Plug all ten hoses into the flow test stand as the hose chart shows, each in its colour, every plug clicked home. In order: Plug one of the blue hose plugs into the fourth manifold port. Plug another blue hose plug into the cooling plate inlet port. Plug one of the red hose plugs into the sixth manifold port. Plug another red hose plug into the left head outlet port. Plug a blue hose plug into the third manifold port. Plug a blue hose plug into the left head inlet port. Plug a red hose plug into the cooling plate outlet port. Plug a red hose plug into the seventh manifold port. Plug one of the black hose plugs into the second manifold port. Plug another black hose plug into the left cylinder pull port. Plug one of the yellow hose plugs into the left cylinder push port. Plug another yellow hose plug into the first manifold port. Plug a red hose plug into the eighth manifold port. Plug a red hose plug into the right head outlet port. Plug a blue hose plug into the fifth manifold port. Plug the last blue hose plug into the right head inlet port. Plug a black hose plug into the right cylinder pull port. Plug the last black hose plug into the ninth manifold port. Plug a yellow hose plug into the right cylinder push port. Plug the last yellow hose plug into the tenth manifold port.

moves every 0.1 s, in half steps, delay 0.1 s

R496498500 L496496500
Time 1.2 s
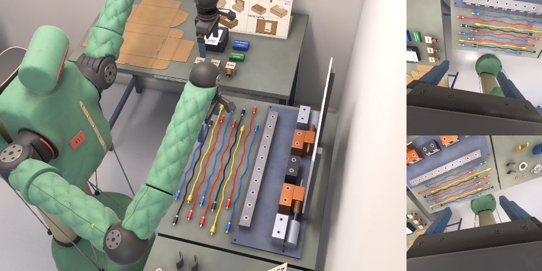C551 R486791495500600500462500407110e429790397 L486793595500600500462500407110e417747701

B500503501
B499511505
B498521509
R499496508 L499500508 B498530512
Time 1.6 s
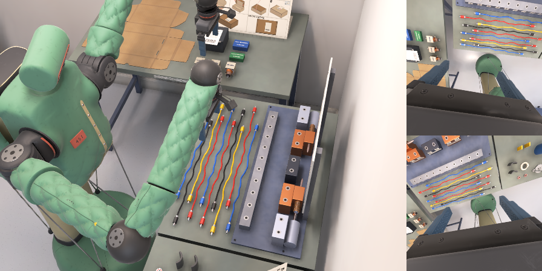C551 R487791501500600500463500407110e433790404 L486793600500600500464500407110e416748707

B497537515
B496542518
B496545519
B497544519
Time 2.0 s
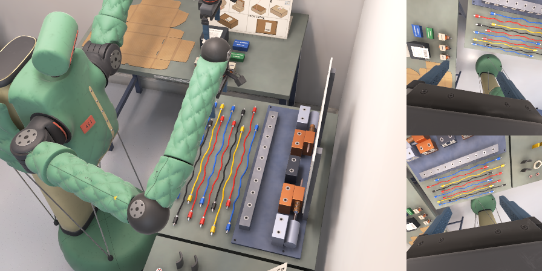C551 R495791528500600500468500405110e445790426 L489794627500600500468500405110e413748728

B497542518
B497536515
B497527512
B498518508
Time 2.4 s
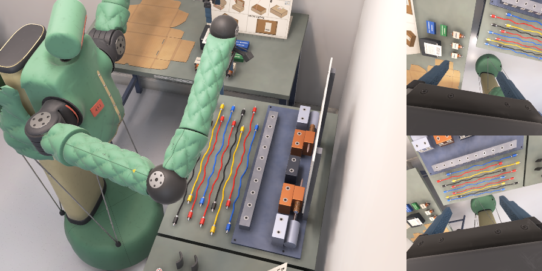C551 R500791550500600500473499404110e454790445 L489794649500600500473499404110e409746746

hold
hold
hold
hold
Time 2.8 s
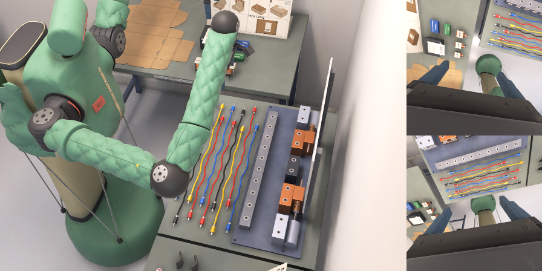C551 R500791551500600500473500404110e455791448 L489793650500600500473500404110e409746748

hold
hold
hold
hold
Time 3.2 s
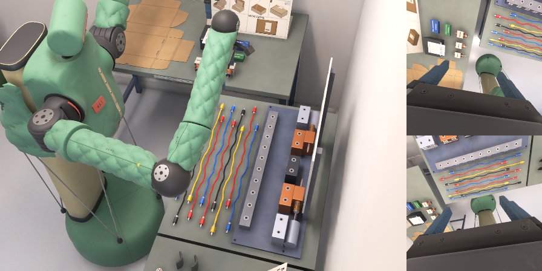C551 R501791553500600500473500404110e456790448 L489794652500600500473500404110e409747749

hold
R494494485503506510460e496492498 L486496520502496498460
R491490475506514521460e483474486 L472494547504492496460
R490486469507518527460e472462477 L465494556504490496460
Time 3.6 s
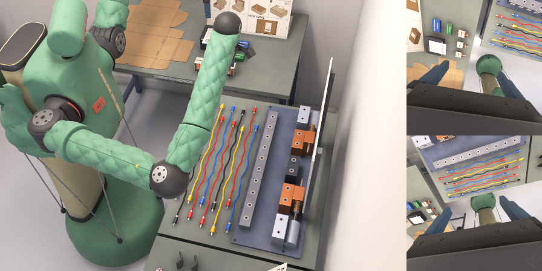C551 R500790549492600502468499405095e453787446 L486793656501600501476502403095e405752752

R488484466509520529460e467454474 L464494554506490497460
R490482461511522527460e461452469 L464496550504492498460
R492484463513524526460e461454473 L469498543502492498460e467526520
R496488467515524526467e463458476 L472502535e456506511
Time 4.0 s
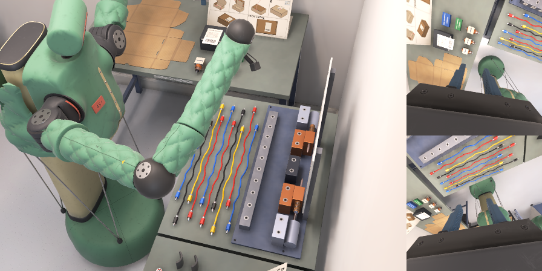C551 R498787542472595512453498412034e443776438 L480793667503600503483504402022e397762759

R496488467517524524500e464464478 L472502531498498498500e460516514
R497490473518524522500e476492479 L477502526496500498500e464518514
R501494478518526520500e488520479 L481506524494502497500e461508508
R502500480520526520500e493536475 L484508518490504499500e468520512
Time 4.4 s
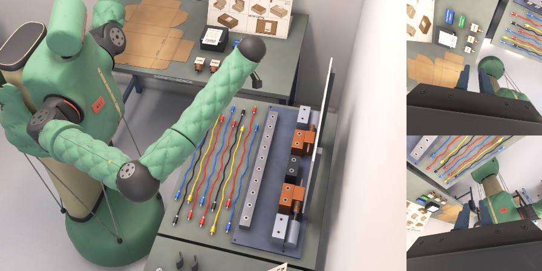C551 R499786536460586531437499422022e436773431 L475795673505600500483501401022e386766762

R502500482520526518500e491536475 L484506512488506499500e488542519
R504504486520526518500 L487508507486508496500
R503506490520526516500 L490508503484510496500
R503506492518528516500 L492508501482512496500
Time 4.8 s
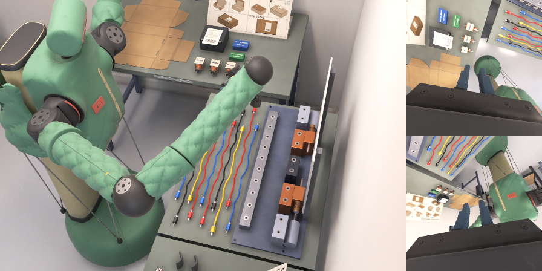C551 R500787534457574552423500436022e432781424 L473797675506599489477490403022e381776766

R503506492518528516500e491550475 L494508499480512496500
R505508494520528514500 L496508496480512496500
R506510497518528514500 L497508494481512494500
R508506499518528516500 L499508492479514494500e495542511
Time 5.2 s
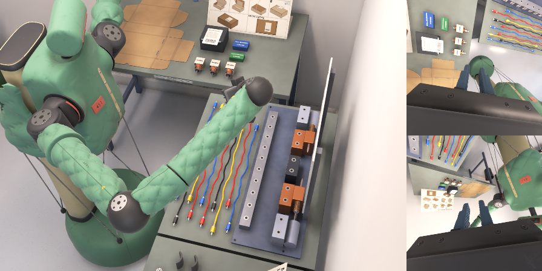C551 R502789533462560570411498454022e428790417 L473800675508596473467477408022e376783768

R508506501518528514500 L501508490479514492500e499544512
R510508501518530514500 L503510488479512492500
R510508501516532516500 L502510486479512492500
R510506501517530514500 L502508482481514490500
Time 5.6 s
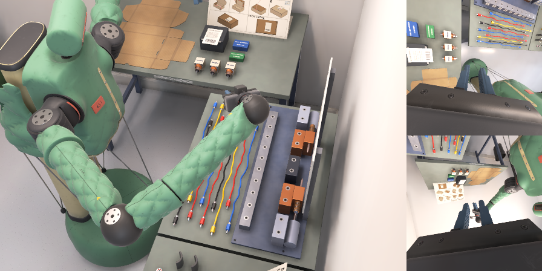C551 R505791533474546585404491475022e422796412 L474803672511589456457465417022e371790770

R512508503517530514500 L504510480481514490500
R514508504517532514500 L505512476483514492500
R516510504515532514500e478516483 L505514474487514492500
R518512502515532514500e480514486 L503516470489516493500
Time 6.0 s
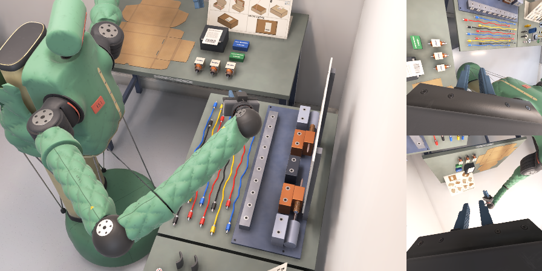C551 R508794534491534594402482497022e416801407 L475806667511582444445458428022e371794771

R518512500515532512500e480516486 L502516468491516495500
R520516498515532512500 L500518462492516497500
R523516497515532512500 L499520458494518497500
R525522493515534510500 L499524454496520500500
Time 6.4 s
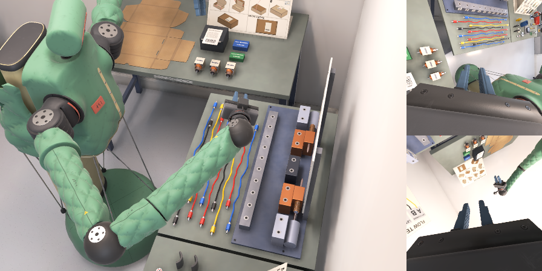C551 R514798535511523597406472518022e410804403 L476811660505578438435456438022e378798771

R525524493513534510500 L498526449498522502500
R525526491515534510500 L496528447498524502500
R526524487515534506500 L496528445500526502500
R524530485515534506500 L493528441502528504500
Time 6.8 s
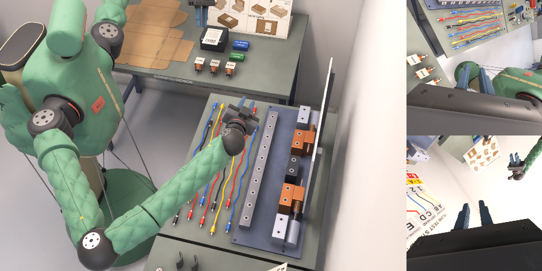C551 R520804533535514593415462538022e405807400 L476817648493577437426454452022e394803771

R524530481515534506500 L493528437504528504500
R523532476518536504500 L495530435504528504500
R519530476518534502500 L496530433506528505500
R517528474518532502500 L496528429506530505500
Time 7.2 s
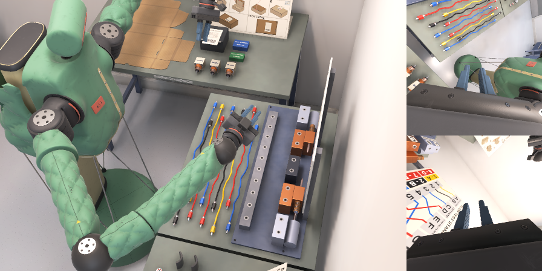C551 R526811529557505582429454552022e401811398 L476824634477579443419452467022e419813766

R516528470518534502500 L499528425506532505500
R512530467518534504500 L499526421508530503500e643566428
R510526467516534504500e498520496 L499524417508530501500e643564414
R508524467513534506500e500518500 L500520411510528499500e640560403
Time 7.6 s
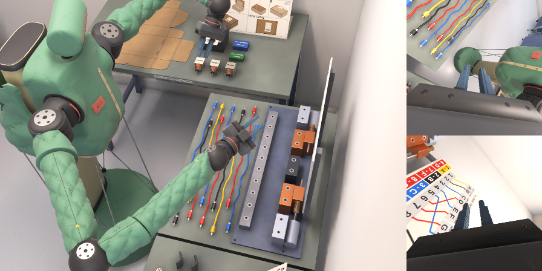C551 R529818522576497565445444562022e399815396 L476831617462580454414451485022e449827751

R508526465513534508500e504512500 L501520407512526499500e638550387
R506524464513532510500e506500503 L503516408512524497500e626538382
R504522466511528509500e508494503 L501514420511520495500e601528395
R500510480506516505500e509496505 L498506451506512497500
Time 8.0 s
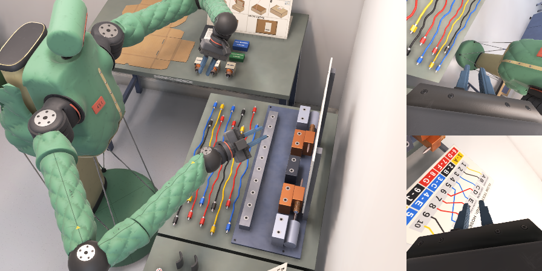C551 R532824514589498545465435567022e398814396 L478836598456585470412453497022e475835728

Re509502505
hold
L496498504
hold
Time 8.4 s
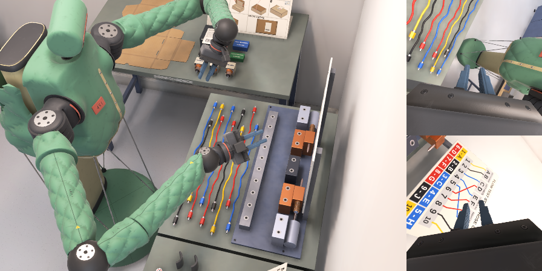C551 R531824514590498543466435568022e398814396 L477835596456585471412453498022e477835726

hold
hold
R498496502 L498496500
hold
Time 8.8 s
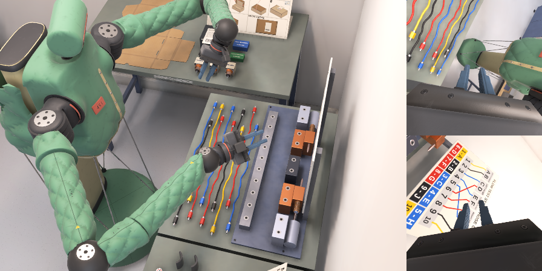C551 R532825513590498543466434568022e398814396 L477836596456585471412453498022e477835726

hold
hold
R491506489501514510500 L511508495509504495500
R485518476500528518500 L523518491515508492500
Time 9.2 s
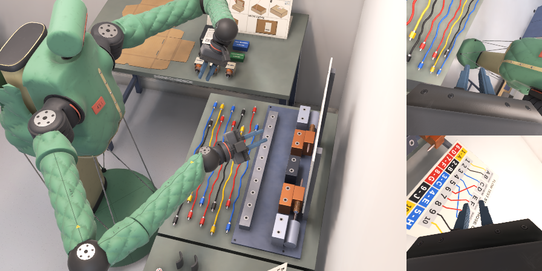C551 R531825513592501539471433569022e398812396 L478836596457586473411455497022e479835724

R479524471497532522500 L528522487517510490500
R479526471499532522500 L528522487517510488500
R479524473499532522500 L529520489519508488500
R479526473499532522500 L527522489519508490500e531484459
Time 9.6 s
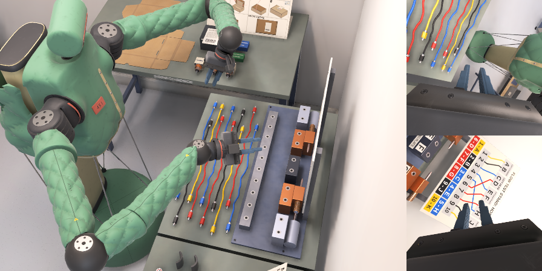C551 R527831506597516516499431573022e399803397 L485842593462592489408462498022e486836715

R477524475499532522500 L528524487517510490500e528466465
R475526473499532522500 L529524489517510488500e526460471
R475528475497532522500 L527524489517510488500e526462465
R477530475497534522500 L527524489517508488500e524462467
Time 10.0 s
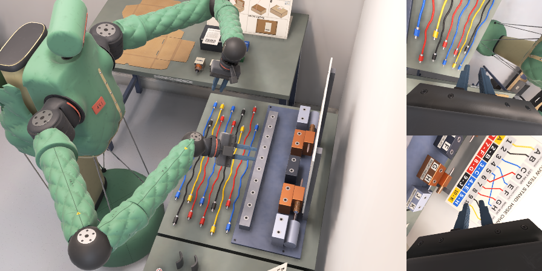C551 R523838500595532493527434570022e403798400 L492848590469595504405469501022e491827709

R479530473499534522500 L529526489517508490500e522460466
R477532475499532522500 L530526487517510490500e524458463
R477536475499532522500 L527528489516510488500e522462462
R477538473499532522500 L527530489516510488500
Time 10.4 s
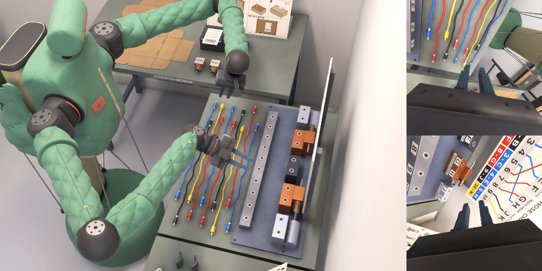C551 R518846494583547471554441560022e410796404 L499855588477596519403476504022e496818702

R477532475500532520500 L532528488517508488500e521454454
R475540475499532522500e538506522 L530534487517508490500e522444452
R475538475499532522500e540504523 L530530487517510490500e518454452
R474538477500532520500e538510520 L527534489517510488500e518460448
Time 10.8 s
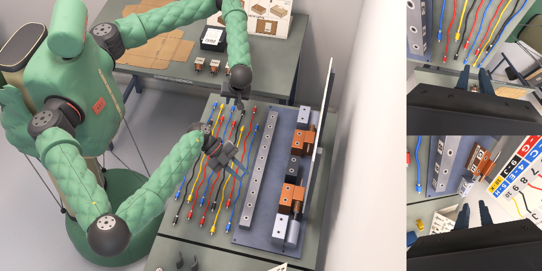C551 R513854488565559452576452545022e416795408 L506862585486593533402483508022e500807692

R472546477499532522500e536518520 L527538489517508488500e519464444
R474542477499532522500 L530534487515508490500e517460442
R474546477499532522500 L530538487515510490500e517462436
R476546477500532520500 L530538487517510488500e518466432
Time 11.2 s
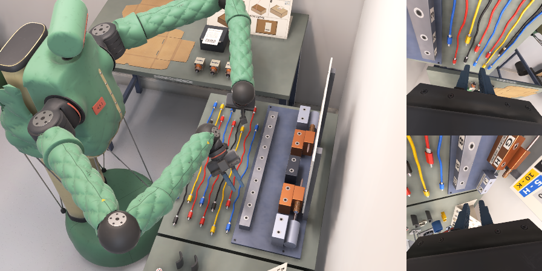C551 R508865483541568439591466524022e422799411 L513872583496589545401489513022e503797681

R476548477500532520500e535500524 L528540487517510488500e515456421
R476554479499532522500e538476535 L530542487517510488500e514454415
R478552477499532522500e542466539 L532540488517510490500e513474419
R480554478499532522500e542474539 L529542489515510490500e514504427
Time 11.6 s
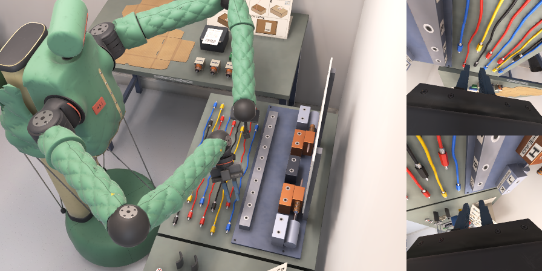C551 R503878477514572432598482501022e429795417 L520881580506582558402494519022e506788665

R484556478500532520500e539504533 L529544489515510490500
R486558480500530520500e534534522 L530544487515508490500
R488552483500526518500 L526536487515508490500
R492540485500522514500 L519528492513508491500
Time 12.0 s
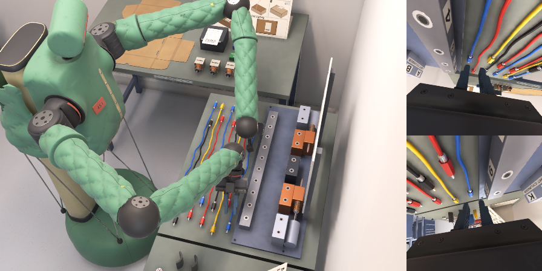C551 R501891473488571431598497479022e434798421 L527891577516573566403499525022e509791652

R493522491499512508500 L508514497
hold
R498494504500500500500 L498496502
hold
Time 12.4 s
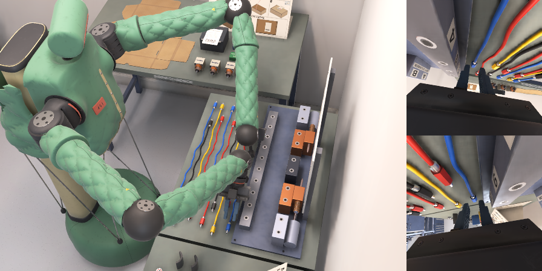C551 R500894471481571432596500473022e435800422 L529893576519571568404500527022e509792649

R500498502
hold
hold
hold
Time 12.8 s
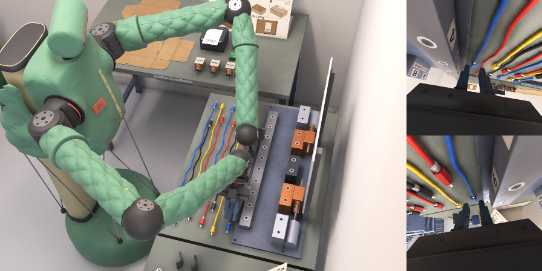C551 R500894471481571432596500474022e435801422 L529893576519571568404500527022e509792649

R498496504
hold
hold
hold
R496508496 L503510523
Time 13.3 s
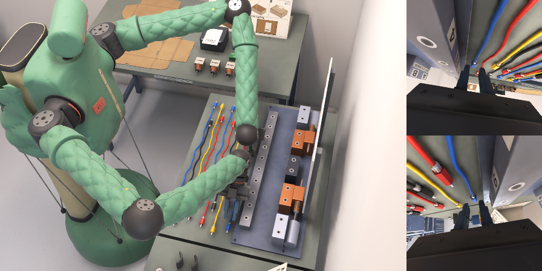C551 R500894472481571432596500474022e435801422 L529893576519571568404500527022e509792649

R493516487 L509520543
R492520481 L509524545
R492518479 L506520531
R494516485 L502516516
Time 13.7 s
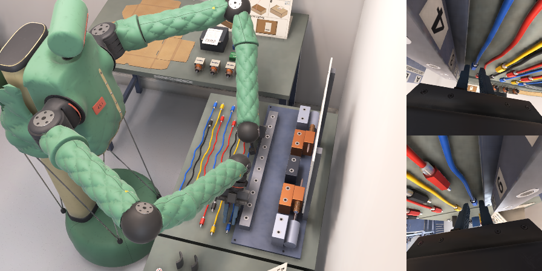C551 R499898467481571432596500473022e433803420 L531898584519571568404500527022e509795655

R496510496 L499510506
R498504502 L500504502
L500502502
hold
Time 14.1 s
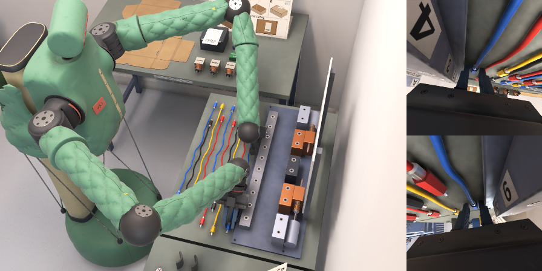C551 R498900467481571432596500473022e433804419 L531900585519571568404500527022e509796656

L498500502
R500500502500500500478 L498500502500500498478
hold
L498500502500500500500
hold
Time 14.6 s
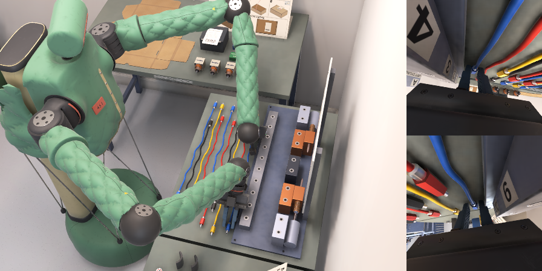C551 R499900467481571432596500473015e434804420 L531900585519570568404500527015e509796655

hold
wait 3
R498486504513500495500 L498488500486500502500e498500520
R499474508527500493500 L498474498473500507500e491490547
R499456510533500490500e454492464 L496456496467500510500e486490565
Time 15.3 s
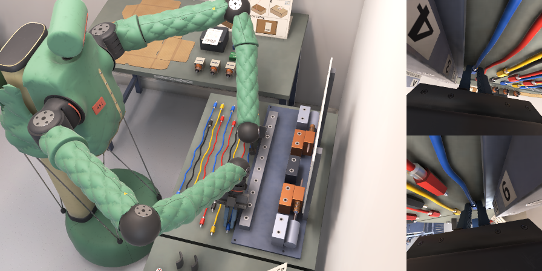C551 R499899467482575437596500473015e429803416 L531899584518575563404500527015e508794661

R501448512533502490500e457490469 L493450493465500508500
R510442519531504490500 L490452497468492500500
R519444528528506487500 L486462500470482495500
R529444531524508487500 L488468501473478493500
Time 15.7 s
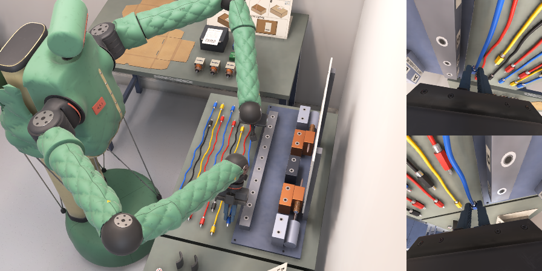C551 R500888471488590457596499472015e420800409 L529889583514589543403504522015e503792677

R531448532524508487500 L490470501473478493500
R534452534526508487500 L492472499473478491500
R537458532524508487500e507502505 L494472495473478491500
R541464533524508487500e509504505 L497474492471478491500
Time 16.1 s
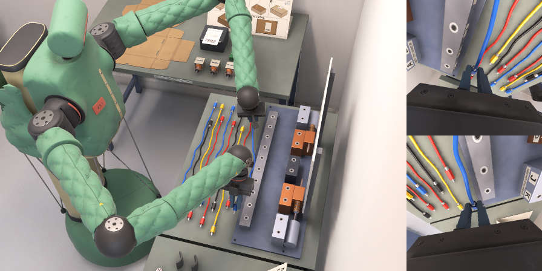C551 R508877478495597475594496465015e418799408 L528883583514595527401514503015e499793689

R542470533524506487500e511512505 L499480490473480491500
R546476536524506487500e519518510 L499484488473480491500
R550480536526508487500e517522508 L502486484473478491500
R548482538526508487500e519520510 L504488484473478491500
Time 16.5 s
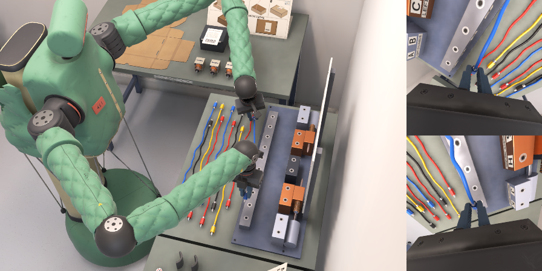C551 R518872485504600493591494459015e419801409 L528879580518598509403520484015e496795697

R550480540524508485500e523524513 L502488480473478489500
R549484544524508487500e526528515 L502488480473480489500
R549486544526508487500e526530515 L505490478471480491500
R549488546526508485500e523532513 L505494474471480491500
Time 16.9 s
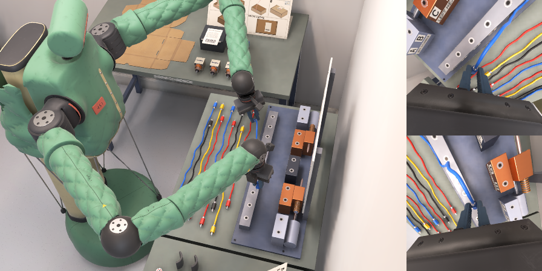C551 R530868494513598511588494452015e423805411 L529877576526596493409521464015e494799702

R549492546524508485500e524530515 L505496474473478491500
R551496548524508487500 L505496470473478491500
R551500550524508487500 L508496469473480489500
R550502552524506485500 L508502467473480489500
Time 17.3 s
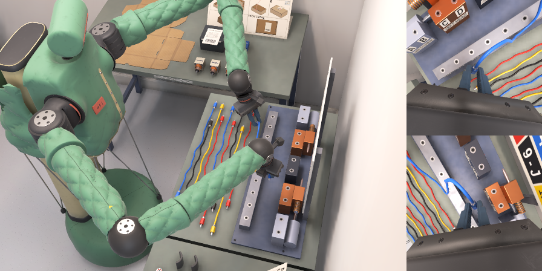C551 R541867505524593528584495446015e427811414 L531877569535591478418518445015e493803704

R550504552524506485500 L510502465473478491500
R552506558526508485500e535544528 L511502459471478491500e512534483
R550508558526508487500e535542530 L513502459471480489500e512534481
R548506558524508487500 L513502461473480489500
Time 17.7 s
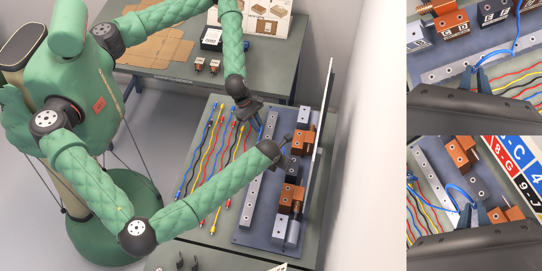C551 R553869517535583542580497440015e433819418 L534878561546582466430511429015e495810703

R544506557522508486500 L511502461475480491500
R535508548519506488500 L508500467479484492500
R526504539515504492500 L507500475485488494500
R514500520509504495500 L502498484490492497500
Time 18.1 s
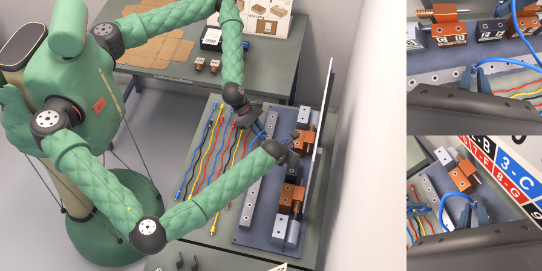C551 R562871529544573553577500436015e438827423 L537879554556573460441501420015e497818699

hold
hold
hold
hold
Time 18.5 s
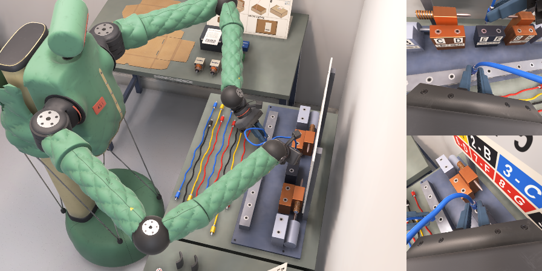C551 R564871530546571554576500435015e438828423 L537879552558571459443500418015e497819699

hold
R496498500
L498498500
R496496500
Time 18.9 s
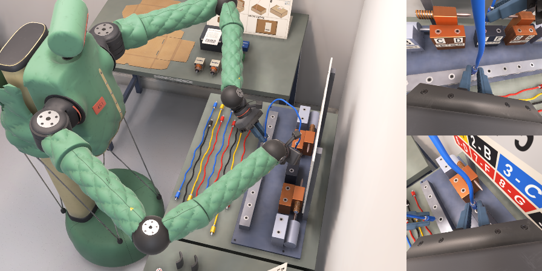C551 R564871530545571554576501435015e438828423 L537879552558571459443500418015e497819699

hold
hold
hold
hold
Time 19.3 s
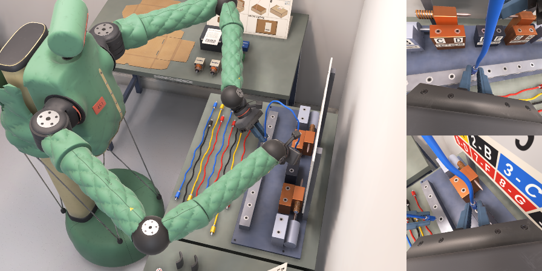C551 R563871530545571554576500435015e438828423 L537879552558571459443500418015e497819699

R496512498e505512507 L498512498500500498500
R496528496e507518509 L496526498
R498528496500498498500 L498526500
R498520498 L498520500
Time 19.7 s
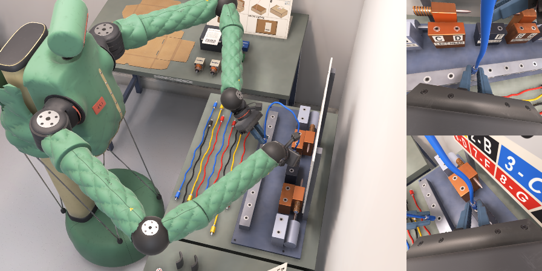C551 R563876530545571554576500435015e438830423 L537883552558571459443500418015e497821698

R498516500 L496518500
R498518500 L496518500
R496524500 L496524500e505510489
R498528500 L496528500502502502500e506510487
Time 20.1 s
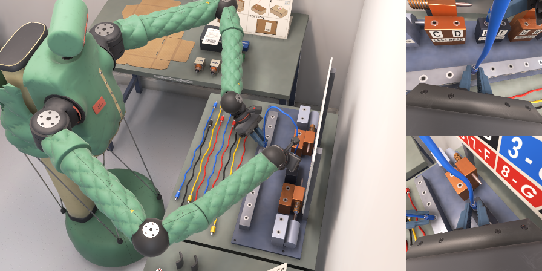C551 R564879530546570555577500436015e437832423 L537887552559570459443500418015e497824698

R498528500 L498526500
R498518500 L498518500
R498506500 L498506500
R498494500 L498496500
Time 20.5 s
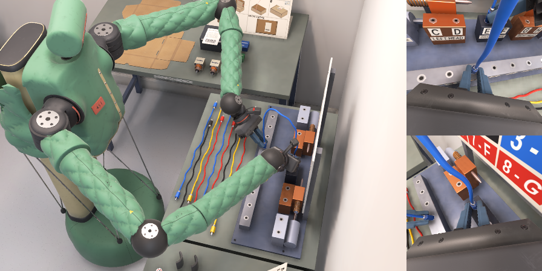C551 R564880530547569555577500436015e437834423 L537888552559569459442501418015e497824698

R498492500e511488509 L496492500
Re507492507 L496492500
hold
R496492500498502498500
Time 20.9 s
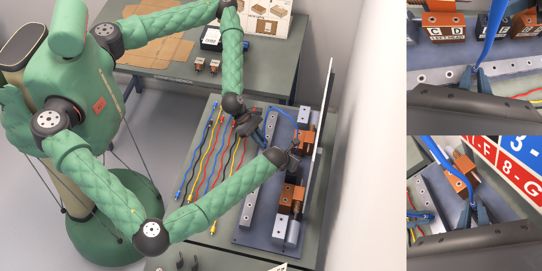C551 R564881530545571555577501436015e438832423 L537888552557571459442500419015e497823698

hold
hold
R496496500 L496496500
hold
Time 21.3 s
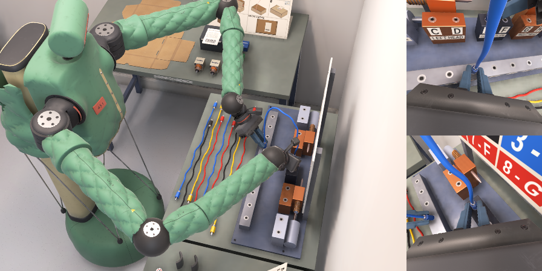C551 R564880530546571554576499435015e438831423 L537888552558571459442500419015e497823698

hold
hold
L498496500
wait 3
R496496500500500500514 L498496500500500500514
R496496500500500500508 L498496500500500500508
hold
R498498500
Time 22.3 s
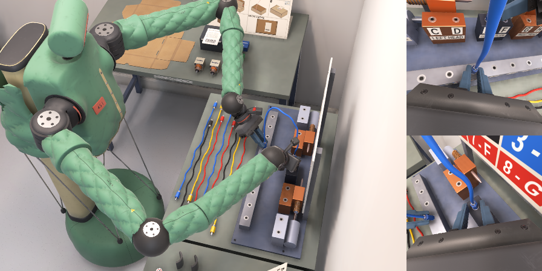C551 R563880530546571554576499435022e438831423 L537888552557571459442500419024e497823698

hold
R491484491 L487486507
R477462475 L470462519
R463458472494498503500 L467458528508504501500
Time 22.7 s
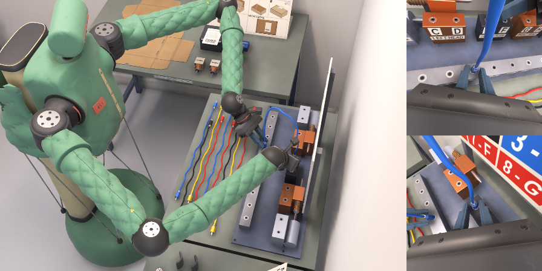C551 R562878528546571554576500435023e435830421 L535886553557571459442500419023e496821700

R454476477481494510500 L476476531521512506500
R452492482474492515500e509458505 L486488533529518511500
R452498482472492517500 L490492533533520512500e503446490
R452498482470494517500 L490492533533520512500
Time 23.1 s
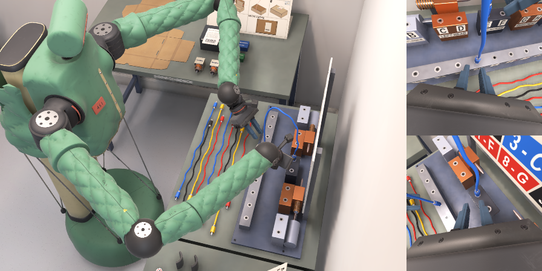C551 R553874524538581545579496439023e434820419 L531881561550580466434509426023e495811703

R450498482470494517500 L490490533531518512500
R450496482472492515500 L492492533531518512500
R450496482472492515500 L492492533533518512500
R450500482472494515500 L492494531533518512500
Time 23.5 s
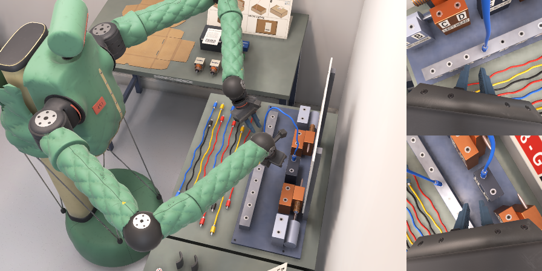C551 R542874520527592528583493444023e434811419 L529880568538590480423519440023e495803702

R452502482470494517500 L494496534533518512500
R452502482470492517500e522470523 L494498534533518512500
R452504482472492517500e518470520 L494498534533520512500
R454506481472494515500 L496500532531518510500e512478469
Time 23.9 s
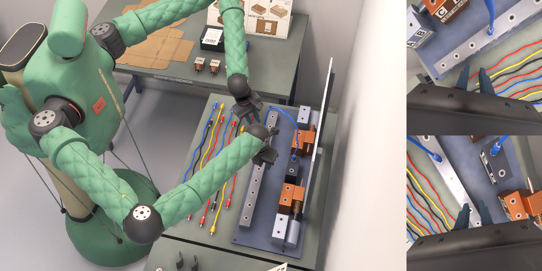C551 R532875516514599507587491451023e436803422 L528880576528596498413525457023e496797698

R454508481472494515500 L494504532531518510500
R454508483470492515500 L494502532531518512500
R454512483472492515500 L496506534531518512500
R454512481472492517500 L498506536533518510500
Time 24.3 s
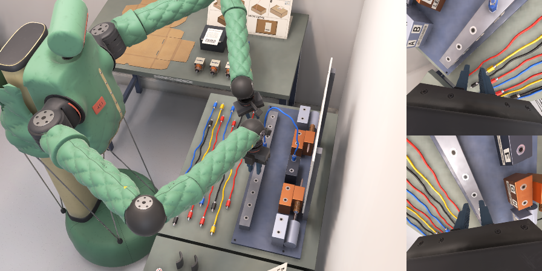C551 R522878511504599487590491458023e439798425 L528881583521596517406525476023e497793693

R456516479470494517500 L496508534533518510500
R456518481470494515500e528486533 L496510532533520512500
R458518481472492515500 L498514532533520512500
R460520479472492515500 L498516534531518510500e515494455
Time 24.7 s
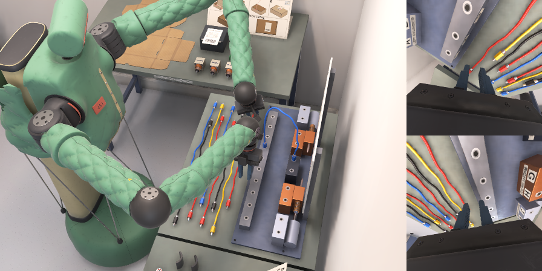C551 R513882507494594465593493464023e442794430 L528884591517591537402519496023e500791687

R462524480472494515500 L498518534531518510500
R464526478470494515500 L498518532533518510500
R468528478470494515500 L499522530533518512500
R470528478472494515500 L499524530531518512500
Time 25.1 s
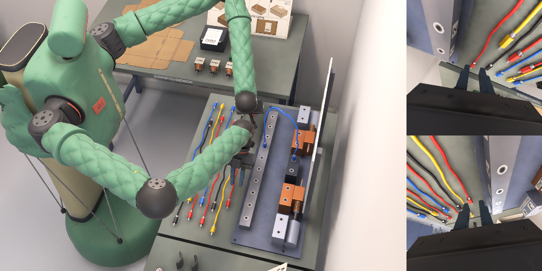C551 R505888502486583445596496471023e448794436 L528889598516581556401510514023e502790679

R472528481474494515500 L499524530529518509500
R480520486481494510500 L500516520521514506500
R489508493 L499506510
R496498498498500502500
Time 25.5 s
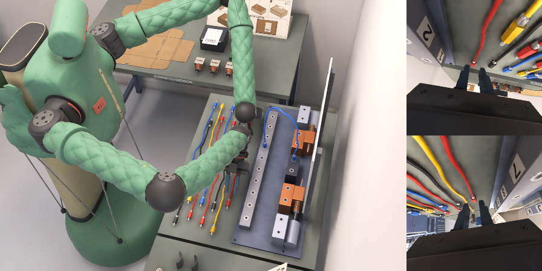C551 R501894499482571432597500475023e451795441 L528894604518571568403500526023e504790675

hold
hold
hold
hold
R498498498 L496496496
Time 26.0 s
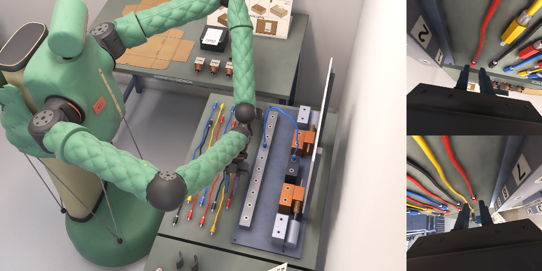C551 R501893499482570431597501475023e452795441 L528894604518571568403500526023e504791675

hold
R496498498
hold
hold
R494508483500500498500 L502506514502500500500
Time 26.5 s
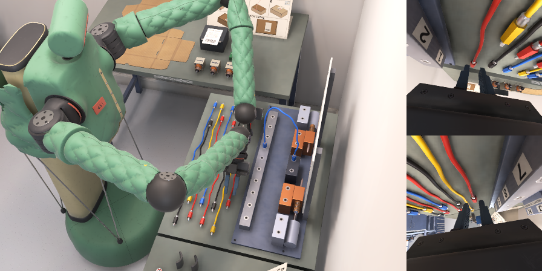C551 R501894498482570431597501475023e451795441 L528894603518571568403500526023e504791675

R491518471500502498500e493514487 L509516527
R490522469e493514487 L509520529
R491520475 L505518527
R492516485 L502516516
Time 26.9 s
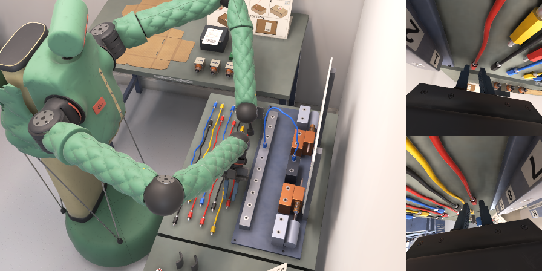C551 R499898493482571432597500474023e449797437 L530898609518571568403499526023e503793679

R496508496 L500508504500500498500
R498504498 L498504498
R498502498 L496500498
hold
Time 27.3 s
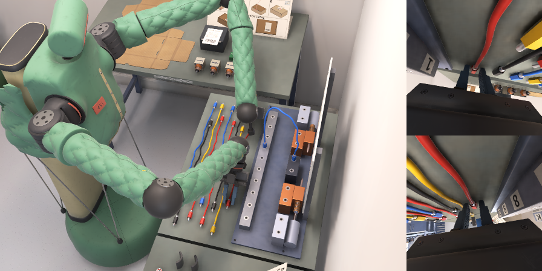C551 R499900491482571432597500474023e449798437 L530900610518571569403500526023e503794678

R498500500500500500478 L498498500500500500478
hold
hold
hold
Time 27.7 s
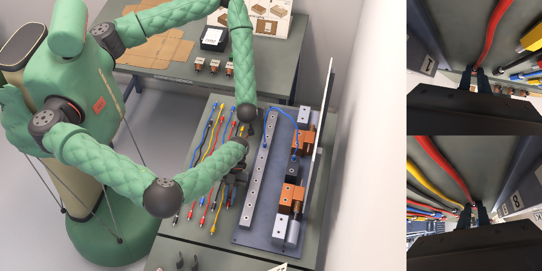C551 R499900492482570431597500474015e449798437 L530900610518571569403500526015e503794678

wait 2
R498488502515500496500 L496486498488500503500e494498515
R498474504527500491500 L497472494475500507500e483492546
R497458506533500490500 L495456491467500508500e477496560
R499450508533502490500 L495448489465500508500e475500564
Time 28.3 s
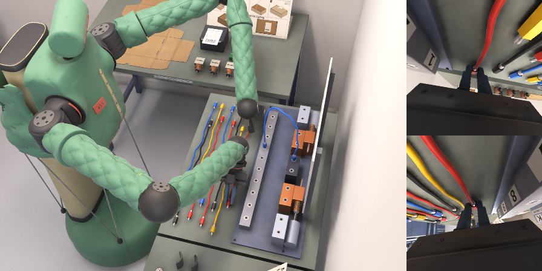C551 R499897492485579441597500474015e442796429 L530897609516579559403500526015e499792688

R505456511530510483500 L510452483467496506500e478498552
R511470511523518478500 L525462475469492505500
R517474510521522476500 L534464468470492503500
R517476512521522476500 L532466467472492501500
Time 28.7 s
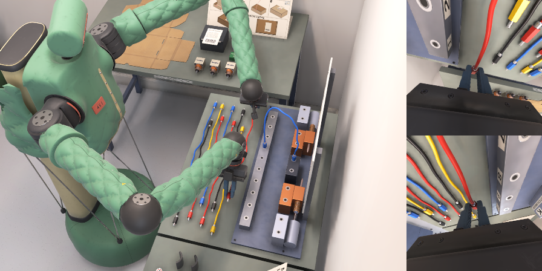C551 R501888495492591460593493465015e433796420 L533887605510592538402502522015e494791698

R513476514521524476500 L528464467472492501500
R512474516519524476500e480506482 L528464465470492501500
R514476516519522476500 L530468465470492501500
R516478518521522476500 L531470461470492501500
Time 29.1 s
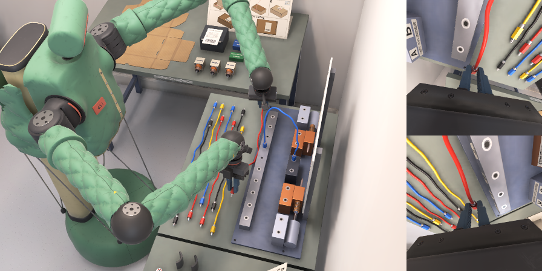C551 R505884498503597474583483447015e427797415 L541880597508598518401505515015e492793703

R518484518521522476500 L531474459470492501500e504514498
R520484520519522476500 L529476457470492501500
R520484522519524476500 L529476457470492501500
R519486524521524476500 L529478457472492501500
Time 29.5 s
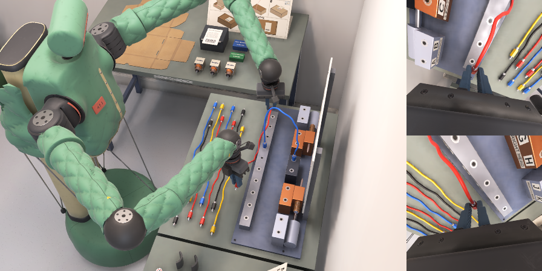C551 R509880502517598487569479431015e423800412 L548875589507600496401507507015e492796704

R521488525521522476500 L528480453472492501500
R521490525519522474500 L528482451470492501500
R521492525519522474500 L528486451470492501500e512526485
R523494527521522476500 L526490451470492501500
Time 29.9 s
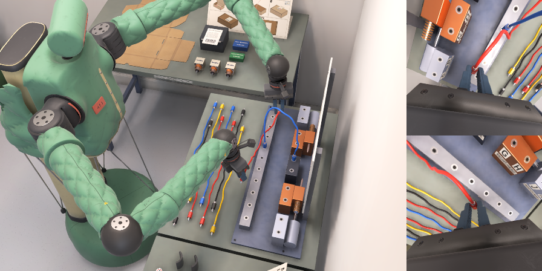C551 R514878508534594497552479417015e421804410 L555872579507597475400507500015e493800704

R525496529521522476500e508526503 L524490448470492501500
R525498531519522476500 L522492446470492501500
R526498533519522476500 L524494446470492501500
R528500533519522476500 L525498444472492501500e517536474
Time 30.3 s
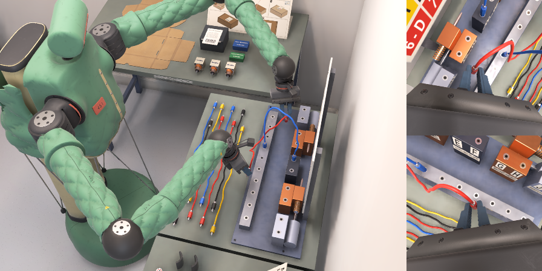C551 R520878515550587504533485407015e423810410 L561870567508589454400505492015e495807702

R528502533519522476500 L523500442472492501500e517536472
R527500531519522476500 L521500442472492501500
R527500531519522476500 L521502444472492501500
R523500527514518480500 L517502456476494501500
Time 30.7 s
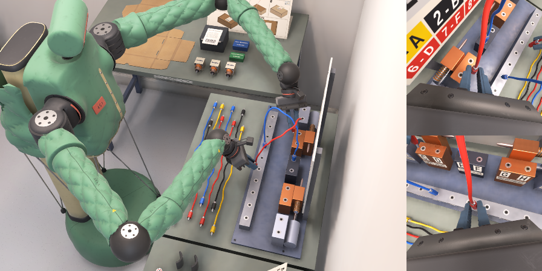C551 R527879522565576506515495401015e427819413 L567871554510577437401501485015e498814698

R512500516509510489500 L509500473484496500500
hold
R496496500500500498500
hold
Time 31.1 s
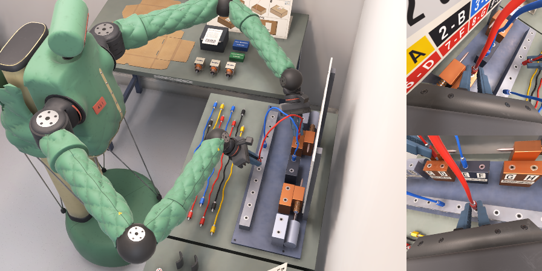C551 R530879525570571506508500400015e428823414 L569871550512571430401500483015e498818697

hold
hold
hold
hold
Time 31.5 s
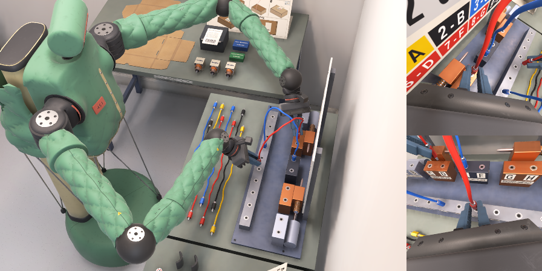C551 R530879525571570506508500400015e428823414 L569872550512571430401500483015e498818697

hold
R498514500 L498512500
R500530500500500502500 L498528500500502498500
R500530500 L498530500e508520483
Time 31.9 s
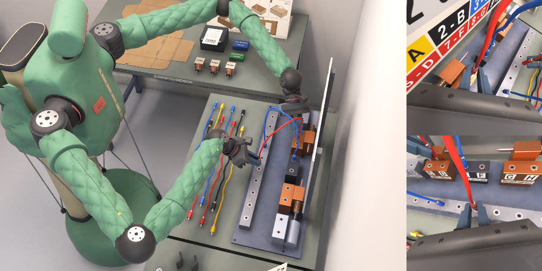C551 R530882525571571506508500400015e428825414 L569874550512571430401500483015e498820697

R498522500 L498520500
R496518500e504510502 L498516500
R496518498 L496518500
R496524498 L496524500
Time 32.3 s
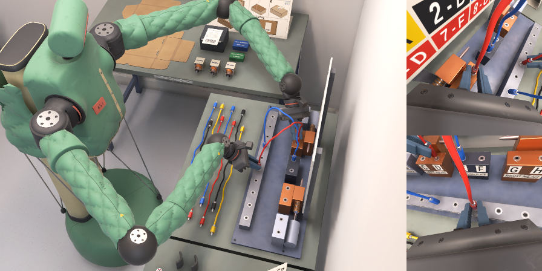C551 R530887525571571506508500400015e428827415 L569879550512570430401500484015e498821696

R496528498 L498530500
R498528498 L498530498
R498518498 L498520498
R498508498 L498508500
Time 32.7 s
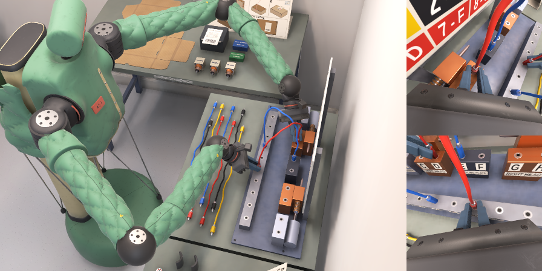C551 R530888525572569506508500400015e428829415 L569881550512569429401501484015e498823696

R498498498 L498496500
R496494498500500504500 L496494500
hold
L496494500
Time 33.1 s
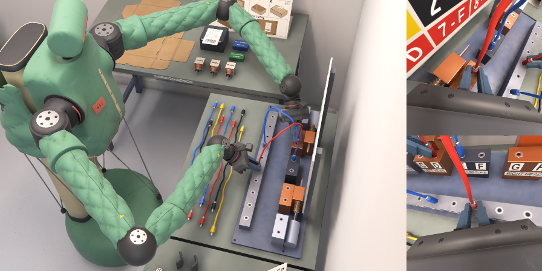C551 R530888525570571506508501400015e428828414 L569881550511571430401500484015e498823696

hold
R496494498498500500514 L496494500502500500514
R496494498498500500508 L496494500502500500508
hold
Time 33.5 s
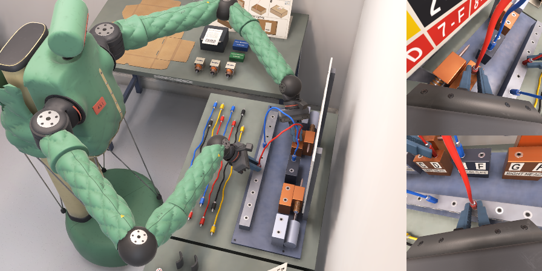C551 R530888525570571506508500400015e428828415 L569881550511571430401500484015e498822696

hold
L498496500
hold
R496496500 L498494502
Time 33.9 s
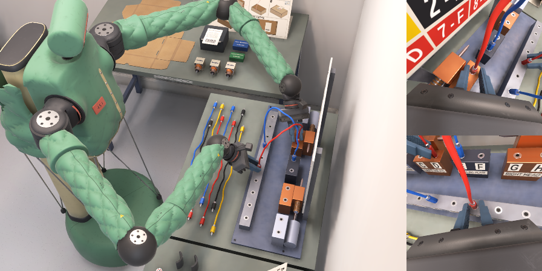C551 R530888525570571506508500400023e428828415 L569880550511571431401500484023e498822696

R478478499e496488496 L494476519e498496504
R460460497500500502500 L488462537
R457464493493492509500 L473470541512502497500
R461482489484486520500 L460488536524506499500
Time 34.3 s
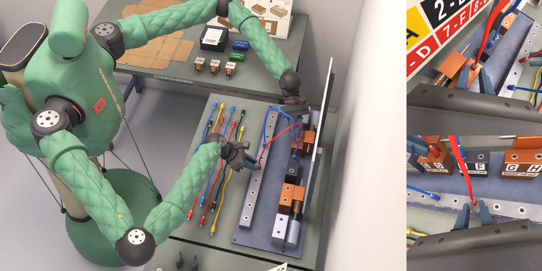C551 R524883525569572506509499400023e425823412 L567876556512572432401501484023e496818702

R467492486481482524500 L458496529530506499500e503460492
R467494486481482526500 L458500531530506497500e506460487
R465492486481482524500 L456500531530508497500e503464490
R465490488479482524500 L456498533532508500500
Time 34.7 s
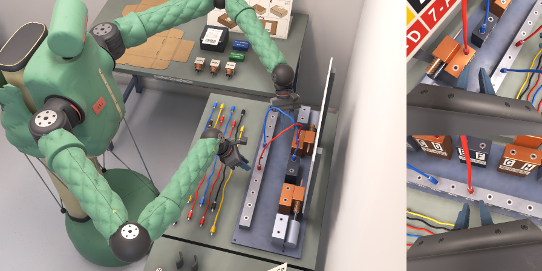C551 R517881522555584503524488404023e425813412 L558875563510585448401505489023e495808703

R463492486479482526500e513462512 L456498533532506500500
R465492486479482526500e515462514 L456498533530506497500
R466494484481484524500e514468516 L454502535530506497500
R466496484481484524500e513478512 L456504533530506499500
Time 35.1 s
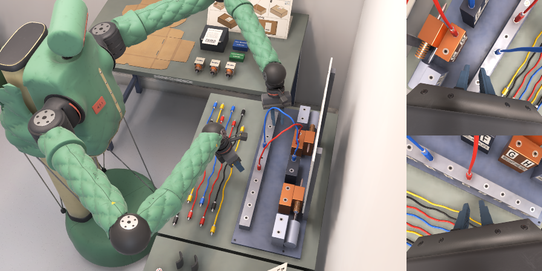C551 R510880519539592495540479411023e427804414 L549876570509594468400508496023e494801702

R466496484479482526500e517478514 L456502533532508500500
R463500486479482526500 L456504533532508498500
R463500486479482526500 L456508533530506497500
R466500484479482524500 L456506533530506499500
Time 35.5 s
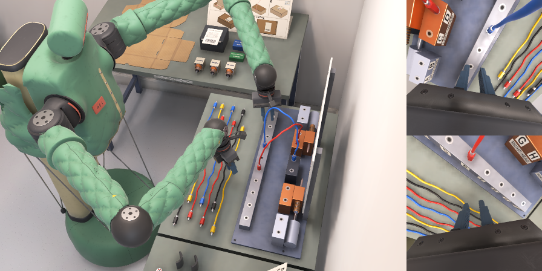C551 R502880515523596485556475421023e430798417 L540877578509599491401510503023e494795700

R466504484479482524500 L454508535532508500500
R466506484481484524500 L456510533530506497500e512482465
R466506484481484524500 L458512531530506497500e512480467
R466506484481482524500 L458512531530508499500
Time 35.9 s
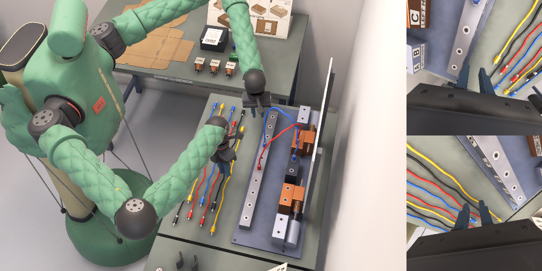C551 R495882512508596473570475433023e433795421 L530880585511599513401509510023e495790696

R466508484479482526500 L456514533532506500500
R466512484479482526500e531492532 L456516535530506497500
R468514484479482524500 L456518533530506497500
R468514484479482524500 L456518533530506499500
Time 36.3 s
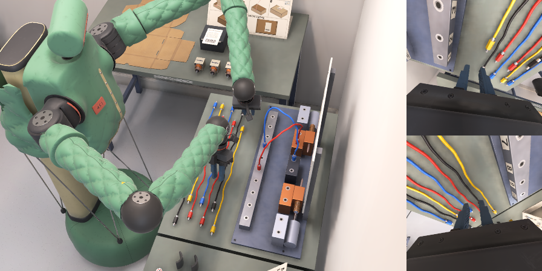C551 R488884508495591458583481448023e438793426 L521884593513593534402508517023e497787690

R466516482479482524500 L456520533532506500500e518492452
R468518482481484524500 L458520531530506497500
R468522482481484524500 L458520531530506497500
R469524486481482522500e532508534 L458522531530506499500
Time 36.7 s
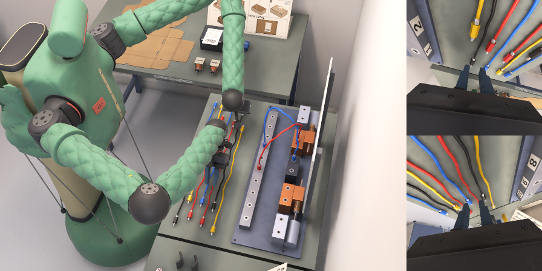C551 R481889504486581444592490462023e443793431 L512889600516583554403504523023e500785682

R471522487481484522500e535492542 L461522528528506499500
R477516489484488518500e533474546 L467518522522506499500
R487510494491492509500e522482533 L480510514512504499500
R492502497e510498515
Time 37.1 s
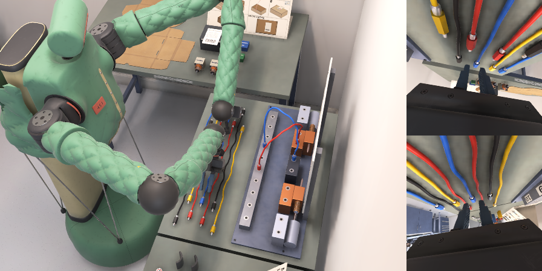C551 R476894502481571432596500473023e448789439 L505894606520571568404500528023e503786674

R496496500500500500500
hold
R498500496 L498498502500498500500
R494508485502500500500 L500506516
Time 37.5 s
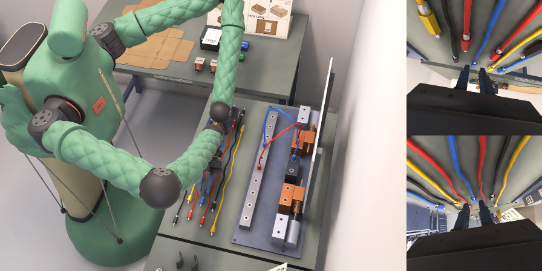C551 R476894502481570431597500474023e448788439 L504894606520571568404500528023e503786675

R487516474 L505516529500496500500
R485520470 L505520531
R489520473 L505518527
R494516485 L502514514
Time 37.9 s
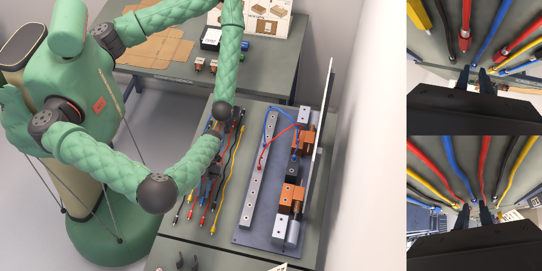C551 R474898496481571432596500474023e445791434 L506898612518571569403499526023e502789680

R496510496 L500510504
R498506500
L498500500
hold
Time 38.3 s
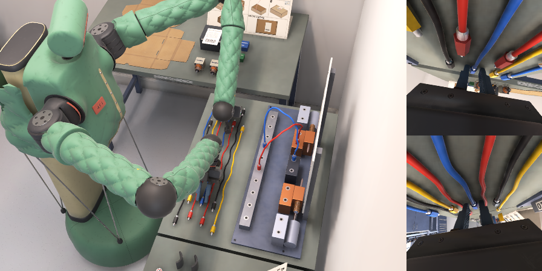C551 R474900495481571432596500474023e445792434 L506900613518571569403500526023e502790680

hold
R498502500502500500477 L498500500500500500477
hold
hold
hold
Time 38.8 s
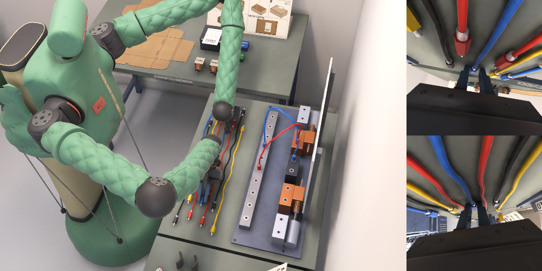C551 R474900495481571432596500474015e445792434 L506900613518570569403500526015e502790680

hold
hold
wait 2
R496488502512500497500 L498488498488500503500
R496476504527500493500 L496474496473500507500
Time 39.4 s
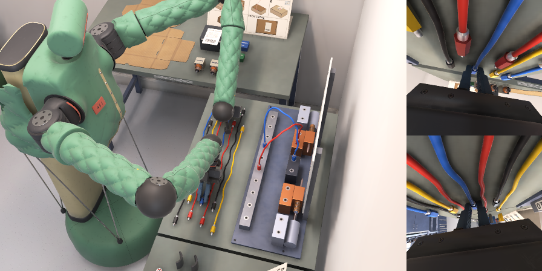C551 R474900495482573435597501474015e443792432 L506900613518573566403500526015e501790682

R497458506533500490500 L493456493467500508500
R501450512536502488500e440486445 L497448490465500508500e463488578
R509458525528510485500 L526456487467496506500e469494563
R516470538522518480500 L554464486469494505500e474504549
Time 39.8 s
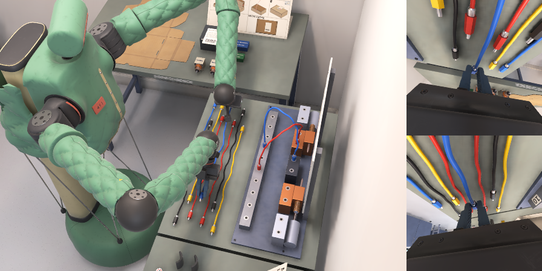C551 R474891498488588454596498471015e431788421 L508890611513588546403501525015e493787700

R521476547521522478500 L568472486471492503500e482510538
R521476549519522478500 L566470485472492501500e484512530
R520476551519522476500 L562468483472492501500e487512527
R520478553519520476500 L559468481472492501500e492516517
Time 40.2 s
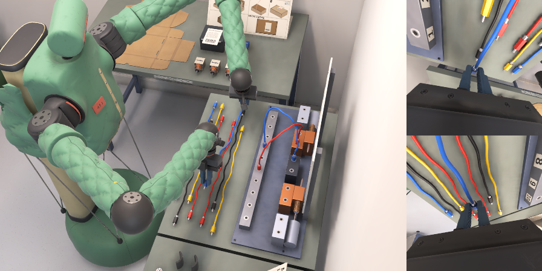C551 R480886509497595469588488454015e430789420 L523884608508596526402504518015e488789709

R522478555519520478500 L559470477472492501500e497518510
R524482557519522478500 L560472473472492501500e499518508
R528484556519522476500 L558474470472492499500e502518504
R532484554521522476500 L554476470472492499500e504518500
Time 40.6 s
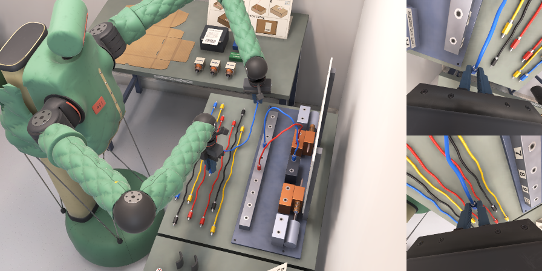C551 R485882522510598482576481438015e432790421 L537879603507600506401506511015e486791713

R536484556521522476500 L552478466472492501500e509520493
R538486557519520476500 L551478464472494501500e511520489
R542490557519520476500 L549480461472492501500
R543490559519522478500 L545482459472492501500
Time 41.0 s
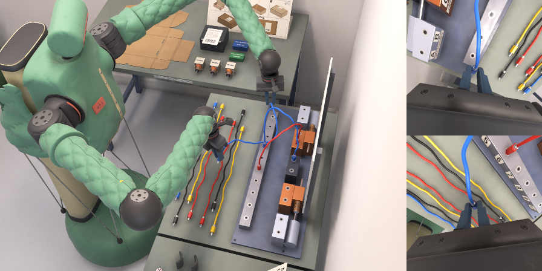C551 R494880535525597493561479424015e437793425 L549875595506599485400507504015e486795713

R545492560519522478500 L543486457472492501500
R549492564521522476500e538530535 L541488454472492501500
R553494564521522474500e538530535 L538488452472492501500
R555496561519520476500e540534539 L534490450472492501500
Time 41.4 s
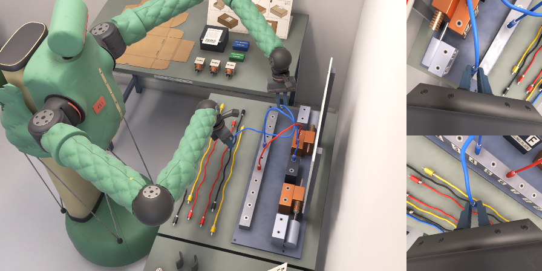C551 R506879549540591502544482412015e445798432 L559872585506594465400505496015e489800711

R562498555519522476500e540540539 L534492450472492501500
R567498550519522476500 L532494449472492501500
R574500543519522476500 L528496447472492501500
R579500533517520476500 L524498446472492499500e519540474
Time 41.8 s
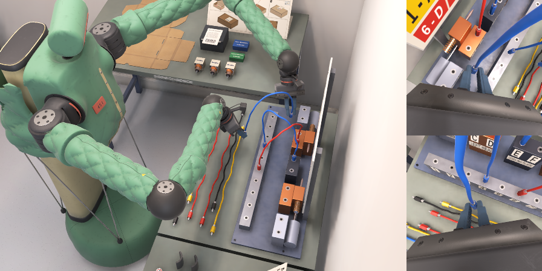C551 R521879561556583506525490404015e453806440 L566872574508584447401503489015e492807708

R580500525517520478500 L522496446474492499500e519538472
R573500516514518480500 L517498454476494501500e517536474
R559498509512514483500 L512498463480496500500
R546498503510510487500e512530517 L509496473486496500500
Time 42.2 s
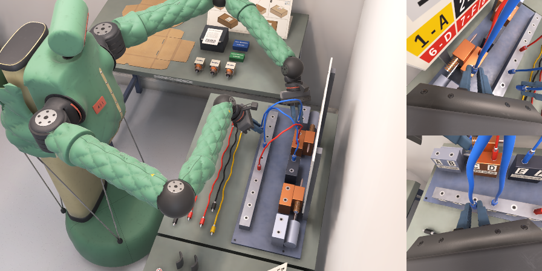C551 R537880565568573506511498401015e457814446 L571872565510573433401500485015e494812705

R526496501505506491500 L504494482492496501500
R506498501
hold
hold
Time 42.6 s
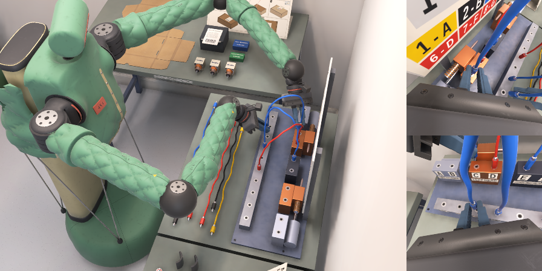C551 R541879566571570506509500400015e458816447 L572872563511571430402499483015e494814704

hold
hold
R496512496 L498512498500502498500
R496526496500502502500 L498526498500502496500
R498528498 L498528498
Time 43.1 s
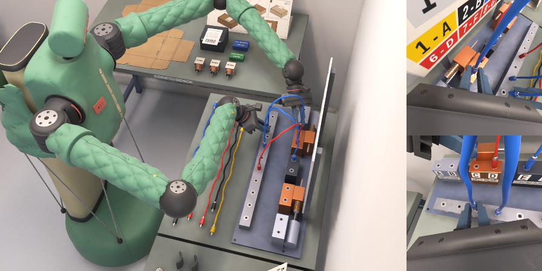C551 R541882566571571506508500400015e458818447 L572874562511571430401500484015e494816704

R498518500 L496520500
R496516498 L496518500
R496518498e503518506 L496518500
R496524498e505516509 L496524500
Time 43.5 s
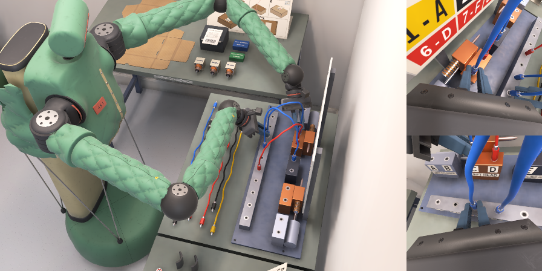C551 R541886566571571506508500400015e458821447 L573879562512570430401501484015e494818704

R496528498 L496530500e508520485
R496526498 L496528500
R498516498
R498506498 L496508500
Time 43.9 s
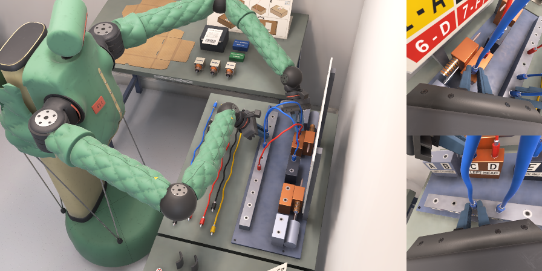C551 R541888566572569506508500400015e458822448 L573881562513569429401501483015e495819704

R498494498 L496498500
R496492498 L496494500
hold
hold
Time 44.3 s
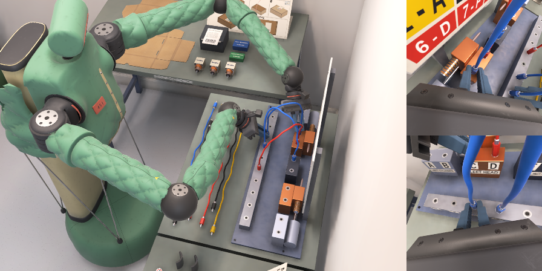C551 R541888566570571506508500400015e458821447 L573881562511570430401500484015e495818704

hold
hold
R496496500
hold
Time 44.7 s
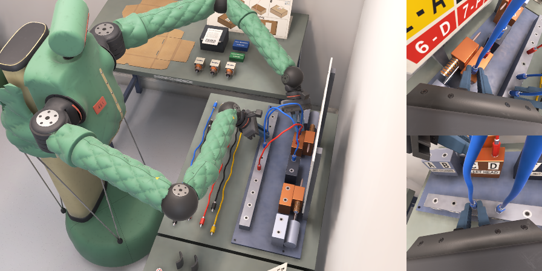C551 R541888566570571506508500400015e458821448 L573881562512571430401501484015e495818704

hold
L496494500500500500500
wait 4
R498496500500500500514 L496494500500500500514
R498496500500500500508 L496494500500500500508
hold
hold
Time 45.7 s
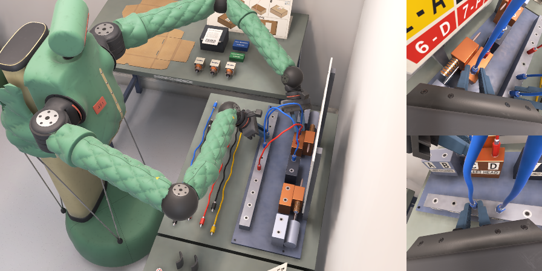C551 R541888566570571505508500400025e458821448 L572880562512570430401501484023e494818704

R492494497 L498494504
R474474495 L494476519
R459456489498498502500 L486460537504500500500
R453464472491490511500e483462476 L470468537514504500500e497498508
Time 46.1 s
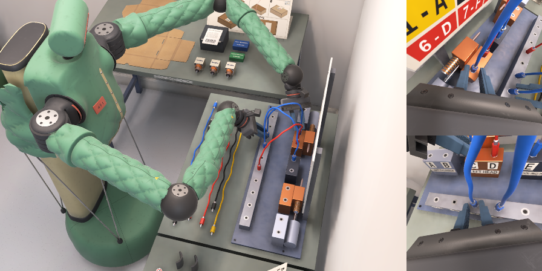C551 R538885565570571505508500400023e457818445 L572877566512571430401500483023e492816708

R453482454484484520500e479452471 L454484531524506499500e498466502
R458490445481482524500e477454471 L449496526530506497500e503448490
R460492443481482526500e477456475 L451492527532506498500e505454489
R458496445481482526500e478464477 L449500526532506500500e503472490
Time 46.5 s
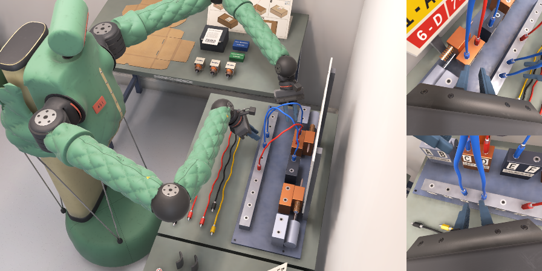C551 R528881555559581504520490403023e451807438 L562874573510582444401504488023e490806710

R458490445479482526500e480462480 L451498527530508499500e504468486
R456492445479482526500e480466482 L449500526530508499500
R456494445479482526500e482472484 L449498524532506498500
R456494443479482526500e482474484 L449500520532506498500
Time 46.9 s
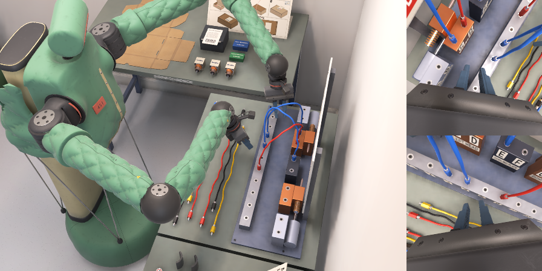C551 R519880543542591497537480409023e445798432 L552875579509593464400507494023e490798709

R458496443481484526500e483476486 L452504519530506499500
R457498441481484526500 L452506517532508500500
R457498441479482526500 L450506514532508498500
R456502443479482526500 L452506513532506498500
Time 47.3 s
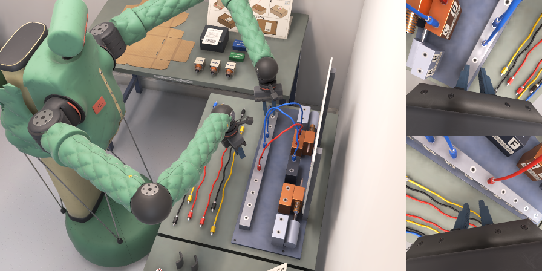C551 R510880530526596488552475418023e440792428 L541876583509599486400509502023e491792705

R458502443479482524500 L455508509530506499500
R458504443479482524500e492488497 L455510507530506499500e524480446
R458506443479482526500e496488500 L455512505530506499500e523476442
R458506443479482526500e496494498 L455510505530508497500
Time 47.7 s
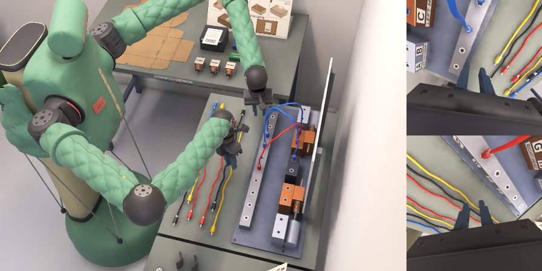C551 R501881518510596475568475431023e437788426 L532879585510599508401509508023e494786696

R458508443479484524500e496496498 L455514503532508498500
R458510441479484524500e498496500 L456514501532506498500
R457512441479482526500 L456516499530506499500
R457512441479482526500 L456518497530506499500
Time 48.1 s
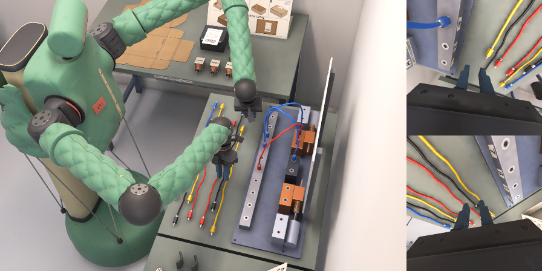C551 R492884505497592461581479445023e435786425 L522882586512594531402508516023e499781683

R458516443479482524500 L458520497530506497500
R460518443479482524500 L458522497530506497500
R460520443479482524500e507500507 L458522497530506499500
R462522445479484524500 L460522497530506499500
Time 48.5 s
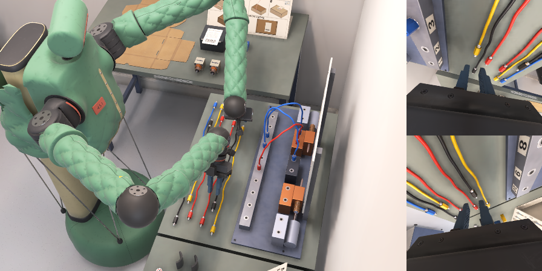C551 R484888492487583446591488460023e434786424 L513888585515585551402504522023e503780666

R464522449481484524500 L460524497529506497500
R469520456484486520500 L466522496524506499500
R474514465486488515500 L472514497520504500500e512512435
R486506482493494507500 L484506500510502499500
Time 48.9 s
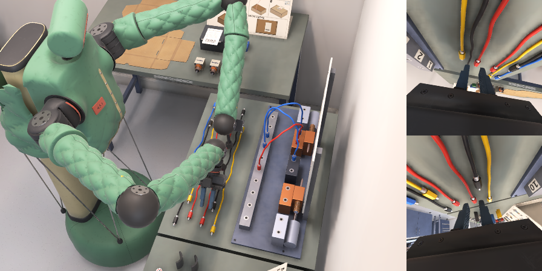C551 R477893481482573434596498471023e434787424 L506893584518573566404500527023e506782650

R494498497498498504500 L494500501
R498496504
hold
hold
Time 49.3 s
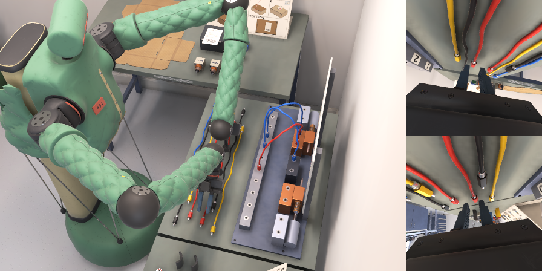C551 R476894480481571432596500473023e434787424 L505894584519571568404500527023e507782649

hold
R500496504 L500498504
hold
hold
R498500500 L498498504
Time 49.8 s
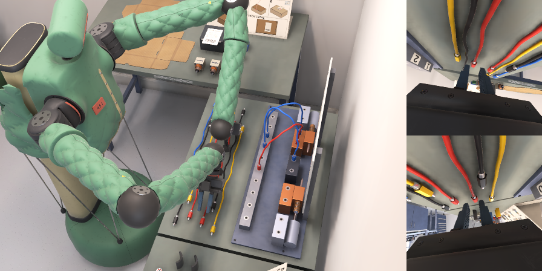C551 R476893480481571432596500473023e434787424 L505894584519571568404500527023e507782650

R495508487 L502504518
R495516477498502498500 L508510535500500500496
R494516479 L510514537
R493510487 L505516529
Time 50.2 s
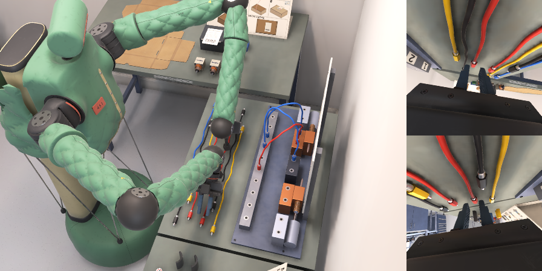C551 R475896476481570432596499472023e433789422 L506895589519571568404500527022e506783655

R493508489500500500500 L488512519
R495508489 L472504513
R497506492 L475500507
R498504498 L487500505e501504490
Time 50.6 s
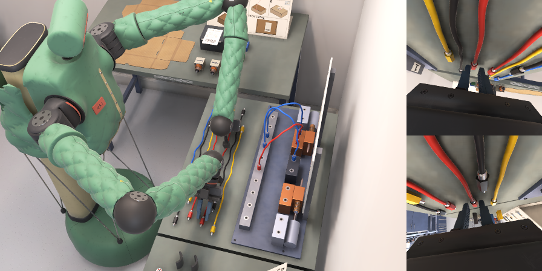C551 R474899474481571432596500472023e431790421 L503898593519571568404500527019e506784656

R500502502 L496506502
R498502502 L500512500
R498500502 L500510502
R498500502e509502507 L500504502
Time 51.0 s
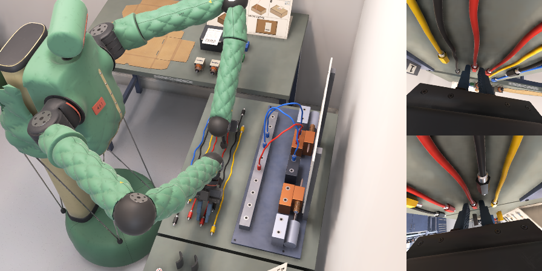C551 R474900473481571432596500472023e432791421 L502900593519571568404500527019e507785655

hold
hold
hold
R500498502500500500478 L498498502500500500482
hold
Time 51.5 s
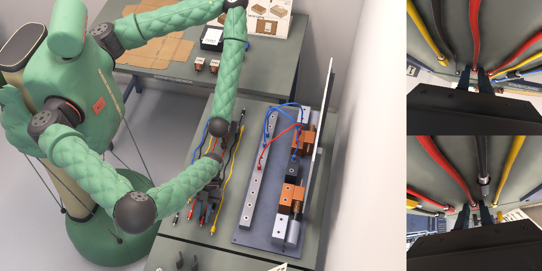C551 R474900473481570432596500473023e432790421 L503900593519571568404500527019e507785655

hold
hold
hold
hold
R498500502
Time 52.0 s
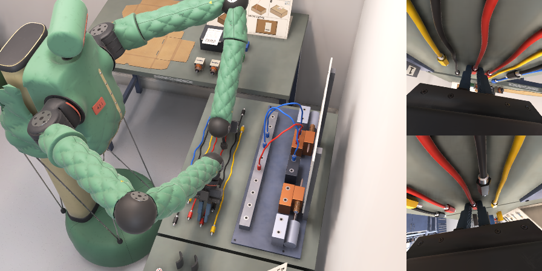C551 R474900474481570431596500473015e432790421 L502900593519571568404500527015e507785655

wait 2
R500486504515500496500 L498486500486500502500
R499472506527500491500 L498472498473500507500
R497456510533500490500 L494458495467500510500
R503450510533500490500 L493452491465498508500
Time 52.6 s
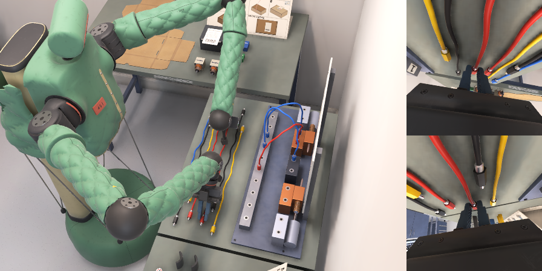C551 R475895475485582444596499473015e422789413 L502895592516582556404500527015e504783668

R530456505529502489500 L494460483468488498500
R556462500527504489500e476502485 L495472477473478491500
R568466500525504491500e489500493 L493478473475474489500
R568466500523504491500e494506495 L491478473475474487500
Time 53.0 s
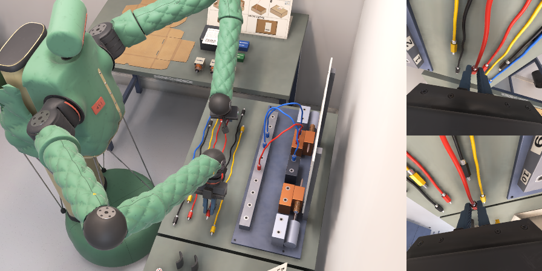C551 R485887475490592463595498470015e413787408 L501888587514591539401509513015e500782679

R564466503523504489500e496510496 L489478471476476485500
R564464507523504489500e502514498 L488478468476474485500
R563466509523504489500e506512501 L488480464475474487500
R565468510523506489500 L490484463473474487500
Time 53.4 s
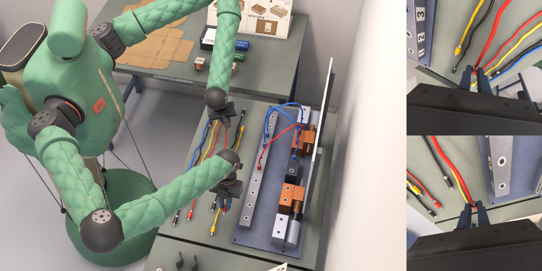C551 R500880476496598481594497467015e411789406 L499884580518595524403521490015e499782682

R565470514523504489500 L494486461475474487500e504506498
R564472517523504489500 L497486459475474487500e505506491
R562474519523504489500 L499488456475476487500e508512487
R562476523523504489500 L499488454475476487500e510516485
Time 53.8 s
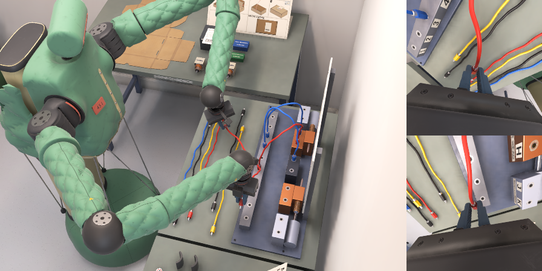C551 R514874479503600499593496463015e413791407 L498882570524596511409526467015e500783681

R563476527523504489500 L502490450476474485500e512514479
R559482529523504489500 L506490448476474485500
R557484531523504489500 L508492445476476485500
R556484535523504489500 L509492443473476487500
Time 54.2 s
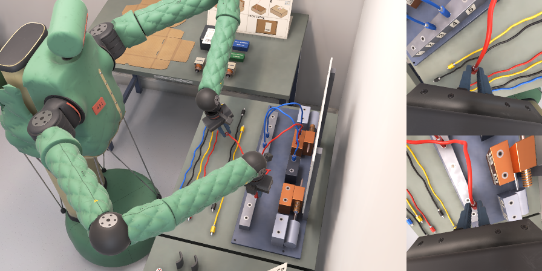C551 R528870485511598516591496459015e417796408 L500880558534594499421528445015e502785675

R556486541523504489500e536532518 L511494439473474487500
R553488542523504489500e534530518 L513494437476474485500
R553490544523504489500e532532518 L516496433476474485500
R549494548523504489500 L520496432474476485500
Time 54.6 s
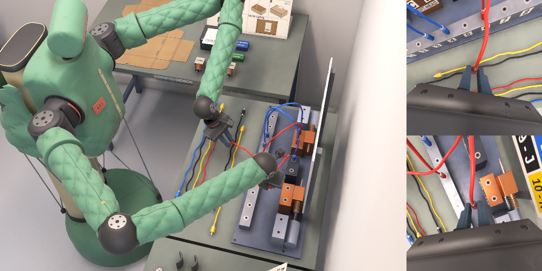C551 R541868494520592533590497456015e422801411 L503879544545589489437523426015e506790665

R547496550523506489500 L528496433474476485500e516532447
R544500551523506489500 L536496432476474485500e517530444
R544502557523504489500 L545496427476474485500e515536437
R540506555523504489500 L550498429476476485500e513540441
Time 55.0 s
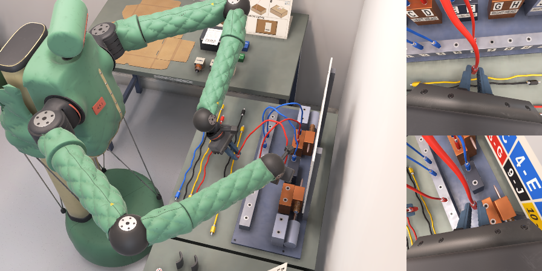C551 R551869505528583548588498452015e428808414 L512879528557581483455513412015e509795653

R536506554523504491500 L554498436477476487500e510538445
R532506550519504490500 L553498442479480488500e508536449
R525508543515504492500 L546496453481484488500e507534460
R516504532513502493500 L534496468487486492500e504526466
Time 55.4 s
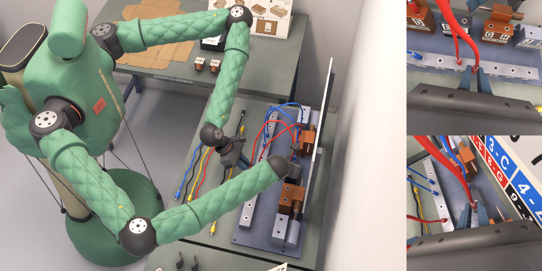C551 R559871515534573559586500449015e432816417 L523880514566573481470502404015e511801643

R508500521 L518494482493492495500e503518478
L504496496
hold
hold
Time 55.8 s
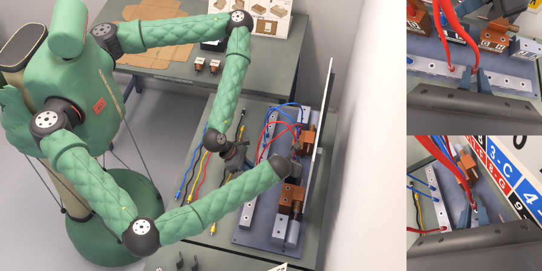C551 R560871518536571561586500449015e433818418 L526879512568570481474500403015e511802640

hold
hold
hold
hold
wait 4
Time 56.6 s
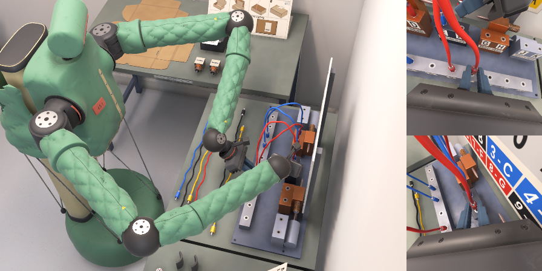C551 R560871518536571561586500449015e433818418 L526879512568571481474500403015e511803640

hold
R498512502 L500514500
R498526500 L500528500502502500500
R498528500 L498528500
R500520502500500498500 L498520502
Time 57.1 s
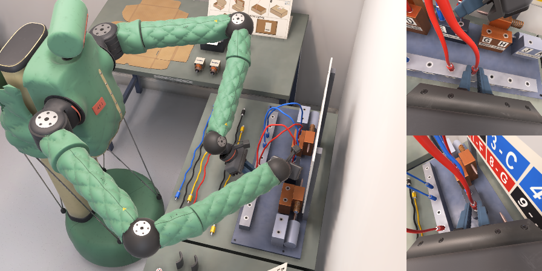C551 R560876517536571561586500449015e433821418 L526884511568571482473501404015e511806639

R498518504 L498518502e501516490
R498518504 L498518502
R498524502e511522511 L496524502
R498528502e515522514 L498528502
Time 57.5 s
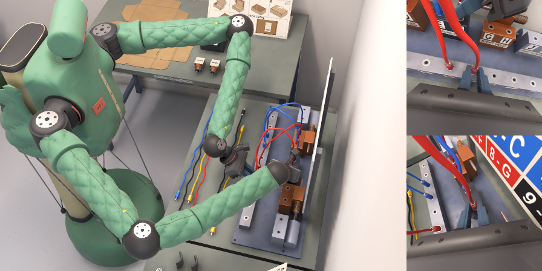C551 R560879517537570561586499449015e433824418 L526888512569570481473501404015e512807638

R498528502e515520514 L498528502
R498520502 L498518502
R498506502 L498508502501500506500
R498494502 L498496502
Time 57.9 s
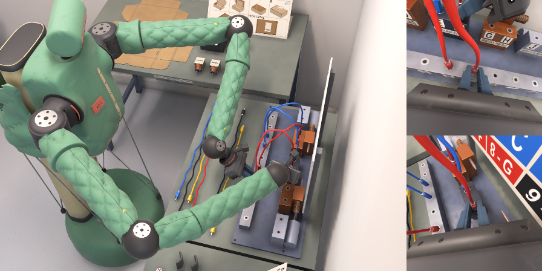C551 R560881517537569562586499449015e433824418 L526888512570569481473500404015e512808638

R498492502 L498494502
hold
L496494502
hold
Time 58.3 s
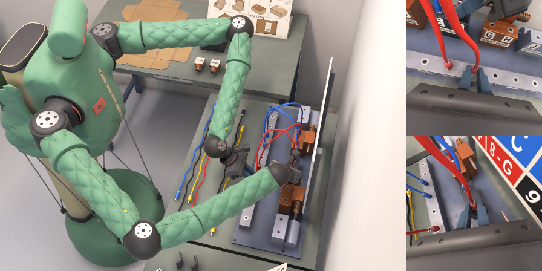C551 R560881517536570561586500449015e433824418 L526888512568571482473501404015e512808639

R498492502498500500515 L496494502500500500515
R498492502500500500508 L496494502500500500508
R498492502500500500500
hold
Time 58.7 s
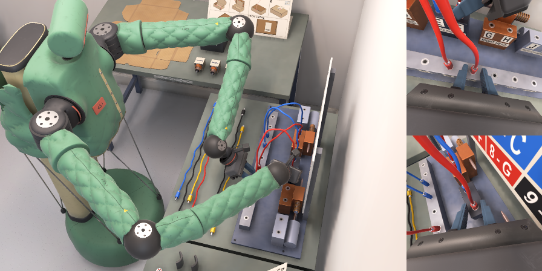C551 R560880517536571561586500449022e433823418 L526888511568571482473501404023e512808638

hold
hold
R496494500 L496494504
R486476484 L479476508
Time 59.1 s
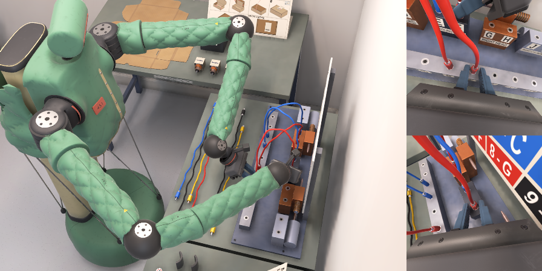C551 R560880517536571561586500449023e433823418 L526888512568571482473501404023e512808639

R475460469498500500500e485486486 L462460514500502500500
R462468463489498505500 L468466531509510505500e497474524
R450488466479496510500 L484482549521516512500e496468536
R447494470475496511500 L494490556526520515500e494464536
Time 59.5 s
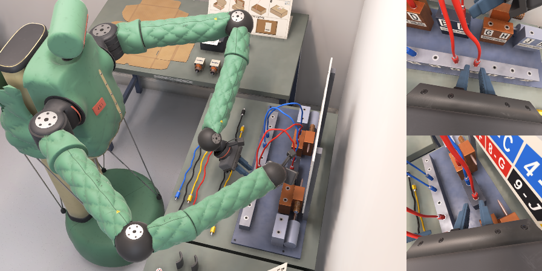C551 R552874509533576556587499451023e427815413 L520882518564575483467507406023e511801644

R447500470475498511500 L492494555526522515500
R447498468475496511500 L494490554526522515500
R445496470473496511500 L492492553526520515500
R445498473472496513500 L492492555528520515500
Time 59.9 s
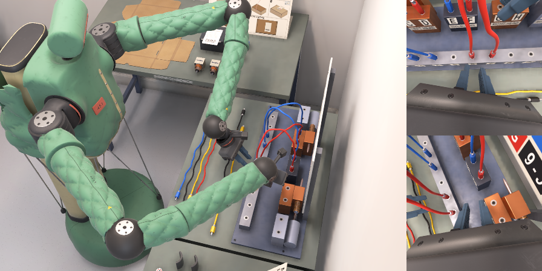C551 R541874502525588540588496453023e422806410 L518881529552585489450520416023e509794653

R446498478474496513500 L492492553526522515500
R446498480475496511500 L496494556526520515500e493480525
R446500480473496511500 L496494556526520515500e492476517
R447500484472496513500 L496494556526522515500e494486519
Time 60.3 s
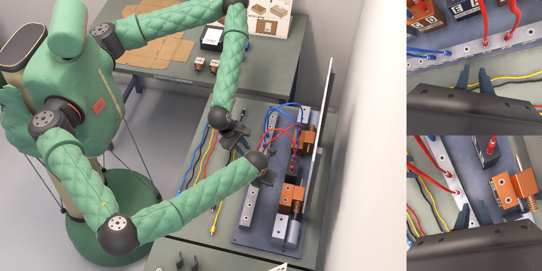C551 R529875496517596523590495456023e420798410 L517880541541591500435529430023e507787660

R447502486474496513500 L496496556526522515500e494492515
R449504490475496511500 L496500556526520515500
R449506490473496511500e518476518 L496502556529520513500
R451506492474496513500e522474521 L496500556527520513500
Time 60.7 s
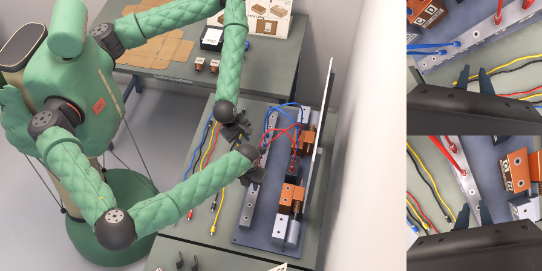C551 R518876493508600504591494460023e420792411 L516880553532594513421534449023e505784664

R452506495474496513500e526480523 L496502556526520515500
R454508499475498511500e529486526 L496506556526522515500
R458510501473498511500e531482528 L496506556526522515500
R460512501475496511500 L496506556527520513500
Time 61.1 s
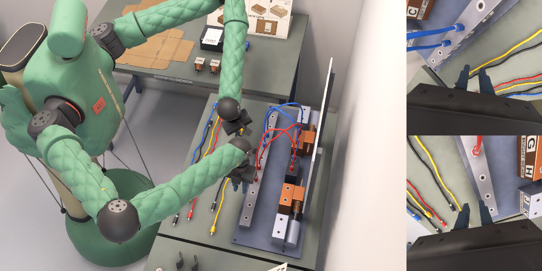C551 R508879492500599484593494463023e423786415 L516881565524593527410532470023e504782667

R459514503475496511500 L498508556527520513500
R463514504475496511500 L498508554527520513500
R463518506472496513500 L498510556526522515500
R465520508472496513500 L498512556526522515500e503504494
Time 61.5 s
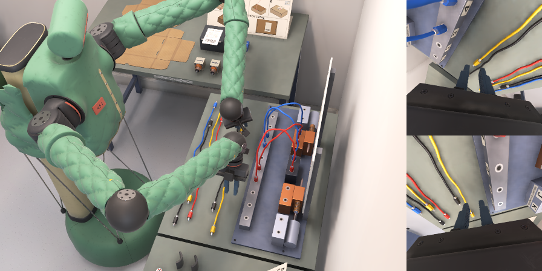C551 R500883492492593465594496467023e430783421 L515884577520589542404526491023e503781669

R467518510475496511500 L498516554527520513500e504502486
R467520508475498511500 L498518552527520513500e506506485
R469522508475498511500 L498518554528522515500
R471522511475496511500 L500520554526522515500
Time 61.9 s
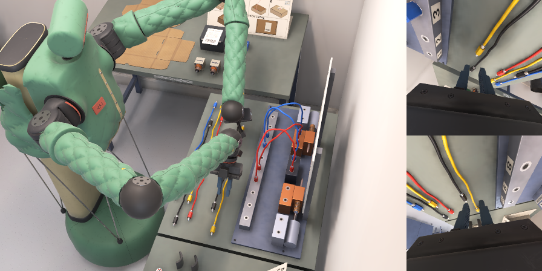C551 R493888494486584447595497470023e439782431 L515888589518581556402514511023e503781668

R471524511475496511500e552506556 L500522554527520513500
R473522511477496509500e548510554 L498522550525520513500
R477516507481498508500 L499518540521516510500
R483508504487500505500 L497508524513510506500
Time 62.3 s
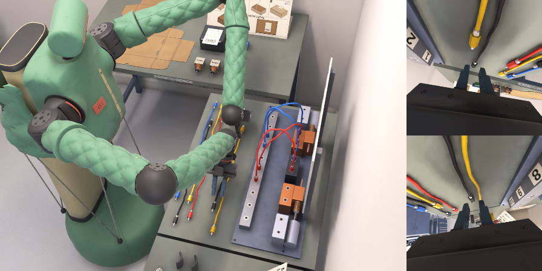C551 R488893496481572433596500473023e448782441 L516894600519572567404501527023e504782667

R494500501496500502500 L497500506
hold
hold
hold
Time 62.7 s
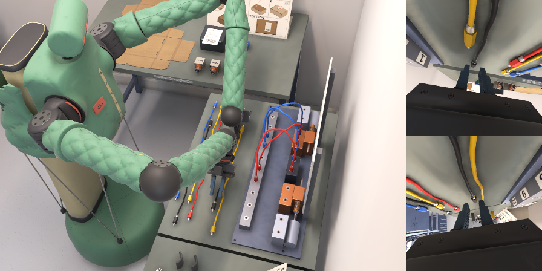C551 R487893496481571432596500473023e449783442 L515894601520570568404500529023e504782667

hold
R492506483500498500500 L503506512500496500500
R486512466500496500496 L507514525498494500500
R486516466 L505514523e501514508
R491516477 L502510516
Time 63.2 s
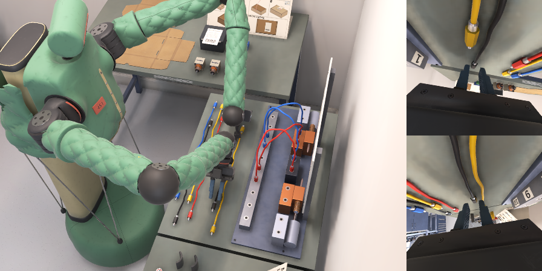C551 R486896492482571432597500474019e446784438 L517897604518571568403500526023e503784670

R492510485 L501508512
R493504495 L501508512
L501506506
R498500502 L500504502
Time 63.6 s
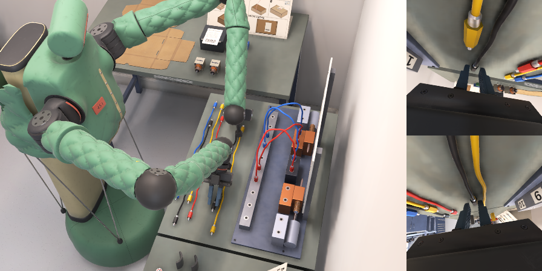C551 R484898489482571431597500474019e445785437 L517899607518571568403500526023e503785672

R498508500 L498502500
R498512500
R498508500 L498500500
R498502500 L498500500
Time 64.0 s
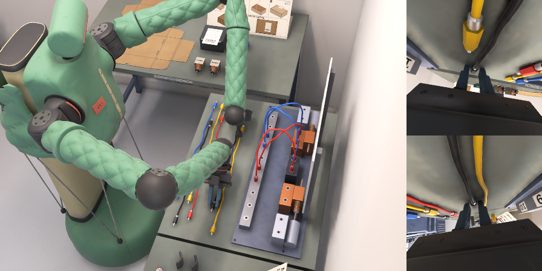C551 R484900489482571431597500474019e446786437 L518900607518571568403500526023e503786672

hold
R498500500502500500482 L498498500500500500478
hold
R498500500500500500500
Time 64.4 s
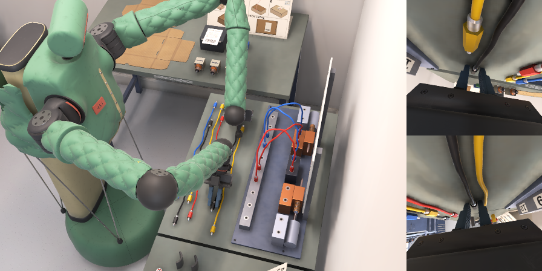C551 R485900489482571432597500474015e446786437 L518900607518571568403500526022e504786672

hold
hold
hold
R498488502515500496500 L496486498488500503500
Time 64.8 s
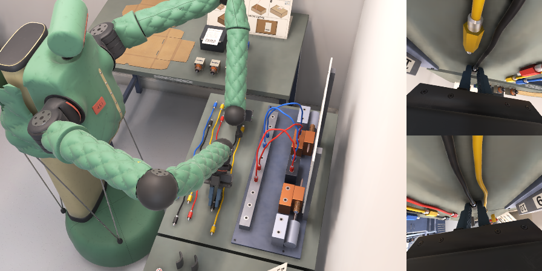C551 R485900489482570431597500474015e446786437 L518900607518571568403500526015e504786671

R498474504527500493500e459492455 L494472495475500507500
R497458506533500492500e446488445 L495456493467498508500
R500452514533502490500e444494445 L499450492465498508500
R506458533530510483500e464502466 L523456497467494504500e472532585
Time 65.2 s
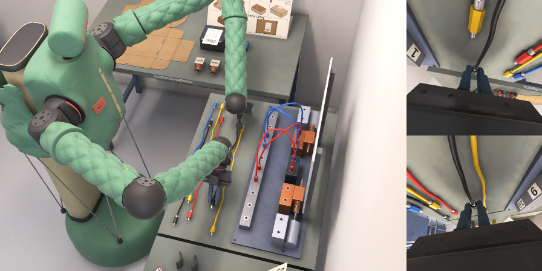C551 R485893491486585449597500474015e434783425 L517893606513585550403500525015e497783688

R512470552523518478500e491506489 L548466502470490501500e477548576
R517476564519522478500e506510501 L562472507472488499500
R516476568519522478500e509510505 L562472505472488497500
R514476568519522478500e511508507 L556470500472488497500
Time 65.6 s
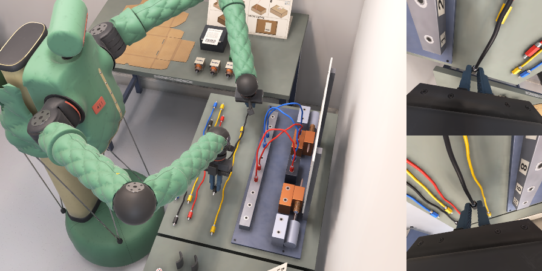C551 R488887504495593465591490459015e433783424 L530886607510594532401505516015e491789703

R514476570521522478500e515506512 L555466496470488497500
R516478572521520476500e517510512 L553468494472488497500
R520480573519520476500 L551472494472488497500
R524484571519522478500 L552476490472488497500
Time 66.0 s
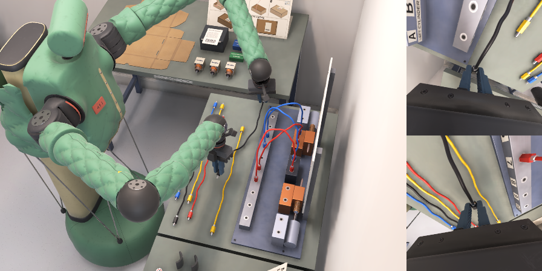C551 R492883521507597479580482443015e436783427 L542880606510599512401510505015e487792712

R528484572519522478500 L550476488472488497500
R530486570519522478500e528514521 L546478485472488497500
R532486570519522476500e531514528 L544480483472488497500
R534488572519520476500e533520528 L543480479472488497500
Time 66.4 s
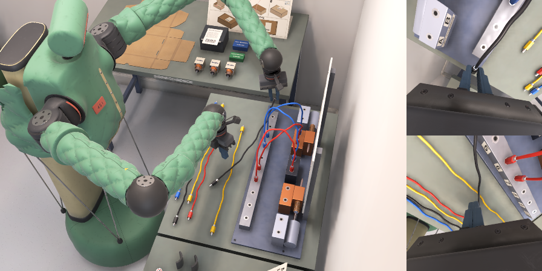C551 R499880537521597490565479427000e442785432 L553876603512599492401511494015e485796716

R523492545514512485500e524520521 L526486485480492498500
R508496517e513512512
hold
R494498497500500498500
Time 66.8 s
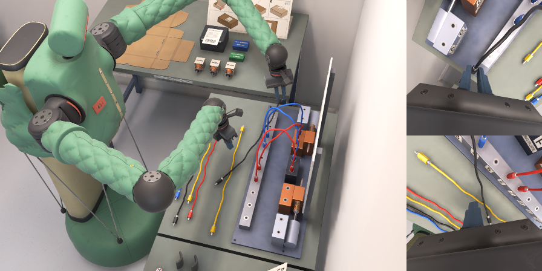C551 R503879543526596494560479422000e444786434 L557874601513598483401512489015e484798717

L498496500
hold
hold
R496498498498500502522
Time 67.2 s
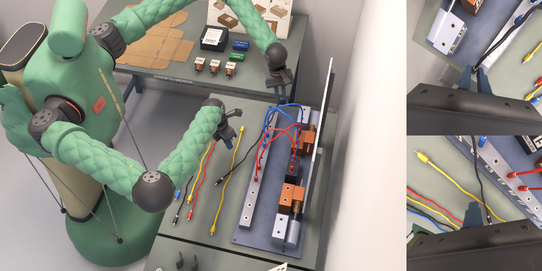C551 R502879543527596494559479422000e444786435 L557874601513598483401512489015e484798717

R491502487492498513500
R485504476485498526500
R481506472480496532500
R483506472480496532500
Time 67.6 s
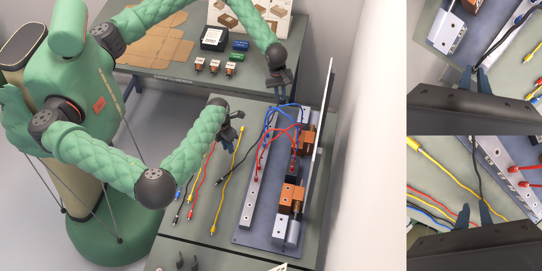C551 R500881539511598485564481426022e446785438 L557874601513598484401512489015e484798717

R483506472480496532500
R483508472480496532500
R483508472480498530500e528506535
R485510470480498532500e530508538
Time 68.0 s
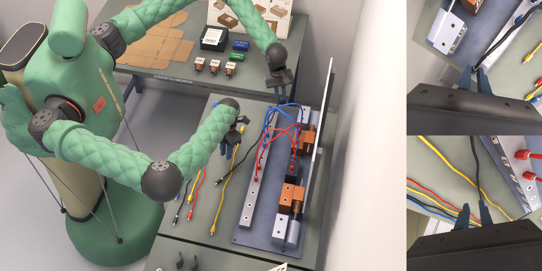C551 R497883533488595470570487430022e451784444 L557875601513598484401512489015e484798717

R485510470480496532500
R485512470480496532500
R488520468478496532500
R491526471480496532500
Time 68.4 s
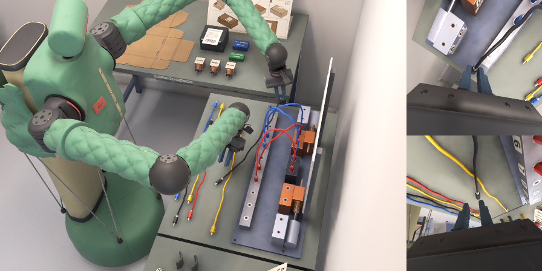C551 R495887526467583456574494433022e456787450 L557874601513598484401512489015e484797717

R493530473483496528500
R497530475485498522500
R498520486490498515500
R496504496
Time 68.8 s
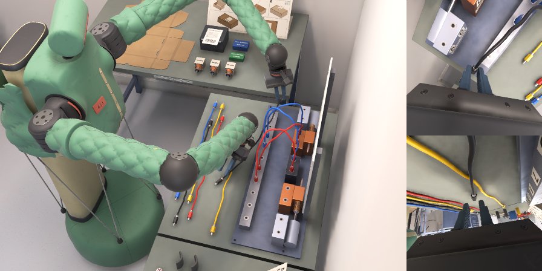C551 R494893522454571447576501435022e461793456 L557875601513598484401512489015e484797717

hold
hold
hold
hold
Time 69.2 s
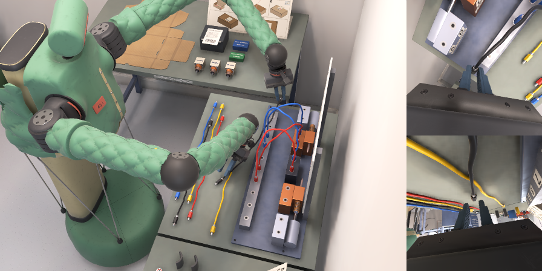C551 R494893522454571446576500435022e461793456 L557874601513598484401512489015e484797717

R498498498
Re507504511
R496498498
hold
hold
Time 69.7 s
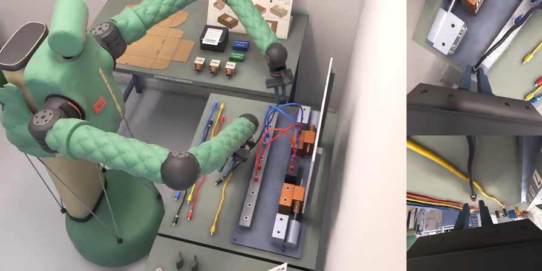C551 R494893521454571446576500435022e461792456 L557874601513598484401512489015e484797717

hold
hold
R493506491498514500500
R486514482498526498496
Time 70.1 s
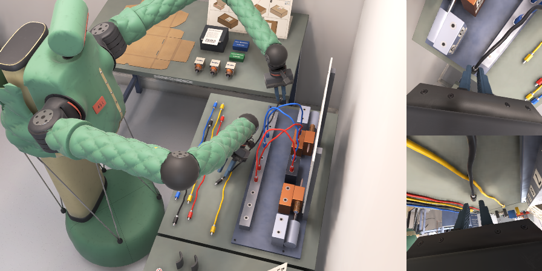C551 R494893521454571447576500434022e460793456 L557874601513598484401512489015e484797717

R482518480500520498500
R480516482
R485510492
R492502501
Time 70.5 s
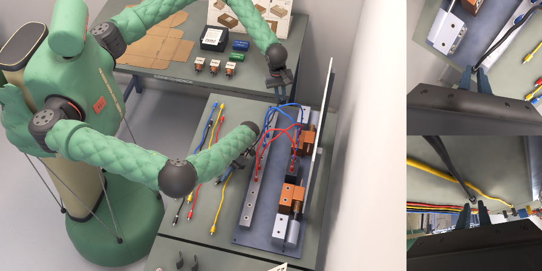C551 R490897517448571452567500426018e458796451 L557874601513598484401512489015e484797717

R496500504
R498502502
R498508498
R498512498
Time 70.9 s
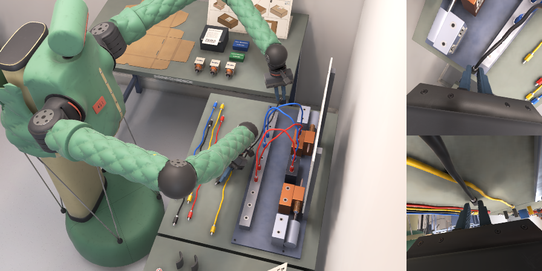C551 R490898518448571452567499426018e459797451 L557874602513598483401512489015e484797717

R496508498
R496502498
hold
R498500500500500500482
hold
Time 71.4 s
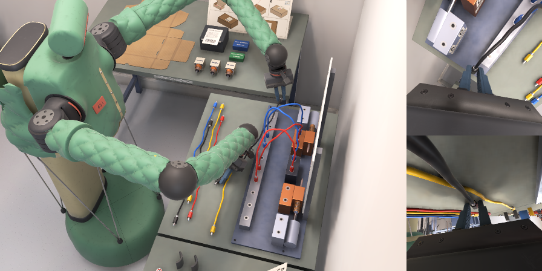C551 R490900518448571452567500426018e459798452 L557874601513598483401512489015e484797717

hold
hold
hold
hold
R500486500509500489500e491492489
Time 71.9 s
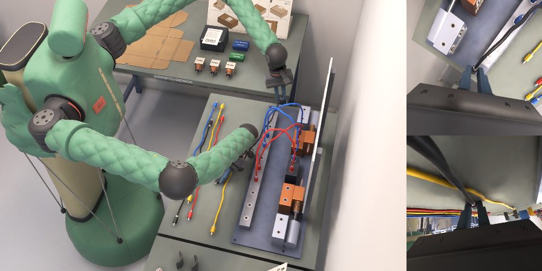C551 R490900518448571452567500426015e459798452 L557874601513598484401512489015e484797717

R500472502518500480500
R502456502523500474500
R503450508524502470500 L498492498
R509460529520506470500 L510484497494498499500
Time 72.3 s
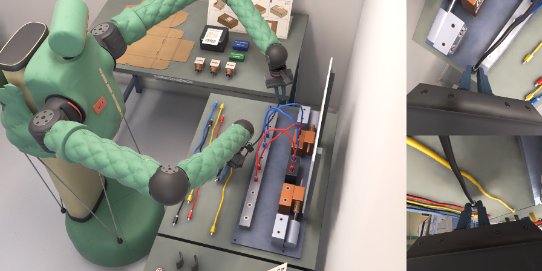C551 R491892519462586465567499426015e451791441 L557874601513598484401512489015e484798717

R518470552515510472500e498490500 L525476495486494498500
R525476565513514471500e509492513 L533474496484492498500
R524478567514514469500e509496513 L533474494484492498500
R523478563514514469500e509498513 L527474489484494498500
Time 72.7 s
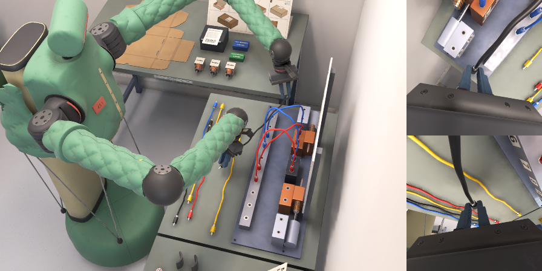C551 R496887532480595477559493420015e450788442 L564870601515595474402511483015e483799718

R525476565516514470500e512498517 L526474487484494498500
R529478566516514470500 L524478487486494498500
R531482564514514469500 L520484486486494498500
R535482564514514469500 L520486484484492498500
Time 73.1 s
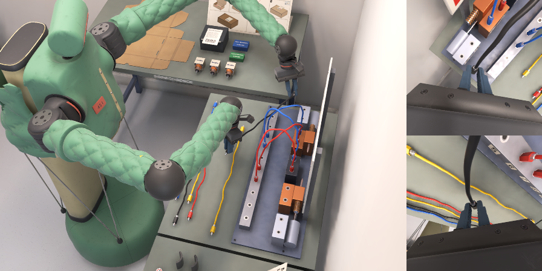C551 R502883547500599488548489413015e452786445 L570865598518592464403510477015e484800718

R539484563514514469500e521502531 L520488484484492498500
R541486561514512469500 L516492482484494498500
R543486561514512467500 L512494479484494498500
R543488559514514469500 L510498479484492498500
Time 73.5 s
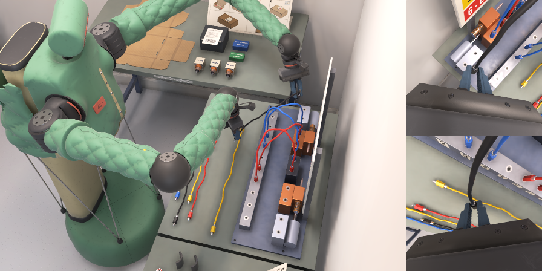C551 R512880561522597497536489407015e456785451 L574864594521587454405507471015e484803718

R547490560512514469500e529514542 L508502479484492498500
R552494558512514469500e531516546 L509506477484494498500
R554494553514514469500e528522539 L507506477486494498500
R557496543514514467500 L503510476486494498500
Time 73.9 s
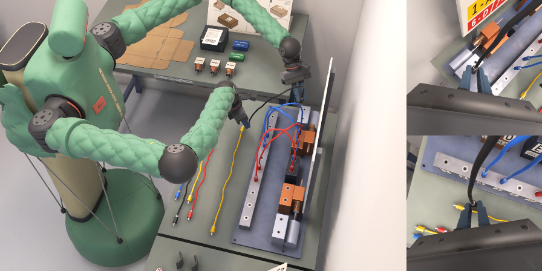C551 R524879574543590503523492403015e461787460 L577866590524581446406505465015e485807718

R561498531514514467500 L501512474484494498500
R564500519512512469500 L501514476484492498500e509518489
R566498508511512471500 L501516476486492498500e509520489
R557498496511512475500 L500512480488494499500e509524489
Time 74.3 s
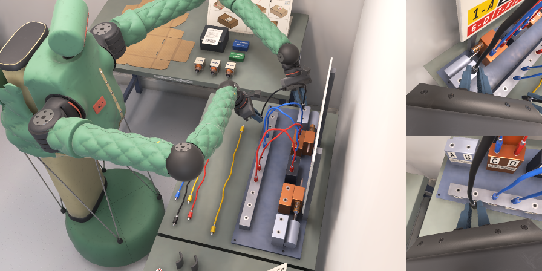C551 R538879580563578505512497401015e465794464 L578870585528574439408501460015e485810717

R545498493508508479500 L500508484490496499500
R525498495504504486500e507522507 L499502492
hold
R498496498 L496496500
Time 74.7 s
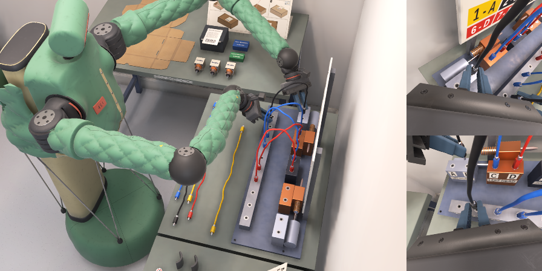C551 R545879579571570506508500400015e465797464 L578872583529571436409500458015e485811717

hold
hold
hold
L496496496
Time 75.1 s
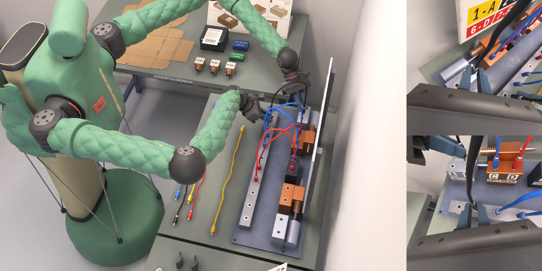C551 R545879579571571506508500400015e465797464 L578872583529571436409500458015e485811717

hold
hold
hold
R496514500 L496510498
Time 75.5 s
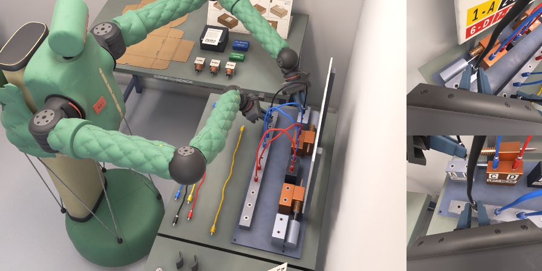C551 R545879579571571506508500400015e465797464 L578872582529571436409500458015e486811717

R496528498 L494522497500500498500
R496528498 L496526498
R498520500 L498518500
R496518500e507520509 L496516500
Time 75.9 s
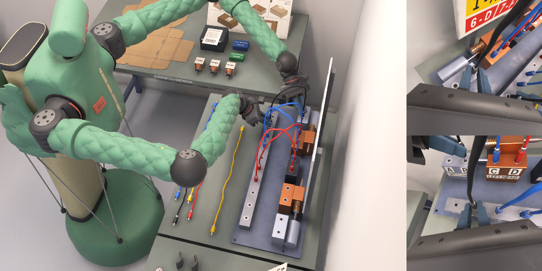C551 R545886579571571506508500400015e466802464 L578877582530571436409500458015e486814717

R496518500e507520509 L496518500
R496524498e507524509 L494524497
R496528498e507528509 L494528497
R496526498e507522511 L494526497
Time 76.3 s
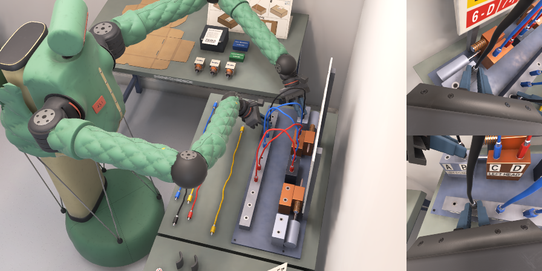C551 R545889579572569506508500400015e467804465 L578880582532569435409502458015e486815717

L494518497
R496506498 L494504497
R496494498 L494494497
R496492498 L494490497
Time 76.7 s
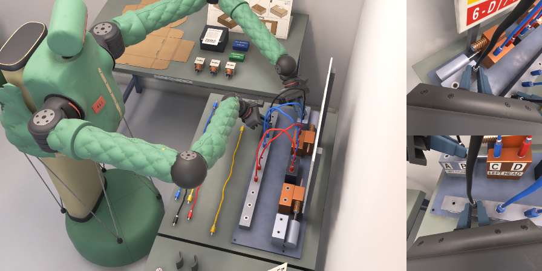C551 R545889579571570506508500400015e467804465 L578881582530570436409501458015e486815717

hold
hold
hold
hold
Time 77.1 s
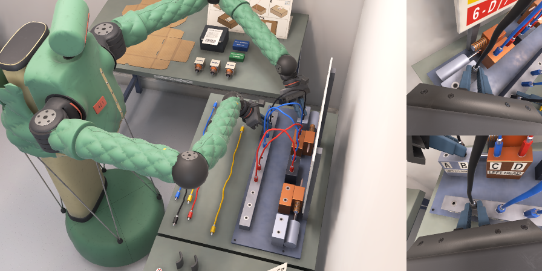C551 R545889579570571506508500400015e467803464 L578881582530571436409501458015e486815717

R496494500 L494494499
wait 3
R496494498500500500514 L496494498500500500514
R496494498500500500508 L496494498500500500508
hold
hold
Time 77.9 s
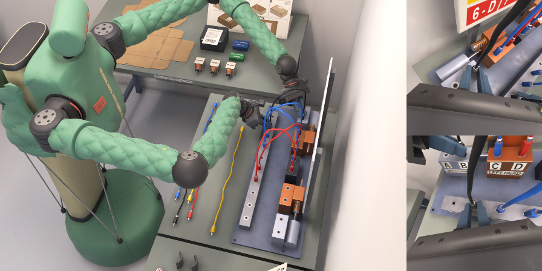C551 R545888579570571506508500400023e466803464 L578880582530571436409501458023e486815717

R490492499 L493490507
R472472497 L485470522
R455460487498498504500 L472458533504502500500
R450470462490490513500e479458471 L451472527516506502500
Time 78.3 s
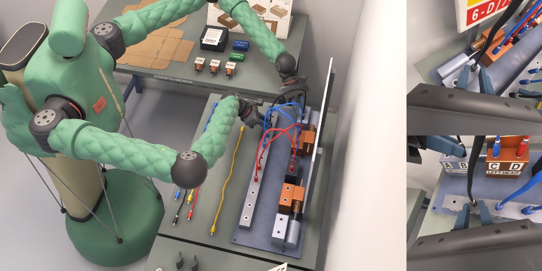C551 R541885579570571506508500400023e465800462 L576876586530571436409501458023e483813721

R453484438483484522500e472448465 L439492519528510503500
R456488428479482526500e470450464 L436498513532512504500e505472493
R458494429479482526500e471458469 L438500513532510504500e507472491
R458492429479482526500e471460471 L436500515532510502500e507474489
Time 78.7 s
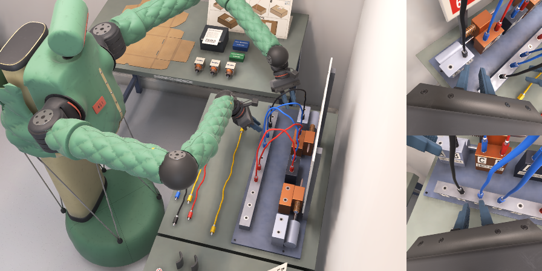C551 R531881566558582503521489403023e457787453 L563874590525582449406507465023e481807723

R456492430479482526500e473466473 L436500515532512502500e510476485
R456492430479482526500e473470475 L438498513532512504500e514476482
R458494429479482526500e475474475 L439500509532510504500e517476474
R460496427481482526500e478484479 L441504505532510504500
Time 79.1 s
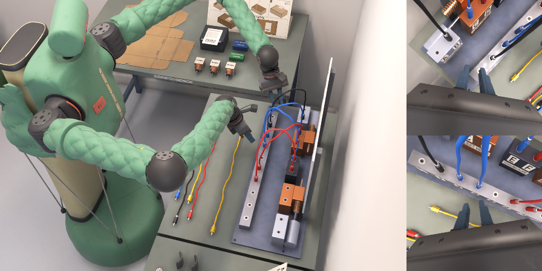C551 R522880551542591497537480409023e450779446 L550875593520593468404512475023e481800721

R460496425479482528500e478484477 L443504504534512504500
R460500425479482528500e482488482 L445506502534512502500
R462500427479482526500e484490484 L448506498532510502500
R462500425479482526500e485494486 L448508496532510504500
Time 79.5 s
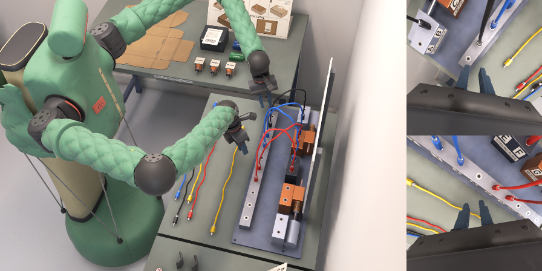C551 R514880534525596487554475419023e444774440 L538877594516598490402515487023e485795714

R462502427479482526500e489496489 L453508493532510504500
R463504423479482526500e489496489 L457510489532510502500
R462508425479482524500e493500491 L461510485532510502500
R464508427479482524500e495502493 L464512482532510504500
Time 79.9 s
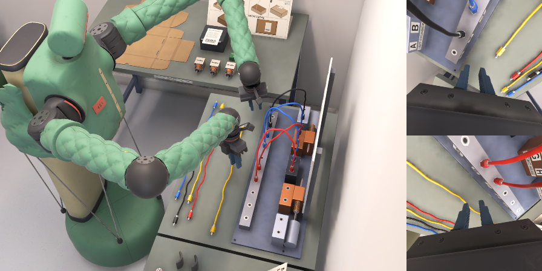C551 R506881518509596474569475432023e440771436 L529879592515598512401515498023e492789702

R464508425479482526500e496502496 L466514480532510504500
R464510425479484526500e498506496 L468516478530510501500
R464512425479484524500e498532482 L471516474530512501500
R466514426479482524500e499546476 L473518473532512504500
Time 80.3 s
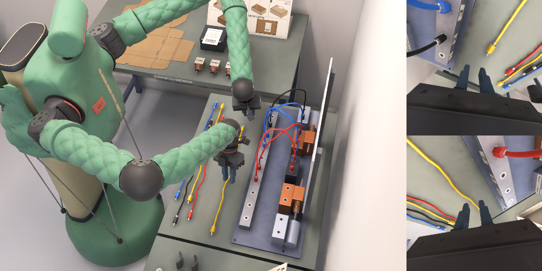C551 R498884502496591459582480446023e437773432 L522883588514593533401512509023e499785684

R466518426479482524500e501528488 L475518471532510502500
R466520426479482526500 L477522471530510501500
R466520430479482524500 L477522471530510501500
R469520434479482522500 L479522473528510501500
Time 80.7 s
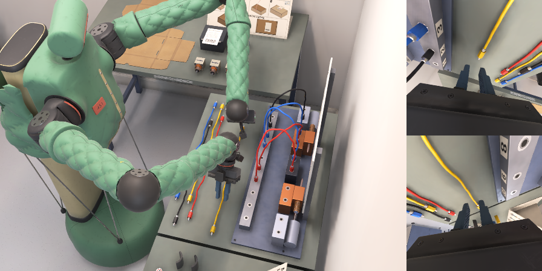C551 R492889485486582445591489461023e435776429 L517888582516583553402507519023e505785663

R471520438481484522500e511510507 L481522474528508503500
R478518449484488518500e513506510 L484518478522506503500
R484512464488490513500 L488512484516506500500
R492504485 L493504495
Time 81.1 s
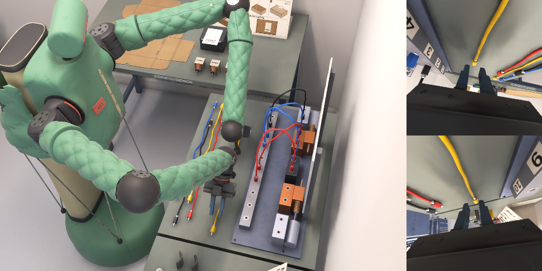C551 R486893472481572433596499472023e435776430 L514893576518572567403501526023e508787646

hold
R498494504
hold
hold
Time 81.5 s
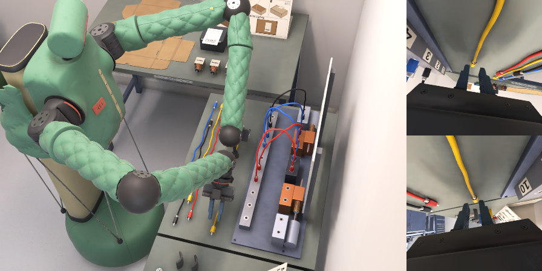C551 R486894471481571432596500473023e435776429 L513893576519571568404500527023e508787645

hold
R500498504 L500498502
L500498504
hold
hold
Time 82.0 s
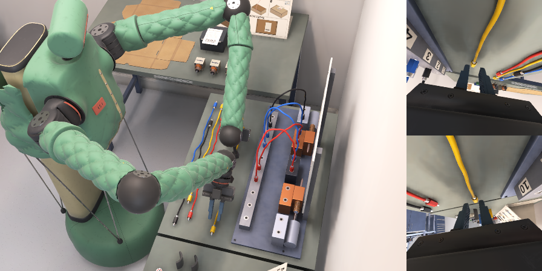C551 R486894471481571432596500473023e435776430 L513894576519571568404500527023e508787646

hold
R495506487e498534484 L504510519
R493516473498498500500e488552466 L510520535502498500500
R492520469e489546473 L510522535
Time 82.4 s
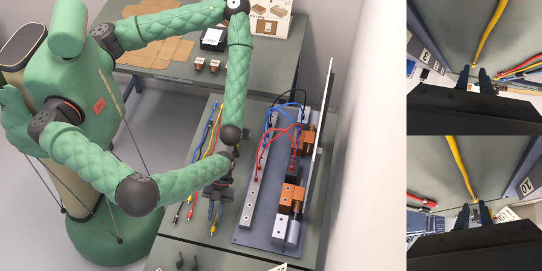C551 R485896468482571432597500474023e433781425 L515896579519571568404500526023e508789648

R493520475 L507520529500500500500
R495514487 L502516518
R496508498 L499510508
R498504502 L498504502
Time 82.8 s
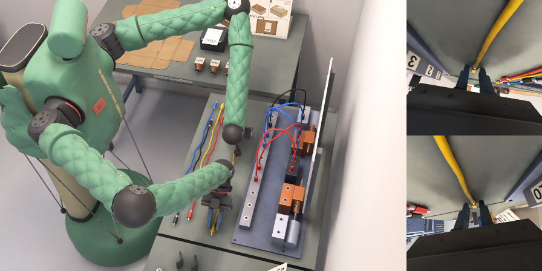C551 R484900465482570431597500474023e432784423 L516900583519570568404500526023e508791651

hold
L498500500
R498498502500500500478 L498500502500500500478
hold
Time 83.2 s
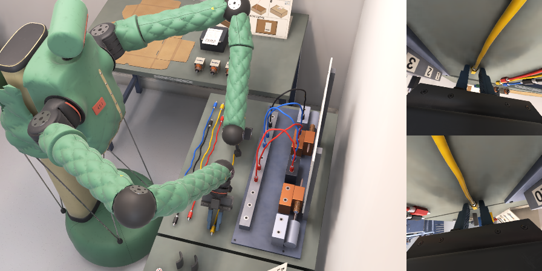C551 R484900465482570431597500474019e432785423 L516900583519570569404500526023e509791651

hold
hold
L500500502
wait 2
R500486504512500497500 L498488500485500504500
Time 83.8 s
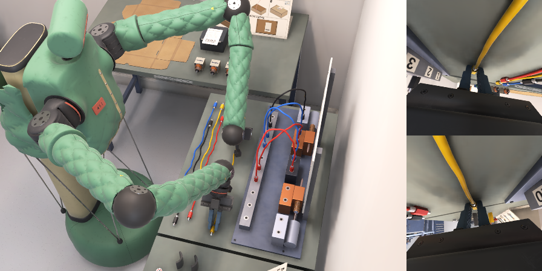C551 R484900465482570431597500474015e432785423 L516900583519570569404500526015e509791651

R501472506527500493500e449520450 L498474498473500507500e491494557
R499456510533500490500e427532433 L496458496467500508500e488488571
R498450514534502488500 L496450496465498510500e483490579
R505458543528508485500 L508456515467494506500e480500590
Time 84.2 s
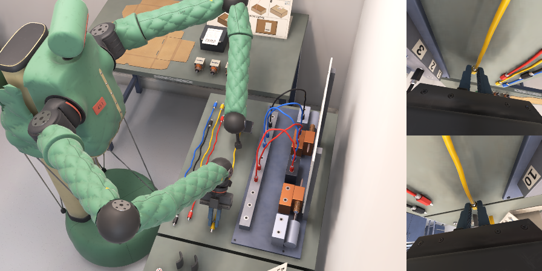C551 R485893467487585449596499474015e417787410 L515893582514585551403500526013e505787667

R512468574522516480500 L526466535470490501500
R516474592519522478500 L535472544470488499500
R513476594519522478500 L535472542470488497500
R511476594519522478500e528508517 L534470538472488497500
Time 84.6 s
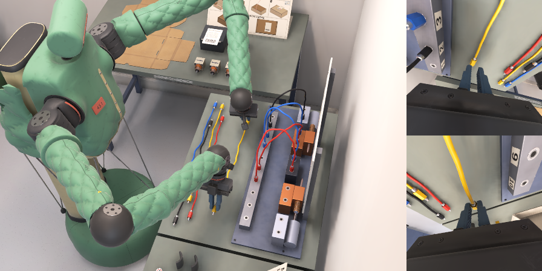C551 R488887485495593464591490460015e419788411 L522886590511594531402506517000e498788690

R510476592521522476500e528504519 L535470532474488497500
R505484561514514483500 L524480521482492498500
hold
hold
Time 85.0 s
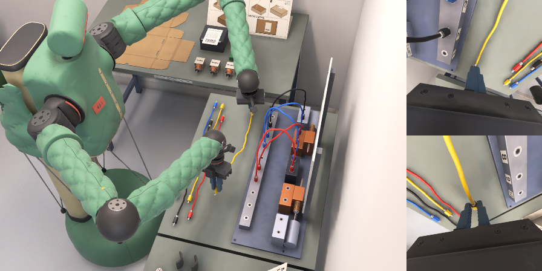C551 R489883498502596473584484449015e421788413 L527882595511598519401509511000e493790701

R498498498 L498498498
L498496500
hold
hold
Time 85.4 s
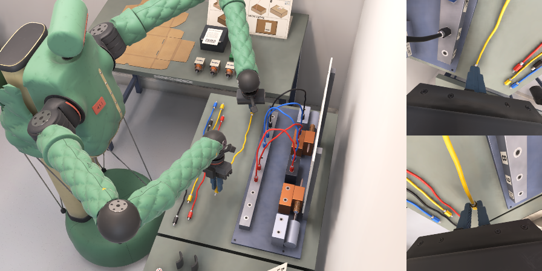C551 R489884498502596473585484449015e422787413 L527882595511598519401509510000e492790702

L493500505514502500522
L489502511528504499500
L489502511532504500500
L490502513532504500500
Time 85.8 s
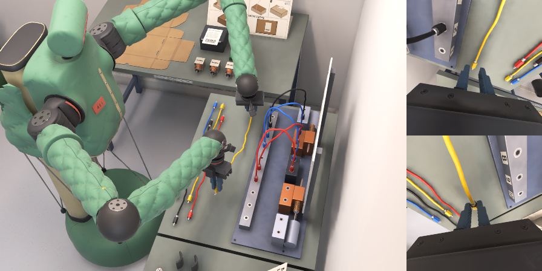C551 R489884498502596473585484449015e422788413 L526883597511593535401507514022e496788694

L492504513532504498500e526488433
L493506511534504498500e527488425
R498498500 L495512509534504500500e527496425
L499518508532504500500
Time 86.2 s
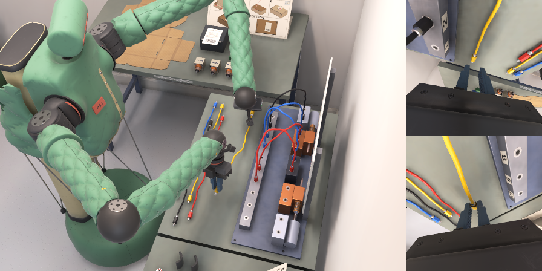C551 R489884498502596473585484449015e422788413 L525886599513581556402503519022e500784681

L503524506528504499500
L506528505522504499500
L504518502514502500500
hold
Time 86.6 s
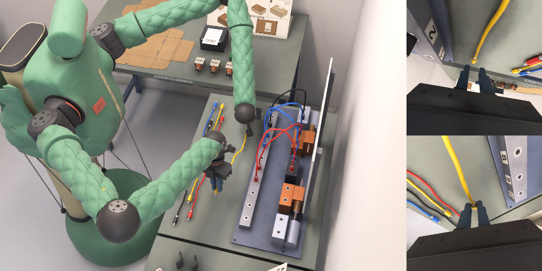C551 R489884497502596473585484449015e422788413 L526891600515571569402500521022e504786670

L498498502
hold
hold
hold
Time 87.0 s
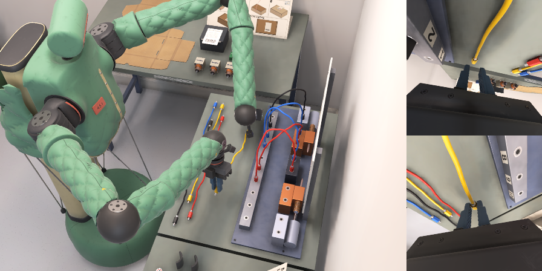C551 R489884497502596473585484449015e421788413 L526891600515571569402500521022e504786670

R498498500 L498498500
R496496500
R496496500
L498496500
hold
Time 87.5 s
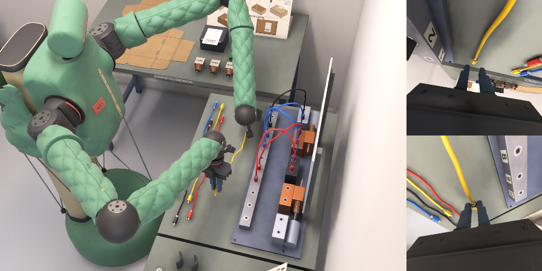C551 R489884497502596473585484449015e421788413 L526891600515571569402500521022e504787670

hold
L502518518
L504536533498502498500
L504536535
L505524529500502500500e502514504
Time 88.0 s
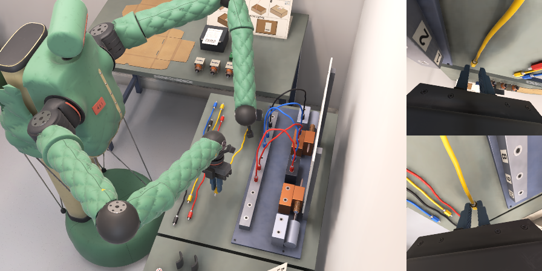C551 R489884497502596473585484449015e421788413 L527896604516571569402501522022e504790673

L502516516e504514496
L498508504e505512493
L498504500
hold
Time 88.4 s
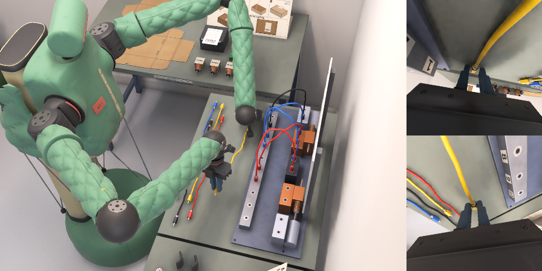C551 R489884497502596473585484449015e421788413 L528900607516571569403500523022e504791674

hold
L498498502500500500478
hold
L498500502
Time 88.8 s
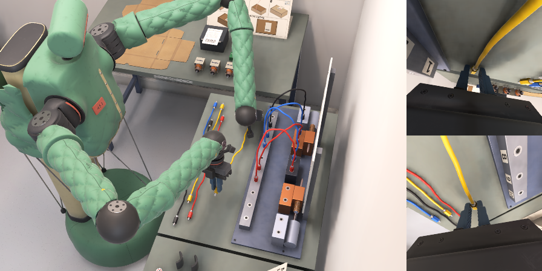C551 R489884497502596473585484449015e421788413 L528900607516571569403500522015e504791673

hold
hold
hold
L498486500486500502500
L496472496473500505500
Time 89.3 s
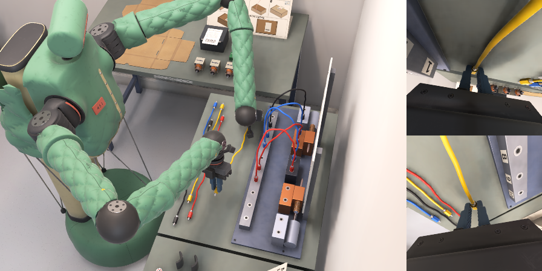C551 R489884497502596474585484449015e421788413 L528899607516573566403500523015e503790676

L496458496465500508500
R499494508500502498500 L498450496463498508500
R508486539507508491500 L515452510463494504500
R516478572514516482500e532506522 L534460522464488500500e465506580
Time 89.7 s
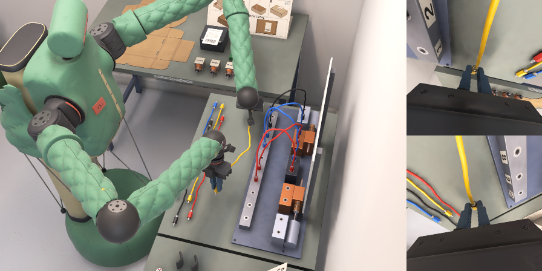C551 R490883501504597476583483446015e422788414 L529890607511589544402502520015e496789695

R518476589516520480500e539506527 L545466525466486496500
R519476595519522478500e542504533 L550464522464484496500
R521478595519520478500e544508535 L551466516464484496500
R523478597519520478500e548512538 L553466508466486496500
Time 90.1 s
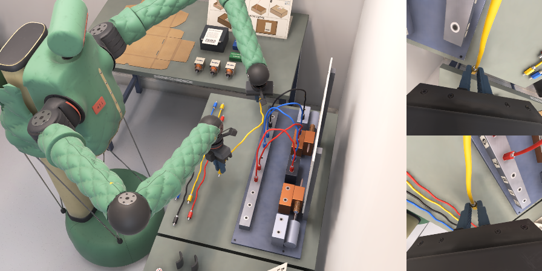C551 R494878521517598486570478432015e430787421 L540883611509597521401508507015e487791711

R525480598521520478500e551512544 L556466500464486496500
R530484592519520478500 L555472494464486496500
R536488593519520478500 L555472490466486494500
R542490593519518478500e558526557 L554476488466486496500
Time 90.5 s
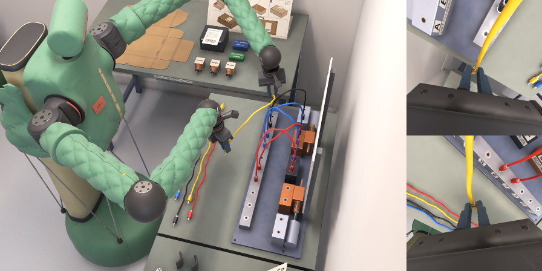C551 R501875543531595496554479419015e442789431 L553877611511599495401511494015e482796720

R545492596519520478500e561524565 L552478484464484496500
R547496598519520478500e562528572 L551480480464484496500
R549500596517518478500e560534571 L545484477466486496500
R554502595517518478500e560538577 L543486473466486494500
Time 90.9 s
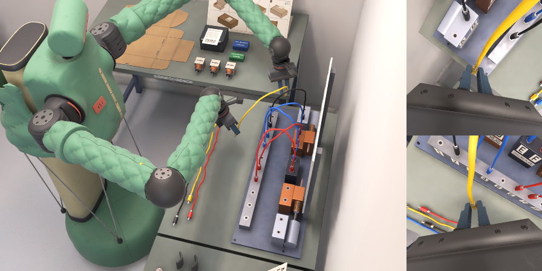C551 R512874565546589502538483409015e454794446 L564873608516595471403510480015e480801723

R562504592519520478500e556542577 L542488471466486494500
R571506587519520478500 L540490468466486496500
R580506572517518478500 L538492466466486496500
R584508556514518480500e537550563 L534494468468488496500e511528489
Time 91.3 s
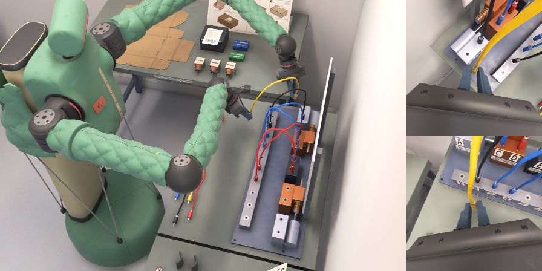C551 R528876584559580506522491403015e465802462 L574872601523584450406506467015e480807724

R580508539514516482500e528544552 L528494471472488497500
R575506529512514483500e523542545 L523494474476490497500
R562504517510510487500e516538532 L517496478480492498500
R547502509507508491500e513532528 L512496483486494496500
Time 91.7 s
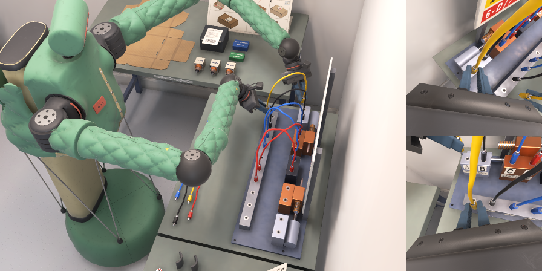C551 R544879592568573506510499401015e470810471 L580872596528573438409501459015e481810723

R526500501 L505496491492496497500
R506500499500502496500
hold
hold
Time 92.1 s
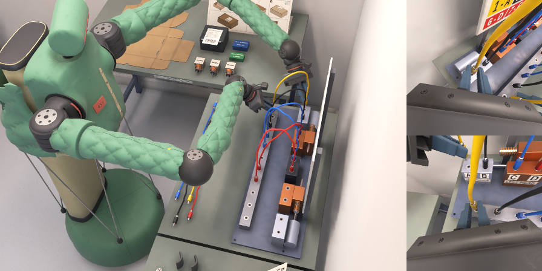C551 R548879593571570506508500400015e470811472 L582871595530570436409500458015e481811723

hold
hold
L496496498
R498496496 L494496495
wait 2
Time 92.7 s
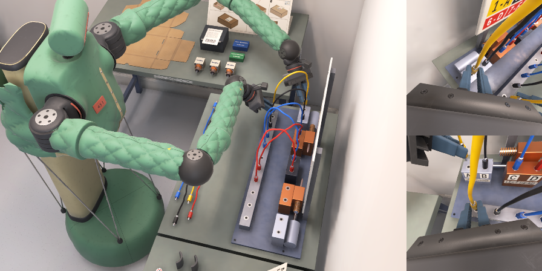C551 R548879592571570505508500400015e470811472 L581872595530570436409500458015e481811723

hold
R496512500 L496510500
R496528502500498502500 L496524500500502500500
R498530502 L496526498
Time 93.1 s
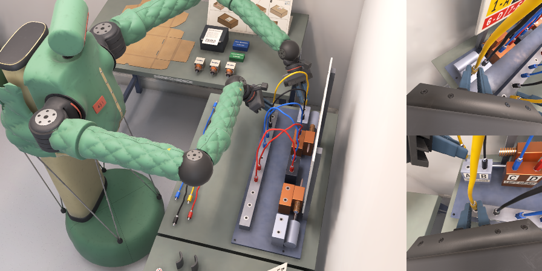C551 R548881592571571506508500400015e471814472 L581873595530571436409500458015e481812723

R498520500500500500500 L498520498
R496518498e505518511 L496516500
R496518498e505516511 L496518500
R496522498e503522508 L494524499502500502500
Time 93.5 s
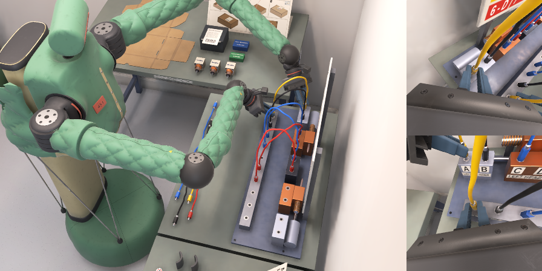C551 R548886593571571506509500400015e471816473 L581878595530570435409501458015e481814723

R496526498e505526511 L494528497e514520485
R496526498e505520511 L494526497e514514485
R498518498 L494520497
R498504498 L494504497
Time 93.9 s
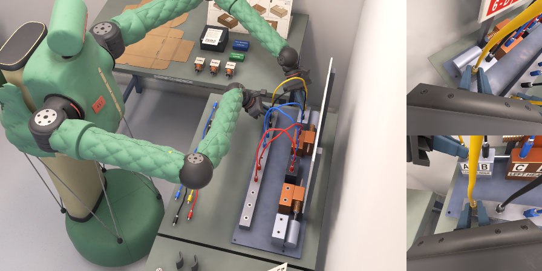C551 R548888593572569506509500400015e471818473 L581880595531569435409501458015e482815722

R496494498 L494494497
R496492498 L494490497
hold
hold
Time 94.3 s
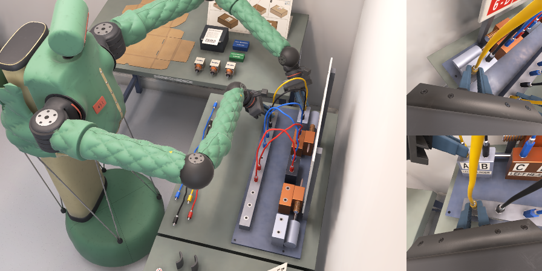C551 R548888593570571506509500400014e471817473 L582880595529571436409500458015e482815722

hold
R496490498
R496494498 L494494499
hold
L494494499500500500500
hold
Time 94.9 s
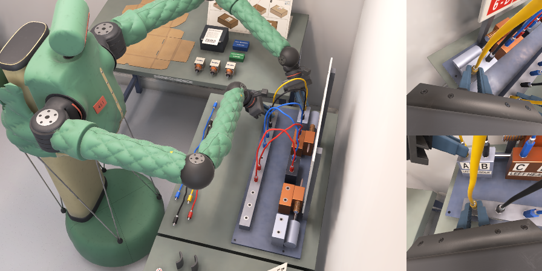C551 R548888593570571506509500400014e471817473 L581880595530571436409501458015e482814723

R496494498500500500515 L496494498500500500515
R496494498500500500508 L496494498500500500508
hold
R496498500 L496496500
hold
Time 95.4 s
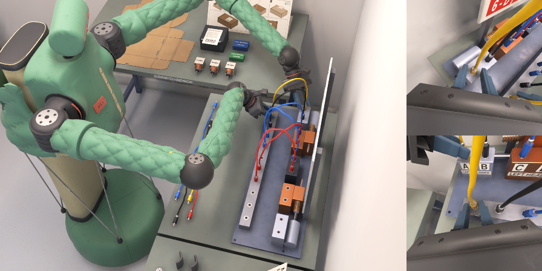C551 R548887592570571506509500400022e471817473 L581880594530571436409501458023e482814722

hold
R490488499 L493490505
R470468495 L484466520
R454456481496498502500 L470456531504502500500
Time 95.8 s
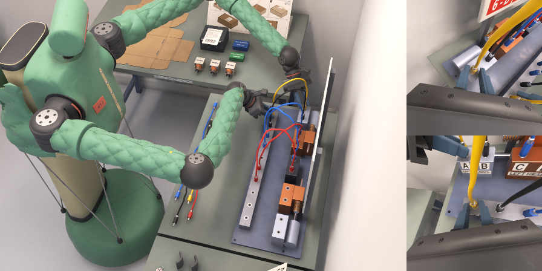C551 R547887592570571506509500400022e470816471 L581879596530571436409500458023e480814725

R445468457488490513500e484462464 L447470526516506502500
R445486437483484522500e479458457 L433490519528510503500
R446492429481482526500e477456459 L430498514532510504500
R446494429479482526500 L432502514532510504500e503476494
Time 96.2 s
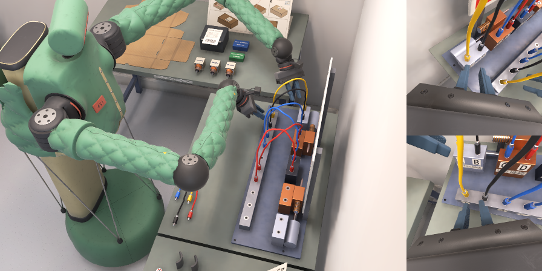C551 R535881582561579505518492402022e465805461 L569874602526580445407505463023e476809729

R446492431479482526500 L432498514532512504500e503474494
R444492429479482526500 L430498512532512504500e507476489
R442492429479482526500 L428500510532510504500e512482483
R444494429479482528500 L433500506532510504500e514478482
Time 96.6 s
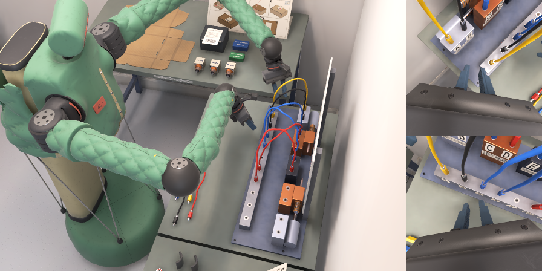C551 R524880567546589499533481408022e458795451 L554875605520591463404510472023e475803729

R444498427479482528500 L433504504534510504500e521478472
R444498429479482526500 L436504499532510504500e526480465
R444498427479482526500 L436506495532512504500e529478461
R442502427479482528500 L438506495532512504500e531478457
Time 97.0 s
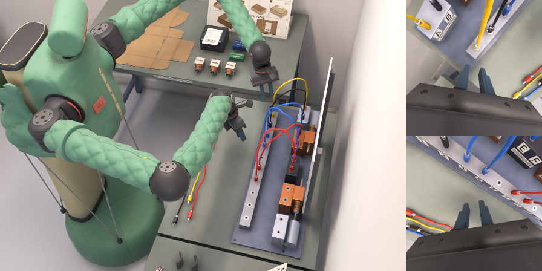C551 R511879551529595489550475417022e452789443 L540876605516598485402513483023e478797725

R444502427479482526500 L441506491532510504500e536478450
R444504429479482526500 L441508489532510504500e539478444
R442506425479482526500 L441510485532510504500e542478436
R446506427479482526500 L443512485532510502500e542480432
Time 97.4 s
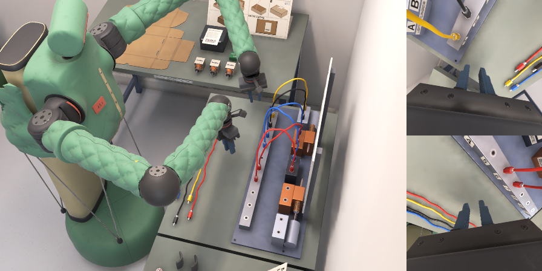C551 R499880536513596477566474429022e446785437 L527878604513599507401514494023e484791715

R446508427479482526500 L446514484532510502500e542480428
R444510427479482528500 L444516483532510504500
R444512425479482526500 L444514481532510504500
R444514427479482526500 L446516482532510504500
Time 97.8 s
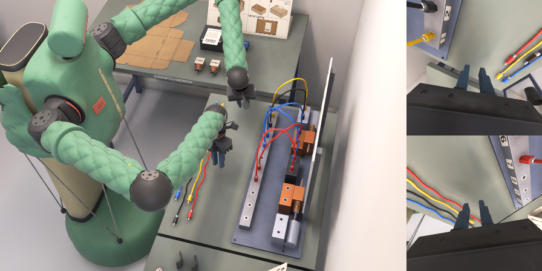C551 R488883520499593463579478443022e441784432 L516882600513595529401512505023e493787700

R444516427479482526500 L446518480532510504500
R446518427479482526500e491502489 L446522480532510504500
R446520427479480526500e493502491 L446522480530510501500
R448522430479482524500e495506493 L448522480530510501500
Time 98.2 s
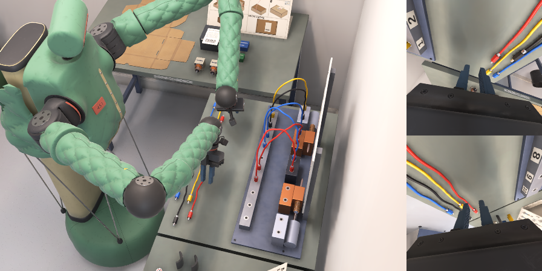C551 R476887504488585448590487458022e438783429 L504887596514585550401507515023e501785680

R449522434479484524500 L450522482530510503500
R457520441482486520500 L456520483526508503500
R465516452486488517500 L463516486520506502500
R474510467490490513500 L475510489514504502500e513510441
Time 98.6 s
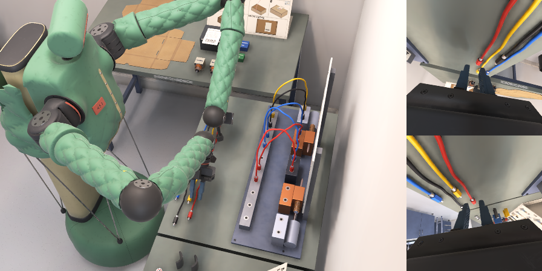C551 R466892489482574435596497471022e436785426 L494892592516574566403501523023e506788661

R485504486 L486504496
L496500502502500500500
R500496504498500500500
hold
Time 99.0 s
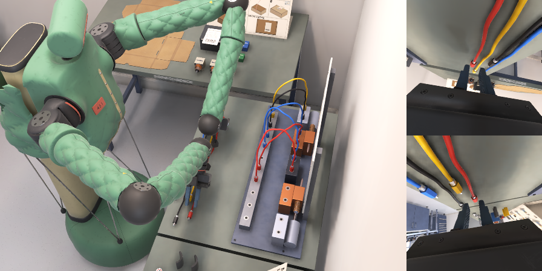C551 R464894486481571432597501474022e436785426 L492893591517570569403500524023e507788657

hold
hold
R498498504 L498498504
R499498506 L499498506
hold
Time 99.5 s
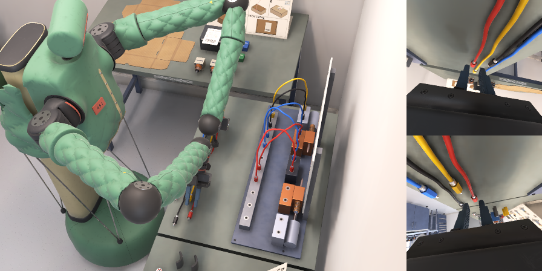C551 R464894487481571432597500474022e436785427 L492894591517570569403500524023e507788657

hold
hold
R495508487500502498500 L502504518500502500500
R493518475 L508510537498506500496
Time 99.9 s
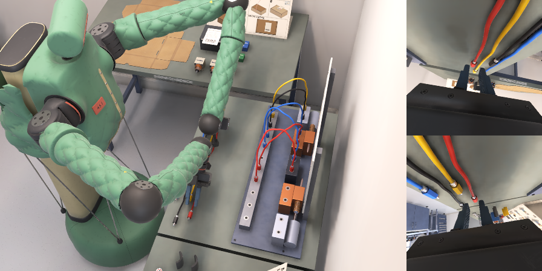C551 R464894487481571432597500474022e436785426 L492894592517571569403500524023e507788659

R493516477 L508514537
R494512485 L507516527
R495510489 L511512511
R495508489 L514504502
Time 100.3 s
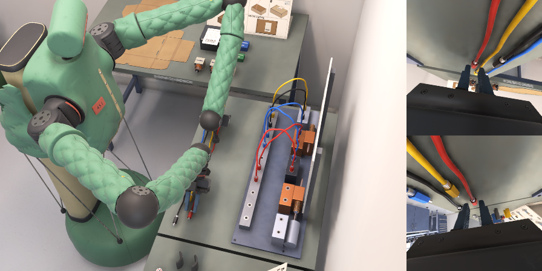C551 R463898482481571432596500473022e433788423 L494897599518571568404500526019e506790665

R495506493 L510498497
R496504500 L502500498
R498502502 L498506500
R500502502 L498512502
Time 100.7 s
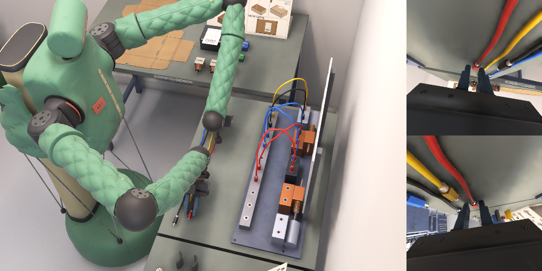C551 R463900481481571432596500473022e433789422 L496898598518571568403500526019e506790664

R500502502e509502507 L498510502
hold
hold
L498498502
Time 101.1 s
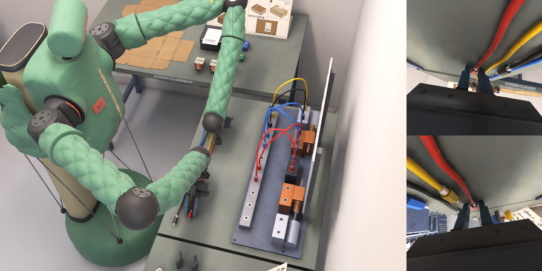C551 R463900481481571432596500473022e434788423 L496900598518571568404500526019e507791664

R498500500500500500478 L498498502500500500482
hold
hold
L498498500
hold
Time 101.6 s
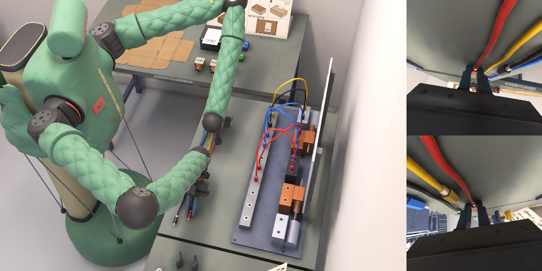C551 R463900481481571432596500473015e434788423 L496900598518571568404500526015e507791664

hold
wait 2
R500488502513500495500 L498486498488500503500
R502474504527500491500 L496472496475500507500
R499458508533502490500 L494458495467500508500e475484578
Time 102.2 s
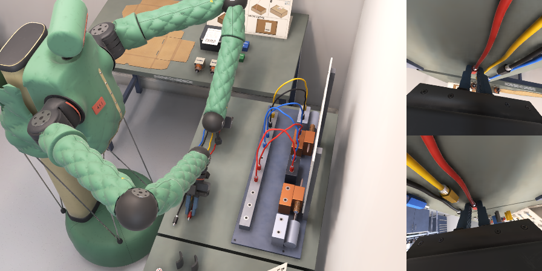C551 R463899481483575437596500473015e427787418 L496899598517576563404500526015e505790671

R503450508533502490500 L495452491465498506500
R526454499531502490500 L494458479468490500500
R552466490525502491500e455498471 L496472467473480493500
R564472483521504490500 L497480459477476487500
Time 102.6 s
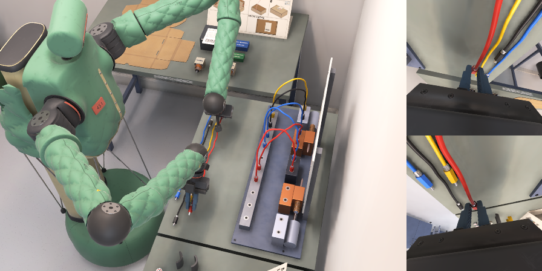C551 R467889481488590457596499472015e412785408 L495890594513589544402505521015e500787684

R564472485521504490500 L497480459477476487500
R562472487523504491500 L495478459477476487500
R562470489523504489500e483510488 L493478459475476487500
R559470491521504488500 L493480457477476487500
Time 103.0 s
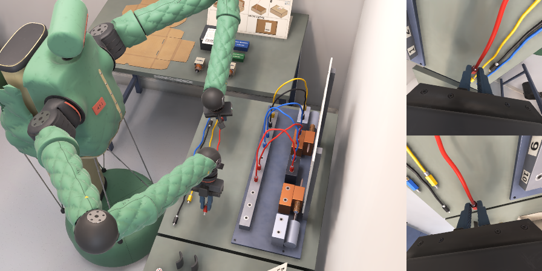C551 R482884478493596473595498468015e406787404 L495886585515594531401516500015e500788685

R563470495521504488500 L495482453475476487500e506504487
R563476497521504490500 L498486451475476487500e506504485
R563476497521504490500 L500486452477476487500
R560476501523504491500 L500486450477476487500
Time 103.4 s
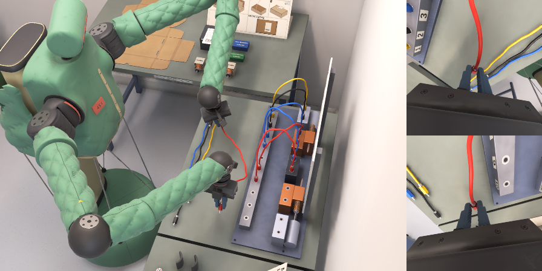C551 R496878476500599490594497465015e404789402 L494882574521596517405524478015e501788682

R560478505523504489500e512520501 L500486446475476487500
R560478507521504488500e516516504 L503488442475476487500
R559480509521504488500e519518506 L507490442477478487500
R559484511521504490500 L507492440477478487500
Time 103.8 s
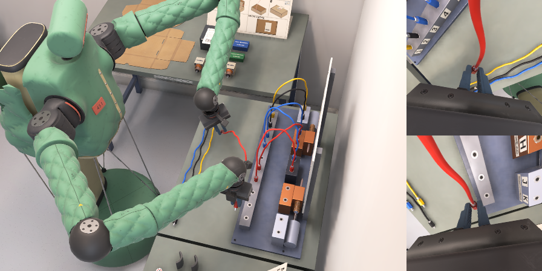C551 R510874477507600507592496461015e405792402 L495880561528596505414527457015e503789675

R559484513521504490500 L509492439476476485500
R558484517521504488500 L510492433476476485500e516516449
R556488519523504489500 L510494431477476487500e517516444
R554490520523504489500 L512494431477476487500e517524444
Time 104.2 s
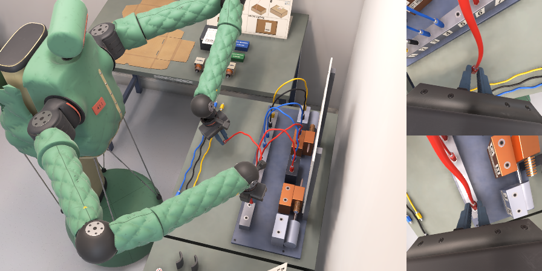C551 R523872480515596523591496458015e408797403 L498879546538592495427526437015e506792665

R554490524521504490500 L514496429476476485500e517530444
R553492528521504490500 L518498428476476485500e515530439
R553494530521504488500 L525498424477478487500e513528437
R551496530523506489500 L531498421477478487500e512534433
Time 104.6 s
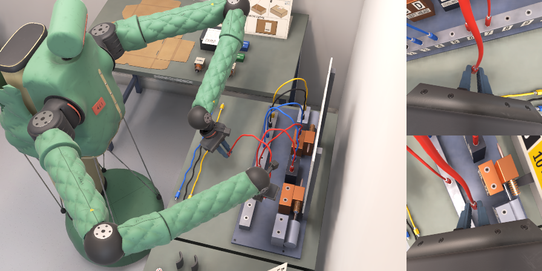C551 R536870485522590538589498455015e413803405 L502879530549586487443520421015e509796651

R549496532523506489500 L537498420476476485500e510538431
R546498536521504488500 L545498421476476485500e508540432
R542500535519504490500 L549498425477478487500e505534438
R537500532519504492500 L548498435479480488500
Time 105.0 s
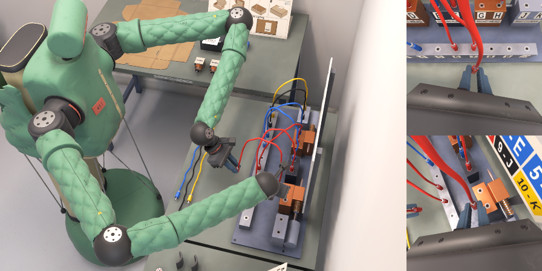C551 R547870491530580552587499451015e418810407 L511879512560578483460510409015e511803637

R531500528517502492500 L543498443483484490500
R526498523513502493500 L536496454487486490500
R518496516509502495500 L528496467489490493500
R509498511504502496500 L514498483e499514476
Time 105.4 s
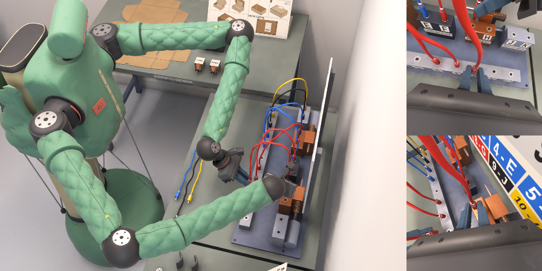C551 R554871497535572560586501450015e421816409 L521879499567572482472501404015e511808628

L504496498498498498500
hold
hold
L500498502
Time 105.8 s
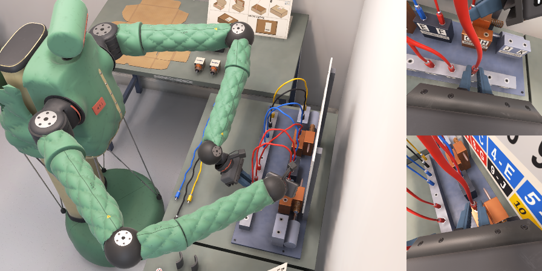C551 R554871497536571561586500449015e421817409 L522879498568570481474500403015e511807627

hold
R498496504
R498494504 L500496502
R498494504
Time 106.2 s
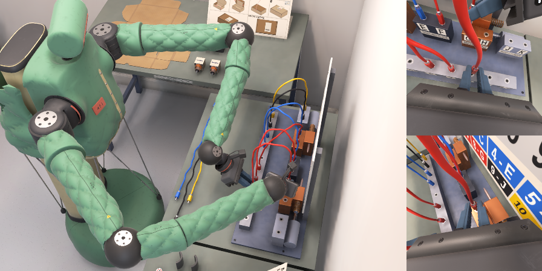C551 R554871497536571561586500449015e421817409 L522880498568571482474500404015e511807627

hold
hold
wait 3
R500512502 L498514504
R500528500e513528510 L498528504
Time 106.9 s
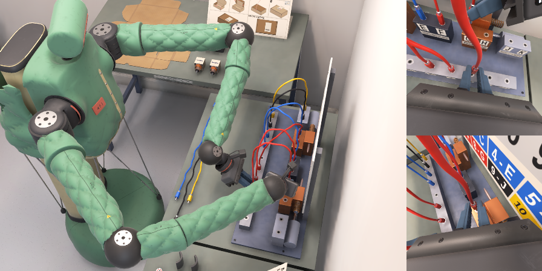C551 R555872497536571561586500449015e421817409 L522881498568571482474500403015e511808627

R498530502e515522510 L498528502
R498520502 L498520502500502502500e500520496
R498518502 L498520504
R498514504 L498516502500500500500
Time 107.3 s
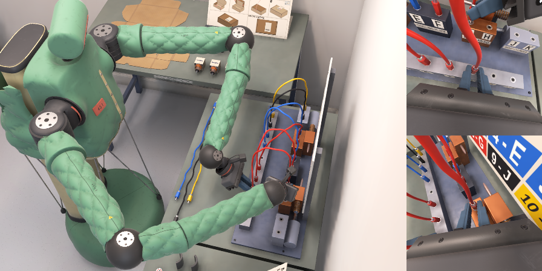C551 R555878497536571561586500449015e422819409 L522886498568571481473500404015e511811627

R498526502 L498526502
R498530502 L498528502
R500528502 L498528502
R500520502 L498518502
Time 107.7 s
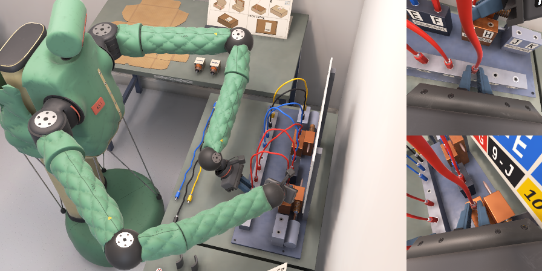C551 R555880497537569562586499449015e422822409 L522889498570569481473500404015e511814626

R498506502 L498506502
R498496502 L498496502e500498500
R498492502 L498492502
hold
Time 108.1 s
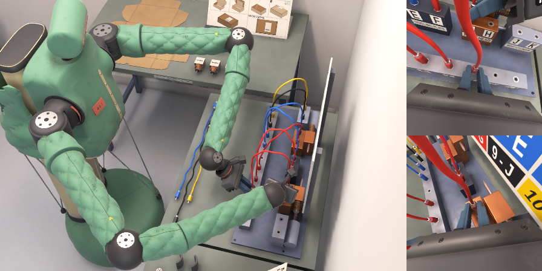C551 R555880497535571561586501449015e422821409 L522889498568571481473500404015e511813626

hold
hold
L498494504
hold
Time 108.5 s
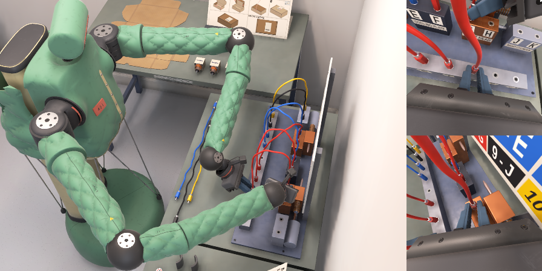C551 R555880497536571561586500449015e422821409 L522889498568571481473500404015e511813626

hold
hold
R498492502500500498514 L498494504500500500514
R498492502500500498508 L498494504500500500508
hold
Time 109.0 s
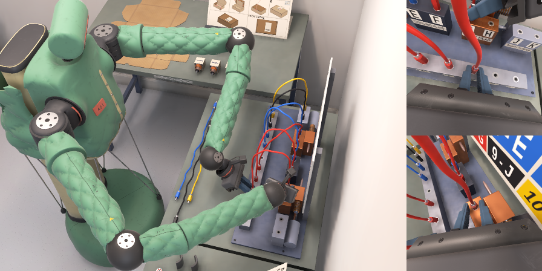C551 R554880497536571561586500449028e421821409 L522888498567571481473500404023e511813627

R500496500500500500500
hold
hold
R498498502 L496498502
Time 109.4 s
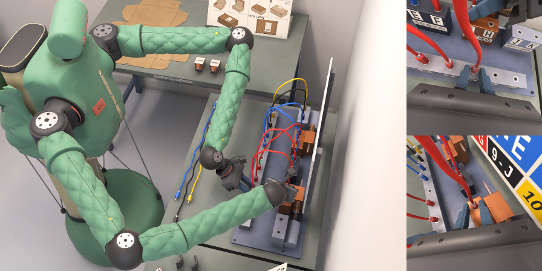C551 R555880497536570561586500449023e421821409 L522888498568571481473500404023e511813627

R489480489 L481480506
R477460473 L464460512
R457466469492498503500 L462462532508508503500
R440486475481496510500e483466490 L469478557519516510500e500472538
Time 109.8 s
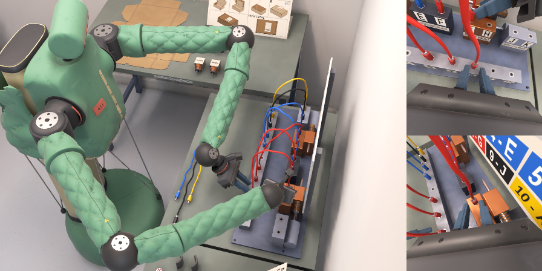C551 R550875492535572560586499450023e416818406 L516883501567572481471502404023e511809629

R433496484474496513500 L478488570526520515500e500464552
R431496486473496511500 L480492572528522515500e498468550
R431500486473498511500 L480492572528522515500e496472548
R431500486474498513500 L478492572528522515500e496476550
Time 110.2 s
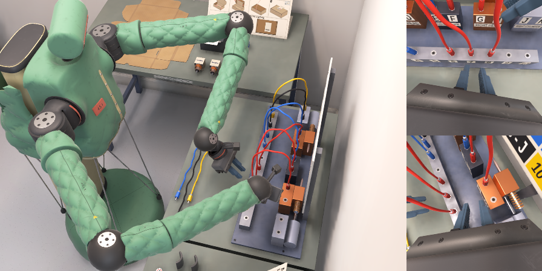C551 R535875488528585545588497452023e410807403 L512881517556582487455517412023e511801641

R430498492474496513500 L478490570528522515500e495476544
R432500494472496513500 L478492570526522515500e493478540
R432502498472496513500 L477494574528522515500
R433500504474496513500 L477494574528522515500
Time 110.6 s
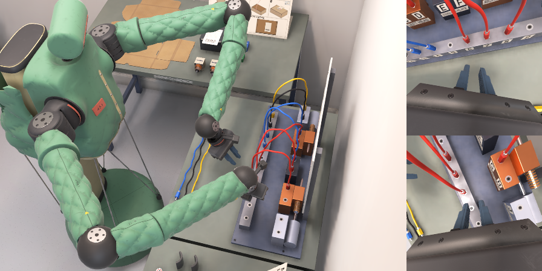C551 R520875486519594528589496455023e406799402 L507880532545589496438527426023e509794651

R433502506474496513500 L479496574528522515500
R435504509472496513500e515472514 L477498574528522515500e494486536
R436506513472496513500e522470517 L477500574528522515500e491484527
R438506517474496513500e526476519 L478500572528522515500
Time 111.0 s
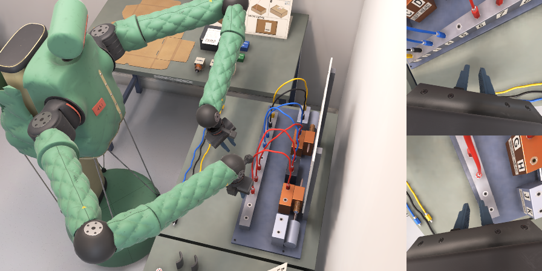C551 R506877487509599509591495458023e407793403 L502880547535593508424533445023e507789660

R437508519474496513500e530478522 L480502572528520515500
R439508519473498511500e533478524 L480502572526520515500
R439508521473498511500e537480526 L479504574526522515500
R439510525474496513500e543480531 L479506574529522513500
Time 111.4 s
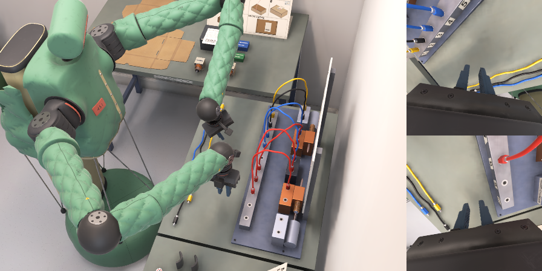C551 R493879491501599489592495461023e411787407 L497881563526594522412533465023e505787667

R439512525474496513500e548482536 L479506574529522513500
R439514525474496513500e552484538 L480508572528522515500
R441514525474496513500 L480510572526522515500
R443514526475498511500 L480512572527520513500
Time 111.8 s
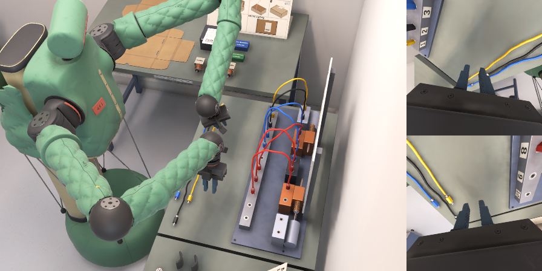C551 R479883496493595470594496465023e420782415 L493883579521590538405528488023e503785673

R440518527475498511500 L479514574529520513500
R440518529474496513500e566494558 L480514572528522515500
R440520529472496513500 L480518572528522515500
R442520530473498511500 L482520570527522513500e499506506
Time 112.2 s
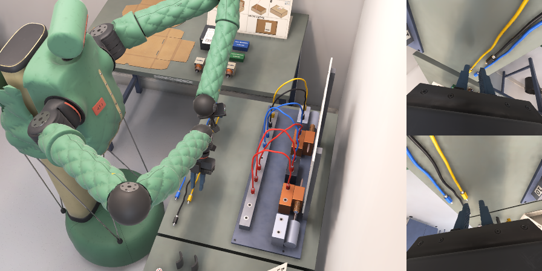C551 R467887502486586451595497468023e433780426 L489887595519583553402517509023e502786676

R442520528477498511500 L482520568527522513500e500506500
R442522528477496511500 L480520566527520513500
R449518524479496510500 L483518558523518511500
R459516521481498508500 L486516549519516510500
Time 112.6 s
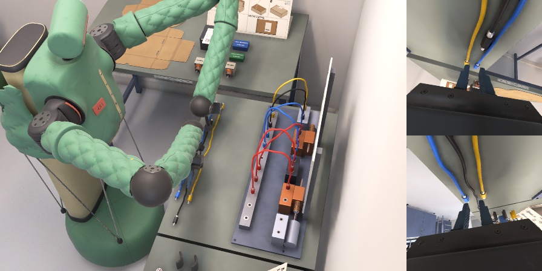C551 R455892508481575436596499471023e446782440 L485892610521574564404504526023e502787678

R474508513489500507500 L491510529513510506500
R489502505
R496498498500500500500
hold
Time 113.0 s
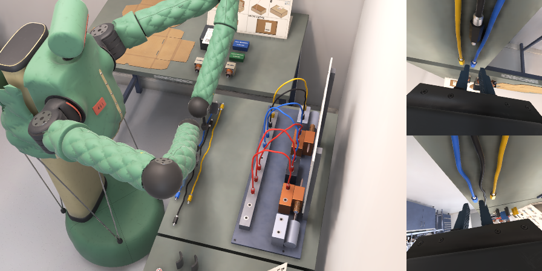C551 R452894509479571432596500471023e450783444 L484894613522570568405500531023e502788678

hold
hold
hold
R498500498 L496496498
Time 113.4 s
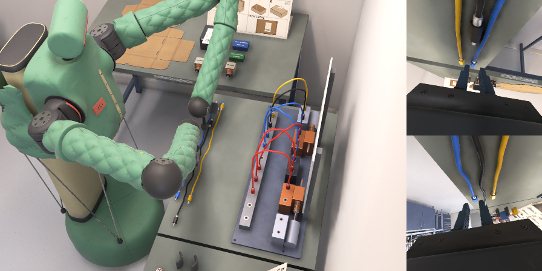C551 R452894510480571432596500471023e450783444 L484894613522570568405500531023e502788678

hold
R496498498
hold
hold
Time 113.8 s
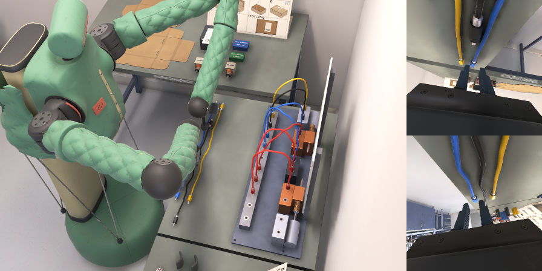C551 R452894509480571432596500471023e450783444 L484894613522570568405500531023e502788678

R494508483500502500500 L503508512500498500500
R490518469500504500500e488512479 L509518523
R488522468 L509520527
R489520475 L505518523
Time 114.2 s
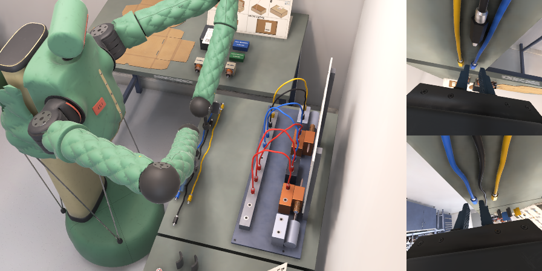C551 R450897504478571433595500470023e448785440 L486897617521571568405500530023e501790682

R492516485 L502516514
R496510496 L500510504
hold
R498502500 L498500498
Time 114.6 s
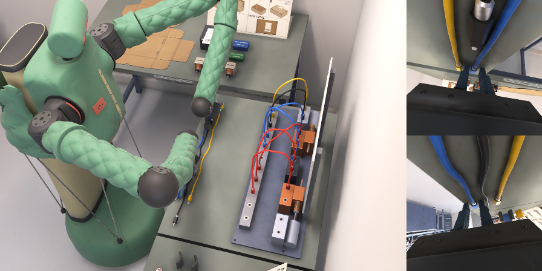C551 R450900502478571433595500470023e448787439 L486900619521570568405500530023e501792683

R498500500500500498478 L498498498498500500478
hold
hold
hold
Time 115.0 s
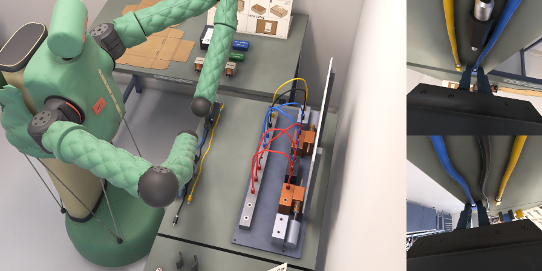C551 R449900503478571433595500469015e448787439 L486900619521571567405500530015e501792684

hold
hold
R500488500513500495500 L498486496487500505500
R502474502527500491500 L497472494475500509500
R499458506533500490500 L495458493467500510500e456484584
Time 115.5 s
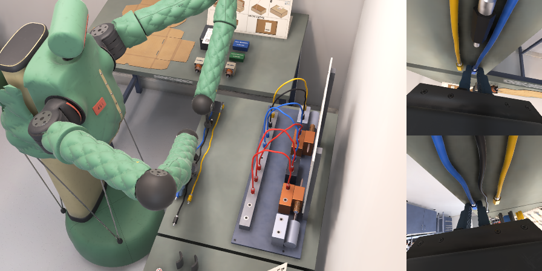C551 R450898503481577440595500470015e442785433 L487898619518578560405499530015e497791691

R501450506536500488500 L495450489465498508500
R525454489532504488500 L509452471468490502500
R552462470526506487500e423494439 L524462452472482495500
R569464462524508487500e426498443 L533464441473478493500
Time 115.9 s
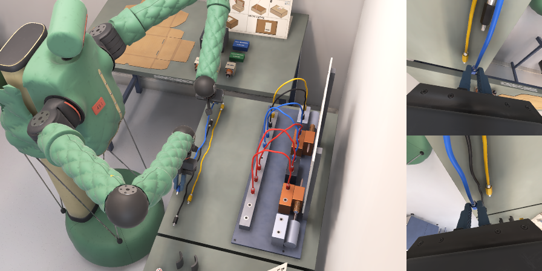C551 R456888501488591460594499467015e423782417 L489888613514590541403505522015e490787705

R567464463524508487500e433506452 L533464441473478491500
R564460465524506485500e435508456 L531462443473478491500
R564460467524506485500 L529462443471478491500
R564464471524506485500 L529464443471478491500
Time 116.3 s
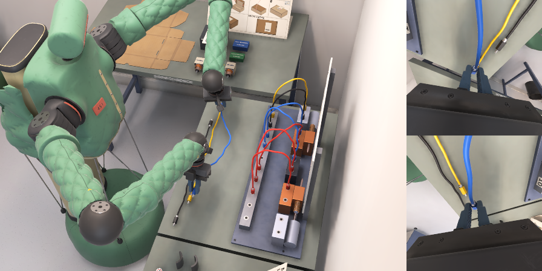C551 R471880493495597478592496462015e408783407 L496881600515596523401514503015e488787706

R566466471524508487500 L531468441473480491500
R570468472524508487500e470518478 L533470439473478491500e508500485
R569472474524506485500e478518485 L533474439471478491500
R569472478524506485500e480522484 L533474439471478489500
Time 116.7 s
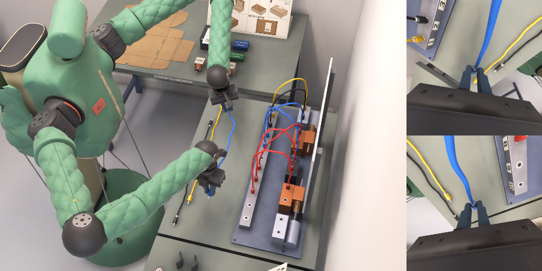C551 R487874487505600496589494456015e399786401 L504874586519598506403520483015e489786705

R565474479524508487500e489526489 L529478441473478489500
R569476480524508485500e495528491 L531480439471478491500
R570480484524506485500e501524494 L531484441471478491500
R570482488524508487500 L531486441471478491500
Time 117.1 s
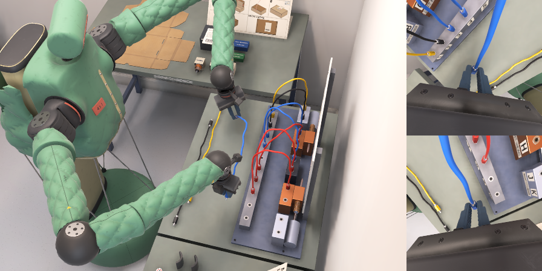C551 R503869482515598515586494450015e396791398 L511870573527596489410521462015e492788701

R570484490522508486500 L531490441473480491500
R571488494522506484500 L533492441473480491500
R573492496524506485500e526532505 L533496441471478489500
R576496503526508485500e529530507 L533502443471478489500
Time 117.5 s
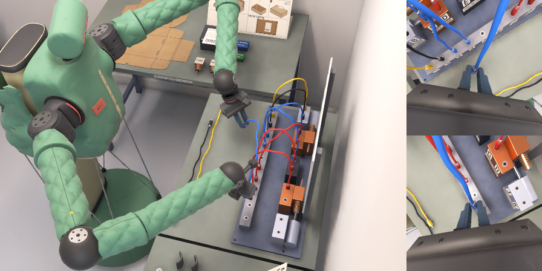C551 R519867480526592530583495444015e398797398 L519869559536590475419517444015e496792696

R574498506524508485500 L532506445473478491500
R575504511524508485500 L534514448471478491500
R577510513524508487500 L532520449471478489500e522548464
R575514515522506486500 L531526455473480489500
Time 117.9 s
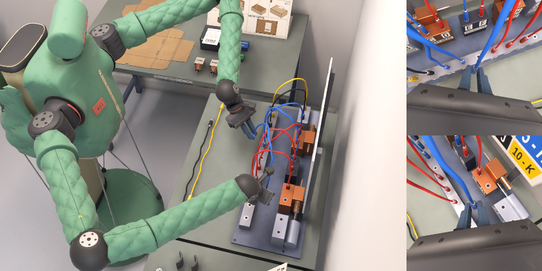C551 R537868481537582545579498439015e404805400 L527872547548580464431509428015e500801690

R569514516522506486500e546548519 L529528459475482491500
R556512517519506488500e542544519 L522526466479484494500
R543510515513504491500e538538518 L517522476483486494500
R521506508507502495500 L507510489491492495500
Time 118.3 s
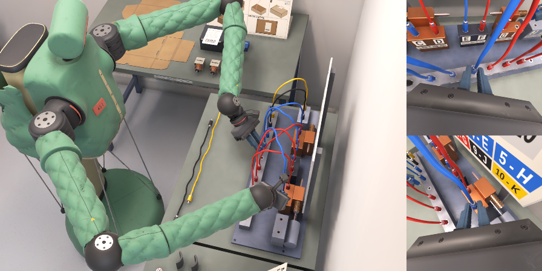C551 R550872484545572553577500436015e410812402 L533878539556572459441500419015e503811685

L500502500
R497496506
hold
hold
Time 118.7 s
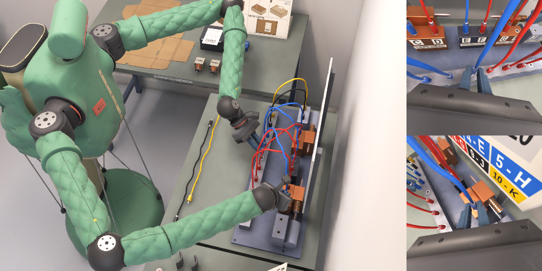C551 R551872484546570554576500435015e411813403 L533879538558570459442500418015e503812684

hold
L500498502
R499496506 L500498504
hold
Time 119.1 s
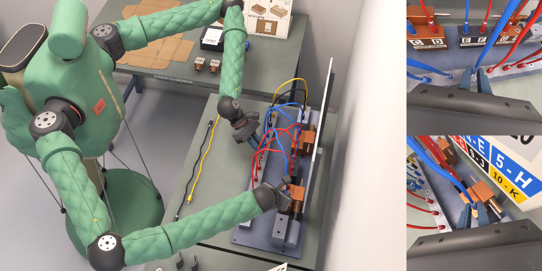C551 R551872484546571554576500435015e411813403 L533879538558571459442500419015e503812684

hold
hold
R498512504 L498512502
R497524506 L498526504
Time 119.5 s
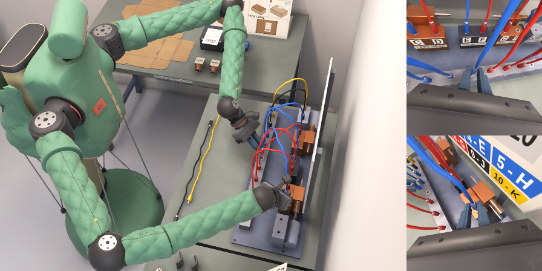C551 R551873485546571554576500435015e411814403 L533880539558571459442500419015e503813684

R499526506 L500528504
R500520504 L500522502
R498518502 L498518502
R498518502e515514508 L498518502e503512488
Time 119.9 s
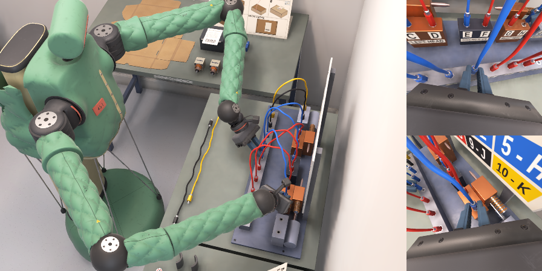C551 R551878485546570554576500435015e412817403 L533886539558570459442500419015e503817684

R496524502 L498524502
R496528504 L498528502
R496526504 L498528502
R498518504 L498520502504500504500
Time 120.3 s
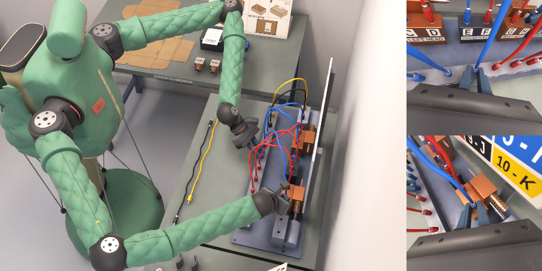C551 R551881485548569554576499435015e412818403 L533888539559569458442500418015e504819684

R496504504 L498506502
R496492504 L498496502
R496490504 L498492502
hold
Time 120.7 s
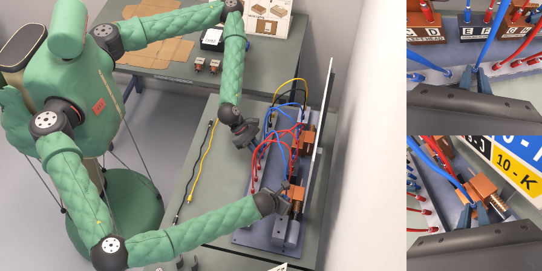C551 R551881485546571554576500435015e412818403 L534888539557571459442500418015e504818684

hold
R496494504
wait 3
R496494504500500500514 L496492504498500500515
R496494504500500500508 L496492504498500500508
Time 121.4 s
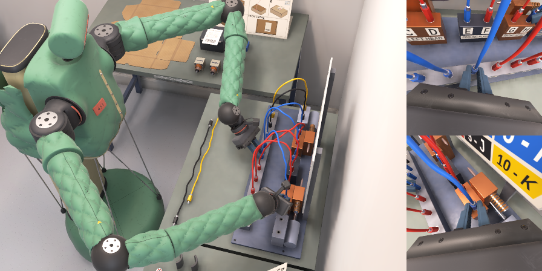C551 R551881485546571554576500435015e412817403 L534888539557571459442500418015e504818684

hold
hold
hold
hold
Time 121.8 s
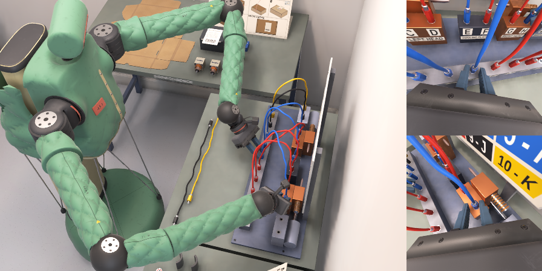C551 R551880485546570554576500435023e412818403 L533887539557571459442500418023e504818684

R498496502
R487478488 L484482512
R473456475 L469462525
R454460481491498505500 L461462528510506503500
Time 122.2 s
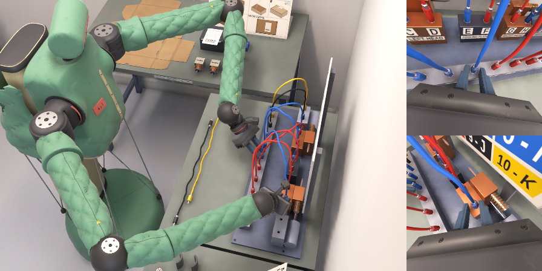C551 R550878483546571554576500435023e408816401 L531885540557571459442500418023e503816687

R440480493479496512500e490460497 L460478530523514507500
R439494505474494515500e506454505 L467490528529518509500e499448488
R437496505472492515500e504460504 L468494531531518512500e500446486
R435496505472492515500e504462504 L466492530531518512500e500452486
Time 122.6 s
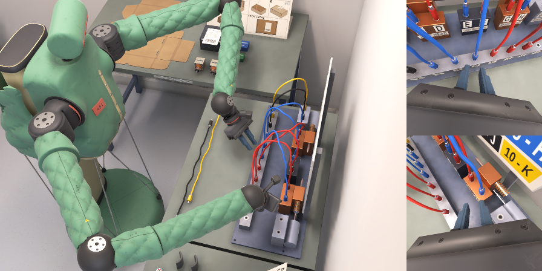C551 R537874481538581544578497438023e404806400 L523881546550580466434509426023e502805687

R431496504472494517500e503464506 L462492530531518512500e501460488
R431496504472494517500e505466509 L462492532531520512500e502462486
R433500502472492515500e509470509 L464494532531518512500e502466480
R435500503472492515500e513472512 L466494530531516512500e505470478
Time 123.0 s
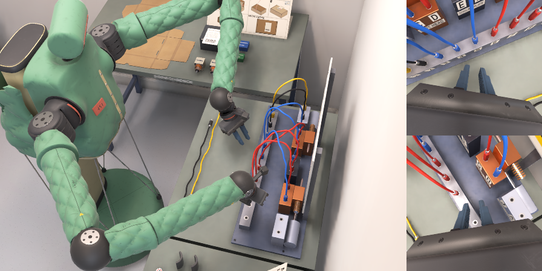C551 R523874481527592528582493443023e402798400 L516880553538590479423519439023e501795685

R435502505472494515500e515472512 L466496530531518510500e503474476
R435506505474494515500e517474514 L466498532531518510500e503474472
R433504502472494517500 L466500534531518512500
R433506502472494517500 L466500532529518511500
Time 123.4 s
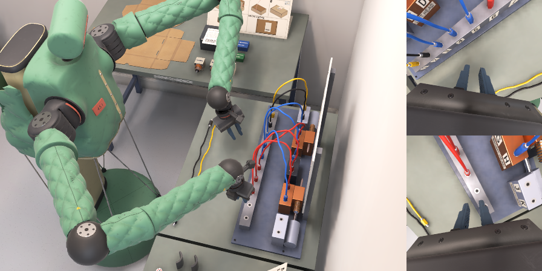C551 R508876482516598509586491449023e402791401 L508880559530595496414525456023e501789681

R433508504472492515500 L466502532531518512500
R435510505474492515500e524478517 L466504532531518510500
R433510502472494517500 L466506532531518510500
R433512502472494515500 L466506532531518512500
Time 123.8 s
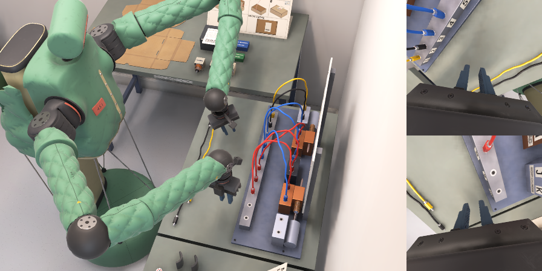C551 R494878482505599490589491456023e405786404 L501881566523596515407526474023e502785675

R433514504472494515500 L466508532531518512500
R437514503472494515500e537484526 L468510531529516509500
R437516503474494515500e539484529 L468512533529516509500e509494459
R433518504472494517500e543492527 L466514534531518510500
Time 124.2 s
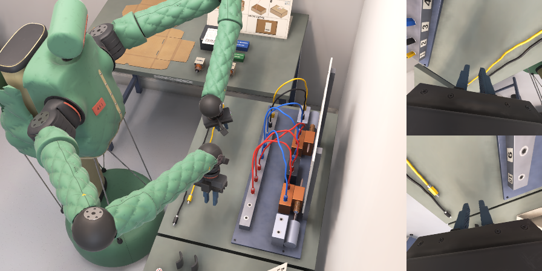C551 R480882481496595469592492462023e410782408 L494883573518592534403521493023e503782667

R435518503472494515500e545494529 L468514533529518509500
R435522503472494515500e549496532 L468518531529518511500
R435522503474494515500e550498534 L468520531531518512500
R437522505474494515500 L468522531531518510500
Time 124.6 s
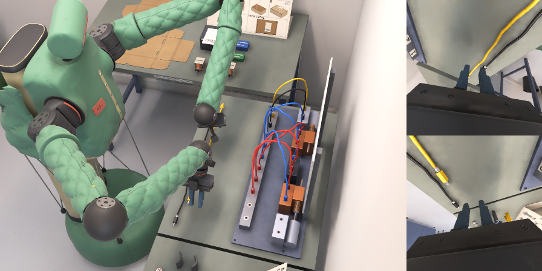C551 R466887481488586450594495468023e418780414 L487887579517584551401513511023e505782658

R439522505474494515500 L470522531529516509500
R445522504476494513500 L473522527525514509500
R453518503481494512500 L477518522521514508500
R470508503487498507500 L484510514514508504500
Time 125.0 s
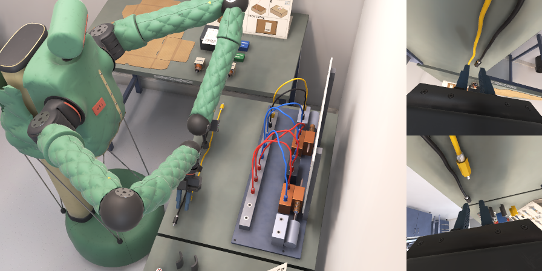C551 R453893482482574435596499473023e428781421 L481893585518573566403502524023e507785648

L493502507
L498498504500500500500
R498498502
hold
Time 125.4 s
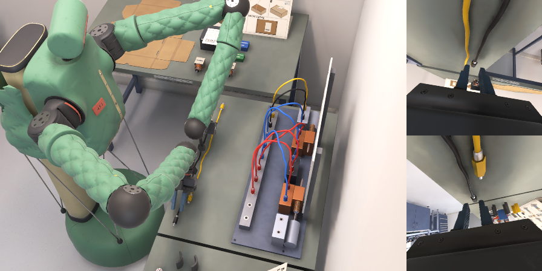C551 R451893482481571432596500473023e429782421 L480894586519571568404500527023e508786647

hold
R493510489 L502504516
R489520475 L506510531500500500496
R491516477500498502500 L506514533
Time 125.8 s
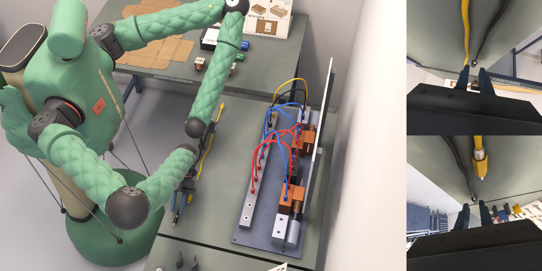C551 R450896479481571432596500473023e427784419 L481895589519571568404500527021e507786650

R494510485 L505516527
R497510490 L498512518
R497510490e500506498 L493504509
R497504494 L494500503
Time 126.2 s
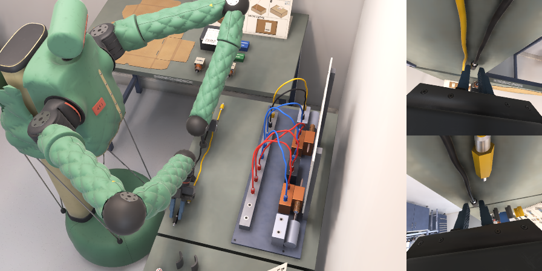C551 R449899475481571432597501474023e426785418 L481898593519571568404500527019e507788653

R498502500 L496502502
R498502502 L498508502
R498502504 L500512502
R500500504 L500510502
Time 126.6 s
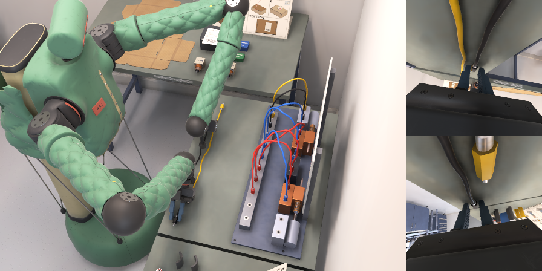C551 R449900475481571432597501474023e426785418 L480900593519571568404500527019e508790652

R500500502 Le501504492
hold
hold
R500500502500500500478 L498500502500500500481
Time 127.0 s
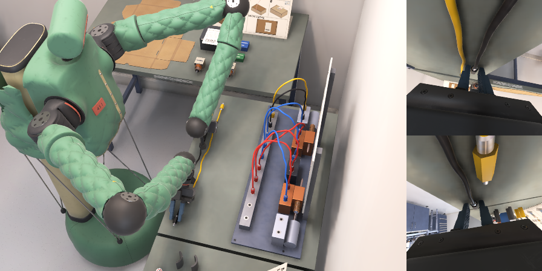C551 R449900475481570432597501474022e426785418 L481900593519571568404500527019e508789652

hold
hold
hold
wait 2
R498488504515500496500 L498488500485500504500
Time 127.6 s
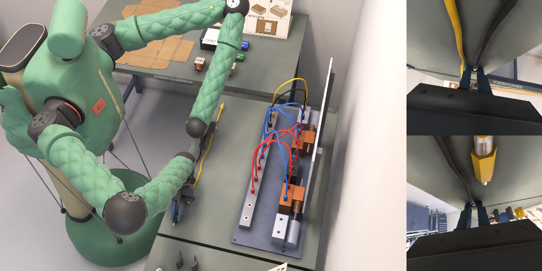C551 R449900475481570431597500474015e426785418 L480900593519570569404500527015e508789651

R499474508527500493500 L498474498473500509500
R499458510533500490500e405520431 L494458495467500508500
R505452509534502488500e398532428 L495452489465498508500
R529456489530506487500 L500458468466490502500
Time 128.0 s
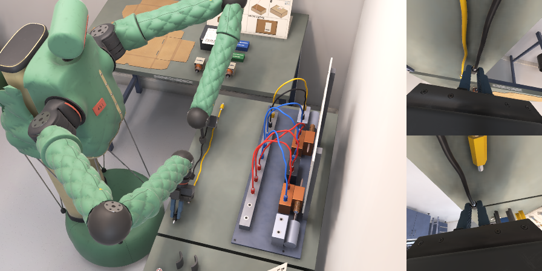C551 R449894476485584447596500474015e407788404 L480894592515583553404500527015e504786670

R559464475526510485500 L506470450470482495500
R574470468524512483500 L509476439471478491500
R576470467522514482500 L508476434471478491500e501500494
R572468470522514482500 L503476436471478491500
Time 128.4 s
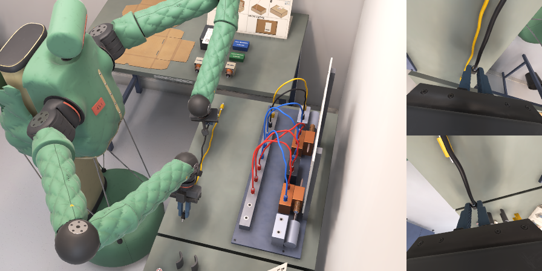C551 R462887471492594466594495466015e392790397 L482888580513593535401509512015e503785673

R571466474524512483500e471506489 L502476434471478489500
R569470480522512482500 L502478434471478489500
R571472480522512482500 L504480430471478491500
R575474482522512482500 L509482424471478491500e509512473
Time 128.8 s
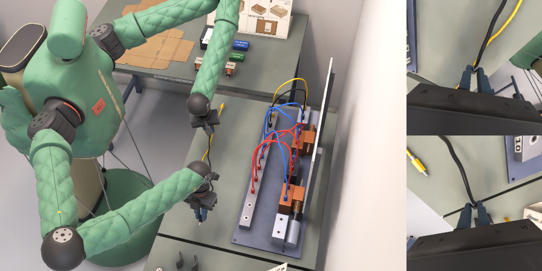C551 R479880465502599483589491455015e385792394 L482883565516597516402518492015e504786670

R574476484522514482500 L513484423471478491500e510510469
R574478488524514481500 L515484421471478491500
R571480492524512481500 L517488421471478491500
R569482496522512482500e514514502 L517490419471478489500
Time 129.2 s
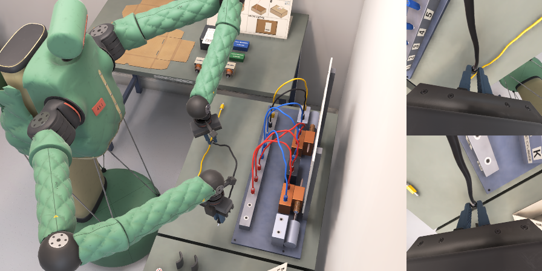C551 R496876461514599501583489445015e384795393 L486880547522598499406520471015e506788662

R571482498522512482500e520512504 L519490420471480489500
R572484500522514482500e524518505 L520490412469478488500
R568488502522514482500e526522505 L520494412471478491500
R570490504524512481500e526522505 L525496408471478489500
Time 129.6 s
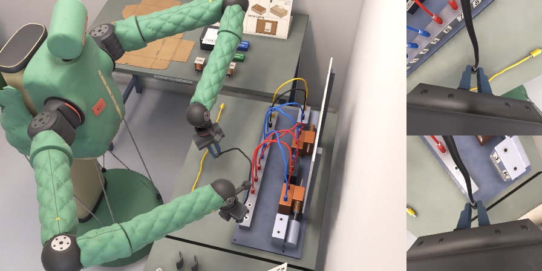C551 R512873460527595515575489435015e387798394 L491878528531593483415519451015e508792652

R568492508524512481500 L531496409471478489500
R569492510524514483500 L537498410471478489500e511542441
R565494514522512482500 L544498414471480489500e507542440
R567494516522512482500 L554500414471478489500e508548447
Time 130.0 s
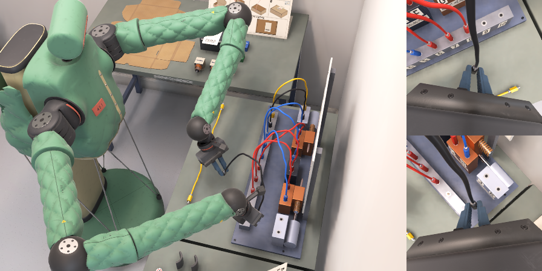C551 R527872461541587529567493426015e391802394 L498878507542586470426513434015e510799639

R561498513522512482500 L561500423471480489500e505548452
R553498514520512484500 L562502433475482489500e505548460
R545496513517510488500 L557500444479484492500e502544462
R535496512513508489500 L547500459483488494500e501540470
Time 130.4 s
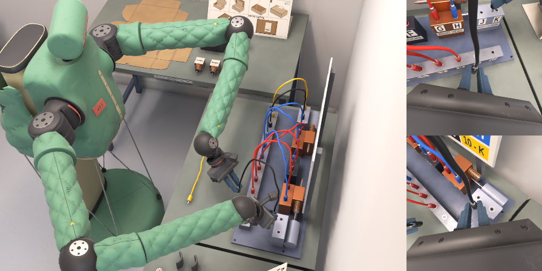C551 R540872464553576538560498420015e396807396 L512879490553576461437504422015e511807630

R525496509509506491500 L536498470487490494500e501530476
R513498508 L522498484e500522482
hold
hold
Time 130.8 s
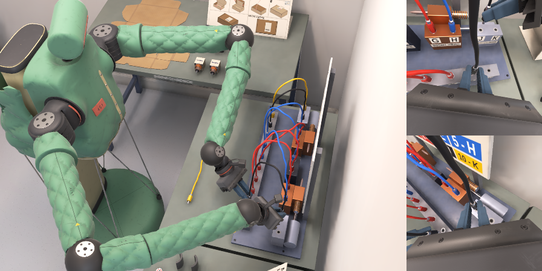C551 R546872465558571540557500418015e398808396 L519879484557571459442500418015e511810628

hold
R498496502
hold
R498496502
hold
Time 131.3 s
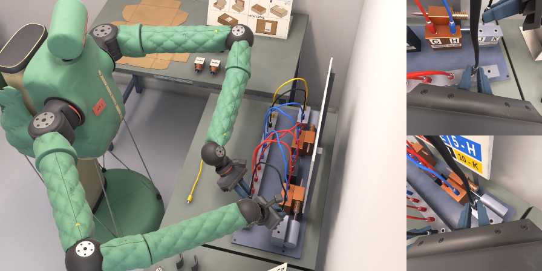C551 R545872465558571540557500418015e398808396 L519879484557571459442500418015e511810628

R498494502
hold
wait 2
R498512504 L498512504
R498526504 L498528504500500498500
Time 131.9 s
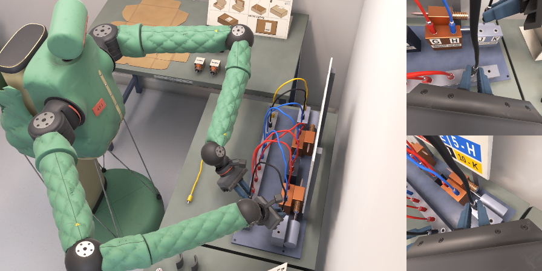C551 R545872464558571540557500418015e398809396 L519879485557571459442500418015e511811628

R500526504 L498528502
R500518504500502498500 L498520502
R498518504 L498518504e499518490
R496518504500500500500e515516506 L498520504e499518490
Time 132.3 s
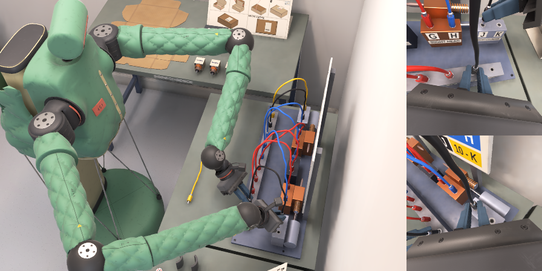C551 R546878465559571540556500417015e398812396 L519886485558570459442501418015e511815627

R496522502e515510506 L496524502e499524490
R498526504e521518508 L498530502e501524488
R498526502e515524506 L498530502
R498518502e515518506 L498518502502500504500
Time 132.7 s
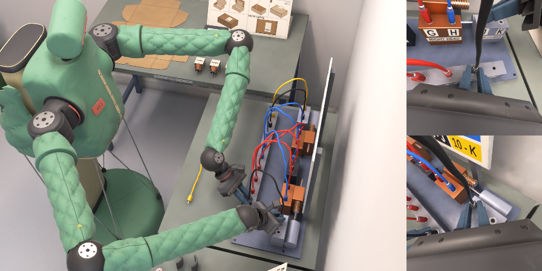C551 R546881465560569540556499417015e398813396 L519888485560569458442500418015e512817626

R498504502e513508506 L498508502
R498494502e511498505 L498496502
R498490502 L498494502
hold
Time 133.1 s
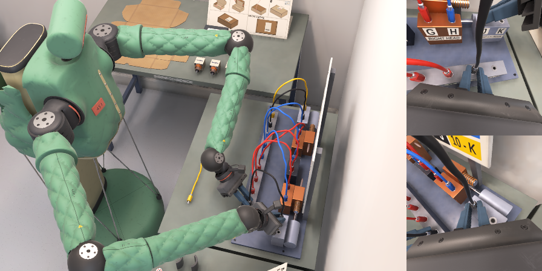C551 R546881465558570541557501418015e399812397 L519888485558570459442500418015e511816627

hold
hold
R496494504500500500500
hold
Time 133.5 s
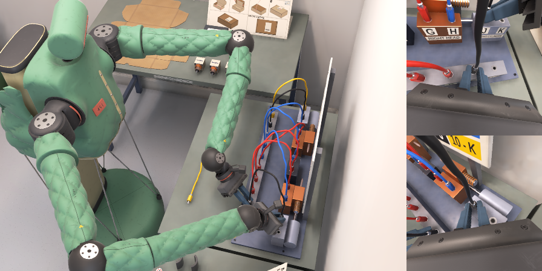C551 R546881465558571541557501418015e398812396 L519888485558571459442500418015e512816627

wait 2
R498494504500500500515 L496494502500500500514
R498494504500500500508 L496494502500500500508
hold
L500498504
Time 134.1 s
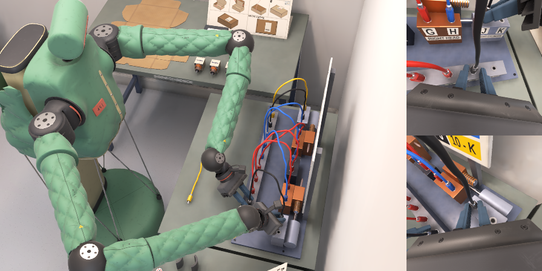C551 R545880465558570541557501418023e398812396 L518888484558571459442500418029e512815626

hold
hold
R498496502 L498496504
R483478492498500500500 L484480512
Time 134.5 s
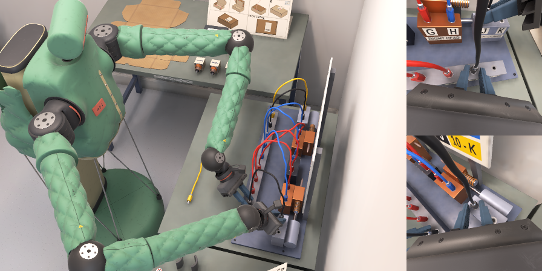C551 R546880465558571541557501418023e398812396 L518888485558571459442500418023e511816627

R466456482 L469462525
R449460492491496505500 L468462547510506503500
R438484515480492514500e494474499 L476478568523514507500e499456540
R437498525476490517500e506468505 L483490581529518509500e497450544
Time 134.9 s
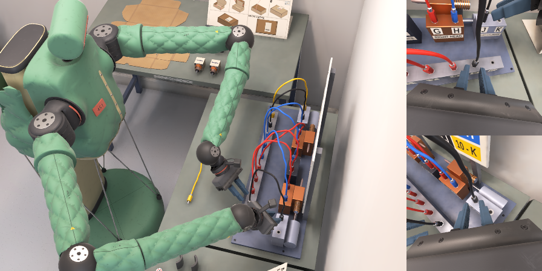C551 R537874463555574538558498419023e391807394 L513882492555574461439504420023e511808634

R437500525474488519500e509472507 L486492583531518512500e497454546
R437500523474488519500e511474507 L485492581531518512500e495458544
R435500525474490519500e515472510 L482492583531520512500e493460541
R435500527473490521500e523474513 L482492583531520512500
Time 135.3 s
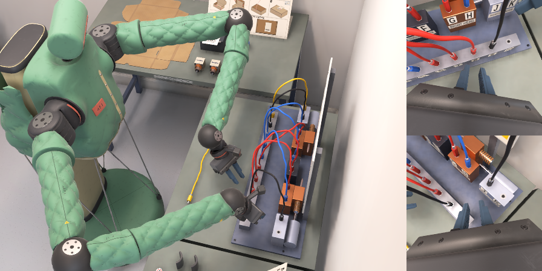C551 R524874467543587526565491425023e390800394 L509881510545585472428515432023e510797645

R436500531473490521500e528472515 L482492585533518512500
R440502531476488519500e528474515 L484496587533518510500
R442502530476488519500e532472518 L484496585531520510500
R444504530474490519500 L484498583531518512500
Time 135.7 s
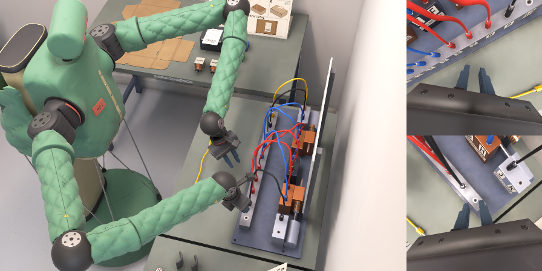C551 R510875473528595512573487433023e393793397 L506880528535593487418524448023e508790654

R444506532473490521500 L484500587533518512500
R448508534474490519500 L484502585533518512500
R448510534474488519500 L484502585533518512500e494486521
R448510534474488519500 L484504587531518510500e492486519
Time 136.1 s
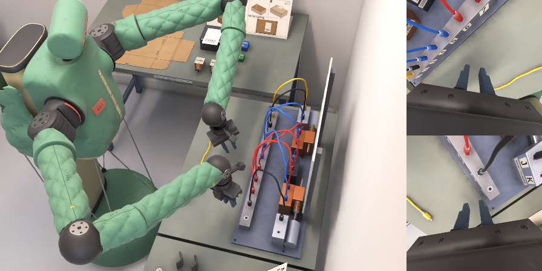C551 R498877480514599494579485441023e401787402 L502880546526596505410526466023e505785662

R450510534474490519500e562472541 L484504587531520510500e494490519
R452512535474490519500e565474544 L484508587533520512500e494494517
R452512535476490519500e567480546 L486508587533518512500e494496513
R454516535476490519500 L486510585533518510500e497496512
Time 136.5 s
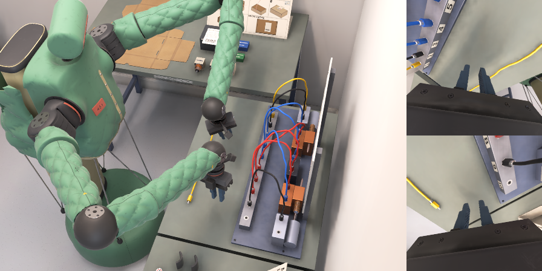C551 R487880487502597475586486451023e413781410 L499882564521595524404524486023e503782667

R454516535474490519500 L486512585531518510500e497498512
R454518535474490519500 L486516585531518512500
R455518537476490519500 L486516585531518510500
R455522537476490519500 L484518583531518510500
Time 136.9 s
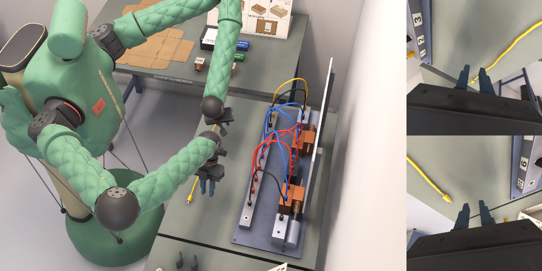C551 R477885494491590457591490461023e428778422 L496885583518588543402518505023e502781672

R456522535476490517500 L487520581531518510500e500504502
R456522533476490517500 L487522581531518510500e502506502
R458522531476490517500 L487522575529518509500e502510496
R467520528480492514500 L489520563525514509500
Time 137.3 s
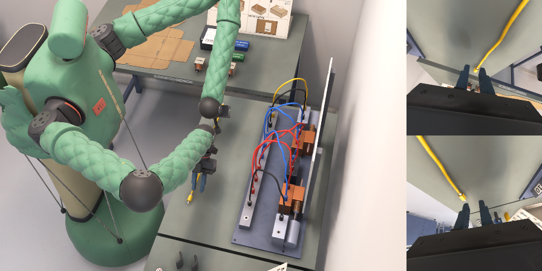C551 R468890501484578440595496469023e443779437 L493890600519578559403507522023e501781674

R471518523484494512500 L490516551521512506500
R483508512491496507500 L493506529512506503500
L495500509504502500500
R496498500
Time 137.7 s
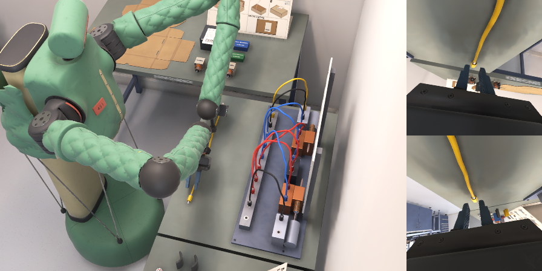C551 R464893506481571432596500474023e449781444 L492894610520571567404500529023e502782674

hold
hold
hold
L498496498
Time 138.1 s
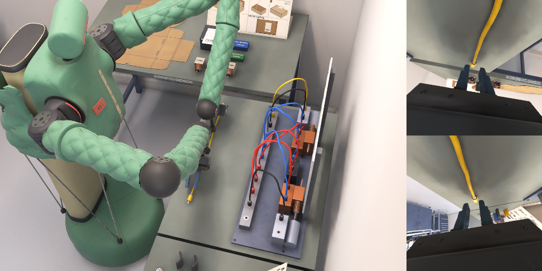C551 R463893506481571432596500474023e449781444 L492894610521571567404500529023e502782674

R498498498 L498496496
hold
hold
hold
R494510483500502500500e499506494 L502508514502496500500
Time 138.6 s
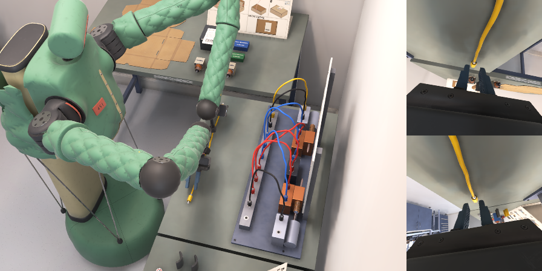C551 R464893505481571432596500473023e449781444 L492894609521571567404500529023e502782674

R490520467 L509518529502494500500
R490522465 L510520531
R491520473 L505518525
R494514485 L500514514
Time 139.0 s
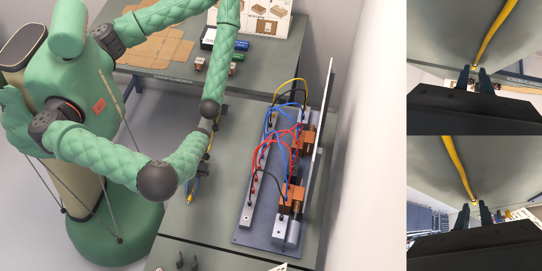C551 R462898499480571432596500473023e446783439 L494898615519571568404500527023e501785678

R494510495 L498510504
R498506500 L498504500
L498502500
hold
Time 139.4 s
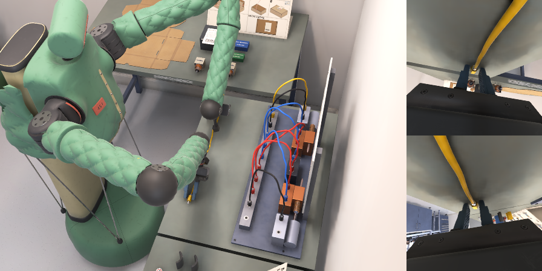C551 R462900498480571432596500473022e447784439 L494900616519571568404500527023e501787679

hold
R498500500500500500478 L498498498500498500477
hold
L498498500500500500500
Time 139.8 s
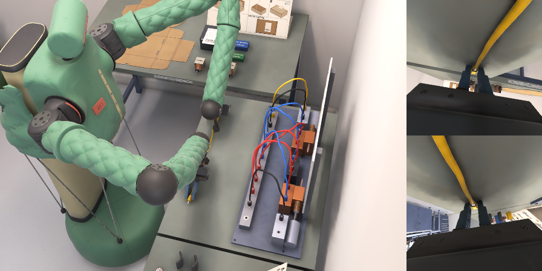C551 R462900498481570432596500473015e447784439 L494900616518571569403500526015e501787678

hold
hold
hold
R498488502513500495500 L496486498488500503500
R500474504527500491500 L494472495475500507500
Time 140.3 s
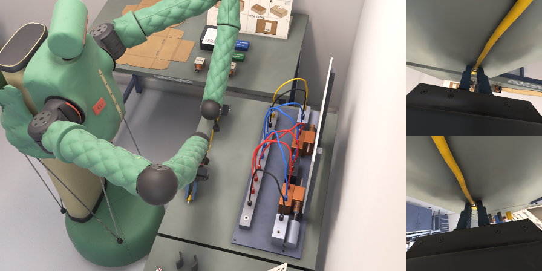C551 R462900498481573434596500473015e445783437 L494900616518573566404500526015e500786681

R499458506533500490500 L493458491467500508500
R502452504535502490500 L494450485465498508500e461510594
R524456483532506488500 L495456459466490502500e477530564
R547466457526510485500 L494470433470482495500e501526508
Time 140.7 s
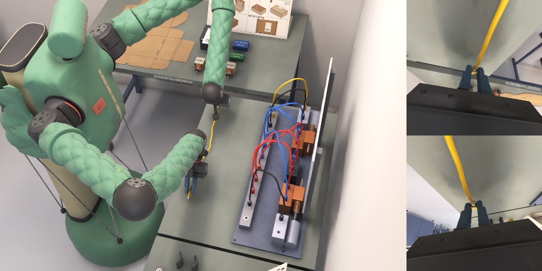C551 R464890498487588455596499471015e428780421 L493890611513588545403502523015e493787700

R559472444524512483500e423508439 L492476416473480491500
R561470443522512482500e428508445 L490474410471478491500
R556470450522512482500e435516452 L488474414471478491500
R556470454522514482500e442522459 L486476416471478491500
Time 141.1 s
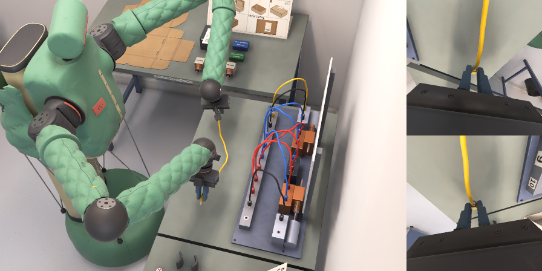C551 R478885486495596472592494461015e411782408 L492885593513595529401512505015e495788694

R559470457522514480500e448522464 L488476410471478489500
R561472459524512481500e455522471 L491480406471478489500
R559476460522512482500 L495482407471478491500
R559476462522512482500 L497484403471478491500
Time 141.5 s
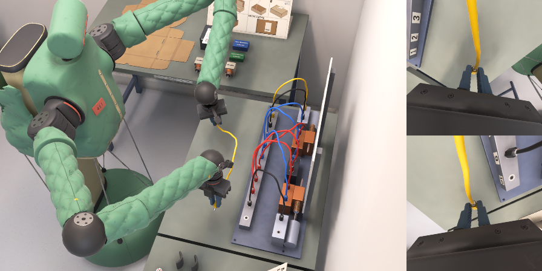C551 R491879477506599490586489450015e399786401 L490881572518598510403519484015e500788684

R556478466522512482500 L499486401471478491500
R558480466524512483500 L502486396471478491500e524514432
R558482470522512482500 L504488394471478489500e524514430
R557484474522512482500 L506490394471480489500e522522428
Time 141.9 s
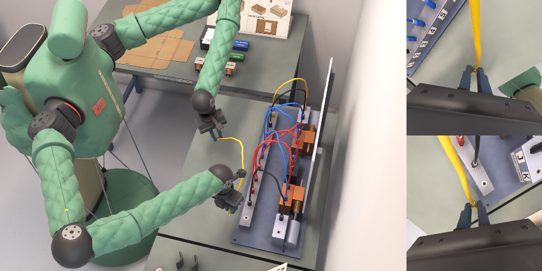C551 R504875469518598506580489441015e392792397 L491879549525597494409521464015e505790670

R559486475522514482500 L507492390469478488500e523528424
R557486478522514482500 L506494392471478491500e520528418
R555488480522512482500 L510494392471480491500e517534419
R552492482522512482500 L514496393473480489500e516536417
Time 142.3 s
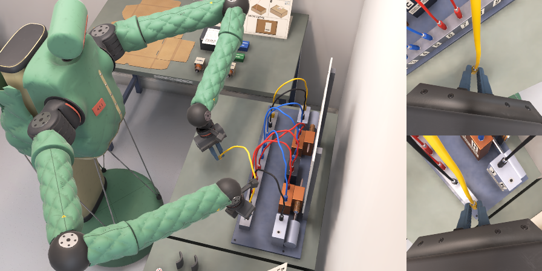C551 R518873463531593520572491431015e390797395 L493877524534592478418518445015e509795653

R552492482520512482500 L518498393473480489500e512538413
R550494482520510484500 L524500394473480489500e510542417
R546494483520510486500 L532502399475482491500e505544418
R544494483520510486500 L540500400477482491500e503542422
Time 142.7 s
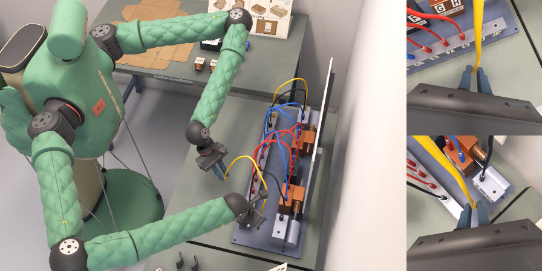C551 R529872458544584531565494424015e389802394 L498878500544584468429511431015e511802635

R540494482518510486500 L545500405477484491500e500542428
R536496482516510486500 L546500413479486492500
R532496486514508487500 L545500423483486492500
R528496487511506491500 L542500434485488492500
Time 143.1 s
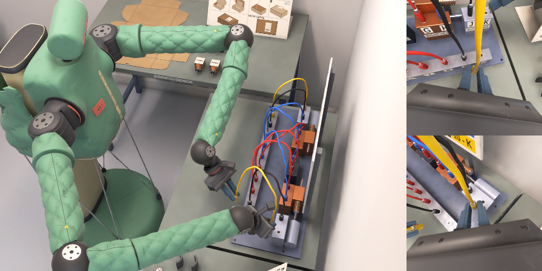C551 R538872454554575538559498420015e390808393 L509878480552576462438503422015e511809621

R521496490509506493500 L534498448487492492500e495528455
R517494492507504493500 L527498461491494495500e494520461
Re512512503 L512498481494496497500
R500496500 L504498496
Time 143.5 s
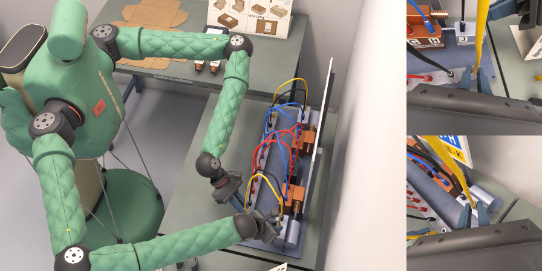C551 R542872452558571540557500418015e390810393 L514879471557571459442500418015e510812614

R500494502500502500500
R498498504
hold
hold
hold
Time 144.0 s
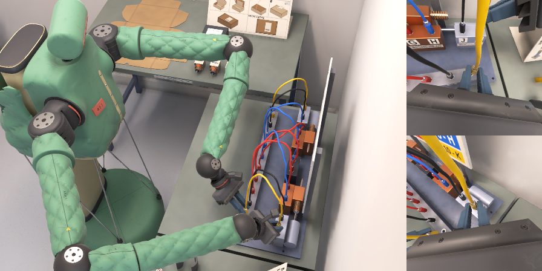C551 R542872452558571540556500417015e390810393 L514879471557571459442499418015e510812614

R500494504 L500496504
R499494506 L499494506
R497494506
hold
L498498502
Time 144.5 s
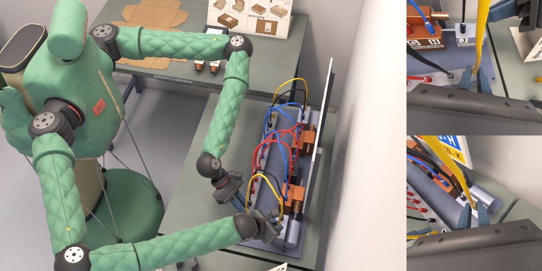C551 R542872452558571540556500417015e390810393 L515878471557571459442499418015e510812614

hold
R500504504 L498506502500500498500
R500520504498498500500 L500520502
R500526504 L500528502
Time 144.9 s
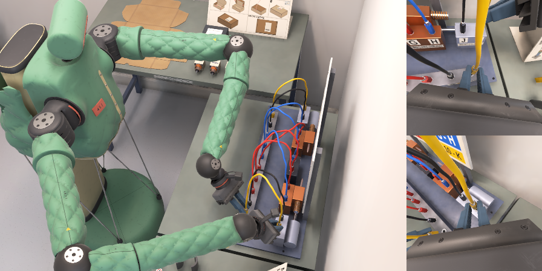C551 R542873452558571540557500418015e391811393 L514880471558571459442500418015e510814614

R500524504 L500524502
R498518504 L498520504
R496516502e517510506 L498518504
R496520502 L498520502e498518486
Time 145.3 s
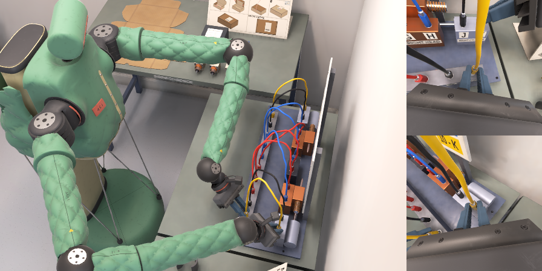C551 R542879452558571540557500418015e391812393 L515886471558570459442500418015e510817614

R496526502500500500500 L498526502
R496526502 L498528502
R498524502 L498524502
R498512504 L498512502
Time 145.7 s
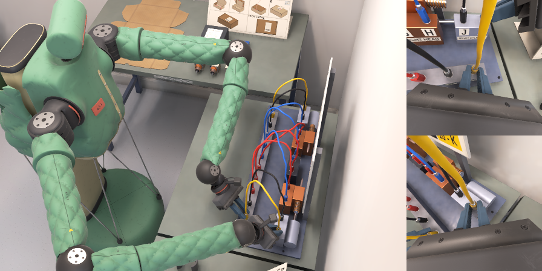C551 R542881452560569541557499418015e391814393 L515888471559569458442500418015e510819613

R498498504 L498500502
R498492504 L498494502
L498492502
R496490504
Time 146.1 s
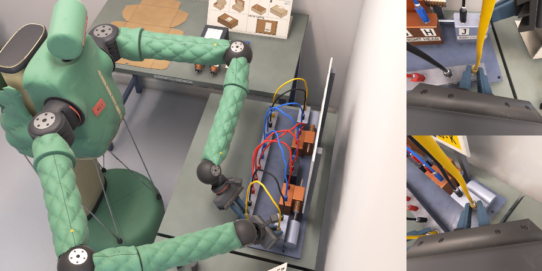C551 R542881452558571541557500418015e391813394 L515888471558571459442500418015e510818613

hold
hold
R496494504
hold
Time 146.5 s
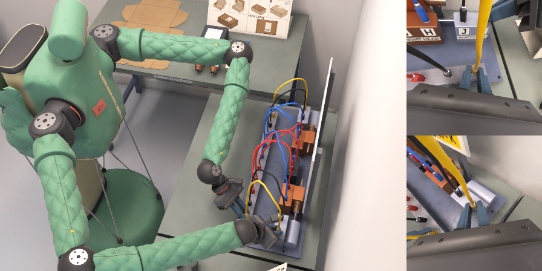C551 R542881452559570540557499418015e391813393 L515888471557571460442500418015e510818613

hold
hold
R498494504500500500514 L496492502500500498514
R498494504500500500508 L496492502500500498508
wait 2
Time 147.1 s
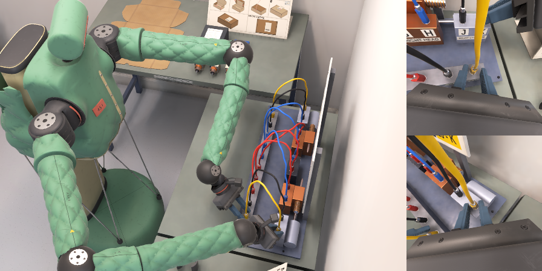C551 R542881452559570540557499418023e391813393 L514887471558571460442501418027e510817613

hold
hold
R492490497 L493492507
R475468487 L478472520
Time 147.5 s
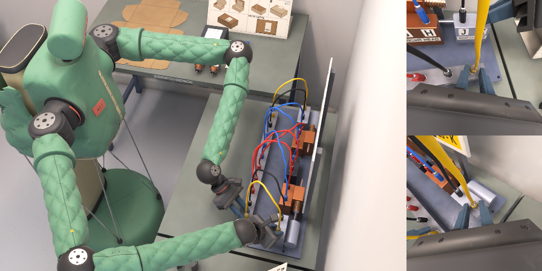C551 R542880452558570540557500418023e391813393 L514887471558571460442501418023e510818613

R454446481 L458450529
R434434482 L435438537e502472516
R423434487e440488483 L423434539e499466510
R421434489e435486484 L419434539e499466508
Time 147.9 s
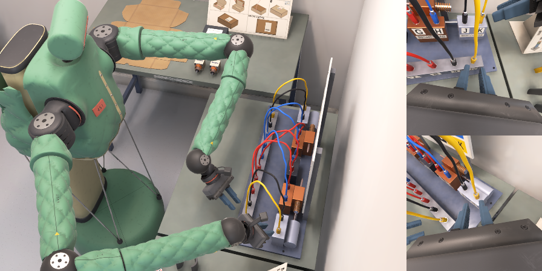C551 R529868448559570540557499418023e376810389 L502875478558570459442501418023e510810618

R427438490 L427440538e498472502
R437450491 L440450531e500476504
R454464495 L455464523e500484502
R478482499 L479482512e500498498
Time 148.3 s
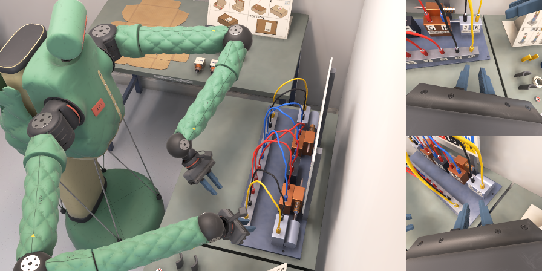C551 R515857445559570540557499418023e362808386 L488864485558571459442501419023e510803619

L495494506e500506496
Le500504496
hold
hold
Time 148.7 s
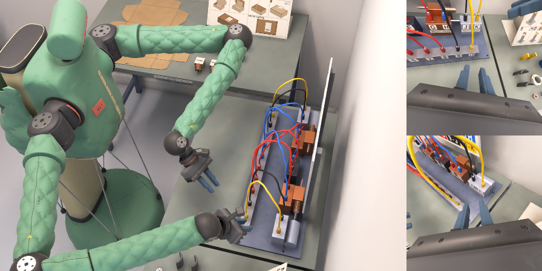C551 R515857445558570540557500418023e361808386 L488864485558571460442501418023e510803619

hold
hold
hold
hold
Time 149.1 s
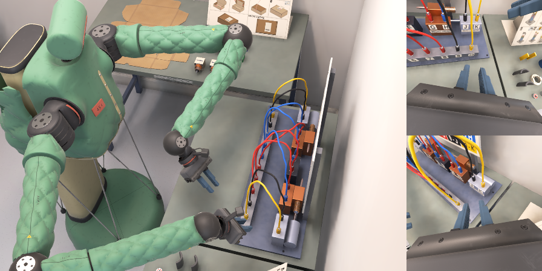C551 R515857445559570540557500418023e361808386 L487864485558571460442501418023e510803619

hold
hold
hold
hold
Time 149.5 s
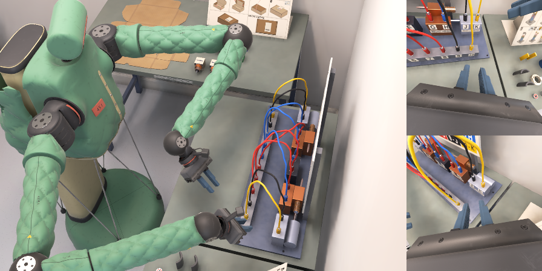C551 R515857445559570540557500418023e361808386 L488864485558571460442501418023e510803619

hold
hold
hold
hold
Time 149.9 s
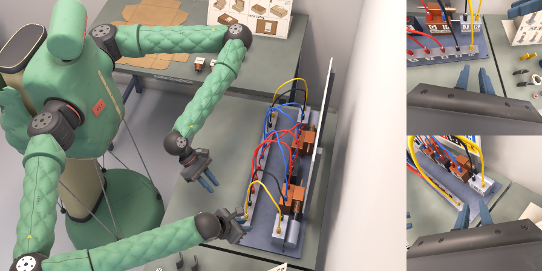C551 R515857445559570540557500418023e361808386 L488864485558571460442501418023e510803619

done
